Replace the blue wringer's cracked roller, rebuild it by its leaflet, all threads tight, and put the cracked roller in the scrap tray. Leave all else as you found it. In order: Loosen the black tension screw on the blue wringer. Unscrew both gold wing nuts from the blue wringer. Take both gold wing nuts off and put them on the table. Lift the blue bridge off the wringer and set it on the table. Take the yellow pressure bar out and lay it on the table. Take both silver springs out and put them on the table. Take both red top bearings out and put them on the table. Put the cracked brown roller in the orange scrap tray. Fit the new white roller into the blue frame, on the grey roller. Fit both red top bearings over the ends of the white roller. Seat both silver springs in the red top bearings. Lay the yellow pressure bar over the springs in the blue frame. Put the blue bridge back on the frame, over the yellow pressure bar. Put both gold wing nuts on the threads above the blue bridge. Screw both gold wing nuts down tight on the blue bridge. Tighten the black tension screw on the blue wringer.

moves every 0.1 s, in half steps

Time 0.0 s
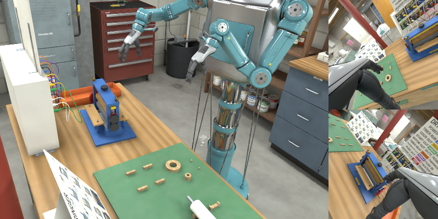C530 R463630613500600500432500427096t515488623i521606624m504606625e513588695 L541623544500600500568500573096t515512623i521394624m504394625e611622548

hold
B502497495
B509489483
B517478466
B524468452
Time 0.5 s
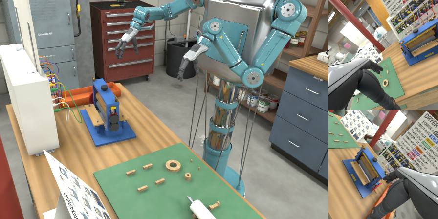C530 R456630624500600500427500432096t515488623i521606624m504606625e512588700 L529623549500600500573500568096t515512623i521394624m504394625e602622548

B528461442
B531457436
B531457434
B529460438
B525466447
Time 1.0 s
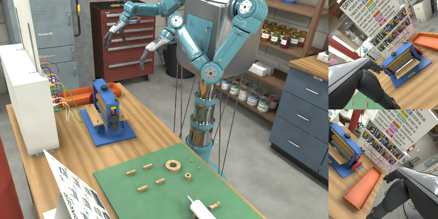C530 R436630664500600500413500451096t515488623i521606624m504606625e509588724 L488623574500600500587500549096t515512623i521394624m504394625e560622555

B519474460
B512484475
hold
hold
hold
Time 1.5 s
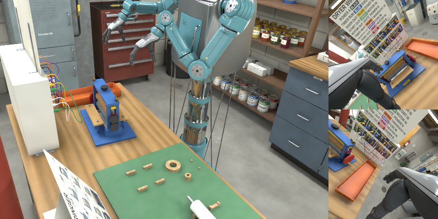C530 R433630675500600500410500457096t515488623i521606624m504606625e510588733 L480623581500600500590500543096t515512623i521394624m504394625e546622560

hold
hold
hold
hold
hold
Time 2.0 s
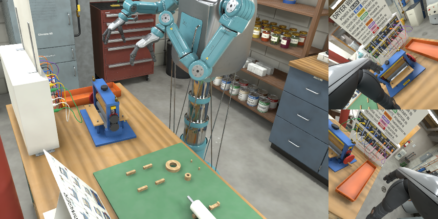C530 R433630675500600500410500457096t515488623i521606624m504606625e510588732 L480623582500600500590500543096t515512623i521394624m504394625e547622559

R500506500e502510498 L500506500
R498520500e503530493 L498518500e497518497
R500536500e504552491 L500534500e498534498
R500548500e506562489 L500548500e502546502
R500554500e506562489 L500560500e509550502
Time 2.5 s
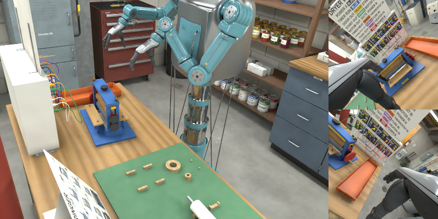C530 R433637675500600500410500457096t515488623i521606624m504606625e511597731 L480630582500600500590500543096t515512623i521394624m504394625e547628559

R500550500e504556491 L498556500502500498500e504548501
R500544500e503554493 L498550498e500544500
R500538500e501550494 L498544498e496542499
R500534500e501550494 L500542498500500498500e494542499
R500524500e499544494 L500530500e490536502
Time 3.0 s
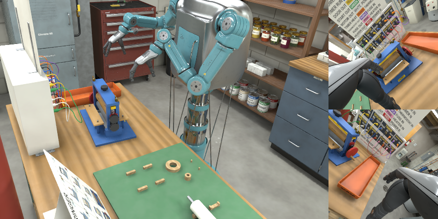C530 R433650675500600500410500457096t515488623i521606624m504606625e512612729 L480644581502600501590498543096t515512623i521394624m504394625e547640559

Re499526496 Le492520502
hold
L500498500
hold
hold
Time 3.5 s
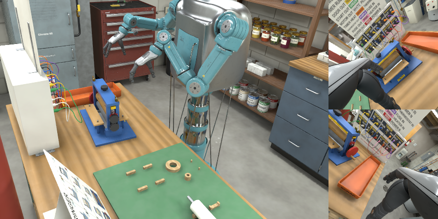C530 R433650675500600500410500457096t515488623i521606624m504606625e512615728 L480645581502600501590498543096t515512623i521394624m504394625e546643559

R500500480500504500500t500501500i500499500m500499500 L492500481t500499500i500501500m500501500e495498478
R501498457500508500500t500506501i500494501m500493500 L485498460t500494501i500506501m500507500e488492452
R501496428500510500500t500511501i500488501m500488500 L476498436t500489501i500512501m500512500e482486424
R501498410500514500500t500515501i500486501m500488500 L470496416t500485501i500514501m500512500e488486423
R501496400500516500500t500513500i500488500m500488500e433538443 L465494405t500487500i500512500m500512500e494488436
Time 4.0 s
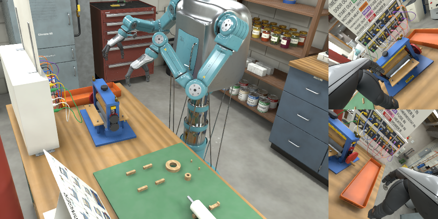C530 R433650659500600500406500465077t515501624i521592626m504594625e503618724 L474644567502600500590498543077t515499624i521408626m504406625e543640546

R502494395500516500500t500512500i500489500m500488500e432550420 L463494402500500502500t500488500i500511500m500512500e498482431
R501494391500516500500t500506500i500490500m500488500 L463496402t500489500i500511500m500512500e497468409
R501496389500516500500t500507500i500495500m500495500 L462494400t500493500i500505500m500506500e498462406
R501496391498516500500t500505500i500496500m500495500 L464494399t500495500i500505500m500505500e501468430
R501494391498516500500t500510500i500495500 L465494403500500502500t500497500m500501500e504476450
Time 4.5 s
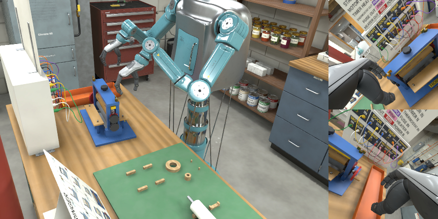C530 R433648633500600500402500479056t515511624i521582626m504583625e487630698 L465643543502600501590498543054t515487624i521419626m504418625e542633526

R504494393500516500500t500501500i500498500m500498500 L466494407t500487499i500509499m500505499
R503494391500516500500t500505500i500496500m500497500 L467496415t500499500i500502500m500501500
R501496391500518500500t500498500i500502500m500499500 L476496434i500499500m500501500
R502496393500518500500t500498500 L485498456
R502494393500516500500i500502500m500501500 L491498479
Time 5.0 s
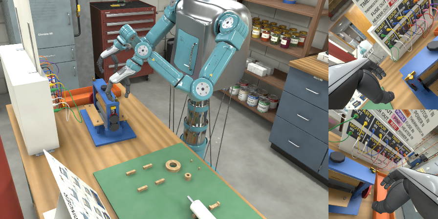C530 R434647604501600500400501495049t515515624i521580626m504580625e479634666 L457641523501600501590499543048t515484624i521422625m504420625e541628518

R502494393498516502500 L497500495
R502496393498516502500
R504496393500516500500
R504494395500516500500e494454405
R502496403498514500500e483442422
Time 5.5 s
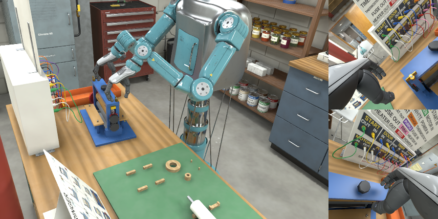C530 R434646576501600501401501510052t515513624i521580626m504580625e478626638 L457641523501600501590499543049t515485624i521421625m504420625e541627518

R500508424498512500500e484450446
R499520449498508500500e492466465
R500528473e494484489
R500528492e491494504
R498520502e493500508
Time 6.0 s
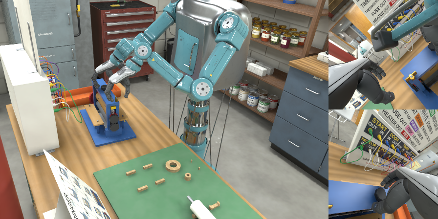C530 R434651564500600500401500516052t515513624i521580626m504580625e475617630 L457641523501600501590499543049t515485624i521421625m504420625e541628518

R498508502e497500505
hold
hold
hold
R500498502500502500500t500505500i500495500m500495500
R502496502e492494502
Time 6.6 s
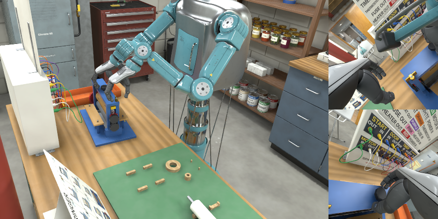C530 R434651564500600500401500517048t515515624i521578626m504578625e475617630 L457641523501600501590499543049t515485624i521421625m504420625e541627518

Rt500505500i500495500m500495500
Rt500505500i500494500m500495500
Rt500504500i500494500m500495500
Rt500504500i500494500m500495500
Rt500504500i500494500m500495500
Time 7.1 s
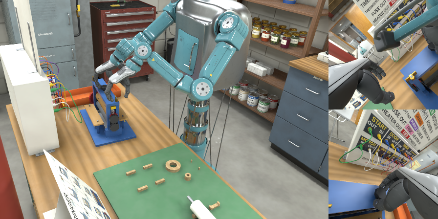C530 R435651564500600500401500517034t515521624i521570626m504571625e474617631 L457641523501600501590499543049t515485624i521421625m504420625e541628518

Rt500504500i500494500m500495500
Rt500505500i500499500m500495500
R500500500t499500500m500495500
Rt500508498i500492498m500497499
Rt502524493i499481494m500493497
Rt503534488i499475491m500490495
Ri499477492
Ri499477492m501490496
Rt504532488
R500498500500494500500
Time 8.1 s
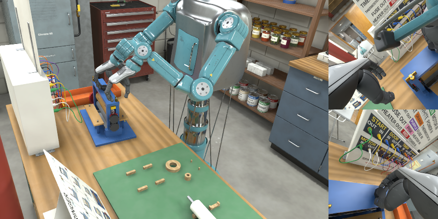C530 R434651564500600500401500517026t515525624i522566626m504566625e474617631 L457641523501600501590499543049t515485624i521421625m504420625e541628518

R500498500500464500500t505534487i498475491m500489496e473496536
R500500500500434500500t505538484i498472489m500488495
R500500498500416500500t503542481i498469487m501487495
R501500496500412498500t500543479i499467485e466496573
R501500496500412498500t497543479i499467485
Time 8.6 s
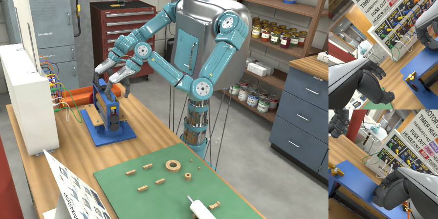C530 R434651565500600501410500456024t520525624i523566626m505563625e466617645 L457641523501600501590499543049t515485624i521421625m504420625e541627518

R503500495498412498500e480494558
R502500498498412498500
R500500500498418500500i497469486m500486494
R498498500500450500500
R498498500500482500500
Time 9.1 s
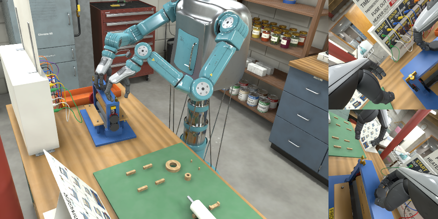C530 R435651564500600500453500412025t513526624i523566626m504565625e462614656 L457641523501600501590499543049t515485624i521421625m504420625e541627518

hold
Rt506539483i497472488m500487495
hold
R498500500t503521494i499485495m500493497
R496502501t499500500i503498500m501500500 L500500500
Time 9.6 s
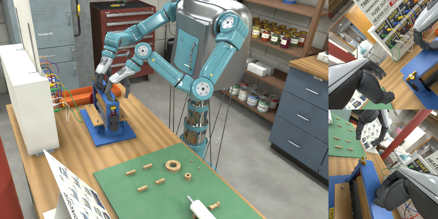C530 R435651564500600500453500412026t515525624i520567626m503565625e462614656 L457641523501600501590499543049t515485624i521421625m504420625e541627518

Rt499500500i504500500m501501500
R500500500t498499499i501501500m501502500
Rt499499499i501502500m500503500
R500498500t499499499i501502500m500503500
R500486500t500494500i500508499m500509500
R498468500t501490500i499511499m500512500
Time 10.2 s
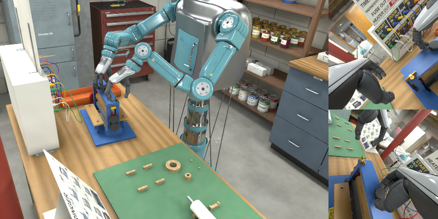C530 R434650564500600500453500412034t513521624i523570626m504570625e461613656 L457641523501600501590499543049t515485624i521421625m504420625e541627518

R491462506500504500500t501492501m500509500
R481466514500514500500t501496500i499505500m500505500
R466478524500524500500i499501500
R455490530500532500500t501501500
R448500534500536500500
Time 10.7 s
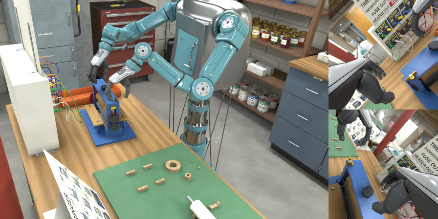C530 R428642569500600500440500420050t515514624i522579625m504579625e459610657 L457641523501600501590499543049t515485624i521421625m504420625e541627518

R446504536502536500500
R444504536500536500500 L491502506
R444504536500538500500 L475504516
R448506536500538500500 L455508528498500502500
R455504530500536502500 L440512537
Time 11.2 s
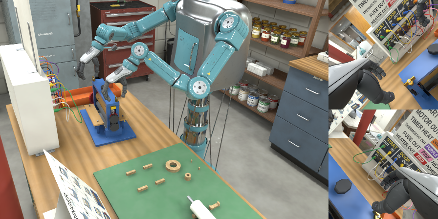C530 R414644578501600500417500445050t515514624i521579625m504579625e459610659 L452642526500600500590500543049t515485624i521421625m504420625e537627521

R464514524500530502500 L444522536e461482517
R475526516500516500500 L462530524e478486503
R484534510 L482536510e496498501
R493534506 L493536504
R504528501 L502528502
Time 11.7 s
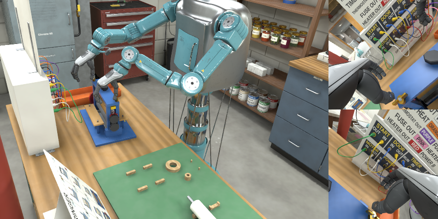C530 R407649582501600500410500457050t515514624i521579625m504579625e460612659 L443649531500600500590500543050t515485624i521421625m504420625e533625524

R512516499 L512516499
R518502498 L518504498
R520502500500502500500 L523504501t499503500
R523502503t502495500 L524504505t498505500
R522502508t502493501 L522502508t497507500
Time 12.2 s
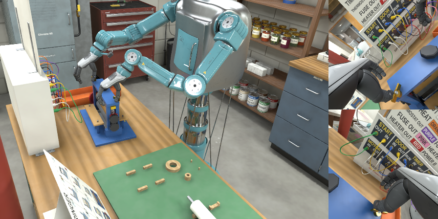C530 R410652582500600500409500458045t514519624i521579625m504579625e461614660 L446652532500600500590500543045t516481624i521421625m504420625e536627523

R519502512t502492501e498502519 L517500513
R514502517t500492500 L510500518t499507500
R507500521 L505502522t501506500
R500500520t498495500 L500500520
R497500515 L499500515t502504501
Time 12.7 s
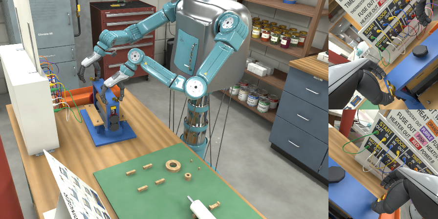C530 R414652586500600500409500458051t517513624i521579625m504579625e461615665 L449652535500600500590500543051t513487624i521421625m504420625e537629524

Rt497497500 L498498509
Rt496499500 Lt503501501
R500500502 Lt504500500
Rt496500500 L500500502t504499500
Rt496501500 Lt504498500
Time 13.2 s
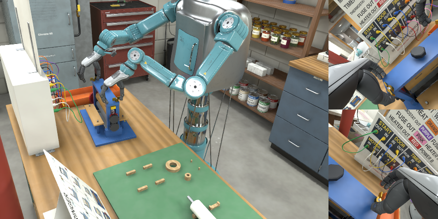C530 R413652587500600500409500458053t516512625i521579625m504579625e461615666 L449652536500600500590500543053t514489625i521421625m504420625e536629525

Lt504498500
Rt496501499 Lt504498500
Rt496501499 Lt504498500
Rt497502499 Lt504498500
Rt497502500 Lt503497500
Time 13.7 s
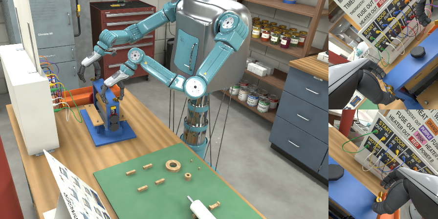C530 R413652587500600500409500458051t515513624i521579625m504579625e461615666 L449652537500600500590500543052t515488625i521421625m504420625e536629525

Lt503497500
R497500507 L497500505
R494500518t497502500 L494500518t503497500
R487500525 L485500526
R476500522 L474500522t503497500
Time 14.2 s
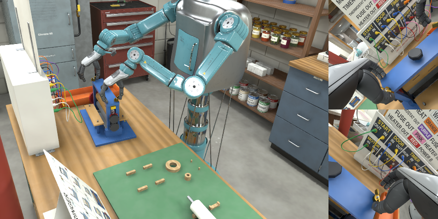C530 R412652590500600500409500458050t515514625i521579625m504579625e461615668 L448652539500600500590500543050t516486625i521421625m504420625e535629527

R468500511 L467500509
R464500495 L466500493
R470500482t498503499 L471500480t501497499
R480498472 L482500471
R491498465t501505500 L492500465t499496499
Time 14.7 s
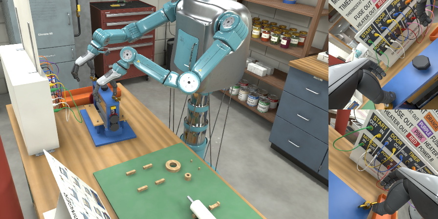C530 R405652589501600500409500458052t512512624i521579625m504579625e460612664 L441652538500600500590500543051t518487624i521421625m504420625e530625528

R503500465t502505500 L505500464t498496500
R516500468t504505500 L516500468t496496500
R528500476t505504500 L528500476t495497500
R535500484t506503500 L536502486t494499500
R538502498t507500501 L538504498t493502500
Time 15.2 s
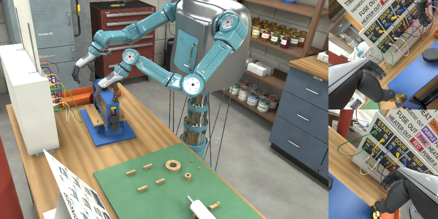C530 R409652582500600500410500457044t511520623i521579625m504579625e460613659 L444651531499600500590501543044t518480624i521421625m504420625e534627524

R537502512t507497501 L535504513t494505500
R528502527t505494501 L528502525t496507500
R515502534t502493501 L515502534t498508501
R499502535t500492500 L500502537t500507501
R487502534t498493500 L485500534t502505501
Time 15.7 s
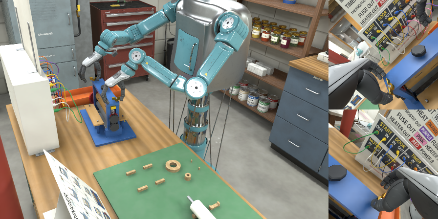C530 R414652586500600500409500458047t520517625i521579625m504579625e462616666 L450652536499600500590501543049t510485624i521421625m504420625e537630525

R475500528t496495500 L475500526t504504500
R469500517t495496500 L469500517t505502500
R464500504t494498500 L466498503t506500500
R465500491t494501500 L467498491t506498500e479480498
R471500480t494504500 L473498477t506495500
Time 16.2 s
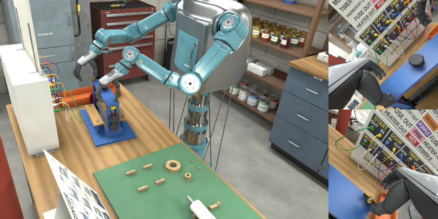C530 R407652590501600500409500458057t517508625i521579625m504579625e461614666 L443652540500600500590500543056t514492624i521421625m504420625e531626528

R482500471t495506500 L483500469t505494500
R494498464t497508500 L494500464t503492500
R507498464t500509500 L507500466t500491500
R520498469t503509500e500496482 L522500467t497490500
R532500477t506508500 L531502475t494492500
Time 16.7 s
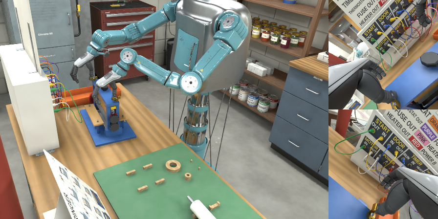C530 R405652584500600500409500458052t508512624i521579625m504579625e460612659 L441652533499600500590500543051t522487624i521421625m504420625e532625525

R538500488t508505500 L538504486t492495500
R539502500t509501500 L539504500t490500500
R536502515t509496501 L534506515t491505500
R526504527t506493501 L524504528t493508500
R512504536t503491501 L511502534t496510500
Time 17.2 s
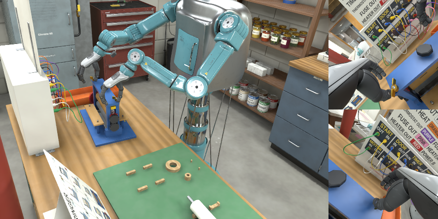C530 R414651584500600500410500457043t519522624i521579625m504579625e461615663 L450652534499600500590500543043t512478624i521421625m504420625e538628523

R495502536t500491500 L495500536t499510500
R482500530t498492500 L482500530t502508500
R474500522t496494500 L474498522t504506500
R468500513t494496500 L468498511t506503501
R464498502t493498500 L465500499t507501501
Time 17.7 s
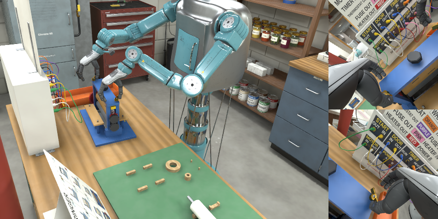C530 R410652591500600500409500458054t520510624i521579625m504579625e461614668 L445652540500600500590500543055t509491624i521421625m504420625e533627528

R466498487t493501500 L468498486t508498501
R474500475t494504500 L477500476t507494501
R485500468t496507500 L485500466t505492500
R499498465t498508500 L498500462t503490500
R513498466t501509500 L513500465t500490500
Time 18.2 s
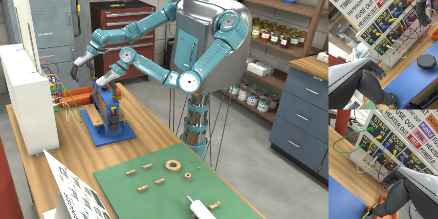C530 R405652586501600500409500458056t509509624i521579625m504579625e460612661 L440652535500600500590500543055t521491625i521421625m504420625e530625527

R522500471t504509500 L524500470t496490500
R534500478t507508500 L534502478t493493500
R540500487t511505501 L538502488t491497499
R541500501t512500501 L539504500t489502500
R534504517t512494501e502508528 L534506515t489508500
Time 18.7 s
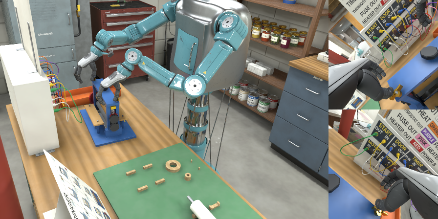C530 R411651582500600500410500457040t513524623i521579625m504579625e461614660 L447651532499600500590501543039t517475623i521421625m504420625e536627523

R521504532t508491501 L521504530t493510500
R506502538t504491501 L506502538t496510500
R493502534t500491501 L491500535t500509500
R480500529t496493500 L481500527t502507501
R469500519t494494500 L471500518t504506501
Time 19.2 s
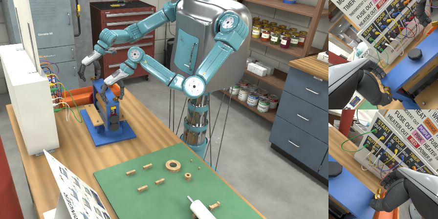C530 R413651590500600500409500458050t523514625i521579625m504579625e461614668 L448652539500600500590500543051t508487623i521421625m504420625e535629527

R465500508t493496500 L467498507t506503501
R464498495t492499500 L466500495t508500501
R470498482t492503500 L470498482t508497501
R478498472t493506500 L480500472t507494500e489484488
R489500468t495508500 L491500465t505491500
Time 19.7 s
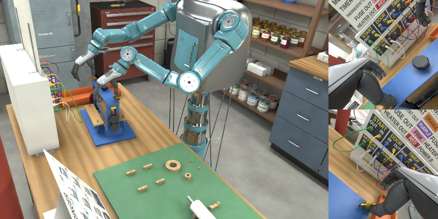C530 R406651589501600500409500458058t515507624i521579625m504579625e460612663 L441651538500600500590500543059t515494625i521421625m504420625e530625528

R503500465t499509500 L504500462t502489500
R518500468t502509500 L515500466t498490500
R527500474t505509500 L526500470t494491499
R537500482t508506500 L534502478t492493499
R541500493500500500500t511503500 L539504492t490498500
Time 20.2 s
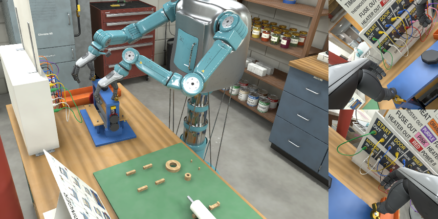C530 R407651583500600500409500457046t506518623i521579625m504579625e460613659 L443651532499600500590501543045t525481624i521421625m504420625e534626524

R539502508t511498501 L538506506t488503500
R530504524t509493501 L531506522t487508501
R513500534t501494501 L515500532t495507500
R497502535t498495500 L499500535t501505501
R486500530 L486500530
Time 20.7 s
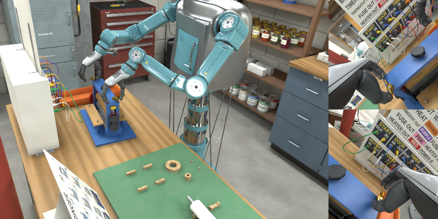C530 R414651587500600500410500457048t518516624i521579625m504579625e462615666 L450651536499600500590501543047t511483624i521421625m504420625e537629525

R477500517 L475500518
R475500509 L475500507
R484500503 L486500503
L496500501
hold
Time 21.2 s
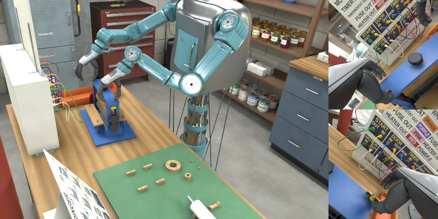C530 R410651591500600500409500457050t516514624i521579625m504579625e461614668 L445651540500600500590500543050t514486625i521421625m504420625e533627528

hold
R510500498498498502500t499502500i500499500m500498500e498498509 L508500498498492502500t501498500i500502500m500501500
R520500496497496505500t499505500i500495500m500495500 L516498499497484505500t501494500i500505500m500505500e510502490
R526498497497496505500 L524498499497480505500e510498481
R526498497497498505500t500505500i500495500m500495500 L524496499497480505500t500495500i500505500m500505500e510502488
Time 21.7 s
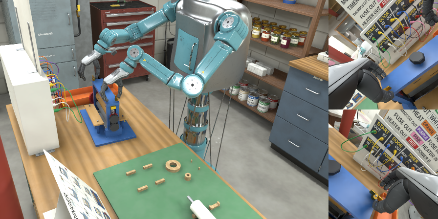C530 R413651590497600498410497456043t515517624i521576625m504576625e461615670 L448651540497600498586503551042t515481625i521425625m504424625e535628526

R523500495497498507500t500504500i500495500m500495500 L522498497497482505500t500495500i500505500m500505500
R520502496t500504500m500495500 L518498500497484505500t500496500i500505500m500505500
R512500499498498502500t500503500i500496500m500495500 L510498500498490502500t500495500i500505500m500505500
Rt500504500i500496500m500495500 L504500501t500495500i500505500m500505500
Ri500496500m500495500 Lt500495500i500505500m500505500
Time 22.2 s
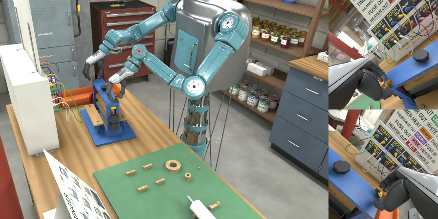C530 R417651589494600496411493455032t515522624i521570625m504568625e463617672 L452651539494600496579507561029t515475625i521432625m504431625e537630526

Rt500504500i500496500m500495500 Lt500495500i500505500m500505500
Rt500504500i500496500m500495500 Lt500495500i500505500m500505500
Rt500504500i500496500m500495500 Lt500495500i500505500m500505500
Rt500504500i500496500m500495500 Lt500494500i500505500m500505500
Rt500504500i500496500m500495500 Lt500494500i500506500m500505500
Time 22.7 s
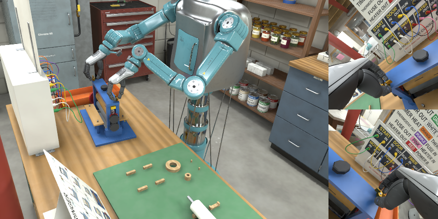C530 R417651589494600496411493455021t515527624i521564625m504562625e463617672 L452651539494600496579507560015t516469625i521438626m504438625e537630526

Rt500504500i500496500m500495500 Lt499494500i500506500m500505500
Rt500504500i500495500m500495500 Lt499499500i500506500m500505500
Rt500504500i500495500m500495500 Lt500497499i500502499m500501500
Rt500504500i500495500m500494500 Lt501492497i500504498m500501499
Rt500499500i500495500m500500499 Lt501487496i499505497m500501498
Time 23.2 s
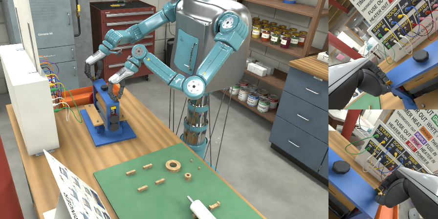C530 R417651589494600496411493455010t515532625i521558626m504555626e463616672 L452651539494600496579507560009t515466625i521443626m504442626e536630526

Rt500504499i500498499m500498499 Li499506498m500503498
R502502500t500508498i499496498m500498498 Li499507498
R502494500t500510498m500496499 L500490498
R500476500t500507498i499497499m501497499 L500476498
R500454500i500495498m501496498 L499458496
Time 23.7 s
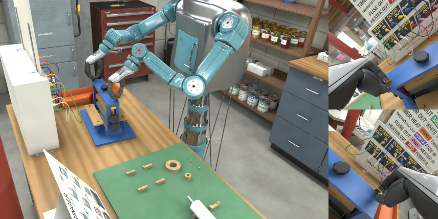C530 R417649589494600497411493454008t515533624i521558625m504555626e462616672 L452648539494600496579507560007t515465625i521443626m504442625e536629526

R500434500 L501446494
R510450516t501507498 L504466481500504498500
R528492543 L508510461500510498500
R540534565502502500500 L511550445500516500500
R543556568 L513570436500518500500
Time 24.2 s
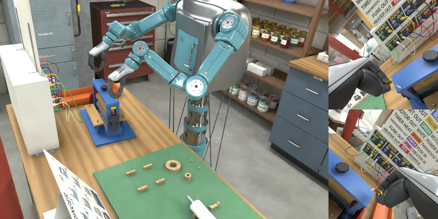C530 R421642595494600497411493455008t515532624i521556625m504554625e463615679 L453645533495600496582506556007t515465625i521443626m504442625e539628521

R543564568i499497499m500497499 L512576434500518500500
R543566568e540510579 L511582438500518502500e558504465
R541566569500502500500e539504578 L510586449500514502500
R541568569e542500573 L507594466
R540572563500502498500e542500565 L504600483500502500500
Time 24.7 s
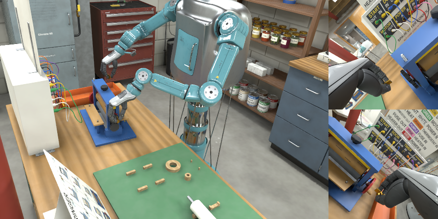C530 R433660615493600497411493456008t515532624i521557625m504555626e473618700 L456669518494600497590507544007t515465625i521443626m504442625e552630514

R534578554 L501602494
R525588540 L500600498
R513598524 L500596500
R506600509 L500582500
R503598503 L500562502
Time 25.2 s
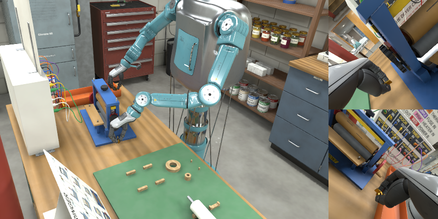C530 R439682624494600497410493456008t515532624i521557625m504555626e483622706 L456692516494600497590506543007t515465625i521443626m504442625e553635521

R502584502t501509498i500496499m500496498 L500542502
R500564500t501510497i500495499e510522481 L502530500
R498544500e505514485 L500518500
R500530500t501508498e506510489 L500508500
R500518500t500506498i500496498e505508493
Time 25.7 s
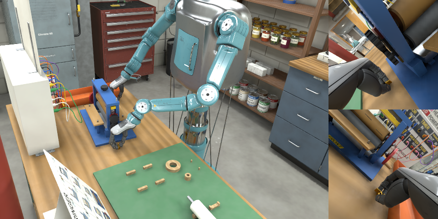C530 R439700625494600497410493456007t516533624i521557626m504555626e486628702 L456701517494600497590507543007t515465625i521443626m504442625e551636524

R500508500e501504496
hold
Rt501507498i499497499
R500500500
Rt500506499i500498500m500498499 Lt502492498i500505498m500502499
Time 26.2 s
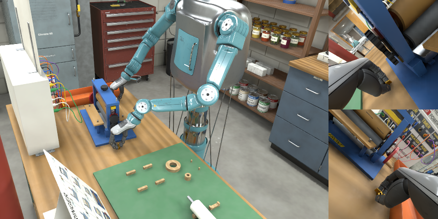C530 R439701625494600497410493456008t515533624i521557625m504554625e486628702 L456701517494600497590507543007t515465625i521443626m504442625e552636524

R500502500t500502500i500499500m500499500 L500504500t501497500i500502500m500501500
Rt500499500i501500500m500501500 Lt500501500i500499500m500499500
Rt500498500i500501500m500501500 Lt500501500i500499500
R500498500t500498500i500502500m500502500 L500500500t500502500i500498500m500498500
R500480500t500497500i500503500m500503500 L500484500t500503500i500497500m500497500
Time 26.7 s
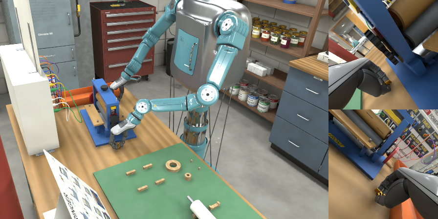C530 R439701625494600497410493456012t515531624i521559626m504556626e486628702 L456701517494600497590507544011t515467625i521441626m504440625e551636524

R500456500t500494500i500506500m500508500 L500464500t500506500i500493500m500494500
R500426498t500489500i500511500m500515500 L500438498t500510499i500489499m500489500
R500406500t500485500i500516500m500517500 L500418500t500514499i500485499m500485500
R500394498t500483500i500518500m501519500e472460522 L498406500t500517500i500483500m500483500e503480467
R500390498t500482500i500519500m501519500e471458518 L496404499t500515500i500486500m500486500
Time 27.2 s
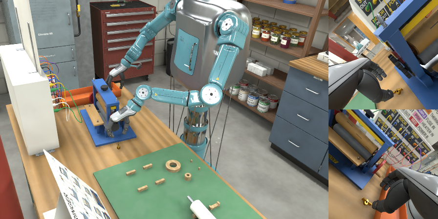C530 R439678624494600497410493457049t515513625i522578626m504577626e482621707 L456681517494600497590507544046t515483625i521423626m504422625e553634518

R500390498t500485500i500516500m500517500e472460512 L491408494501500496500m500492500
R501392494t500491500e472468502 L486418491505500493500
R497406468t500497500e466488473 L484440491504500491500
R495424438502500500500e460510437 L486462493504500491500
R493452411502500498500e459526404 L491482496
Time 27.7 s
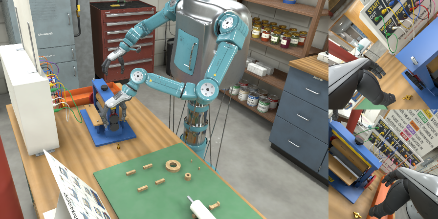C530 R438654616494600497410493456074t515502625i522591626m504591626e474616703 L453665515500600500590500544058t515490624i521417625m504416625e547627513

R492478395502502498500e464532387
R493490389502502498500 L500500500
R492492387502500498500
R492492387
R491492390500500500500
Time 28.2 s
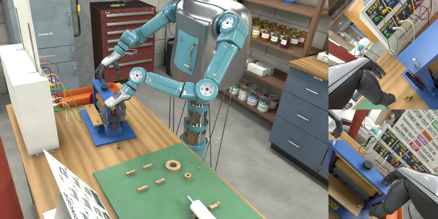C530 R436651589497600499410496457073t515502625i522591626m504591626e466622672 L453665515500600500590500544058t515490624i521417625m504416625e546627513

R491492391502500500500
R492496393502500498500
R494506413
R495518440e507488447
R498528470
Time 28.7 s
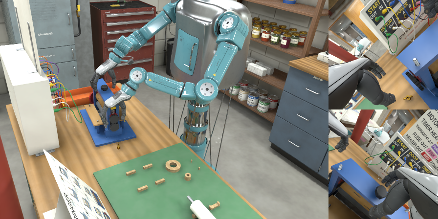C530 R435652565498600500410499457073t515502625i522591626m504591626e467618647 L453665515500600500590500544058t515490624i521417625m504416625e546627513

R498528490
R500520500 L500500500
hold
hold
hold
R501500504t500504500i500496500m500495500
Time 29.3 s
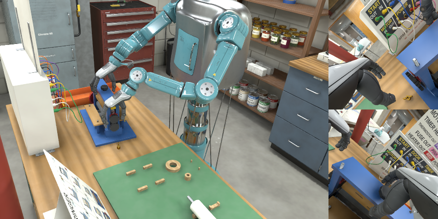C530 R435656564498600500410498457073t515503625i522591626m504591626e468619647 L453665515500600500590500544058t515490624i521417625m504416625e546627513

R501500504500500498500
hold
Rt500504500i500496500m500495500
Ri500496500m500495500
Rt500504500i500496500m500495500
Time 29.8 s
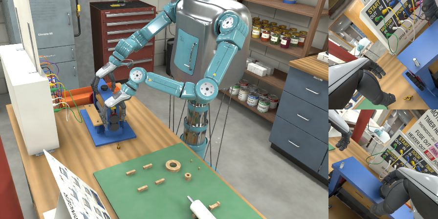C530 R435656564499600499410499457061t515508625i521584626m504583626e468619647 L453665515500600500590500544058t515490624i521417625m504416625e546627513

Rt500504500i500496500m500494500
Ri500496500m500498500
Rt500504500i500495500m500500499
Rt500500499i499500500m500498499
Rt501517498i499490499m500492498
Rt502534493i499478496m501486497
R500500502t504546486i499469492m501482495
hold
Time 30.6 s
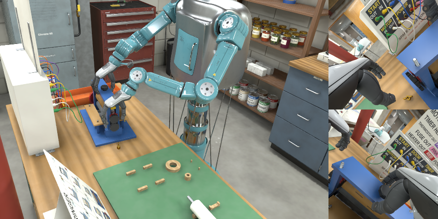C530 R435656564499600499410499457051t515514624i521580625m504581625e468619647 L453665515500600500590500544058t515490624i521417625m504416625e546627513

Rt504546484i499468491m500480495
R500492500
R500480500
R500466500
R500458500
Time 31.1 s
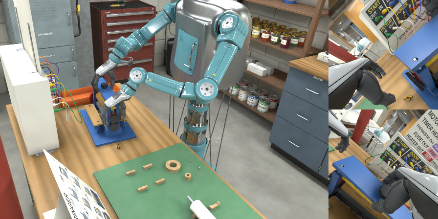C530 R435653564499600500410499457051t515514625i520580625m503580625e467619647 L453665515500600500590500544058t515490624i521417625m504416625e546627513

R500454500 L497492507
R500448500 L494480520
R518452517500500500500 L487464535
R546464543500498500500 L483448553
R567488565500496500500e500522557 L478436562
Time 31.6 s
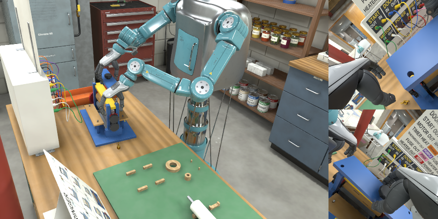C530 R439642568499600499410498456051t516514625i520580625m503580625e465617649 L450658521500600500590500544058t515490624i521417625m504416625e542626515

R573510574e508530566 L478432562500502500500
R570538569502496498500e519536568 L481438553
R561562556e526538566 L486446540
R551580548502496498500e530536563 L485466544
R547588545502496500500e533534560 L477490564
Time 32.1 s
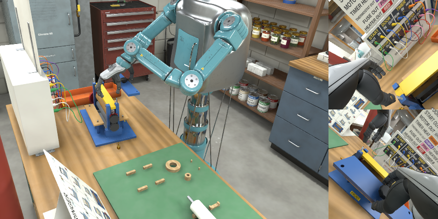C530 R457656586499600499412499453051t516514625i520580625m503580625e471626667 L445643537500600500590500543058t515490624i521417625m504416625e531622521

R544592542502496500500e537530558 L469512582
R541592540502496498500t502546484e536526556 L468528589
R541590540502496498500e536522554 L468534591
R541590540500496500500e538520551 L468536591
R541588540500496500500e537516547 L473538575
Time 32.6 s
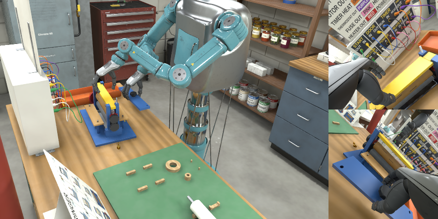C530 R468681596500600500414500450051t515514625i520580625m503580625e481633681 L436651560500600500590500543058t515490624i521417625m504416625e522622537

R541588540500496498500e535514541 L483544547e489496523
R533576532e531510530 L494544520e496496501
R523560520500498500500e522508516 L499536504
R510542510e513506505 L500524502
R505530505e508506500 L500512500
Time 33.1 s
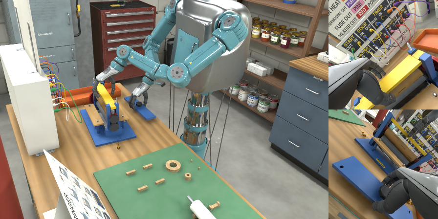C530 R474699603500600500415500448051t515514625i520580625m503580625e488636688 L435660565500600500590500543058t515490624i521417625m504416625e521622540

R500516502e504502499
hold
R500498500
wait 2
R500502500t501525495i501484497m501490498 Lt500494500i500505500m500505500
Rt499500500i500499500m500499500
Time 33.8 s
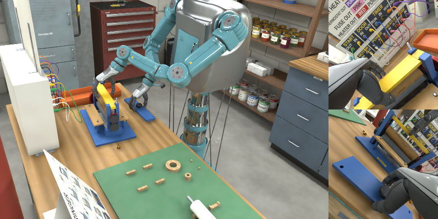C530 R474701603500600500415500448051t515513625i520580625m503580625e489636688 L435660565500600500590500543057t515489624i521418625m504417625e521622540

Rt500499500i500501500m500501500 Lt500494500i500505500m500505500
R502500500t500499500i499502500m500502500 Lt500496500i500505500m500505500
Rt500499500i500502500m500502500 Lt500496500i500505500m500505500
R502496500t500499500i500503500m500503500 Lt500496500i500505500m500505500
R500490500t501492499i500509500m500508500 Lt500496500i500505500m500505500
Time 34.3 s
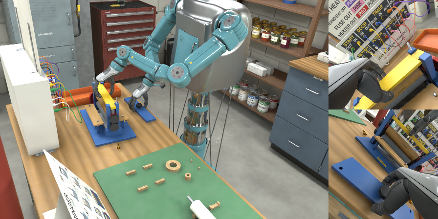C530 R475700602500600500415500448058t514510625i520583625m503583626e489637687 L435660565500600500590500543041t515482624i521426625m504425625e521622540

R498484500t501489499i500513500m500512500 Lt500496500i500501500m500505500
R500474500t501492500i501509500m501509500 Lt500496500i500499500m501500500
R500468502t500497500i501503500m501503500 Lt500498500i500502500m500501500
R500478502i501498500m501499500 Lt501490498i500508499m500504499
Lt501484496i500513497m500508497
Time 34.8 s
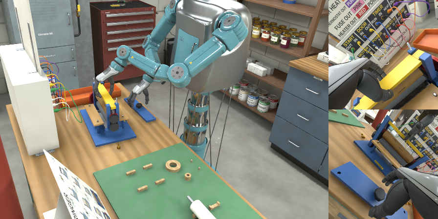C530 R475694603500600500415500448077t515501624i521593625m504593626e488636689 L435660565500600500590500543037t515479625i521427626m504427626e521622540

Rt500501500i500498500 Lt502481495i499513497m500508497
Lt502480496i499514497m500509498
Lt501481495
hold
hold
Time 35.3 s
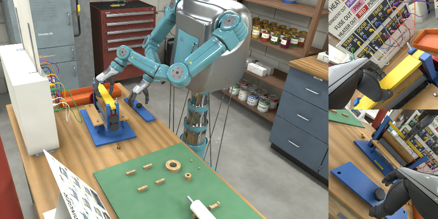C530 R475694603500600500415500448075t515502624i521591625m504592626e487636688 L435660565500600500590500543034t515478624i521429625m504428626e521622540

hold
R489484496500490500500
R476468493500480500500
R463456491500472500500
R459448490500466500500
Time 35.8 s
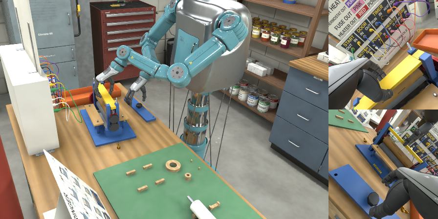C530 R470689601500600500422500438075t515502624i521591625m504592626e482631690 L435660565500600500590500543034t515478624i521429625m504428626e521622540

R457444491500464500500e443448512
R457442489500464500500
R452442488500464500500
R450442488500466498500
R451450490500466498500
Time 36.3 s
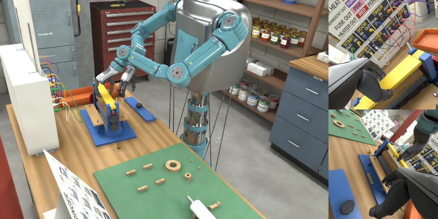C530 R459675599500600500444500417075t515502624i521591625m504592626e469618692 L435660565500600500590500543034t515478624i521429625m504428626e521622540

R457456491500466500500
R459458490500466500500
R459460490500466500500
R453458490500466500500
R450456488500466500500
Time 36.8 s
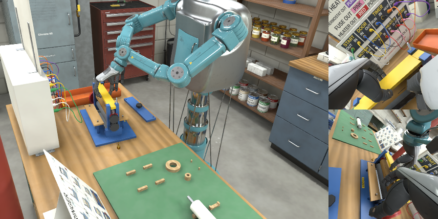C530 R446662596500600500475500403075t515502624i521591625m504592626e461606691 L435660565500600500590500543034t515478624i521429625m504428626e521622540

R450454486500464498500
R448456487500464500500
R448454487500464500500
R448454489500464500500 L500496502
R448454487500462500500 L500482500
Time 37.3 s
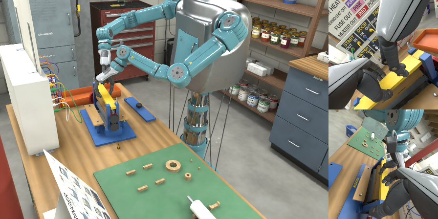C530 R434652593500600500504500400075t515502624i521591625m504592626e455598682 L435660565500600500590500543034t515478624i521429625m504428626e521622540

R450456486500462500500 L500466500
R450454486500464500500 L500448502
R450456488500466502500 L504438501
R459464490500472502500 L514422497
R470472492500478500500 L531422493500498500500
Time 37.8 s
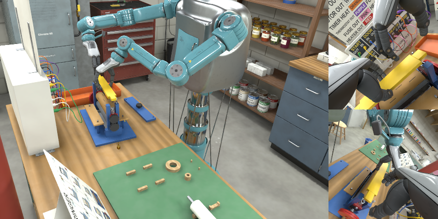C530 R419639589500600500538500408075t515502624i521591625m504592626e451592665 L436647564500600500590500543034t515478624i521429626m504428626e519619538

R485484497500488500500 L561452487500492500500
L586492482500488500500e541530465
R498500500 L596526481500486498500e558544463
L590548483500486498500e565548470
L577568486500486498500e568548481
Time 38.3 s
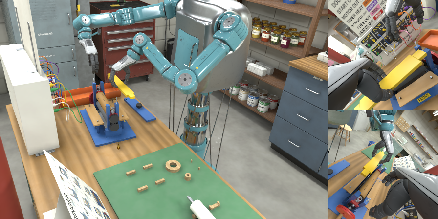C530 R417637589500600500543500410075t515502624i521591625m504592626e451590661 L454644561499600500586501550034t515478624i521429626m504428626e530627530

L565582486500486498500e567544488
L557588490500486498500e566540492
L555588490500488498500e564534494
L553588491500488498500e564530494
L553590491500488500500e565528496
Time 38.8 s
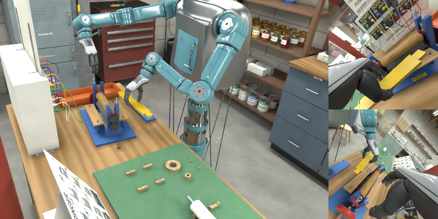C530 R417637589500600500543500410075t515502624i521591625m504592626e451590661 L472669557500600500579500561034t515478624i521429626m504428626e548637528

L553590491500488500500e563524499
L553588491500488500500e559520500
L553584489500488500500e554516503
L549578490500488500500e548514504
L534564495500492500500e532508505
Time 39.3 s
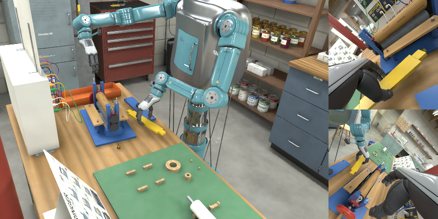C530 R417637589500600500543500410075t515502624i521591625m504592626e451590661 L484690555500600500572500569034t515478624i521429626m504428626e563642528

L518548496500496500500
L508534498500498500500
L502524500
hold
L500502502
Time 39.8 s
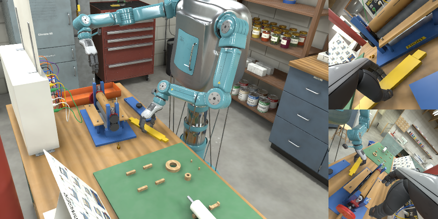C530 R417637589500600500543500410075t515502624i521591625m504592626e451590661 L488701554500600500570500571034t515478624i521429626m504429626e565643530

hold
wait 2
L500500500t501490499i500507499m500504499
Lt499500500i500501500m500501500
Lt500501500i500499500m500499500
L500496500t500501500i500498500m500498500
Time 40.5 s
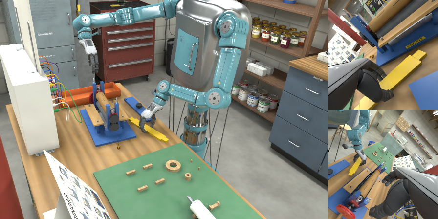C530 R417637589500600500543500410075t515502624i521591625m504592626e451590661 L488701554500600500570500571037t515480625i521428626m503428626e565643530

L500482500t500501500i500498500m500497500
L500468500t500502500i500497500m500497500
L500466500t500508500i500492500m500492500
L500470498t500509500i500490500m500491500
L500482498
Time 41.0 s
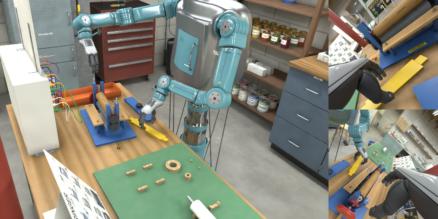C530 R417637589500600500543500410075t515502624i521591625m504592626e451590661 L488694554500600500570500571051t515486625i521420626m503420626e565642529

hold
Li500499500
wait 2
Li500499500m501501499
Lt501505501i499494501m501513494
Lt501513500i497486500m501531479
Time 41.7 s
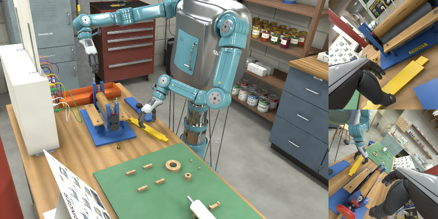C530 R417637589500600500543500410075t515502624i521591625m504592626e451590661 L488694554500600500570500571059t515493625i521413626m504424623e565642528

Lt501519499i495481498m502536462
Lt500517498i495484497m502526459
Lt500511498
Lm500503488
Lm500501494
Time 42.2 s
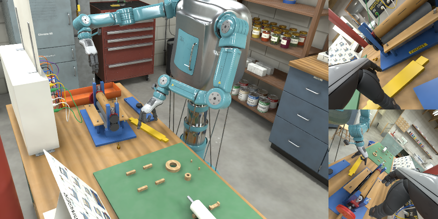C530 R417637589500600500543500410075t515502624i521591625m504592626e451590661 L488694554500600500570500571071t515512623i515394624m506457579e565642529

Lm500500495
Ri500501500m500498499
Rt500497500i498504500m500485496
Rt500492500i496510500m500465482
Rt500488500i495512499m501458463
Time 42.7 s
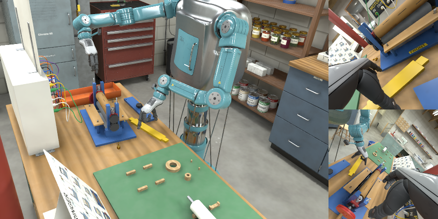C530 R417637589500600500543500410071t515497624i518599626m504567616e451590661 L488694554500600500570500571072t515512623i515394624m506456574e565642529

Rt500489499i496509498m502467454
hold
Ri499502499
Rm500499495
hold
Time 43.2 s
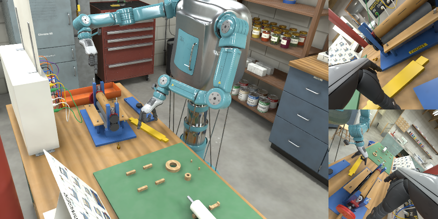C530 R417637589500600500543500410070t515488623i515602625m506543575e451590661 L488694554500600500570500571072t515512623i515394624m506456574e565642529

R504510501498500502500t501505501i500494500 L498490498500506500500t500490502i500505502
R509526504498500509500t501510501i500489500 L491474496498516500500t500484502i500511502
R517548511495500513500t500512501i499488500 L484460493498526500500t500484501i500511502e488482464
R523568513490500519500t500513500i500489500e511536561 L480450492496534501500t500489500i500512500e485476456
R523574513490500519500t500512500i500487500 L478444492496536501500t500491499i500510499e485472456
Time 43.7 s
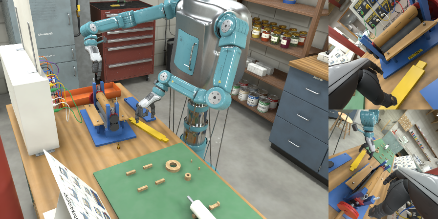C530 R420647590491599496543500410051t515501624i515590625m506543574e452596670 L485686553499600498581502558049t515495625i515407626m506456574e563639522

R517570511493500514500t500512500i500487500 L478444492496536501500t500489500i500510500
R509560506496498509500t500513500i500488500 L478444490496536501500t500486500i500511500
R504544501t500511500i500488500 L478444490498538500500t500488500i500513500
R500526500500500500500t500510500i500495500 L478444490498538500500t500491500i500512500
R500512500t500509500i500495500 L478446490496536501500t500502500i500501500
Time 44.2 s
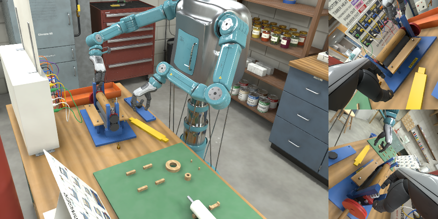C530 R422660592484598492543500410024t515519624i515572625m506543574e455602674 L478670550497600495597504524023t515479625i515426625m506456574e559631511

Rt500501500i500497500 L478446490496536501500t500496499i500505499m500500499
R500500500t500506499i501489498m500500498 L478444490496536501500t500501500i500503500m500500501
Rt500502500i500499500m500501500 L479444490496536501500t500496500i500505500
Rt500506499i500496499 L479444490498536500500t500497500i500503500m500500501
Rt501511498i501492498m500500498 L478444490498536498500t500493499i500506499m500500499
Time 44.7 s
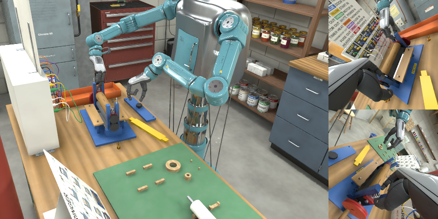C530 R422661592484598492543500410015t515525624i516566625m506544574e455603674 L473655548494600492599505490019t515477624i515429625m506457574e555621503

Rt499500500i500502500m500500501 L478444490496536499500t500499500i500502500m500500499
Ri499505501 L478446490496538501500t500496499i500505499e480452474
L479450490496536501500t500489498i501511498m500500497
Rt500497501i499503501 L479458490498536500500t500501500i500499500m500500501
L480466492498536500500
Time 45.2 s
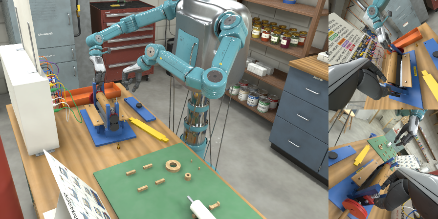C530 R422661592484598493543500410017t515524624i515569625m506544574e455603674 L467642545491599491590504458009t515470623i516436624m506457573e550609497

L478476490496536501500
L473484487496536501500
L468496484496538501500
L464510483496538501500
L462526484496536501500
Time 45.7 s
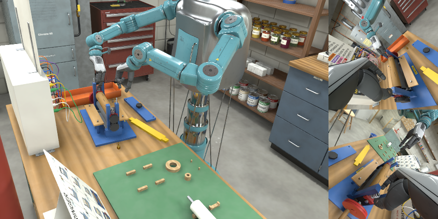C530 R422661592484598493543500410017t515524625i515569626m506544574e455603674 L460640542488599491573503432016t515475624i516431625m506457574e544604497

L460536484496536501500
L462542484496536501500
L464544483496538501500
L470546486496532501500
L478548490497522503500
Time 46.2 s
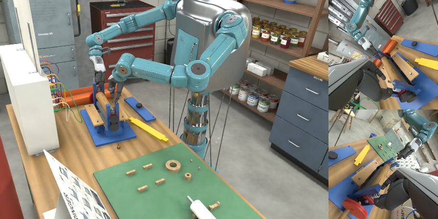C530 R422661592484598493543500410017t515524625i515569626m506544574e455603674 L449652538485599493546501411016t515475624i516431625m506457574e535606504

L489546494497512503500
L495540497
L500530498
L500514500500500500500
hold
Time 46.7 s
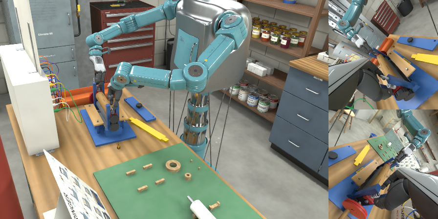C530 R422661592484598493543500410017t515524625i515569626m506544574e455603674 L448660537484598493543500410016t515475624i516431625m506457574e533609507

hold
hold
R500508500t500507500i500494500 L498510500t500496500i500503500
R500518500500502498500 L498520500500500498500
R500522498i500494500 L498522500
R500518498t500505500i500494500 L498520500t500497500i500503500
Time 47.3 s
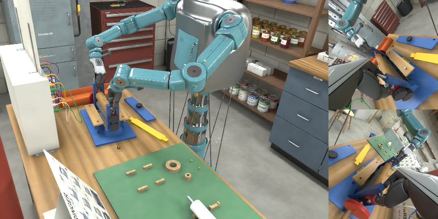C530 R422664592485599492543500410009t515530625i515564626m506544574e456604673 L448663537485599492543500410012t515472624i516433625m506457574e532610508

R500510500t500505500i500494500 L500512500t500497500i500503500
Rt500505500i501494500
Rt500503499i500496499 Lt500497500i500503500
Rt501507497i501493497m500500498 Li500503500
Rt501509497i501491497m500500497 Lt500497500i500503500
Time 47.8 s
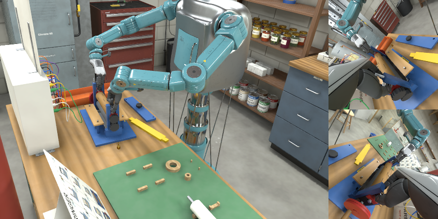C530 R422665592485599492543500410005t515532625i515560626m506544574e456605673 L448665537485599492543500410006t516468624i516437625m506457574e532610509

Rt501511497i502490497 Lt500502500i500504500
Rm500500497 Lt499500500i499500500
Rt501510498m500500497 Lt500496499i500503499m500500499
Rm500500497 Lt500494499i500503499m500500497
Lt500496499
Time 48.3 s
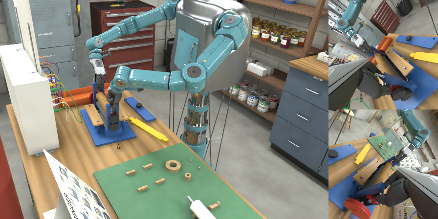C530 R422665592485599492543500410005t515532625i516560626m506544569e456605673 L448664537485599492543500410005t515468624i515439625m506457574e532610509

Ri501491497m500500497 Lm500500497
Lm500500497
Lm500500497
Rm500500497
hold
hold
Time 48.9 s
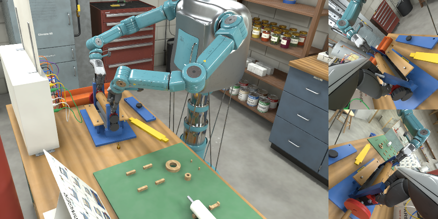C530 R422665592485599492543500410004t514533625i516560626m506544566e456605673 L448664537485599492543500410005t515468624i515439625m506456569e532610509

R500482500t502510497m500501498 L500484500
R500462500 L500464500t500496499i501504499m500500498
R500438500 L500444500
R504424501 L502430500e498468480
R518424508 L504412499e499460476
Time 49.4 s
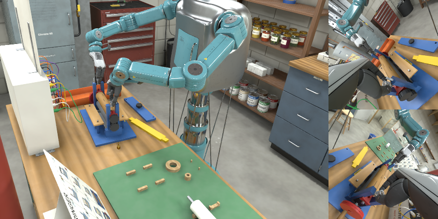C530 R422655592484598492543500410005t515533625i516560626m506545563e454600676 L448656537485599492543500410005t515468624i516439625m506456567e532606506

R539438518 L512410499e505462474
R559486528500500498500e507490554 L534438497m500500499
R573538534e518510557 L556478492t500495499
R581566536501500496500e524522554 L563514491i500505498
R579570534 L560534491t500494499i500506498m500499499
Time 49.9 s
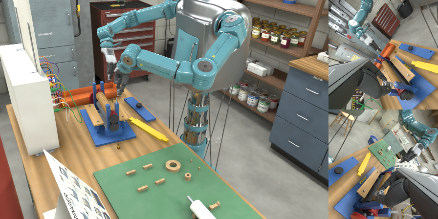C530 R438653599485599493542500409005t515533625i516560626m506545563e457599689 L458642536484598492543500410005t515468624i516439625m506456566e541602498

R568578532 L560556491m500499498
R557588527t503509497 L561572491t501493498
R538598516500498498500 L559584489i501506498m500500498
R518606506 L553590491m500500498
R504608501 L552592493
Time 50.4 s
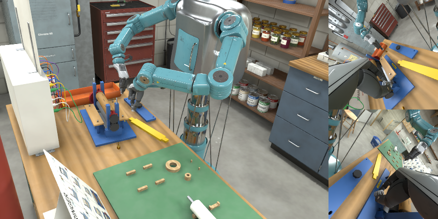C530 R451674605487599493543499410005t516533624i516560626m506545563e464609694 L472658534485599492543500410005t516467624i516439625m506455564e556609494

R500602500 L549592491
R500582502 L549592491502500500500
R500562502e508522480 L549592491
R500542500 L550588493
R498528498 L546582494
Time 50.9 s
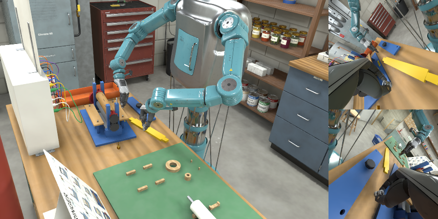C530 R451697605487599493543499410005t516533624i516560626m506545563e467617688 L486685531485599493543501410005t516467624i516439625m507455563e567616496

R500514500 L532568495
R500504500 L518550496
L506536499
L502526502
L500514500
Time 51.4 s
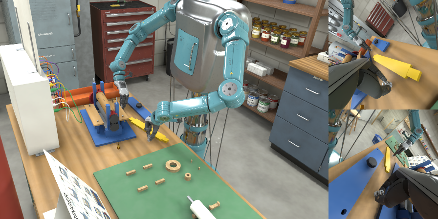C530 R451699605487599493543499410005t516533624i516560626m506545563e467618687 L491698531485599493543501410005t516467624i516439625m507455563e569621499

L500504500
hold
hold
hold
Rt501505499i500496499 Lt500497499i500503499
R500502500t500501500i500499500 L500502498t500499500i500501500
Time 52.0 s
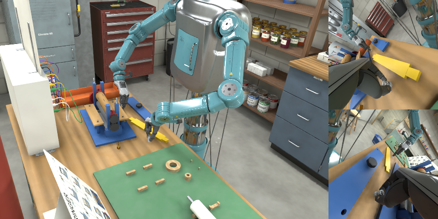C530 R451699605487599493543499410005t516532624i516560626m506545563e467618687 L491699531485599493543500410005t516467624i515439625m507455563e569621500

Rt500499500i500501500 Lt500501500i500499500
R500496500t500498500i500502500 L500496500t500502500i500498500
R500482500t500498500i500502500 L500482500t500502500i500498500e499486488
R500464500t500497500i500503500 L498464500t500503500i500497500
R500444500t500495500i500507500m500498503 L500444500t500504500i500496500m500501503
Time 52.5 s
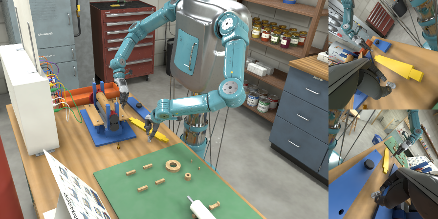C530 R451694605487599493543499410010t515529625i516563626m506545563e466617688 L491694531485599493543500410010t515470624i515436625m507455563e569619498

R500426500m500499504 L500428502t500504500m500500504
R500410500m500499507 L500412500t500503500i500497500m500500507
R498402498m500500504 L498402500t500502500m500501504
R489400494 L488398501m500502505
R477404489m500500502 L474404503m500501504
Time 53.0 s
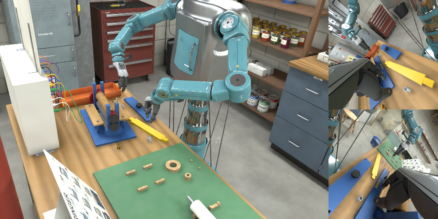C530 R449669604486599493543499410016t515525625i516569626m506544569e463607694 L489669531485599493543500410014t515474624i516432625m507457570e572610491

R455416479500500500500m500500502e476464483 L450416507m500501503
R434432471m500500502e472470463 L431430511m500500502
R421444464500500502500m500500502e473478451 L417440514500500500500m500499502
R416452463m500500502e475482442 L411446513
R416462463m500500502 L411448513
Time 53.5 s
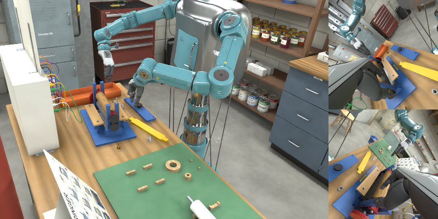C530 R433654597486599493543500410016t515525625i516569626m506544572e456600685 L472653534485599493543500410015t515474624i516432625m507457574e555607493

R423478463499500504500m500500502 L411450513
R450520476 L411452513
R479554490 L413462515498498502500
R496558501 L431508513
R500542502 L455556508
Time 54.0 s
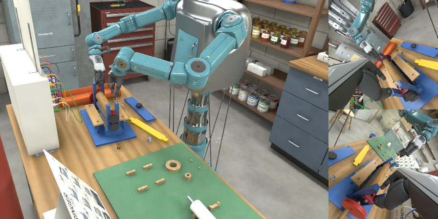C530 R421661592484598492543500410016t515525625i516569626m507543574e455602674 L449647538485599493544500410015t515474624i516432625m507457574e534603503

R502522500 L480580500498500500500
L494578499
L500560500
L502542500e503510505
L502522498
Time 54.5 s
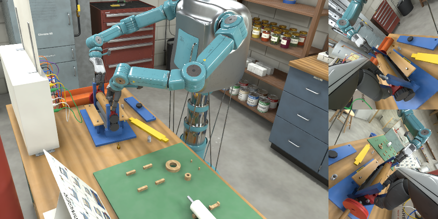C530 R422662592484598492543500410016t515525625i516569626m507543574e456604673 L447662537485599492543499410015t515474624i516432625m507457574e532609508

hold
hold
hold
R498510500500502498500t500503500i500496500 L500510500t500498500i500501500
R498520500t500506500i500494500 L502518500500502500500t500496500i500503500
R500524500i500494500 L502522500
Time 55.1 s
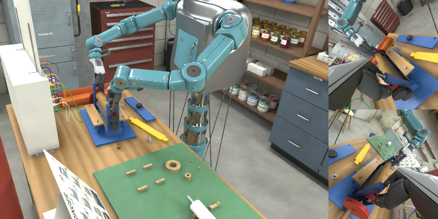C530 R422664592484598492542500409014t515526625i516567626m507543574e456604673 L447664537485598492543499410014t515473624i516432625m507457574e532610509

R502520500t500505500i500493500 L500518500t500497500i500503500
R500512500t500505500i500493500 L500510500t500497500i500503500
Rt499505500i500493500 L500504500t500497500i500503500
Rt500505500i501493500 Li500503500
Rt500505500 Lt500496500i500504500
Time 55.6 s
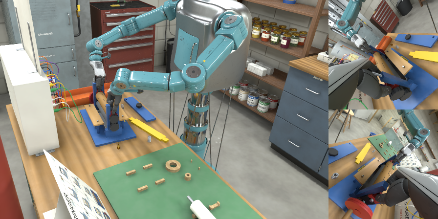C530 R422667592484598492542500409001t515534625i516558627m506543574e457606672 L448667537484598492543499410007t515469624i516437625m507456574e532611509

Rt500504499i501494498
Rt500507497i501491496m500500497 Lt500495500i500504500
Rt500506498i501492497 Lt500495500i500504500
Rm500500497 Lt500494500i500504501
Rt500503499i500497499m500500497 Lt500493499i500504500
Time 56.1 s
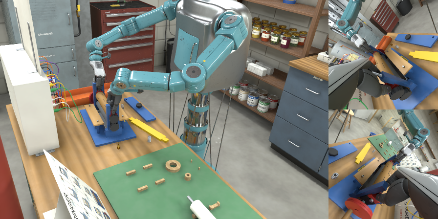C530 R422667592484598492542500409000t515536624i516555625m507544571e457606672 L448667537485598492543499410003t515468625i516442626m507456574e532611509

Rm500500497 Lt500492499i501505500
Lt500492499i501506499
Lt501496499i501505499
Lt501492497i501508497m500500497
Lt501491496i501509496
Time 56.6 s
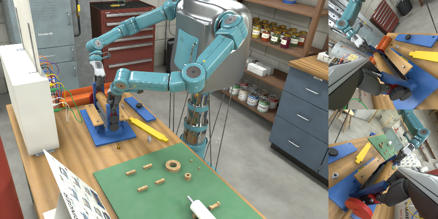C530 R422667592485598492542500409000t515535624i516555625m507544568e457606672 L447667537484598492543499410000t515464625i516445626m507456573e532611509

Lt501489497i501510497m500500497
Lm500500497
Lm500500497
hold
Lm500500497
R500500500 L500500500
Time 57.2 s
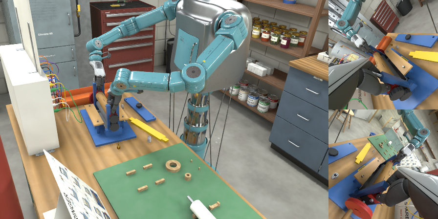C530 R422667592485598492542500409000t515535624i516555625m507544568e457606672 L447667537484598492543500410000t515464625i516446626m507456569e532611510

R500486500 L500486500m500500497
R500470500 L500468500
R500456500 L498454500m500500497
R500452500e490474508 L500450500
R500452500e490474510 L500450500
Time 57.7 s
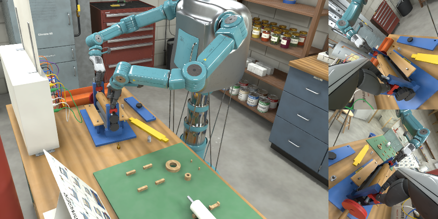C530 R422659592484598492542500409000t515535624i516555625m507544568e455602674 L448659537485598492543499410000t515463625i516445626m507456564e532608507

R500452500e491476508 L500448500t502490497i502510496m500499499
R500448500e491476506 L500446500
R504446499 L499440496
R532462497 L497436484
R565484496 L491434467
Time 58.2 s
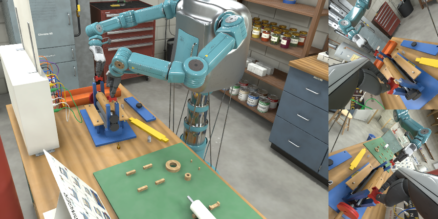C530 R423647591484598492542500409000t515535624i516555625m507544568e453596677 L447645537484598492543499410000t515463625i517445626m507455563e531602504

R587508496 L485474440
R595526494 L481522420
R591550493t502505499i501496499m500500499 L486558415
R577568496i501495498 L495572421
R559584498i500496499m500500498e515534503 L517584447
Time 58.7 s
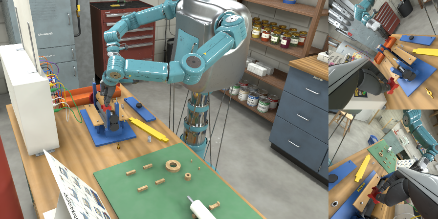C530 R447656590484598493542500409000t516536624i516555626m507544568e457602683 L444649517485599493543500410000t515463625i517445626m507455563e528600506

R542594497t500503499i500497499m500500499 L535590474
R532600497 L551594497
R529602500m500500501 L556592515e558548484
R527600500t500504499i501496499 L560590520e561544487
R524594499t500505498i501495498 L560588522e556542494
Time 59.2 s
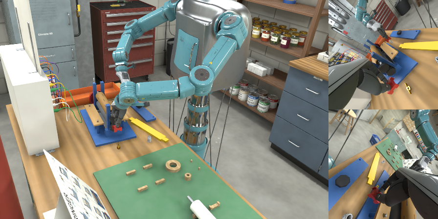C530 R456682589485599493542500409000t516535624i516555626m507544567e462613681 L457673516485598492543499410000t515463625i517445626m507455563e540612504

R518576498t500506498m500500499 L558586522e551540499
R510556500i501494498m500501498 L556584521e546538504
R504538501i500495498m500500497 L542570516e531530510
R500528500t500503499i500497499m500500499 L526554509e515520511
R500516500 L511538504
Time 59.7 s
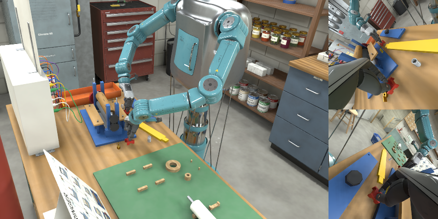C530 R459695589485599492542500409000t515536624i516555625m507544566e466619678 L468692520484598492543499410000t515463625i517445626m507455563e550621505

Rm500500502 L504530501
L500516500
hold
hold
Rt500503499i500498499 L500502500t501492498i501508498
R500502500t500501500i500499500 Lt500497499i500503499
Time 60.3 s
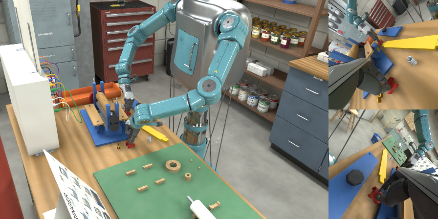C530 R459697589485599492542500409000t515535624i516555625m507544567e466620677 L469697521484598492543500410000t515463625i517445626m507455563e549622507

Rt500499500i500501500 Lt500501500i500499500
R500496500t500498500i500501500 L500498500t500501500
R500482500t500498500i500502500 L500484500t500502500i500498500
R498468498t500497500i500503500 L500470500t500502500i500498500
R500466500t500495500i499506500 L500464500t500505499i499494499m500500501
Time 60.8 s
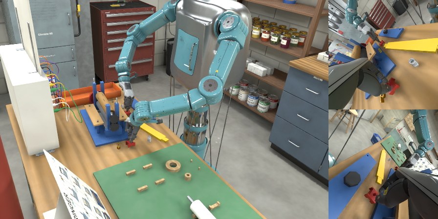C530 R458692589484598492542500409003t515532624i516557625m507544567e465619679 L469693521485598492543499410002t515466625i516443626m507455563e550621505

R500470500t500491500i499511500m500499503 L500468500t500509499i499490499m500500502
R500482500t500494500m500499505 L498480498i499489499m500501507
Rm500500505 Lm500501505
Rm500500503 L500500500m500503505
R500500500i500501500m499500502 Lm500501504
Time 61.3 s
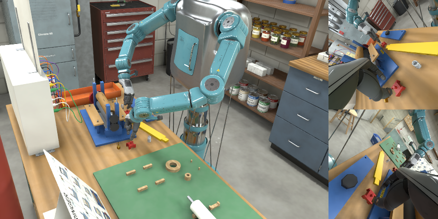C530 R459689589484598492542500409015t515526624i515568625m507543573e464617680 L469689521485598492543499410015t515475624i515431625m507457570e551619503

hold
hold
Rm500500501 Lm499499502
Lt500504501i500495502m499499506
Lt500515502i500483502m498494524
Lt500528501i501472501m498472545
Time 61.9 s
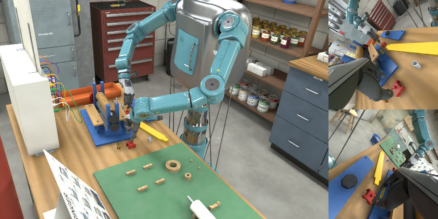C530 R459689589484598492542500409015t515525624i515568625m506543574e464617680 L469689521485598492543499410029t515483626i516420627m504456587e551619503

Lt500532498i505471498m499448545
Lt500525497i504481497m500447530
Li503490497m499464509
Li502496499m500480501
hold
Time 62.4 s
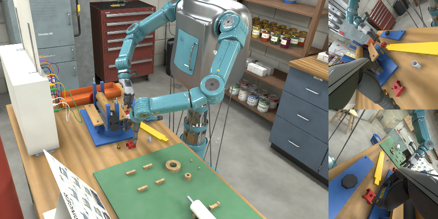C530 R459689589485598492542500409015t515525624i515568625m506543574e464617680 L469689521485598492543499410096t515512623i520397625m504397626e551619503

R498498502 L500498502500498500500t501498501i501501501m500504500
R495484513500504500500 L503484514502490500500t500492502i500508501m500511500
R490466529502512498500 L503470526502480500500t500487502i500512501
R484446548501520494500 L506456538504472499500t500488501i500512500m500511500
R477432564500524492500 L508448547504466499500t500490500i500510500m500510500
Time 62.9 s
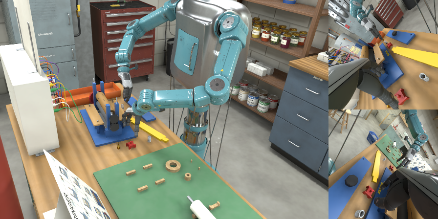C530 R456681597486599494533499405015t515525624i515568625m506543574e464613687 L470682527486599492557501418075t515499626i521409626m505409626e555618501

R473424573502526491500 L509444551506464499500i500503500m500505500
R473422573502528491500 L507444552506462499500t500497499i500504500m500504500
R473420573502528491500 L507444552506462499500t500503500i500501500
R473420575502528491500 L509444551506462499500t500498500i500504499m500504499
R471420576500528492500 L509444549506464499500i500502500m500501500
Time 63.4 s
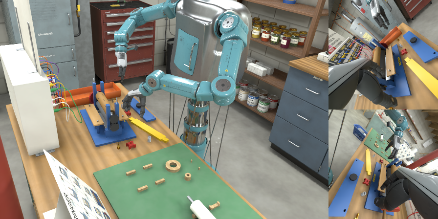C530 R449660617493600498507499400015t515525624i515568625m506543574e467599707 L473667540490599492581503441066t515496625i521415625m505416625e561618498

R473422573500528492500 L506448548506464499500t500499500
R474424571502528491500 L499452545504464499500t500498499
R475430565502526491500 L493460542503464497500t500498500
R480446551501520494500 L482470539505462497500
R487464535501512496500 L473480534506462499500i500501500
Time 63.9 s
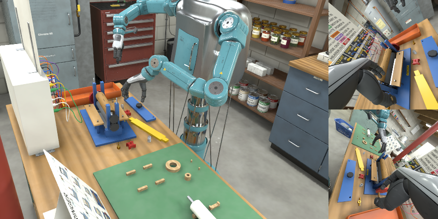C530 R443642634499600500485499401015t515525624i515568625m506543574e475586722 L471657552494600494596504472063t515493625i521415626m505415626e555623504

R494482518502506498500 L462490531504464499500t500495500i500504500m500502500
R497494505 L451498527504464499500t500501500i500500499m499500500
L441508523504464499500t500496500i500502500m500501500
L435516520504464499500t500501500i500497500m500499500
L430520519504464499500e441502558
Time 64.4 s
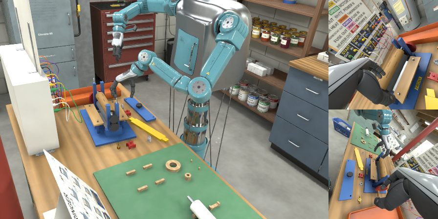C530 R443641635499600500483500401015t515525624i515568625m506543574e476584723 L456658558497600496600503505060t515491625i521416626m504416626e542628519

L428520517504464499500
L428520515504464499500
L430520515504464499500
L434520516504464499500
L440524515502468502500
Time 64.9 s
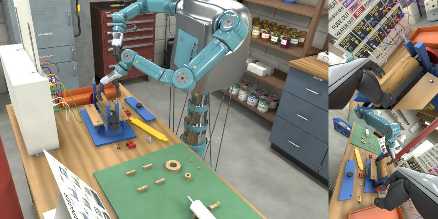C530 R443641635499600500483500401015t515525624i515568625m506543574e476584723 L438663563500600500593500538062t515492625i521415626m504415626e526626536

L461538508500480502500
L484552503e493498514
L498550500e499498494
L499536496e501498494
L500518498
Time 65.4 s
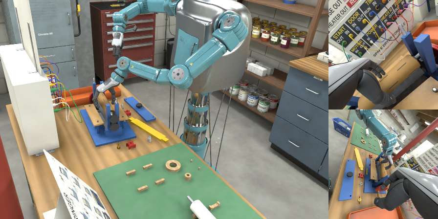C530 R443641635499600500484500401015t515525624i515568625m506543574e476584723 L435674563500600500590500543062t515492625i521415626m504415626e523624541

hold
hold
hold
L502502498502500500500t500497500i500504500m500505500
hold
L502502498i500504500m500505500
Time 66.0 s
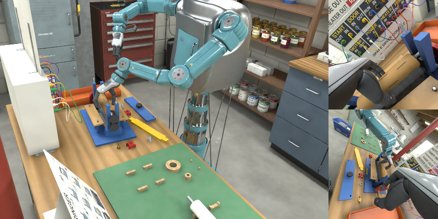C530 R443641635499600500484500401015t515525624i515568625m506543574e476584723 L435675563500600501590500543057t515490625i521417626m504418626e523624541

Lt500497500i500505500m500506500
Lt500497500i500505500m500506500
Lt500496500i500505500m500506500
Lt500496500i500505500m500506500
Lt500496500i500505500m500501500
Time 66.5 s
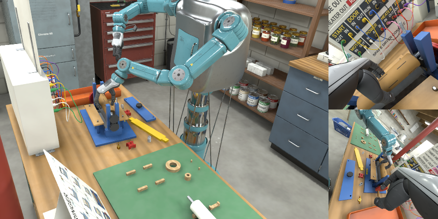C530 R443641635500600500484500401015t515525624i515568625m506543574e476584723 L435675563500600501590500543046t515486625i521424626m504425626e523624541

Lt500495500i500506500
Lt500495500i500501500
Lt500495499m500500499
Lt500498499
Lt501484497i500514497m500507498
Lt503468490i499525493m500514496
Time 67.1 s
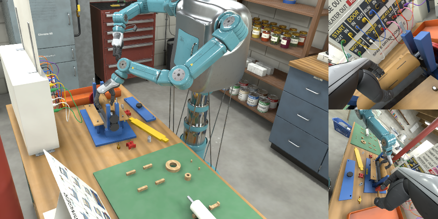C530 R443641635499600500484500401015t515525624i515568625m506543574e476584723 L435675563500600501590500543041t515481624i521425626m504424625e523624541

Lt505456482i499533488m500518494
hold
Li500532488m500517494
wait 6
L500498502
hold
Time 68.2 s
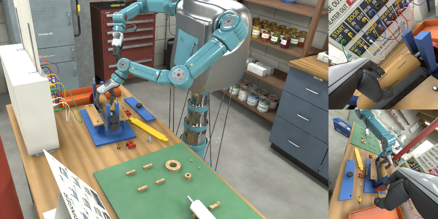C530 R443641635500600500484500401015t515525624i515568625m506543574e476584723 L435675563500600501590500543036t516478624i523428625m504427625e523624541

hold
L500484502
L500470502
L500452500
L500434500
L498414500
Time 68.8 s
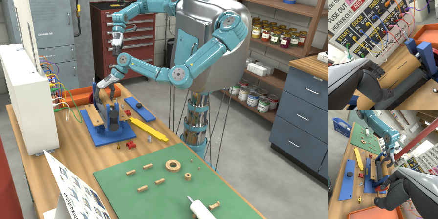C530 R443641635500600500484500401015t515525624i515568625m506543574e476584723 L435668563500600501590500543036t516479624i523428625m504427625e523623539

L498402500
L498400500t504456481
L500408500e475464489
L500428500e479468490
L500450500500500498500
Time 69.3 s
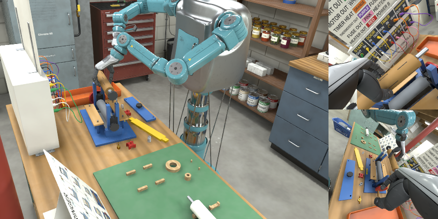C530 R443641635500600500484500401015t515525624i515568625m506543574e476584723 L435644563499600501590500543036t515479624i523428625m504427625e518616536

L500472502
hold
hold
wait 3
L500498498
hold
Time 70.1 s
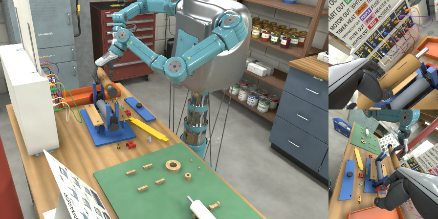C530 R443641635500600500484500401015t515525624i515568625m506543574e476584723 L435641563500600501590499543036t515479624i523428625m504427625e516614536

hold
hold
Lt506456481m501516495 B500498496
B502490482
B504480465
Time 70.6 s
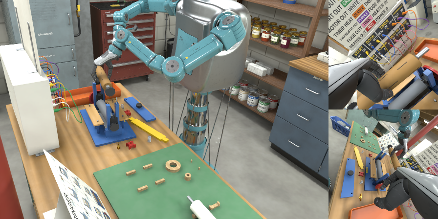C530 R443640638499600501481501402015t515526624i515568625m506543574e477584726 L433641566500600501591499541036t515479624i523428625m505427625e514614538

B506471450
B506466442
B506466442
B505470448
B504478460
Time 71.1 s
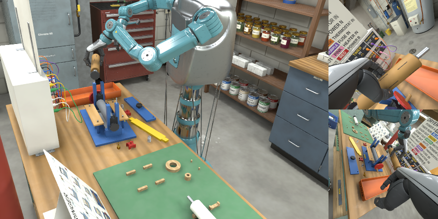C530 R440641681500600500460500408015t515525624i515568625m506543574e492584756 L415641613501600500598499520036t516479624i523428625m506427625e489614565

B502488477
R501498496 B502495490
B504493485
B509484468
Lt507456481i497532488 B513475451
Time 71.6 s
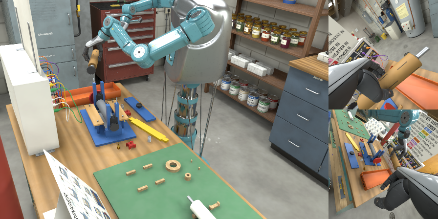C530 R441640696499600501451500413015t515526624i515568625m506543574e500584766 L410641630500600501599500511036t516479624i523428625m506427625e480614576

B515469442
B515468441
B513472447
Lt507455480i492532487 B510480459
B506489477
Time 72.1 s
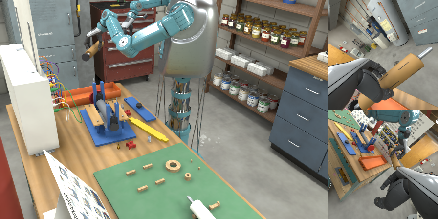C530 R445641729500600500436500423015t515526624i515568625m506543574e518584788 L402641671501600500600499492036t516479625i527429625m507427625e460614606

hold
Li498532488
hold
Lt501455480i502531489m501513495
hold
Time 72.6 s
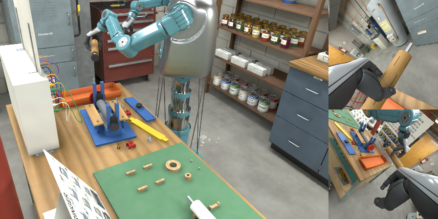C530 R446641730500600500435500424015t515526624i515568625m506543574e519584789 L402641672501600500600499491034t524479624i515428625m503431625e459614607

Lt497456481
hold
Lt497456481i501532488m500512496
hold
hold
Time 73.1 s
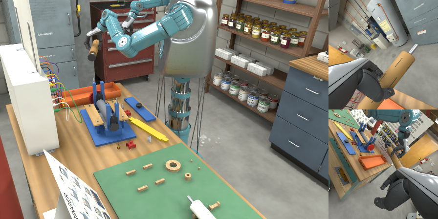C530 R446641730500600500435500424015t515526624i515568625m506543574e519584789 L402641672501600500600499491035t520479624i516428625m504429625e459614607

L501512485500510500500t499456481m501514496
L500528469500522500500
L499544455500530500500t498456480
L498550451500536500500
L497554449498538500500t498457481m501514495
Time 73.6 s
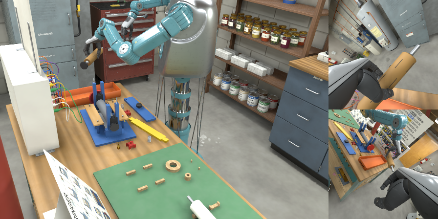C530 R446641730500600500435500424015t515526624i515568625m506543574e519584789 L402651663501600500594499467036t516479624i516428625m504428626e461619596

L497554447498538502500
L499556447500538502500
L499556447500538500500
L497554446500538500500
L497554447500538500500
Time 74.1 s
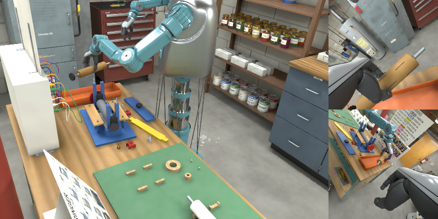C530 R446641730500600500435500424015t515526624i515568625m506543574e519584789 L401667649499600499577500436036t512479624i516428625m504427626e466622579

L497554447498538500500
L497554447498538500500
L497554447498538500500
L497554449500536500500
L498556464500528500500
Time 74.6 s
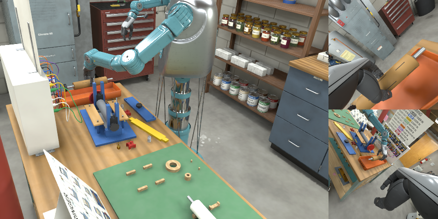C530 R446641730500600500435500424015t515526624i515568625m506543574e519584789 L400683635499600499552500415036t511479624i516428625m504427626e467621572

L499558478498518502500
L502556491
L502550498500502500500
L500540500
L500526502t506456482m500516494
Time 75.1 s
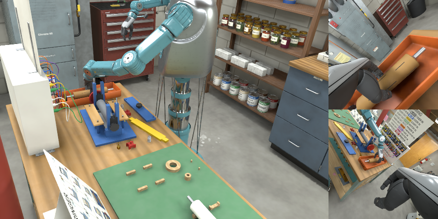C530 R446641730500600501435500424015t515526624i515568625m506543574e519584789 L400697633499600499547500412036t511479624i516428625m504427626e468625578

L500510502
L500500500
hold
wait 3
L498496500
hold
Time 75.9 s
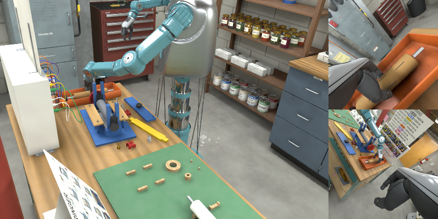C530 R446641730500600500435500424015t515526624i515568625m506543574e519584789 L400698633498600499547499412036t512479624i515428625m503428625e468625579

hold
hold
L500502502t502476494i504518496m501508498
L500504502t501500500i500501500m500501500
Lt500501500i499499500m500499500
L502500500t500501500i498498500m500498500
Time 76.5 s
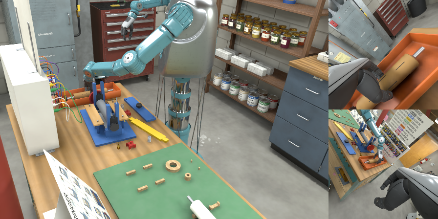C530 R446641730500600500435500424015t515526624i515568625m506543574e519584789 L400698634498600499547500412040t512482624i516427625m503427626e468625580

Lt500500499i499497500m500497500
L502496500t500501500i499497500m500497500
L502478500t501508500i501492500m500492500
L500460500t502513500i501487500m501488500e494484473
L499442496t502513500i504485500m501486500
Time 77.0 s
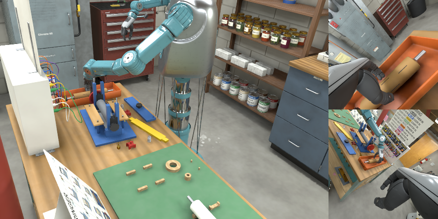C530 R446641730500600500435500424015t515526624i515568625m506543574e519584789 L400694634498600499547500412055t513489624i516419626m503419626e468624577

L498430492500496500500t502508500i503491500m501492500
L494428481500486500500t501503500i504497500
L491432469502474498500
L487430460502466498500
L486426456500464500500
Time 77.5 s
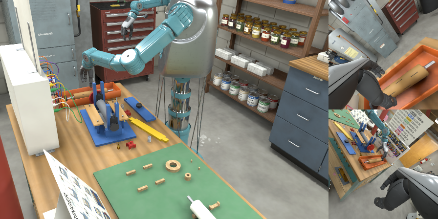C530 R446641730500600500435500424015t515526624i515568625m506543574e519584789 L398675628499600499561500421070t515496624i520411626m504411626e468618565

L486422454500464500500
L486424454502462500500
L486424456502462500500
L486424456502464498500
L486424456502464498500
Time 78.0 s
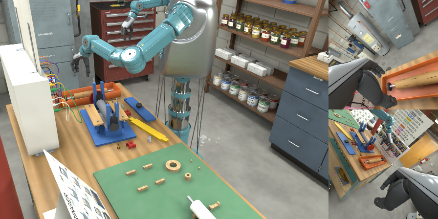C530 R446641730500600500435500424015t515526624i515568625m506543574e519584789 L395655616499600499584500446070t515496624i521411626m504411626e470612556

L487428458500466500500
L491444465500474500500
L493462477500482500500
L496480489500490500500
hold
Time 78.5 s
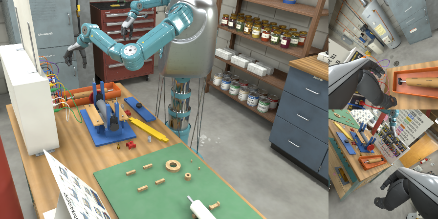C530 R446641730500600500435500424015t515526624i515568625m506543574e519584789 L392642608499600500594500465070t515496624i521411626m504411626e469608553

L500500500
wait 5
L500502502
hold
hold
hold
B498504504
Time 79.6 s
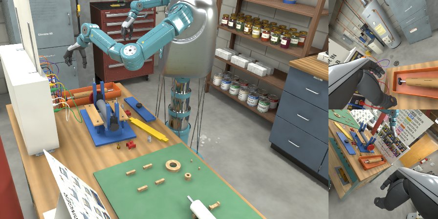C530 R446641730500600500435500424015t515526624i515568625m506543574e519584789 L392642608500600500594500465070t515496624i521411626m504411626e469608553

B492514516
L501500496 B484527532
B476537545
B473543551
B474542550
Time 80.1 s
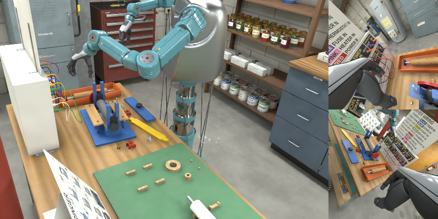C530 R445641701500600500446500416015t515526624i515568625m506543574e510584769 L408642573500600500597500478070t515496624i521411626m504411626e491608529

B478535542
B485524529
B493511514
B497508510
B494518521
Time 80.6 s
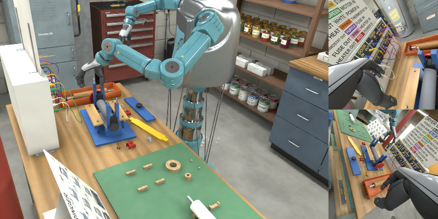C530 R448641679500600500455500411015t515526624i515568625m506543574e505584753 L424642548500600500599500488070t515496624i521411626m504411626e511608512

B488534537
B484545548
B483548552
B484544548
L498498509 B487535538
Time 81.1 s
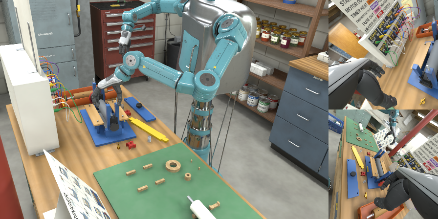C530 R452640642500600501469500405015t515526624i515568625m506543574e496584722 L448642509500600500600500503070t515496624i521411626m504411626e543608485

B492521523
B497509510
B499512512
B498526526
B496541541
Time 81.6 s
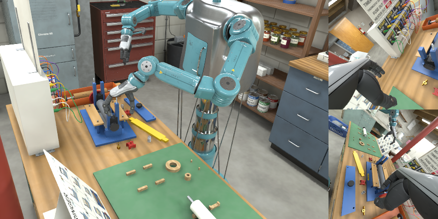C530 R454641625500600500477500403015t515525624i515568625m506543574e493584707 L462642493500600499599500511070t515496624i521411626m504411626e559608474

B494550549
B494551550
B494545544
B496533533
B498517517
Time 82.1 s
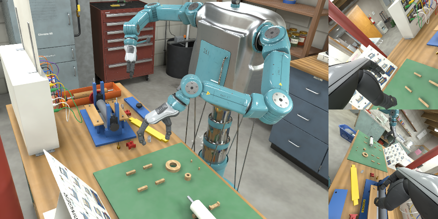C530 R467640578499600501496501400015t515526624i515568625m506543574e488584670 L499642449500600500595500530070t515496624i521411626m504411626e593608453

B500509509
B502515517
B504531532
B505545545
B505551551
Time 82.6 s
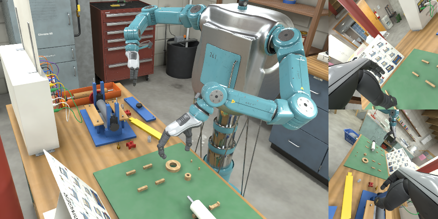C530 R473641555500600500505500400015t515525624i515568625m506543574e486584648 L518642430500600499592500539070t515496624i521411626m504411626e612608442

B505550550
B504541541
B503527528
hold
hold
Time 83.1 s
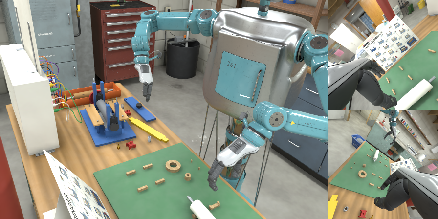C530 R486640523499600501519501402015t515526624i515568625m506543574e486584618 L547642405499600500586500551070t515496624i521411626m504411626e638608430

hold
hold
hold
hold
hold
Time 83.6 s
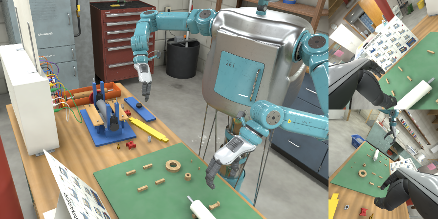C530 R485641525499600500518500402015t515526624i515568625m506543574e486584619 L546642406500600500586500551070t515496624i521411626m504411626e637608431

hold
hold
hold
L500520500
L502544500
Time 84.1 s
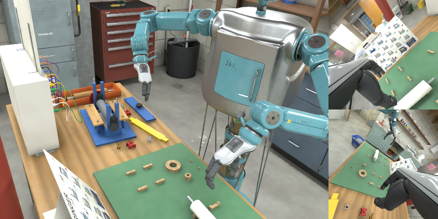C530 R485641525499600500518500402015t515526624i515568625m506543574e486584619 L546643406500600499586500551070t515496624i521411626m504411626e637608431

L504574499
L506594499500498500500
L506608499
L504610499
L504606499
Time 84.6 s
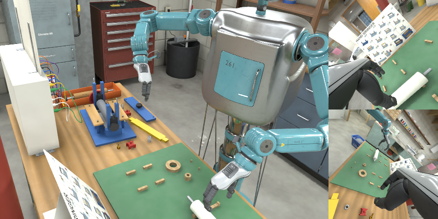C530 R485641525499600500518500402015t515526624i515568625m506543574e486584619 L547668406500600500586500551070t515496624i521411626m504411626e638617436

L504598499
L504574499500498500500
L504550499
L502526500
hold
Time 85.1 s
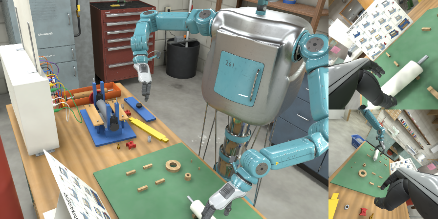C530 R485641525499600500518500402015t515526624i515568625m506543574e486584619 L548685406500600500585500552070t515496624i521411626m504411626e636623441

L500500500
hold
hold
L500510500498500500500t500494500i501504500m500505500
L500522500
L500532500t500494500i500504500m500505500
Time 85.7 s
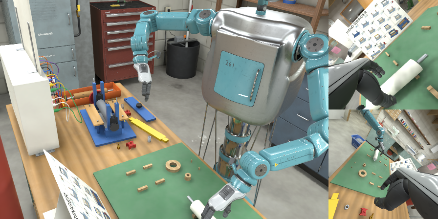C530 R485641525499600500518500402015t515526624i515568625m506543574e486584619 L548688406500600499585500552064t515492624i521413626m504414626e636624441

L500536500t500495500i500504500m500505500
L498532500t500495500i500504500m500505500
L500524500i500504500m500505500
L500512500t500496500i500505500m500506500
L500504500t500496500i500505500m500506500
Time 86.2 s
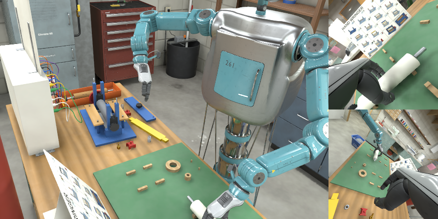C530 R485641525499600500518500402015t515526624i515568625m506543574e486584619 L548695406500600499585500552051t515486624i521419626m504421626e633626443

Lt500496500i500505500m500506500
Lt500496500i500505500m500506500
Lt500496500i500505500m500501499
Lt500496500i500506500m500500499
Lt500501500i500503500
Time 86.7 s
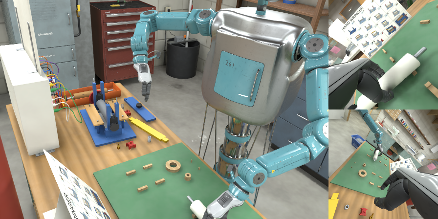C530 R485641525499600500518500402015t515526624i515568625m506543574e486584619 L548694406500600499585500552042t515482624i521426626m504425625e633626443

Lt501485497i500511498m500508498
Lt503468490i499521493m501514496
Lt505456482i499530489m501519494
hold
L500490502t504460485i499527491m500517495
L500476502t503463487i498526492m500516496
L498456500t503465488i498524493m500515496
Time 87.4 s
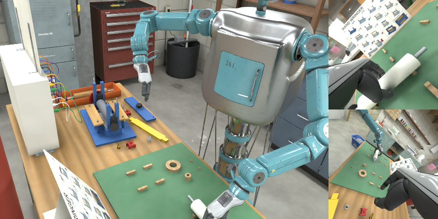C530 R485641525499600500518500402015t515526624i515568625m506543574e486584619 L548693406501600499585500552037t515480624i521428625m504427625e634625443

L496440501t503465488i499523493e514478481
L485430516500498500500t503466488i500522493m501513495
L463432539500494500500t503466489i500522494
L444434555500492500500t503467489m500513496
L438438564500492500500
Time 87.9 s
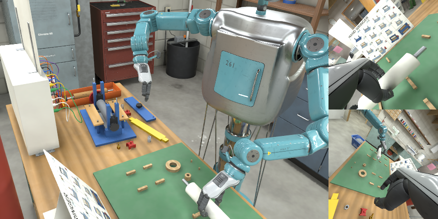C530 R485641525499600500518500402015t515526624i515568625m506543574e486584619 L541678413500600499584500555037t516480624i521428625m504428626e633623441

L439438566500490500500i499521494
L439438566500490502500
L438440564500492500500t502468490
L438440564500492500500
L440440566500490500500
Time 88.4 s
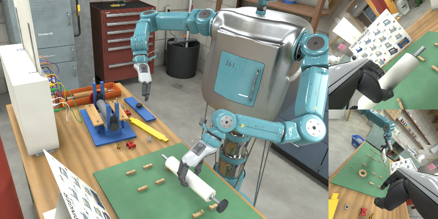C530 R485641525499600500518500402015t515526624i515568625m506543574e486584619 L525663430500600499579500562037t516480624i521428625m503428626e617624445

L440440566500490500500e428486519
L439440566500492500500e425480522
L439440566500492500500e424476527
L442442564500492500500e427474532
L445446559500492500500e431472533
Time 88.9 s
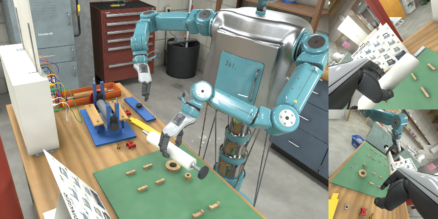C530 R485641525499600500518500402015t515526624i515568625m506543574e486584619 L511649445500600499574500568037t516480624i521428625m503428626e597619452

L455454548500494502500e443474531
L467466536500496502500e460478523
L482478522500496500500
L494488509
hold
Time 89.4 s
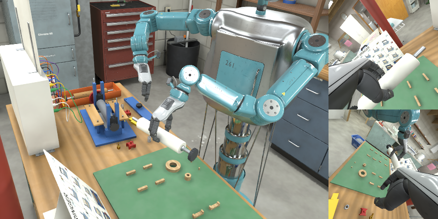C530 R485641525499600500518500402015t515526624i515568625m506543574e486584619 L502641456500600500570500571037t516480624i521428625m503428626e588614458

hold
hold
Lt501468490m501512496 B499496497
B497485490
B495470481
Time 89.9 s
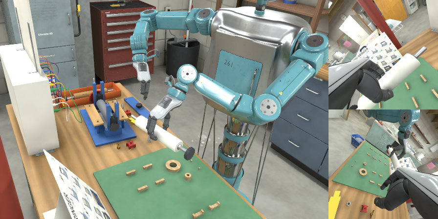C530 R483640530499600501516501401015t515526624i515568625m506543574e485584622 L498641460500600500571500570037t515480624i521428625m504428626e585614460

B492457472
B490449466
B489446464
B490449466
B491456471
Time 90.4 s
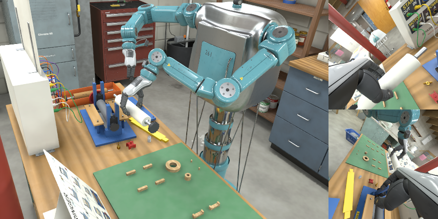C530 R466641571500600500503500400015t515526624i515568625m506543574e481584660 L472641500500600499580500560037t515480624i521428625m504428626e559614486

B494467478
B497482487
B499492494
B500488492
B500474483
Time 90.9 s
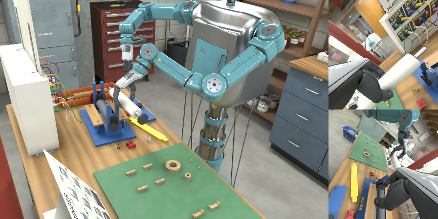C530 R461640584499600501498501400015t515526624i515568625m506543574e480584676 L464641512499600500583500556037t514480624i521428625m504428626e549614498

B500458474
B500448468
B499444465
L502496498 B499446466
B499453471
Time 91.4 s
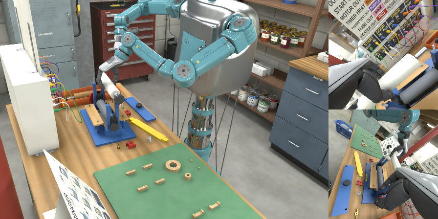C530 R446641625499600500486500401015t515526624i515568625m506543574e477584710 L440641554500600500589500545037t514480624i521428625m504428626e525614525

B500465478
B500480487
hold
hold
hold
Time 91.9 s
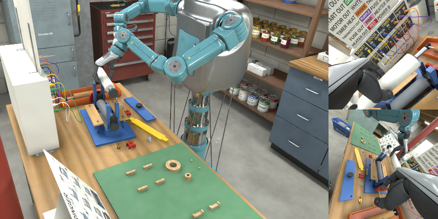C530 R444640634499600500483500402015t515526624i515568625m506543574e478584723 L435641563500600500591500542037t514480624i521428625m504428626e516614536

hold
hold
hold
hold
hold
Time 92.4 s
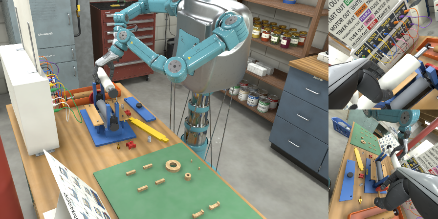C530 R444641635500600500483500402015t515526624i515568625m506543574e478584723 L435641564500600500591500542037t514480624i521428625m504428626e517614536

Lt503467489i499520494
hold
hold
L500510498
L499528496498498498500
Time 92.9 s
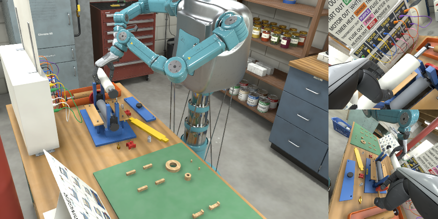C530 R444641635499600500483500402015t515526624i515568625m506543574e477584723 L435643564500600500591500542037t514480624i521428625m504428626e517614536

L499554496498496498500
L500574498
L500586500
L502588500
L502578500
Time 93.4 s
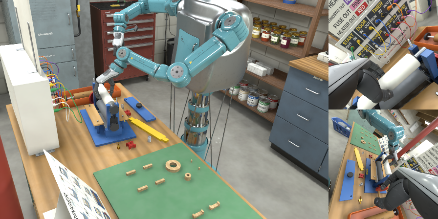C530 R444641635500600500483500402015t515526624i515568625m506543574e477584723 L435664563501600499590500544037t514480624i521428625m504428626e521621539

L500562500
L500540502e501502504
L500524502e497496497
L500514500e495494495
L500512500e495496497
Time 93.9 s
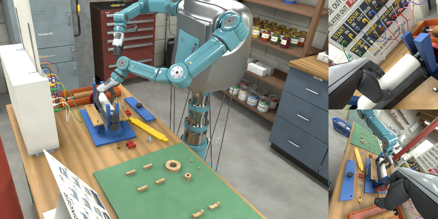C530 R444641635500600500483500402015t515526624i515568625m506543574e477584723 L435674563501600499590500544037t514480624i521428625m504428626e522622540

L500504500e497496497
Le498498498
hold
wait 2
L502504500t502480495i500512497m500507498
Lt500497500i500502500m500501500
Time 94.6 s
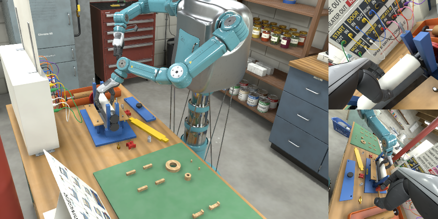C530 R444641635500600500483500402015t515526624i515568625m506543574e477584723 L435675563500600499590500544037t514480624i521428625m504427626e522622540

Lt500501500i500499500m500499500
L500500500t500501500i500499500m500499500
Lt500501500i500498500m500498500
L500494500t500502500i500498500m500498500
L500476500t500507500i500493500m500493500
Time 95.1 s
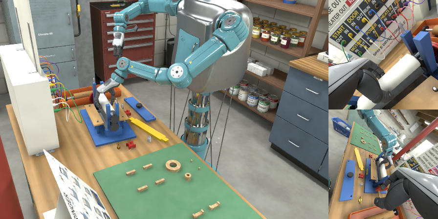C530 R444641635500600500483500402015t515526624i515568625m506543574e477584723 L435675563500600499590500544043t514483624i521425626m504425626e522622540

L500460500t500511500i500488500m500489500
L500454500t501512500i500486500m500487500
L500458500i500491500
L500474500
Lt500501500
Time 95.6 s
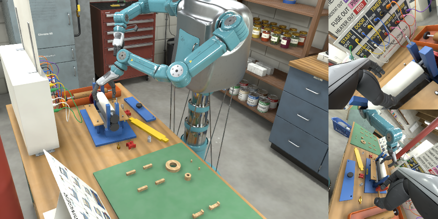C530 R444641635499600500483500402015t515526624i515568625m506543574e477584723 L435664563500600499590500544070t515496625i521411626m504411626e521620538

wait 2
Li500499500m500501499
Lt500504500i499495500m500514495
Lt500510500i497489500m501535480
Lt500514499i495486498m502541462
Lt500513499i495489498m502531459
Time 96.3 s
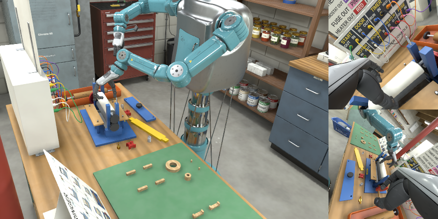C530 R444641635499600500483500402015t515526624i515568625m506543574e477584723 L435664563500600499590500544069t515502625i519402626m504435615e520620538

Lt500507498
hold
Lm500502493
Lt500501500m500500495
hold
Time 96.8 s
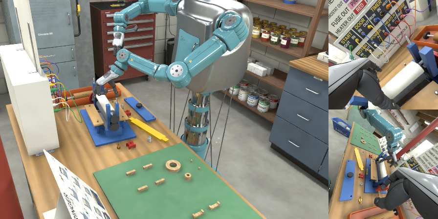C530 R444641635499600500483500402015t515526624i515568625m506543574e477584723 L435664563500600499590500544071t515512623i515394624m506457577e521620538

hold
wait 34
R502502498 L502498500t500497501i500504501
R505514487500496502500 L517498494498510500500t500488502i500511502
R509530474500490502500 L534496489498520500500t500483501i500516501
R515548456499484504500 L553496480496528499500i500514501e540514436
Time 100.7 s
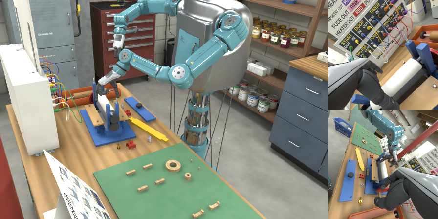C530 R445644632499600500486500401015t515526624i515568625m506543574e476586721 L438664562500600498593501537057t515503625i515405626m506456575e524621533

R520562442499478506500 L565494478496532499500t500489500i500511500e550510426
R523572434500476508500 L569494477496534501500t500489500i500512500
R522574432498474509500 L569492479498536500500t500486500i500511500
R524576431498474509500 L569494479498536498500t500488500i500511500
R524574431500474508500 L569494477496536499500t500490500i500512500
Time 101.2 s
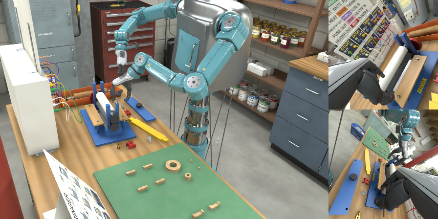C530 R450662615492600498508499400015t515526624i515568625m506543574e469600707 L456662557498600494600503507029t515484624i515423626m506456575e538623515

R524574431500474508500 L566494476496536501500t500491500i500506500
R524574431498474509500 L564496476498536500500t500497500i500506500
R526576431498474509500 L556500474498534498500t500497500
R525574433500476508500 L547506472496534499500i500504499m500500499
R520566440499478506500 L536516470496536501500t501490498i501512497m500500497
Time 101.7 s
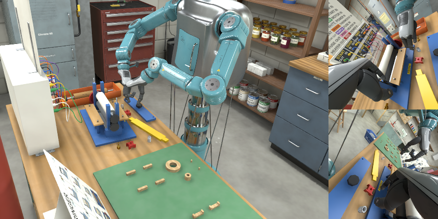C530 R456682597486599495531500405015t515526624i515568625m506543574e466614688 L472662550495599492597503475018t515477624i515431626m506457575e553618500

R516556450499482506500 L527522466496536501500t500499500i500502500m500500499
R510542469499488504500 L518530461498536498500t501494499i501506499m500500499
R505530487 L507534458498536498500t499503501i499494501m500500502
R502516498 L497542456496534501500
R500506500 L490546453496534501500t500503501
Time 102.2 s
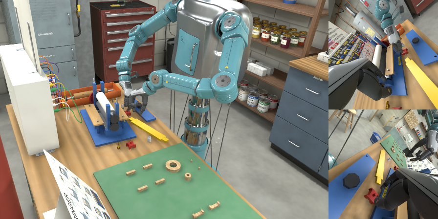C530 R459692589484598493540500408015t515526624i515568625m506543574e468620679 L475670539491599491583502445013t515473624i516434625m506457574e560612494

L487550450496536501500
L485550450496536501500
L484550452496536501500
L486550452496536501500
L486548454497536503500
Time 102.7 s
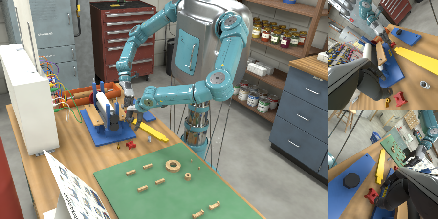C530 R459693589484598493540500408015t515526624i515568625m506543574e468620679 L471683526488599491561500421015t515475625i515432625m506457575e555611495

L487546458497532503500
L492538473498520500500
L498528490498508500500
L500516498
hold
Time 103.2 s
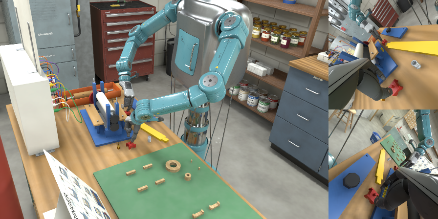C530 R459693589484598493540500408015t515526624i515568625m506543574e468620679 L469692520485599492548500412015t515475625i515432625m506457575e550615500

hold
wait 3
L500500498
hold
hold
L500498500
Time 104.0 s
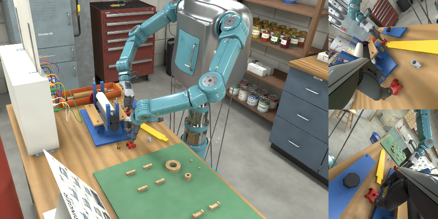C530 R459693589484598493540500408015t515526624i515568625m506543574e468620679 L469692520485599491548499412015t515475625i515432625m506457575e550615500

hold
hold
R500510502t500504500i500495500e498498498 L502512498500496502500t500493499i500504500
R500520502498502500500 L503522497500490502500
R500522502t500504500i500495500 L504526499t500493500
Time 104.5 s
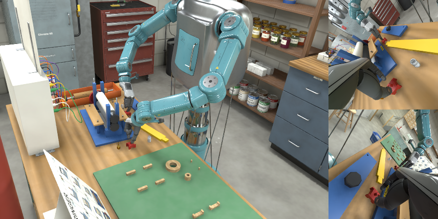C530 R459694590484598493540500408011t515528624i516565625m506543574e468620679 L470694520485598491551500414010t515470624i515435625m506457574e551616500

R500518502t500504500i500495500 L502522500i500504500
R500512500i500495500 L502514500t500497500i500504500
Rt500503500i500495500 Lt500496500i500504500
Rt500503500i501495500 Lt499495500i500504500
Rt500504500i501495500 Li500504500
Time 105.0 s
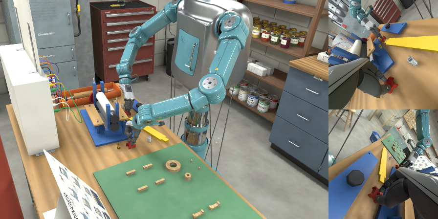C530 R459697590484598493539500408003t515532624i516558626m506543574e468621678 L470697519485598491552500415002t515465625i515439625m506457574e550618501

Rt500504500i501494500 Lt500499500i500501500
Rt500502500i500497499 Lt501496498i501504498m500500499
Rt500505498i501493497m500500498 Lt501494498i501506498m500500497
Rm500500497 Lt501494498
Lm500500497
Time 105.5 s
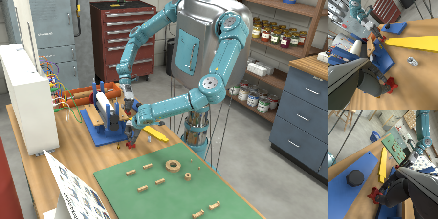C530 R459697590484598493539500408002t515533625i516557626m506543573e468621678 L470697519485598491552500415001t515465625i516440625m506456573e550617501

R500492500t501506498i501495498m500500497 L500494500t501494498i501505498m500500497
R500474500t501507498i501494498m500500497 L500478500t501494498i501505498m500500497e503482487
R497450505t500504499i500497499m500500497 L494454499m500500497
R490430512t500502500i500498500m500500497 L487434497m500500497
R480414523 L474422493m500500497
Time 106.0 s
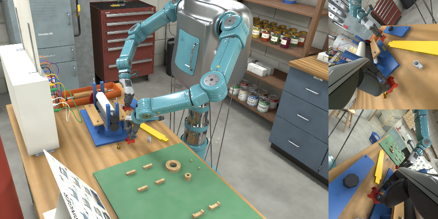C530 R458688591483598493539500408000t515535624i516554625m506543568e466617682 L469688519485598490552500415000t516462624i516443624m506456568e551613498

R475404528500498498500 L459414488502502500500m500500497
R474400530t501504499i501497499 L450410488
R474398530t501505499i501496499m500501499 L447410489500504500500t500495499m500500497
R469400527502498500500i501495498m500501498 L446408487e455456501
R457404519t500506498 L448410487500502500500e454454504
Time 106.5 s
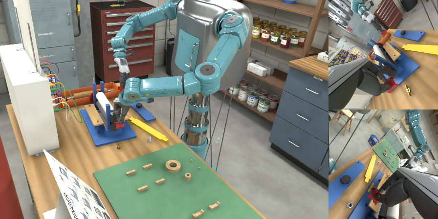C530 R452664598484598492540499408000t515535624i517554625m506544567e462604692 L458667517484598491550500414000t516462624i516443624m506456565e542603496

R440414505500498498500i500494497m500500497 L448410487500502500500m500499499
R424430490500498498500t501507498i501494498 L446410487
R413446474t501506499i501495499m500500498 L451416500500504500500
R407460465t501505499i501496499e471474433 L458426523502504500500
R417482465500498500500i501494498m500500501e477482429 L478454550500504500500
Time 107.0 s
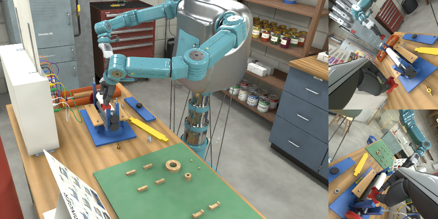C530 R433645596485599492542499409000t515535624i517554625m506544564e456596683 L444644515484598492548501412000t515462624i516443624m506455563e530592501

R437508475t501506498e487500439 L504498575
R464528485t501507498i501493498m500501500 L522528585500502500500
R484534493 L527534580502504500500
R496528499m500500498 L521532559
Rt500505499i500495498m500499500 L511530532
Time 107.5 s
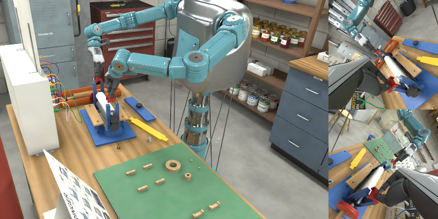C530 R421649591485599492543499410000t515535624i517554625m506545564e455598674 L447646534484598493545501411000t515462624i516443624m506455563e532596500

R500504500t501503500i500497499m500499502 L504524511
Rt501503499m500499503
Rt501504499m500500503
hold
hold
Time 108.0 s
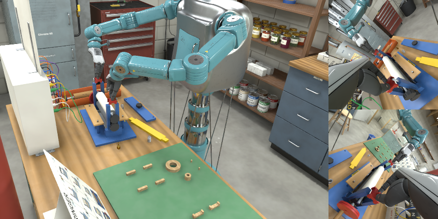C530 R421650591485599492543499410000t515535624i516554626m506544566e455598674 L447649537484599493545501411000t515462624i516443624m506455563e532597501

R500500500500502498500 L500500500498498500500e499492496
R500500500495502497500 L502500500498494498500
R498502500495502495500 L502502500498492498500
R498506502 L500506500498496498500
R500510500m500499501 L500510500
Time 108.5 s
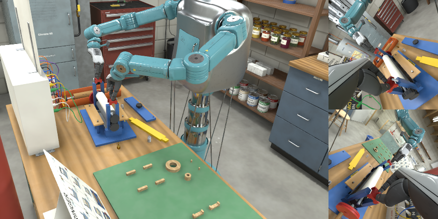C530 R421650591487599490541496409000t515535624i516554626m506544567e456599674 L448650537485598491549499413000t515462624i516443624m506455563e532596500

R500510500 L500512500
R500510500 L500512500
R500510500 L500512500
R500508500 L500508500
L500504500
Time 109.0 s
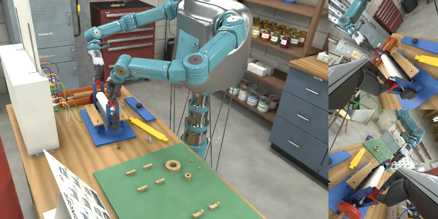C530 R421653591487599490541496409000t515535624i516554626m506543568e456601674 L448653537486599491549499413000t515462624i516443624m506455563e532598501

hold
hold
hold
R502512500 L500512500
R502524500 L500524500
R500530498500500502500 L500530500
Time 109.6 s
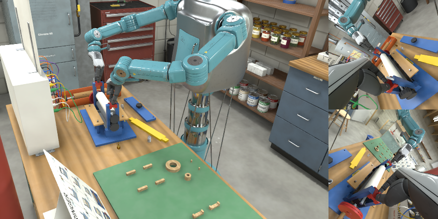C530 R421655591487599490541496409000t515535624i516554626m506543568e456602674 L448656537486599491549499413000t515462624i516443624m506455563e532599501

R500530498 L500530500500500502500
R500532500 L500530500
R500532500 L500532500
R500530500 L500530500t501494498
R502528500500500502500 L500528500
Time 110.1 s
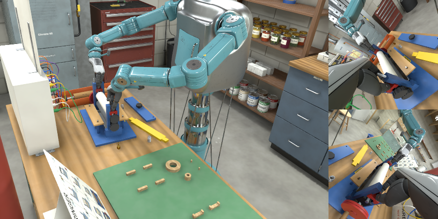C530 R421664591487599490541496409000t515535624i516554626m506543568e458605672 L448664536485598491549499413000t515462624i516443624m506455563e532603503

R502522498 L500522500
R500516500 L500516500
R500508500
hold
R500502500
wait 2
Rt500502499i500498499 L500502500t500497499i500503499
R500504500t501500500i500499500 L500504500t500501500i500501500
Rt500499500i500501500 L500502500i500499500
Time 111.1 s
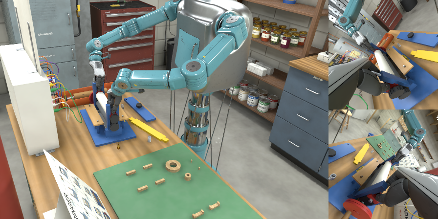C530 R422667591486598490541497409000t515534624i516554626m506543568e458607671 L448667537485598491549499413000t515462624i516442625m506455563e532605505

R500498500t500498500i500502500 L500498500t500502500i500498500
R500482500t500497500i500503500 L500480500t500502500i500497500
R500462500t500497500i499503500e490476510 L500456500t500503500i500497500e501474485
R505436503t500492500i499511500m500500502 L500426500t500511500i499490500m500502503e502458479
R513424505t500487500i499515500 L504406499t500515501i499487501m500503505
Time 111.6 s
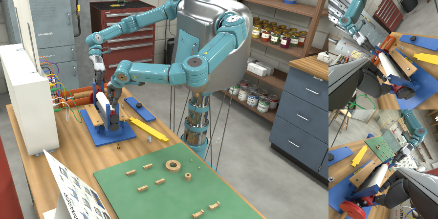C530 R422657591485598490541497409008t515529624i516561625m506543569e457603674 L448656537485598491549499413008t515469624i516435625m506456564e532600502

R529438512i499515500m500500502 L524410497m500501507
R543464519502500500500t500494500m500500502 L546428494t500508500m500500506
R554496525m500500502 L560460491500502500500m500499506
R559524528i500501500m500500502 L564492492
R554558525502498500500m500500502 L570528491502502498500
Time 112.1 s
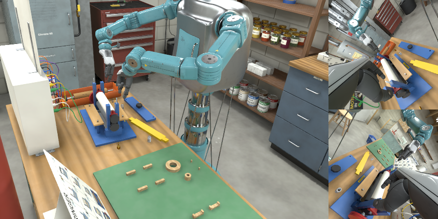C530 R435654597485598491541498409023t515520624i515573626m506543572e458600685 L461644535484598490548499412022t515479624i515427625m506457573e542594493

R545582521m500500502 L574556490502504498500
R541594518m500500502 L569580489m500500501
R541594518m500500502 L560594491e549528491
R541594518502498502500e520530508 L554598495500504500500e540528497
R539592518e519528504 L552598495e537530502
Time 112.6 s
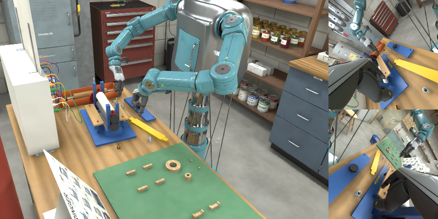C530 R446679602485599492542500409023t515520624i515573626m506543574e464610690 L478667533484598491545499411023t515480624i515427626m506457574e557600489

R534580515 L554600493500504500500e536532505
R530568514 L554598493
R516550509 L548588494502502500500
R507534505 L540576494
R502518500 L525558495500502500500
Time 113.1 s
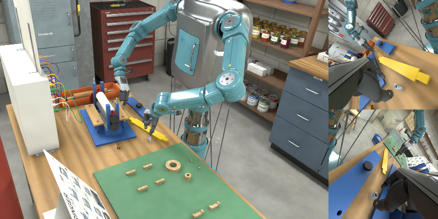C530 R451693605485599492543500410023t515520624i515573626m506543574e468616690 L490690531485599493543500410023t515480624i515427626m506457574e565609491

L512538497
L504518501
L500506502
hold
hold
hold
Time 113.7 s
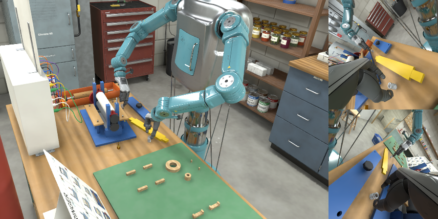C530 R451693604485599492543500410023t515520624i515573626m506543574e468616689 L491693531484598492543500410023t515480624i515427626m506457574e565611492

R498512502500498502500t500505500i500494500 L498512498t500495500i500505500
R497524503 L498524498502500500500
R498528500500498500500t500505500i500494500 L498528498i500505500
R500522498t500504500i500494500 L498524498t500496500i500506500
R500514500t500504500i500494500 L500516500t500497500i500506500
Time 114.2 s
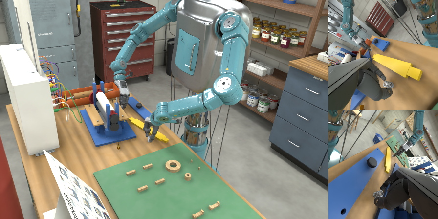C530 R451699605484598492544500410013t515526624i515566626m506543574e469619687 L491699531485599493543501410014t515474624i515433626m506457574e564614494

Rt500504500i500494500 Lt500497500i500506500
R500500500t500504500i501494500 Lt500496500i500506500
Rt500504500i501494500 Lt500496500i500506500
Rt500504500i501494500 Lt500496500i501506500
Rt500501500i500496500 Lt500496500i501506500
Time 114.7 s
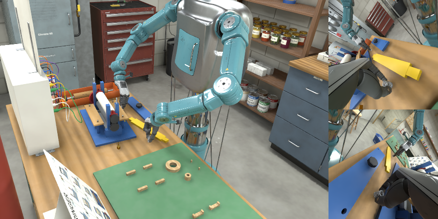C530 R451699605484598492544500410006t515530625i516559626m506543574e470619687 L491699531485599493543501410006t515470624i516441626m506457574e564615495

Rt500504499i500495498m500500499 Lt500498500i501504499
Rt500508497i501491496m500500497 Lt500494498i501507497m500500498
Lt501492497i501508496m500500497
Rt501510497i501492497m500500497 Lt501490497i501509497
Rt501510498i501492498m500500497 Lm500500497
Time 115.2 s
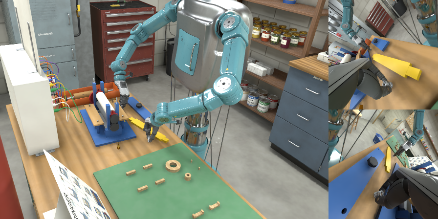C530 R451699605484598492544500410005t515530624i516557625m507543571e470619687 L491699531485599493543500410004t516469624i516442625m506457572e564615495

R500492500m500500497 L500490502m500500497
R500476500m500500497 L500474500m500500497
R495454497 L497452503
R486436493m500500497 L492430510m500500497e499462478
R477422489 L486412519
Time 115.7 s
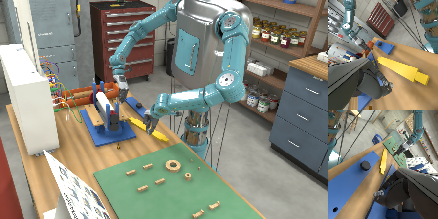C530 R449688604484598492544500410004t515531624i516558626m507544567e468615689 L489687532484599493543500410004t516469624i516442626m507456568e565610491

R468410486498500498500 L482402522500500498500
R466404485m500500497e476458501 L481398525m500500497
R466404485e475456497 L481396527500500498500
R466404483498500498500 L481396525
R466404483m500501498 L479396525500500498500m500499498
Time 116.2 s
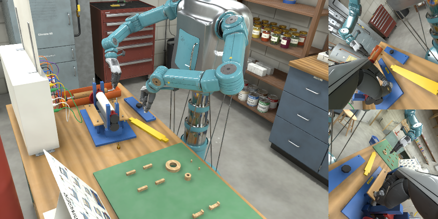C530 R441665600485598491544498410004t515531624i516558626m507544564e462605689 L485663538485599492543499410005t516469624i516442626m507456564e562599487

R464404483 L477396525499500496500
R461406480498502498500 L474396524
R459414478 L459406519500500498500
R457430479 L437422509498500498500
R452450477 L416444498e423476525
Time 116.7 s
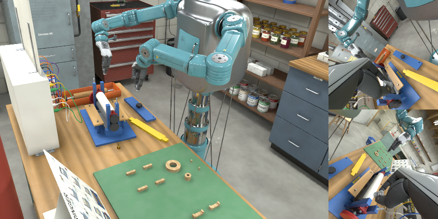C530 R430642595485598489543497410005t515531624i516558626m507545563e456597683 L475637543487599491543497410005t516469624i516442626m507455563e550591488

R450470478 L401470484500500498500e421482533
R459506480498500500500 L397496477500500498500e423492541
R477556487 L399516477
R491586496e507532484 L418544481498500500500
R498584500 L448576489
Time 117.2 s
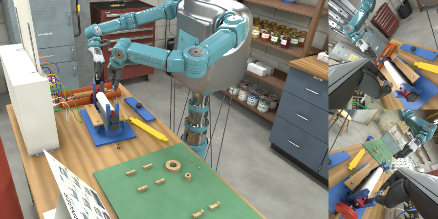C530 R422651591486598489543496410005t515531624i516558626m507545563e455599675 L449640538490599491543496410005t516469624i516442626m507455563e530590500

R500564500 L478594492
R502546500 L495592497
R500526500 L500576498
R500512500 L500554500
L500532500
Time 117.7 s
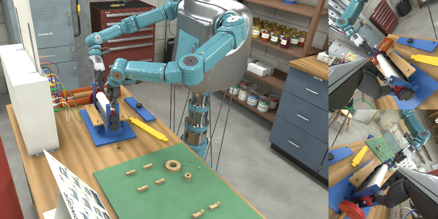C530 R422660591485598489543496410005t515531624i516558626m507545563e457603673 L447659538489599490543496410005t516469624i516442626m507455563e528600505

hold
hold
hold
hold
R500500502500500498500 L502500498505500497500
R501500504 L501500496509500494500
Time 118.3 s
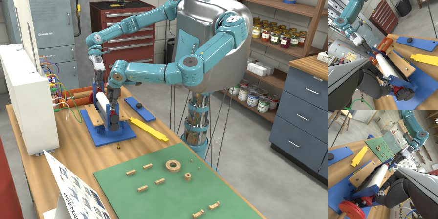C530 R422659591486598488543496410005t515531624i516558626m507545563e457603673 L447660537490599491543497410005t516469624i516442626m507455563e528601506

R501504504500502498500 L500504498507500496500
R500508502 L500508500
R500510500 L500510500
R500510500 L500510500
R500510500t502509498 L500510500
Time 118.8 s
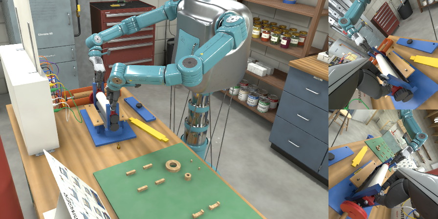C530 R422661591487598488542495409005t515531624i516558626m507545563e457604673 L447661537491599495543499410005t516469624i516442626m507455563e528602507

R500510500 L500510500
R500510500 L500510500
R500510500 L500512500e497498503
R500510500 L500512500
R500508500 L500508500
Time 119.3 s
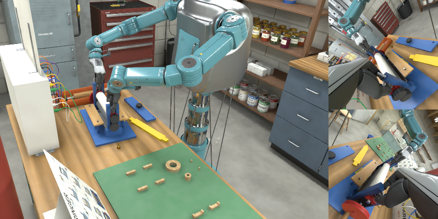C530 R422664591487598488542495409005t516531625i516558626m507545563e458605672 L447664537491599494543499410005t516469624i516442626m507455563e528603508

L500506502
hold
hold
hold
hold
R500502500t501507498i501493498 L500502498t500494499i501507498
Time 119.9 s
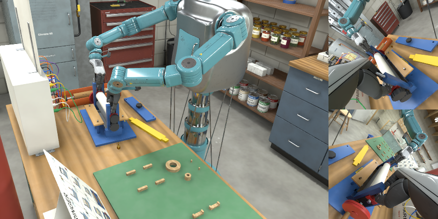C530 R422665591487598488542495409005t516531625i516558626m507545563e458606672 L447665538491599495543499410005t516469624i516442626m507455563e528603508

Rt500502499i500498499 Lt500498500i500502500
Rt500499500i500501500 L500502500t500501500i500499500
R500498500t500499500i500501500 L500498500t500501500
R500480500t500498500i500502500 L500486500t500502500i500498500
R500460500t500497500i499502500 L500472500t500502500i499497500
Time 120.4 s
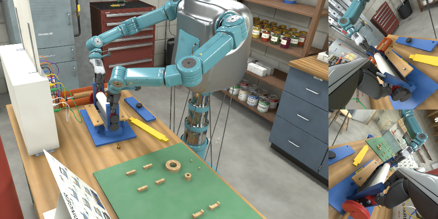C530 R422664591487598488542495409007t515530625i516559626m507545563e458605673 L447665537491599495543499410008t515471624i516441626m507455563e528603507

R500440500t500494500i499507500m500500502 L500456500t500506500i499493500m500500502
R500430500t500490500i499512500 L500448500t500511500i499487500m500502504
R500438500i500512499m500499507 L500456500t500508500m500501507
R500456500t500496500m500499504e491476508 L500470500t500504500m500500504
R498476500m500499508 L500484500m500500506
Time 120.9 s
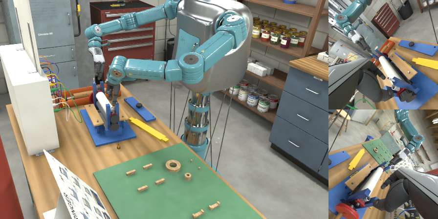C530 R422649591486598488542495409022t515520624i515571626m507544567e456599676 L447654537491599494543499410022t515480624i515428626m507457568e528598505

R500492500i500501500 Lm499500505
Rm499500505 Lm500500502
Lm500500502
Li500500499
Rm500500501 Lt500501500i501499500m500500503
R500500500 Lt500507501i501490501m499499512
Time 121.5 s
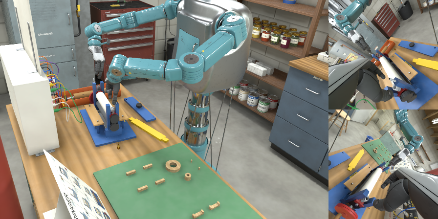C530 R422647591487598488542495409023t515520625i515574625m506543574e455598676 L447653537491599495543499410023t515480624i515427625m507457574e528598504

Lt500519501i502482501m498490532
Lt500527499i505475499m498462547
Lt500526498i505477498m497440540
Lm499454521
Li502493498m500472503
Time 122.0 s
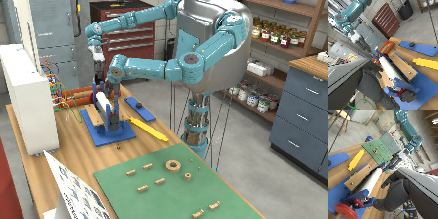C530 R422647591487598488542495409023t515520625i515574625m506543574e455598676 L447653537491599495543499410094t515511624i520396625m503406626e528598504

Lm501487499
hold
Li500499500
hold
hold
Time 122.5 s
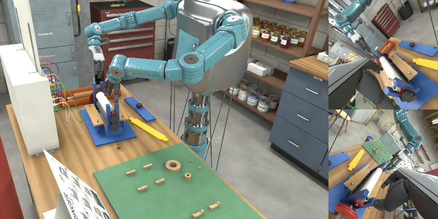C530 R422647591487598488542495409023t515520625i515574625m506543574e455598676 L447653537491599495543499410096t515512623i521394624m504394625e528598504

hold
Rt500495501i500506501m500501506
Rt500485502i501515502m499505525
Rt500474500i503526500m498530545
Rt500473498i504525498m497552544
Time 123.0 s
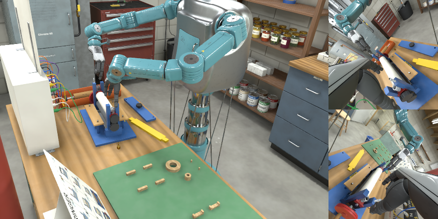C530 R422647591487598488542495409046t515507626i516588627m505548599e455598676 L447653537491599495543499410096t515512623i521394624m504394625e528598504

Ri505518497m499553526
Rt500490497m500537507
Rt500496499m501519500
hold
hold
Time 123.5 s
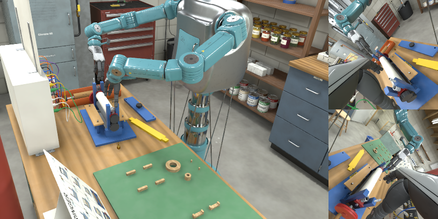C530 R422647591487598488542495409096t515487623i521606624m504606625e455598676 L447653537491599495543499410096t515512623i521394624m504394625e528598504

hold
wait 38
R515512503500512498500t500510501i500495501m500495500 L513502505500488500500t500489502i500509502m500505500
R530526506499524496500t500515501i500490501m500489500 L527504511502476500500t500484502i500515502m500511500
R541534510499532496500t500508501i500488501m500488500 L538508516502468500500t500484501i500515501m500512500e543498464
R545536509499536496500t500506500i500495500m500490500 L543508519502464500500t500488500i500510500m500512500
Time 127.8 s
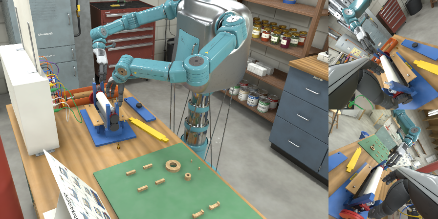C530 R427652593487599490528494404082t515500624i521596625m504597625e457600682 L452654539492600494556499417078t515499625i521408626m504403625e534598499

R547540510499538494500t500503500i500495500m500495500 L543508519502462500500t500491500i500509500m500512500
R547540510499538494500t500505500i500499500m500501500 L543510517504462499500i500503500m500511500
R549540510501536494500t500509501i500495501m500499500 L541508518504462499500i500503500m500505500
R549540508501536494500t500502500i500499500 L543510519504464499500t500501500i500498500m499500500
R547540508499538494500t500499500i500499500 L541512518504464499500t500496500i500501500m500500499
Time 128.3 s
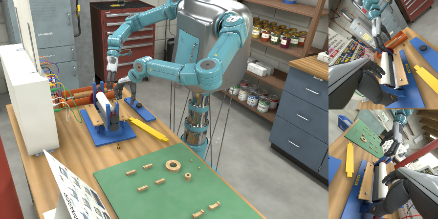C530 R440662595489599495494494400070t515506625i521591626m504593625e462605691 L464656544495600494580501441060t515490625i521414626m504415625e545599493

R547538508499540494500 L538514516502462500500t500500499m500502500
R547538510499538494500t500497500 L536518517502462500500t500499500i500499500m500501500
R545540511499538496500 L536522517502462500500t500495500i500503500m500503500
R545540509501538496500 L532524514502462500500t500501500i500498499m500500501
R545538509501538496500 L527526513502462502500t500497500i500501500m500501500
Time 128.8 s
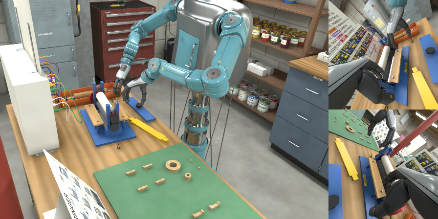C530 R451672598492600497463494407074t515502625i521591626m504592625e471617694 L473660548497600494595501468056t515487625i521415626m504417625e551607494

R545540511499538496500 L525528511502462502500t500503500i500501500
R547540510499538496500 L522530510502462500500
R547540510501538494500 L521532510502462500500e505532522
R545540509501538494500 L518536508502462500500
R547540508501538496500 L516540507502464500500
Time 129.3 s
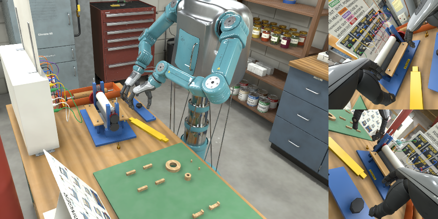C530 R465683601497600499431497428074t515502625i521591626m504592625e483629692 L479669551498600496600502507057t515489625i521416626m504417625e554617500

R547538510501536496500e546540486 L516544507502464500500
R541534510499532496500e538532488 L516544507502462500500
R532528507500526498500 L516544507502462500500
R517516504 L516544507502464500500
R506504501502504500500 L513544505500464500500
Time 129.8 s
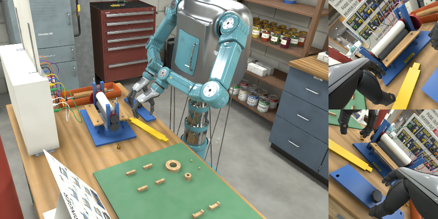C530 R474691603500600499415499448074t515502625i521591626m504592625e492637690 L484681553500600498592501540057t515489625i521416626m504417625e555628509

L513544505500462500500
L516544507502462500500
L516544507502464500500e502526538
L513542505502466500500e499522535
L509536504500478500500e502516526
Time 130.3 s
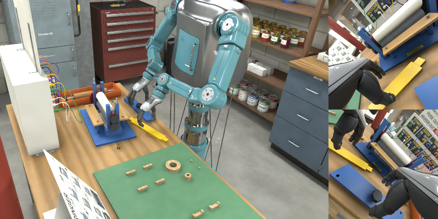C530 R474691603500600500414500448074t515502625i521591626m504592625e492637689 L487691554501600500575500566057t515489625i521416626m504417625e556636519

L505530503500490500500e503510516
L502516500
L500506500
hold
hold
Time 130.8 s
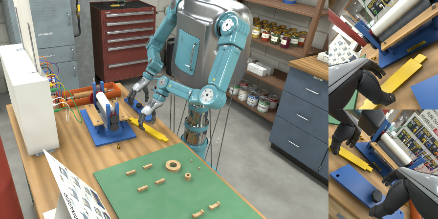C530 R474691603500600500415500448074t515502625i521591626m504592625e492637689 L488697555501600500570500571057t515489625i521416626m504417625e557637521

hold
L502510500500500502500t500495500i500504500m500505500
L502520500
L502524500i500504500m500505500
L500520500t500496500i500505500m500505500
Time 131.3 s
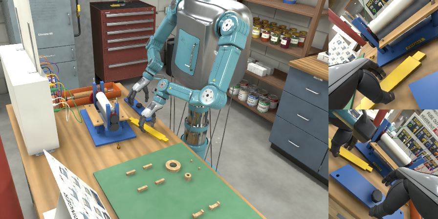C530 R474691603500600500415500448074t515502625i521591626m504592625e492637689 L488701555500600500570500571049t515485625i521420626m504422625e557638522

L500512500t500496500i500505500m500505500
L500504500t500496500i500506500m500505500
Lt500496500i500506500m500505500
Lt500496500i500507500m500501500
Lt500496500i500507500
Lt500499500i500503500m500501500
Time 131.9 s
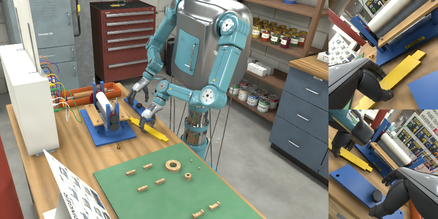C530 R474691603500600500415500448074t515502625i521591626m504592625e492637689 L488701554500600500570500571038t515480625i521428626m504427625e558638522

Lt500492498i500507498m500504499
Lt501485497i500511497m500506499
Lt501480495i500514496m500507498
hold
L500498500t501480495i499514496m500507498
L500482500
L500462500
R500500500 L498436500
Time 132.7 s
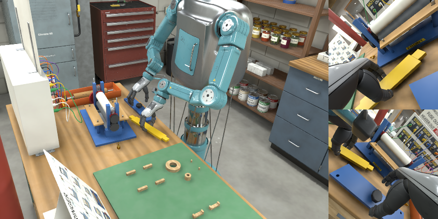C530 R474691603500600500415500448074t515502625i521591626m504592625e492637689 L488698554500600500570500571035t515479624i521430625m504429625e558638521

L498414500e488484480
L492400500e477480480
L482396502e466480487
L461404508500506500500e450478496
L437414513500514500500
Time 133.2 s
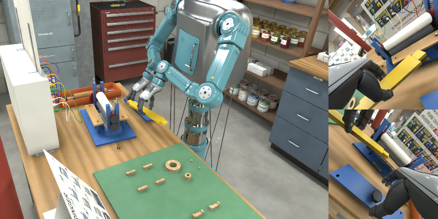C530 R474691603500600500415500448074t515502625i521591626m504592625e492637689 L484674555499600500571500570034t515479624i521430625m504429625e551633518

L421424515500516500500
L413432515500516500500
L411436515500516500500
L411436515500516500500
L412434517500518500500e432452519
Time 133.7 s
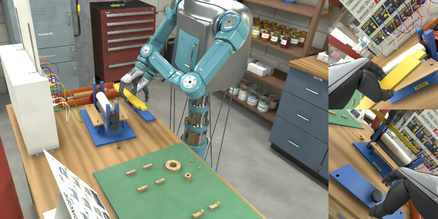C530 R474691603500600500415500448074t515502625i521591626m504592625e492637689 L462656559500600500581500559034t515479624i521430625m504429625e532624523

L412434517500518500500e435448520
L411434515500516502500e440446525
L415440516500516502500e445448528
L423464514500514502500e457458530
L435496512500512502500
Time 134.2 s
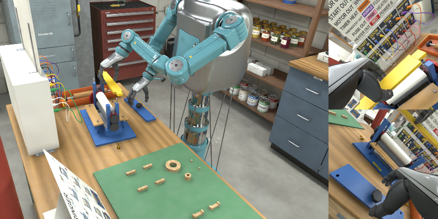C530 R474691603500600500415500448074t515502625i521591626m504592625e492637689 L439642564500600500589500546034t515479624i521430625m504429625e517611530

L462534506
L488560501
L500560500
L500542500
L500520500500502500500
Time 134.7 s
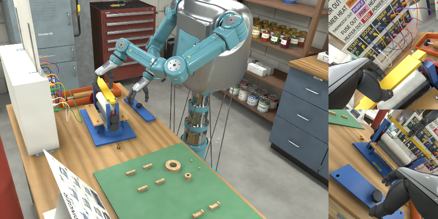C530 R474691602500600500415500448074t515502625i521591626m504592625e492637689 L434652564500600500590500543034t515479624i521430625m504429625e517613534

L502506500
L502500500500500500500
hold
L500498500
hold
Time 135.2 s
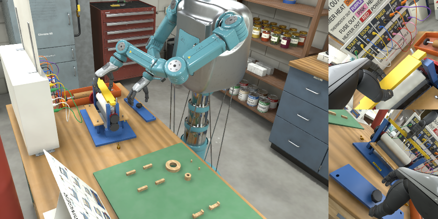C530 R474691603500600500415500448074t515502625i521591626m504592625e492637689 L434654564500600500590500543034t515479624i521430625m504429625e517614534

L498496502497500497500
L498500502
L500504502498500498500
L500510500
L500510500
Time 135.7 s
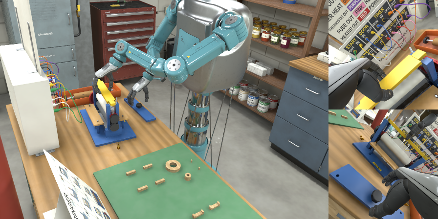C530 R474691603500600500415500448074t515502625i521591626m504592625e492637689 L434656565502600499590499543034t515479624i521430625m504429625e517614535

L500510500
L500508500
L500510500
L500510500
L500510500
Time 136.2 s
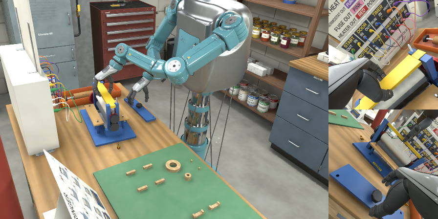C530 R474691603500600500415500448074t515502625i521591626m504592625e492637689 L434659564502600499590499543034t515479624i521430625m504429625e517615536

L500508502
L500506502
L500502500
hold
hold
R500512502498500500500t500504500i500496500m500495500 L500502500t501489498i500507499m500504499
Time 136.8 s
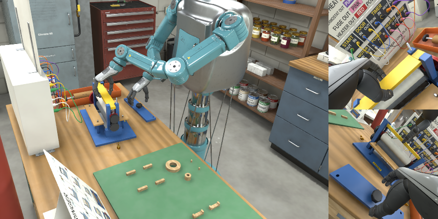C530 R474691603500600500415500448074t515502625i521591626m504592625e492637689 L434660565502600499590499543034t515479624i521430625m504429625e518615536

R502526502 Lt499500500i500501500m500501500
R502534502t500504500i500496500m500495500 Lt500501500i500499500m500499500
R500536500t500504500i500496500m500495500 L502498500t500501500i500498500m500498500
R500532500t500504500i500496500m500495500 L502492500t500501500i500498500m500497500
R502524500t500504500i500496500m500495500 L500484500t500502500i500497500m500497500
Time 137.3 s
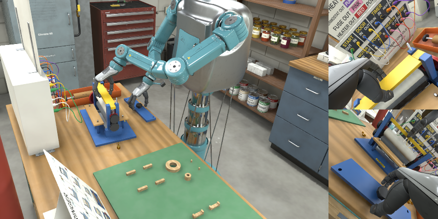C530 R474699603500600499415499448062t515507625i521585626m504584625e495638689 L434660565502600499590499543039t515481624i521427626m504427625e518615536

R502512500t500504500i500496500m500495500 L500472500t500508500i500491500m500492500
Rt500504500i500496500m500495500 L500468500t500508500i500490500m500491500e490482492
Rt500504500i500495500m499500500 L500480500
Rt500499500i500499500m500501500 L500492500
Rt500512499i500493499m500496499
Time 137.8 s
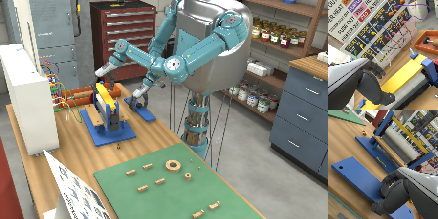C530 R474701603500600499415499448056t515511625i521581626m504582626e495639689 L434654565501600499590499543057t515489624i521417626m504417625e516613535

Rt501525496i500485498m500490498
Rt502535492i500478496m500486497
hold
Rt503534492i499476496m500485497
L500496490t500493500i500505500m500506500
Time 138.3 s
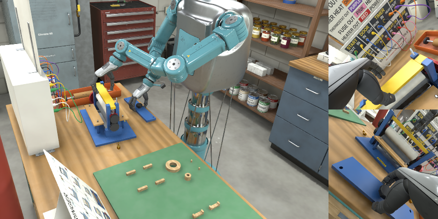C530 R475701603500600499415499448052t515514624i521580625m504581625e495639689 L434654565502600499590499543057t515489624i521417626m504417625e516613534

Ri499476495 L502488471500502500500i500511500m500511500
R500492500t503535491i500477495m501486497 L502476444500504500500i500511500m500511500
R500476500 L506466421500506502500t500495500i500505500m500505500
R495454495 L508460404500508502500t500496500i500503500m500503500
R489432488e477490497 L508460396498508502500
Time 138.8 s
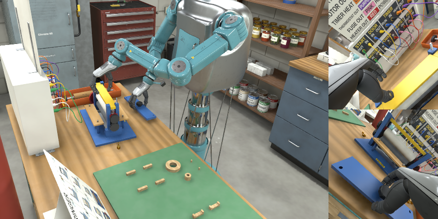C530 R475698603500600499415500448052t516513625i521579626m504580625e494638689 L435648551501600499592500540039t515482625i521427626m504428625e521611523

R484412483e468488486 L513480399498508502500t501500500i500502500
R479400478500502500500e466490477 L523516405501510504500t501494499i500505499m500502499
R476398474500504500500e466490466 L533554423501510504500t500498500i500501500m501500500
R476398474500504500500e465488459 L538582447498510502500
R476398474500504500500e462486455 L540598465498508502500m500499500
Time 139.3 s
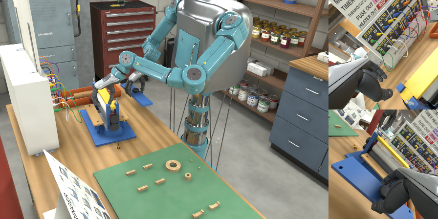C530 R470675598500600499414499450052t516513625i521579626m505580625e486635683 L440652528498600498595503532032t515477624i521431625m504429625e534613509

R474400475500504500500e460486447 L539604473501508504500
R469404468502504500500e460482439 L540604475501508504500i500499500
R461412459502504500500e461476431 L539604473500508502500
R450426449500504500500e462472428 L537600474498508502500
R440446439500504500500e465470430 L536598476498508502500
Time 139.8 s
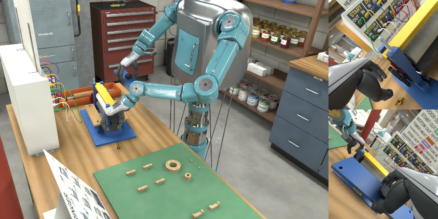C530 R460649588500600500412500453052t516513625i521579625m505580625e476630667 L451682519495600498597505524034t515478625i521429626m504429625e547622507

R432462433500504500500 L532584479500506502500
R428474430500504500500 L523560485500504502500
R430482429 L514534491
R430484431498504502500 L505514497
R441492443
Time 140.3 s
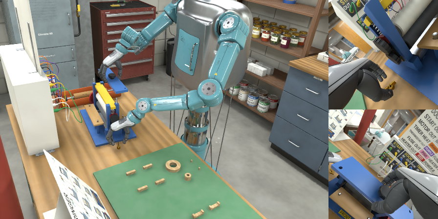C530 R441643570501600500410501456052t516513625i521579625m505580625e470621648 L456696516494600498598506520034t515478625i521429626m504429625e551626509

R456502458498502502500
R475514477
R490524492
R498522498
hold
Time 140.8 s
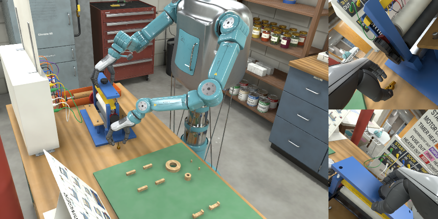C530 R435647564500600500410500457052t516513625i521579625m505580625e470619644 L456696516494600498598506520034t515478625i521429626m504429625e551626509

hold
hold
hold
R500498502502502498500
hold
R500500502502500498500
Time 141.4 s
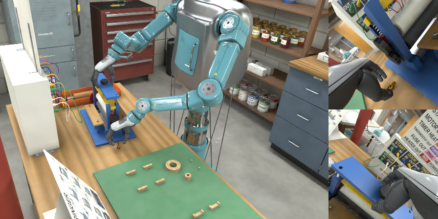C530 R435647564501600500409501458052t516513625i521579625m505580625e470619643 L456696516494600498598506520034t515478625i521429626m504429625e551626509

R500504502
R500506500
R500506500
R500506500
R500504500
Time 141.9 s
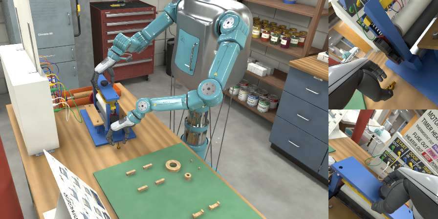C530 R435650564502600501410502457052t516513625i521579625m505580625e471620644 L456696516494600498598506520034t515478625i521429626m504429625e551626509

hold
R500498500
hold
hold
hold
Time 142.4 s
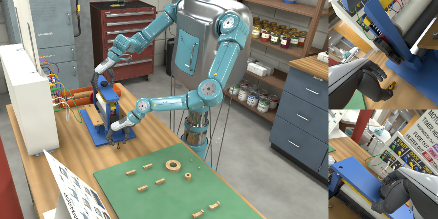C530 R435650564502600501410502457052t516513625i521579625m505580625e471620644 L456696516494600498598506520034t515478625i521429626m504429625e551626509

R502504500
R502512500
R500516498502502502500
R500514498
R500512500
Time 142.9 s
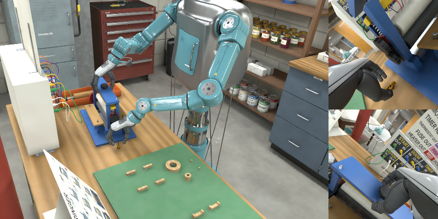C530 R435654564501600502409502458052t515513625i521579625m505580625e472621643 L456696516494600498598506520034t515478625i521429626m504429625e551626509

R500510500e497500505
R500504500
hold
hold
R500502500t501518497i499489498m500493498
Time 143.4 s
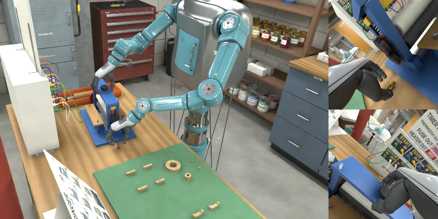C530 R434656564501600502409502458052t515513625i521579625m505580625e472621644 L456696516494600498598506520034t515478625i521429626m504429625e551626509

Rt501500500i500499500m500499500
Rt500499500i500501500m500501500
Rt500499500i500502500m500502500
R502500502t500499500i500502500m500503500
R502494502t500498500i500503500m500503500
R500478500t500493500i500508500m500507500
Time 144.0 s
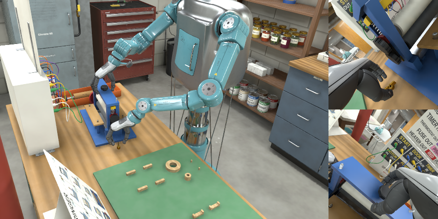C530 R435655564501600502409502458059t515509625i521583625m505584625e472621644 L456696516494600498598506520034t515478625i521429626m504429625e551626509

R498460500t500495500i500508500
R500452500t500497500i500504500m500503500
R500456500t500501500i500499500
R500474500
hold
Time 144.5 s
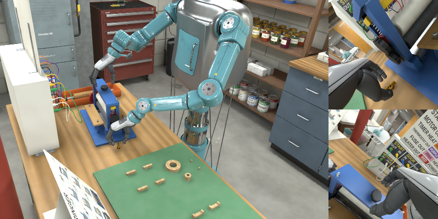C530 R435645564501600502409502458067t515506625i521588625m504588626e469618642 L456696516494600498598506520034t515478625i521429626m504429625e551626509

hold
hold
R502488508t500504500i500495500m500494500
R503478522t500510500i500489500m500489500
R503490553498498502500t500511500i500488500m500488500
R505510581t500511500i500488500m500488500
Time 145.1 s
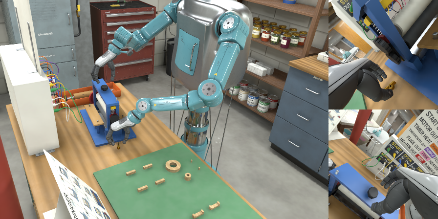C530 R435643567501600501409501458054t515512625i521580626m505581626e469619647 L456696516494600498598506520034t515478625i521429626m504429625e551626509

R506520597498498502500t500509500i500495500m500494500e501526602
R508522603498496502500t500503500i500496500m500496500
R510522602498496502500t500503500
R508522603498498502500t500502499i500496499m500498499
R508522603498498502500t500508498i500494499m500497499
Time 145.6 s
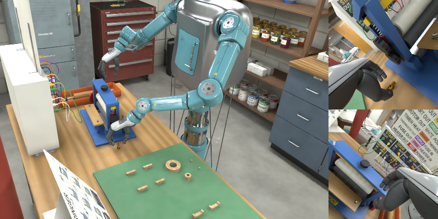C530 R437648593498600499410497456036t516521625i521572626m505572626e472625676 L456696516494600498598506520034t515478625i521429626m504429625e551626509

R508522603498498502500t500501500i500501500m499500500
R508524603498498502500i500502500
R509530598499498504500e536470613
R507552578498498502500i500501500
R503578554
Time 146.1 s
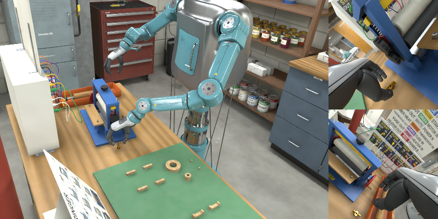C530 R439655619494600497412493454033t515523625i521571625m504571625e481620705 L456696516494600498598506520034t515478625i521429626m504429625e551626509

R500596529500500500500
R500602510
R500604502
R502602500
R502588500
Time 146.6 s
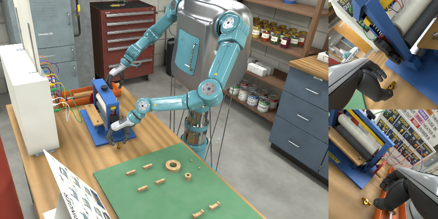C530 R439683625494600497412494454034t515522625i521571625m504571625e490626706 L456696516494600498598506520034t515478625i521429626m504429625e551626509

R500570500
R500550500
R502536500
R500518500
hold
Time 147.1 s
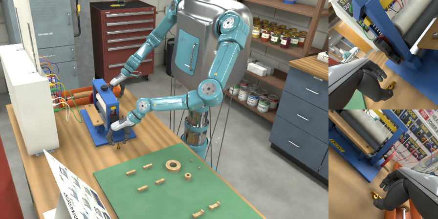C530 R439696625494600497412493454034t515522625i521571625m504571625e493631702 L456696516494600498598506520034t515478625i521429626m504429625e551626509

hold
R500500500
hold
R500506500t500506500i500496500m501495500 L500506500t500494500i500506500m500504500
R502516500500498500500e498500498 L498518502500502502500
R502524500i500496500m500495500 L498526502500504502500i500506500m500504500
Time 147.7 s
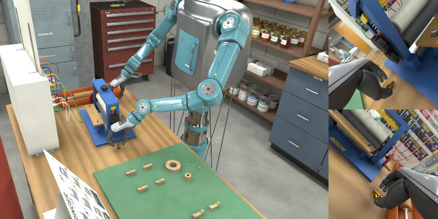C530 R440697624494600497412493453027t515526625i521569625m504568625e493631702 L456697516493600499598507520027t515474625i521433626m504431625e551626509

R500524500500498502500t500505500i500496500m500495500 L500526502500502502500t500495500i500506500m500505500
R500518500t500505500i500496500m500495500 L500518500t500495500i500506500
Ri500496500m500495500 L500508500i500506500m500504500
Rt499505500i500496500m500495500 Lt500495500i500507500m500505500
Rt499505500i500496500m500495500 Lt500495500i500506500
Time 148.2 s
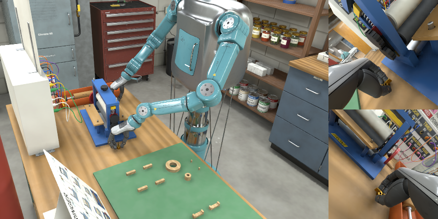C530 R439701625493600497412493452013t515533625i521562625m504560626e494632701 L456701516492600499598508519013t515468625i521442626m504438625e550627511

Rt500505500i500496500m500495500 Lm500505500
Ri500496500m500494500 Lt500500499i500501499m500505500
Rt500502499i499500500m500499499 Lt500501499m500505500
Rt500506498i500498499m500498498 Lm500505500
Rt501511496i500496498m500498498 Lt500495499i500504499m500499500
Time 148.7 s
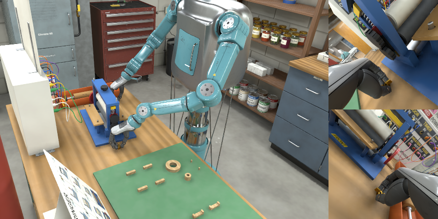C530 R439701625493600497412493452010t515535625i521561625m504558626e494632701 L456701516492600499598508519010t515469624i521443626m504444626e550628511

Ri500494498 Lt501489498i500507498m500500499
Rm500497499 Lm500499499
R500498500t500505499i499496499 L500498500t501494499i500504499
R500484500 L500484500i499505499m500502499
R500466500 L500466500t501494498
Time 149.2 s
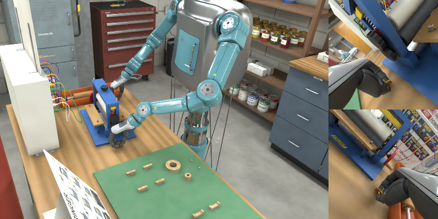C530 R440700625493600497412493452008t515536624i521560625m504558625e493631701 L456700516492600499598508519008t515466625i521444626m504442625e551627511

R500444500t500506498 L500444500t501493498i499506498
R500424500 L500426500e509472465
R500408500 L500410500
R498402500 L500402500t502492498
R497398497t500508498e468464513 L500398500i500506498m501502499
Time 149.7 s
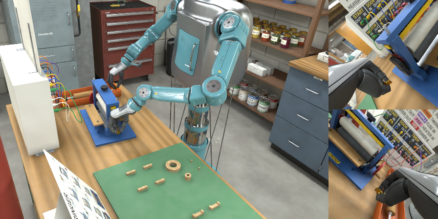C530 R439676625493600497412492452008t515536624i521560625m504558625e489625707 L456677516492600499598508519008t514466624i521444626m504442625e553621502

R494398489t500509497i500495498 L498398500t502491498i500507498m501503499
R482408471500502498500 L496400511500498500500t502490497i500507497
R469422451498502498500 L495404524500494500500
R460436435498502500500t500507498i500496499 L491416545500486500500i499507497
R454446426498504500500t500506499i500497500 L486428566500478500500e447492520
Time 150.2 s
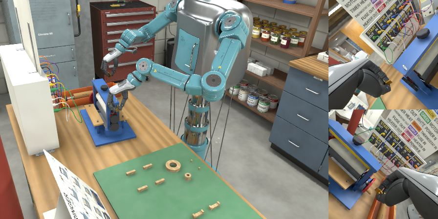C530 R432655613493600496412492454008t515536624i521560625m504558626e479622698 L455652523492600498596508526007t515466624i522444625m504442625e550614499

R450452421498504498500 L484438577500476500500
R450452421498504500500 L484448577498476500500
R453454422496504501500t500507498i499496499 L487468562498480498500
R456458428i499496498 L491488543500486500500
R464474444498502500500t501509497i499495498m501496498 L496510521500494500500
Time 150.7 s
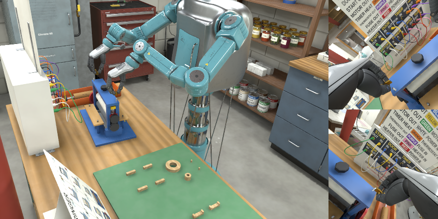C530 R420644593494600494410492457008t515536625i521560625m504558626e468621675 L452643539492600496590509542007t515466624i521444625m504443625e536614508

R475492460i500495498 L500522508
R488512480 L500518502
R497522495t500506498i500497499m500497499 L500508500500500500500
R500518500
hold
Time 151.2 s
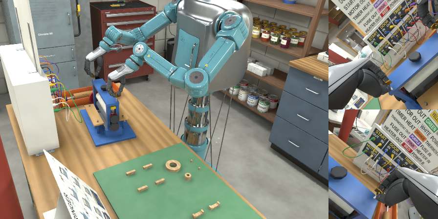C530 R417646589494600494410492457008t515536624i521560625m504558626e467621669 L452646539492600496590509542007t515466624i521444625m504443625e536616509

hold
Lt503490498
hold
R500500502496500501500
R501500504492502502500 L502500500502500500500
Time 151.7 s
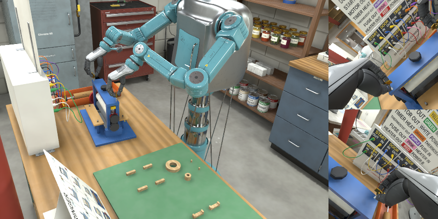C530 R417647589493599492410491458008t515536624i521560625m504559626e467621669 L452646539492600496590509542007t515466625i521444625m504443625e536616509

R501502504492502502500e503502516 L504502501
R502506502 L502506502502498500500
R502510500 L500510500
R500512500 L500512500500500500500
R500510500 L500512500
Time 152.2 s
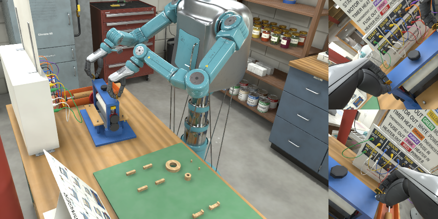C530 R417649590493599489410489459008t515536624i521560625m504559626e468622672 L452648539493600497590508543007t515466625i521444625m504443625e537616509

R500510500 L500512500
R500510500 L500512500
R500510500 L500512500
R500508500 L500508500
L500504500
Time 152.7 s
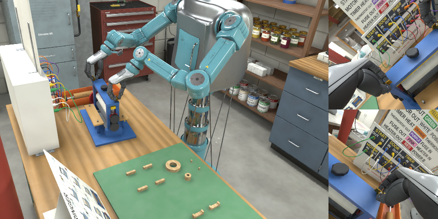C530 R418651590493599489410489458008t515536624i521560625m504558626e469623672 L452651539493600497590508543007t516466625i521444625m504443625e537618510

R500502500
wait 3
Rt500504499i500497499 Lt502493498i499506498m500502499
Rt500501500i500499500m500499500 Lt501497499i500502499m500501499
Rt500499500i500501500m500501500 Lt500501500i500499500m500499500
Rt500499500i500502500m500502500 Lt500501500i500499500m500498500
Rt500498500i500502500m500502500 Lt500502500i500498500m500498500
Rt500497500i500503500m500503500 Lt500502500i500498500m500497500
Rt500494500i500506500m500506500 Lt500505500i500493500m500494500
Rt500489500i500511500m500511500 Lt500509500i500488500m500489501
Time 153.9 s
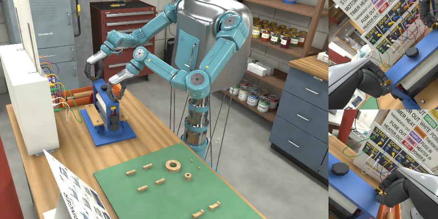C530 R418651590493599489410489458016t514532625i521564625m504562626e469623672 L452651539493600497590508543015t515469625i521440626m504439625e537618510

Rt501485500i500515500m500515500 Lt500513499i500484500m500485500
Rt501485500i500514500m500514500 Lt500514499i500484500m500485500
Ri500507500
hold
hold
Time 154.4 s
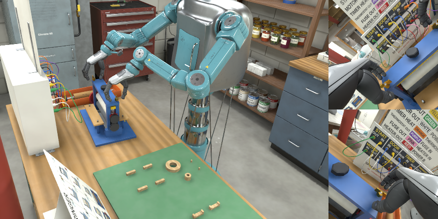C530 R418651590493599489410489458049t515515625i521580625m504579626e469623672 L452651539493600497590508543049t515485624i522421626m504421625e537618510

hold
R498500498502500498500 L497500497
R484502485512498491500 L488502480504500491500
R474504473521498485500 L478502464507500484500
R477502470516498490500 L480502465506500489500
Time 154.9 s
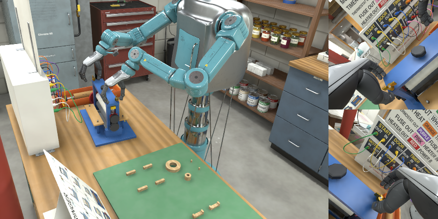C530 R415652587499600497410498457050t515514625i521579625m504579626e466620665 L450652536498600499590502543050t515486624i522421626m504421625e536616510

R491500475505500497500 L488500474
R496498480 L490498484
R490500482500500500500 L484500485
R478500482 L473502489
R471500488 L468500495
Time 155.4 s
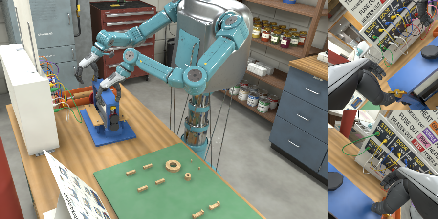C530 R411652582501600500410501457054t515510625i521579625m504580626e465617657 L445652531500600500590500543054t515490624i522421626m504421625e533614510

R467500499t501504499 L467500509t500495500
R466500511t500506499 L472500520
R472500524 L482500530t502494500e479494517
R481502535t498507500 L491500537t503494501
R496502538 L506500540t505495501
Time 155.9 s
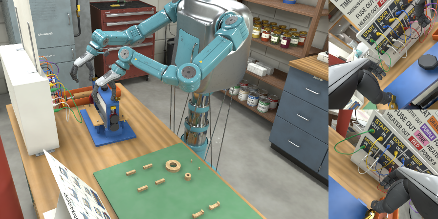C530 R405651585500600500410500457048t519517624i521579625m504580626e463615658 L440651536500600500590500543047t512482624i522421626m504421625e528612514

R508502539t495503500 L520502537t506498501
R523504532 L532504526t506502500
R531504522t494496500 L537504510t504505500
R538504506t496494500 L538504494t502507500
R537502492t498493500 L531502481t500508500
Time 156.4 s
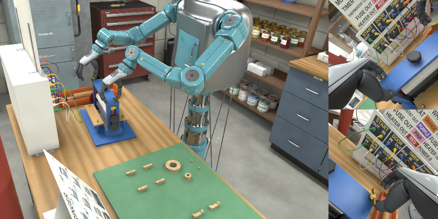C530 R410652591500600500410500457044t512520624i521579625m504580626e465618665 L447652540500600500590500543045t519481624i522421626m504421625e532615513

R528502478t500493500 L520500471t498507500
R518500468t502494501 L509500465t497506500
R504500462t504495501 L494502464t495504500
R492498463t505497501 L483502467t494502500
R479498470t506499500 L472500475t494500500
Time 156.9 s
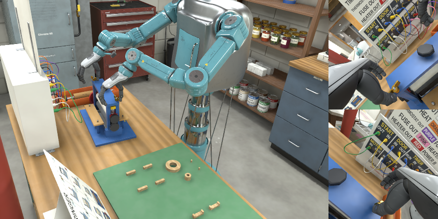C530 R413652583501600500410501457055t512510624i521579625m504580626e466618659 L448652532500600500590500543056t517491625i522421626m504421625e535615509

R471500480t506502500 L465500487t494497500
R464500493t506504500 L464498504t496495500
R463500508t504507500e487484499 L467498517t498492500
R470498521t502508500 L475500528t500491500
R478500531t500509500 L487500535t503491500
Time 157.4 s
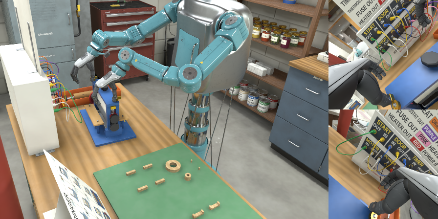C530 R406652583501600500410501457055t520510624i521579625m504580626e463615657 L441652533500600500590500543053t509489624i522421626m504421625e529613514

R491500537t497508500 L502500538t506492500e492500510
R503502540t495507500 L514500538t508495500
R516504535t492503500 L525500529t509499500
R527506529t491499500 L535504519t508504501
R537504512t492495500 L539504502t506507501
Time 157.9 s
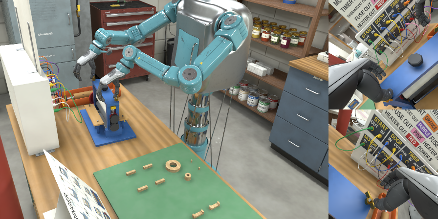C530 R407652590500600500410500457042t516522624i521579625m504580626e464617664 L444652540500600500590500543042t516477624i522421626m504421625e530614514

R538504498t495493500 L536504486t503509501
R533502483t497492500 L525502474t500509500
R522500471t500492500 L513500466t497507500
R509500465t502493500 L498500464t495506500
R496500464t504495500 L487500466t494504500
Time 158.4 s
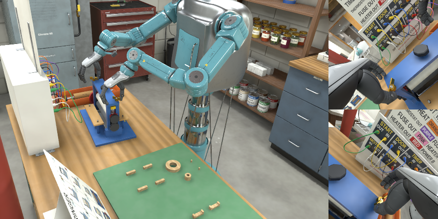C530 R414652586501600500410501457051t509514624i521579625m504580626e466619662 L449652534500600500590500543052t521488624i522421626m504421625e535615509

R485500466t506497501 L474500473t493501500
R474500475t507500501 L466500483t493498500
R467498489t507503501 L463500498t494495500
R464500502t506506500 L466498511t496493500
R466500515t504508500 L474500524t499491500
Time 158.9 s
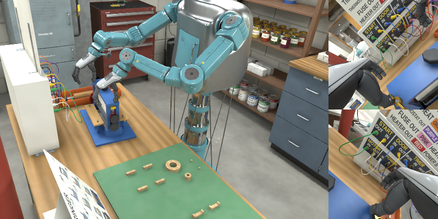C530 R407652582501600500410501457057t518507624i521579625m504580626e464616656 L442652532500600500590500543056t510492624i522421626m504421625e531613512

R473500526t502510500 L482500532t502491500
R485500536t499510500 L496500538t505491500
R497502542t495509500 L508500539t508494500
R511502541t493506500 L522500536t509497501e506504499
R522504534t490502500 L532502526t510502501
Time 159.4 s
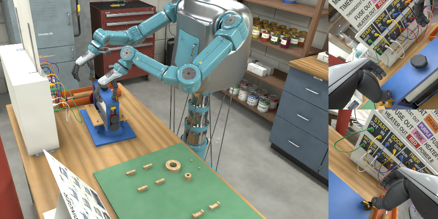C530 R406652589500600500410500457041t521523624i521579625m504580626e464616662 L443652539500600500590500543042t514477624i522421626m504421625e529614515

R533506520t490496500 L539502508t507506501
R538504504t493493500 L537504492t504508501
R534502487t496491500 L528502478t501508501
R525500474t499491500e499502488 L518500468t499508500
R515500466t501492500e497496476 L505500464t496506500
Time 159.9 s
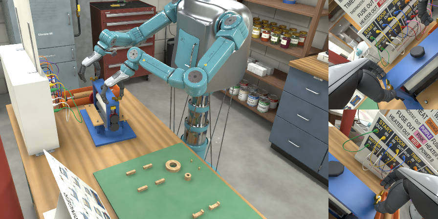C530 R414652588500600500410500457047t510517624i521579625m504580626e466619664 L449652537500600500590500543048t522484625i522421626m504421625e535615510

R503500465t503493500 L492500465t494505500
R489500466t505496500 L477500470t493502500
R476500472t507499501 L469500478t493499500
R466498485t507502501 L464498493t494496499
R463498498t507505501 L462498506t495494499
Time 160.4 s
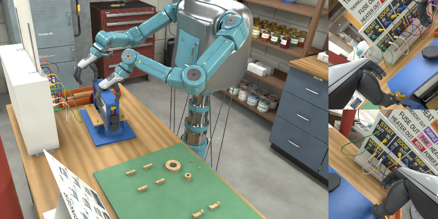C530 R410652582501600500410501457058t513506624i521579625m504580626e464616657 L444652531500600500590499543057t514493624i522421626m504421625e533613510

R466500511t505508500 L470500521t498492499
R472500522t502510500 L480498531t501491500
R482500532t499510500 L493498536t504492500
R492500539t496509500 L504498538t507494501
R506502540t494507500 L516500535t508497501
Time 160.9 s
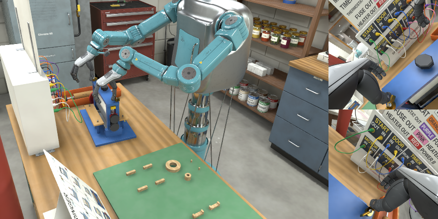C530 R405652587500600500410500457046t523518624i521579625m504580626e463615659 L441652537500600500590500543044t509480623i522421626m504421625e528613515

R518504537t492503500 L529502529t509501501
R528504527t490498500 L536504515t508505501
R537504510t492494500 L539504500t505507501
R537502492t495492500 L533502481t502508501e525500474
R530502479t498491500 L522502471t499508501
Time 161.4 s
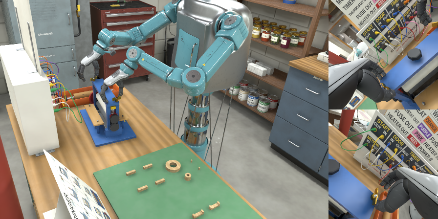C530 R412652590500600500410500457044t511521624i521579625m504580626e465619665 L448652539500600500590500543046t520482625i522421626m504421625e533616512

R514500470t500491500 L505500466t497507500
R502500469t502492500 L493500469t495505500
R497500478t504494501 L491500477t494503499
Rt506497501 Lt493500499
Rt507500501 Lt493498499
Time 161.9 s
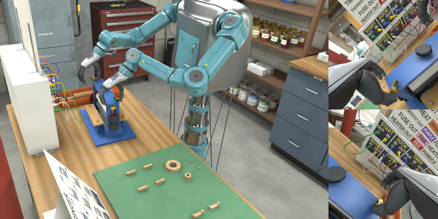C530 R414652585501600500410501457055t511509624i521579625m504580626e466619661 L448652533500600500590500543055t517491624i522421626m504421625e535615509

Rt508503501 Lt494496500
Rt507504500 Lt495495500
Rt506505500 Lt496494500
Rt505505500 Lt497494500
Rt504505500 Lt498494500
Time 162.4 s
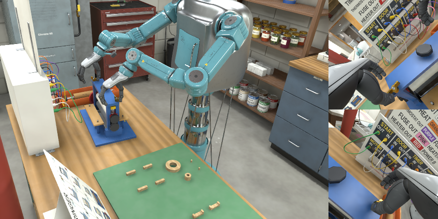C530 R414652585500600500410500457053t516511624i521579625m504580626e466619661 L448652533500600500590500543053t513488624i522421626m504421625e535615509

Rt503505500 Lt499494500
Rt502505500
Lt500495500
R499500496t501505500 L498500498
R494500489 L490500492t501496499
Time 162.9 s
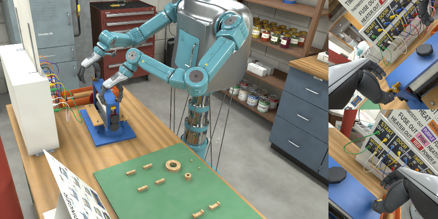C530 R414652584500600500410500457050t517514625i521579625m504580626e466619660 L448652533500600500590500543050t513486625i522421626m504421625e535615509

R488500482 L483500487
R482500483t501504500 L477500489
R477500489t500504499 L475500497
R477500497 L477500505t501494500
R478500503 L481500508
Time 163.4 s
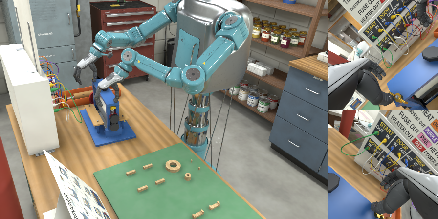C530 R409652582501600500410501457053t517512624i521579625m504580626e465617656 L443652531500600500590500543052t512488624i522421626m504421625e532613511

R481500506 L484500512t503494500
R481500508t498508500 L486500513t504493500
R484500510t497509500 L486500513t506492500
R486500511t495511499 L488500513t508492500
R488500511t494512499 L490500512t509491500
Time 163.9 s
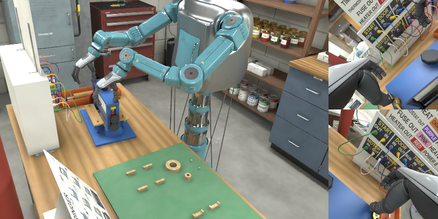C530 R408652582501600500410501457054t520510625i521579625m504580626e464616656 L442652532500600500590500543052t509488624i522421626m504421625e530613513

Rt493512499 Lt511491500
Rt492513499 Lt512490500
Rt491513499 Lt513490500
Rt491514498 Lt514489500
Rt490514498
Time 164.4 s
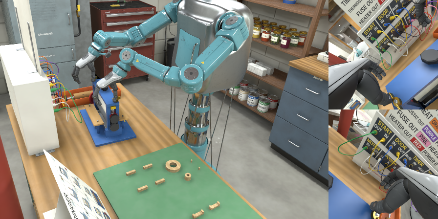C530 R408652582501600500410500457052t519512625i521579625m504580626e464616657 L442652532500600500590500543051t511487624i522421626m504421625e530613513

Rt490514498 Lt514489499
Rt490514498 Lt515489499
Rt489514498 Lt515489499
R486500509 Lt515489499
Rt489514497 Lt515489499
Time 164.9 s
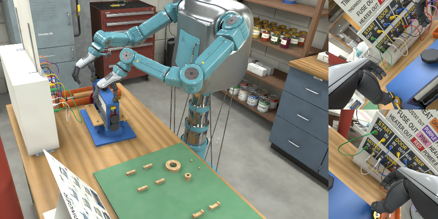C530 R408652582501600500410501457051t517513625i521579625m504580626e464616656 L442652532500600500590500543050t513486624i522421626m504421625e530613513

Lt515489499
Rt489515497 Lt515489499
Rt489514497 Lt515489499
R495498505i500501500m500501499 L495498507t515489499
R508496498 L505496495t516489499
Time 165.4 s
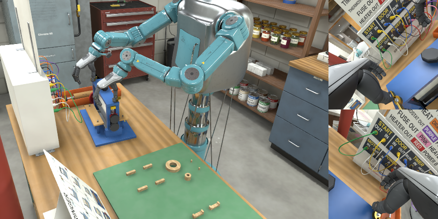C530 R408652582501600500410500457050t515514624i521579625m504580626e464616656 L443652532500600500591500542050t515486624i522421626m504421625e530613512

R511492496m500501500 L509492492
R510484498t493509498 L509486496t510490498
R505474503t496505499e491488506 L505474503t506493499
R503460503t498501500 L501460504t503497499
R506456501500490500500t501498500 L514452499t502500500
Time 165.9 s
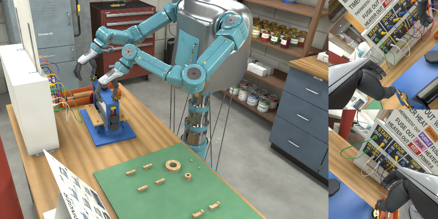C530 R411646581500600500410500456041t507524623i521580625m504581626e463615657 L445646530500600500590500543041t526476624i522421626m504421625e532612509

R514460491500474500500t505493501 L540454485t496504500
R519462486502464500500t507490502 L567474467t491508501e551490452
R523464483502462500500t506492501 L585498457t490508501
R525468482500462500500t504495501 L591514456
R528476480500460498500 L589518458t496503500
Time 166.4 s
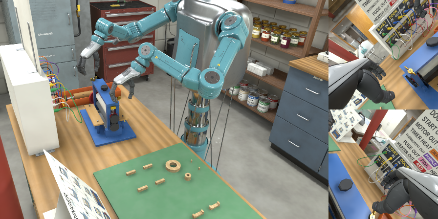C530 R416637577500600501426500433051t514515624i521580625m504581626e461611658 L462642522499600500590501543049t517484625i522421626m504421625e547611498

R530488479500460498500 L573516466
R530498479500462500500t500499500 L552512477
R528508480500462500500 L530508487
R530516479498462498500
R532522477500462498500 L502500498
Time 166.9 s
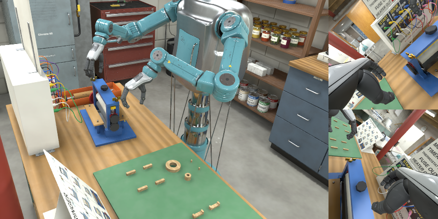C530 R424637572500600500455500411052t515513624i521580625m504581626e461610657 L474645517500600500590500543050t515486624i522421626m504421625e560610493

R534526476500462500500
R534524476500462500500
R536524476500462500500
R530528477500466500500
R523534483500472498500
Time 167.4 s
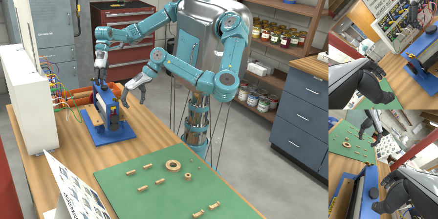C530 R433645565500600500490500400052t515513624i521580625m504581626e462612653 L474645516500600500590500543050t515486624i522421626m504421625e560610493

R516536490500482498500
R507536496
R502526500
hold
R500502500
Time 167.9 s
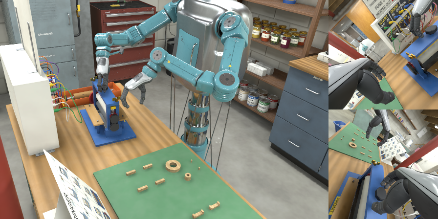C530 R435651564501600500495500400052t515513624i521580625m504581626e464614652 L474645516500600500590500543050t515486624i522421626m504421625e560610493

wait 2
Rt500504500i500497500m500496500
Rt500505500i500495500m500495500
Rt500505500m500495500
Rt500504500i500495500m500495500
Rt500504500i500495500m500495500
Rt500504500i500495500m500495500
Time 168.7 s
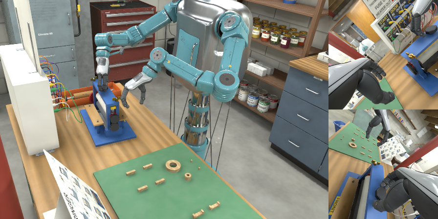C530 R435651564501600500495500400041t515518624i521574625m504574626e464614652 L474645516500600500590500543050t515486624i522421626m504421625e560610493

Rt500504500i500495500m500495500
Rt500504500i500495500m500495500
Rt500504500i500495500m500494500
Rt500505500i499500500m500494500
Rt500501500i500499500m500499500
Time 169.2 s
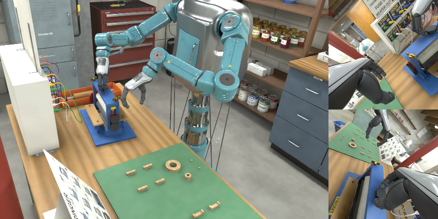C530 R435651564501600500495500400029t515523625i521568626m504567626e464614651 L474645516500600500590500543050t515486624i522421626m504421625e560610493

Rt501518495i499488497m500494497
Rt503534487i499477492m501488495
Rt505544479i499471487m501483492
Rt505542480i499472488
Rt505542480i499471488m501482493
hold
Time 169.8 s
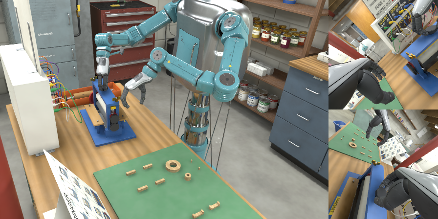C530 R435651564501600500495500400024t516527624i525565625m504567625e464614652 L474645516500600500590500543050t515486624i522421626m504421625e560610493

Rt503539482i499473489m501484494
Rt502532487i493482493m500485494
hold
R496500501500522500500t505537484i496479491m501483493
R496500501500558500500t506541480i496475489m502482492
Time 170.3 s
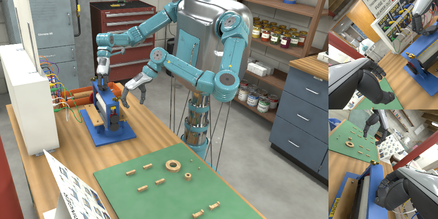C530 R436651564501600500484500401024t514527624i523564625m503567626e464615652 L474645516500600500590500543050t515486624i522421626m504421625e560610493

R496500501500582502500t507542479i496474488
R494500501500592502500
R495500503500592500500i500472488
R498500502498588500500i492476489m500481492
R497500503500582502500t505540480i490481491m500479491
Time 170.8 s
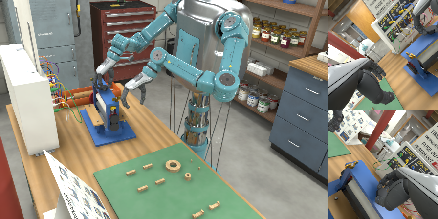C530 R436651563501600499419500442020t515530623i525561624m503570626e470622649 L474645516500600500590500543050t515486624i522421626m504421625e560610493

R493500506502576502500
R490500512502566500500t508540480i496475489m502474489
R489500517502558500500
R492500518502544502500t507540480m504477492
R494500518502530502500
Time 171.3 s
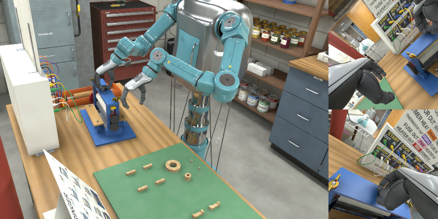C530 R436651562500600498401500484018t512530623i525557624m502571626e476622637 L474645516500600500590500543050t515486624i522421626m504421625e560610493

R501500504500488500500
hold
R499500506500490498500
R497500505
hold
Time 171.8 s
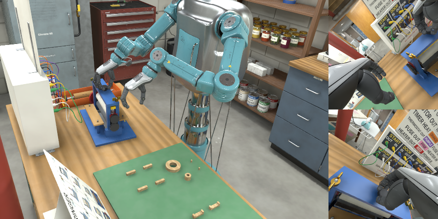C530 R436651562500600498402499478018t513531623i525555624m503571627e476623638 L474645516500600500590500543050t515486624i522421626m504421625e560610493

Rt503522492i497490495m501487496
R499502504t501500500i500500501m500499500
Rt500499500i500501500m500501500
R499500504t500499500i500501500m500502500
Rt500499499i500502499m500502499
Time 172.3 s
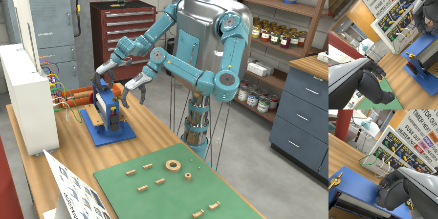C530 R436651562500600497402500478023t513528623i526558624m503574627e476623638 L474645516500600500590500543050t515486624i522421626m504421625e560610493

Rt500498500i500502500m500502500
R499490504t501491500i500513501m501506499
R499474504t502487501i498522501m501510499
R497454505t502485501i495528500m501511499
R498436509i496517500m500506499
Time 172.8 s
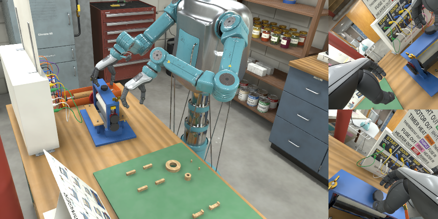C530 R435644563500600498402500479054t514515624i523583625m504585626e475621637 L474645516500600500590500543050t515486624i522421626m504421625e560610493

R498432527i497505500m500500499e474478512
R495444554i499497500m500497499e459476546
R493458573e452474570
R492468577e462482572
R495476564e479492556
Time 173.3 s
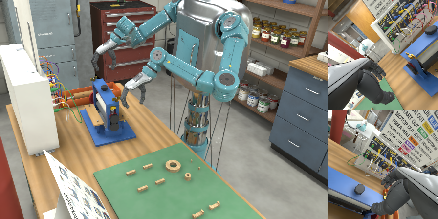C530 R434632577500600497402499478057t515511624i521583625m504583625e465615649 L474645517500600500590500543050t515486624i522421626m504421625e560610493

R497484546
R497492525
R498498511
hold
R500500500
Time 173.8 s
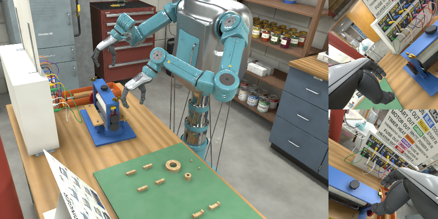C530 R434630583500600498402500478057t515511624i521583625m504583625e464615654 L474645516500600500590500543050t515486624i522421626m504421625e560610493

hold
hold
hold
hold
hold
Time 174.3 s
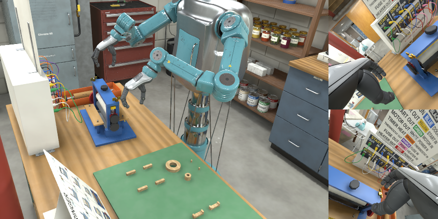C530 R434630583500600498402500478057t515511624i521583625m504583625e464615654 L474645516500600500590500543050t515486624i522421626m504421625e560610493

done
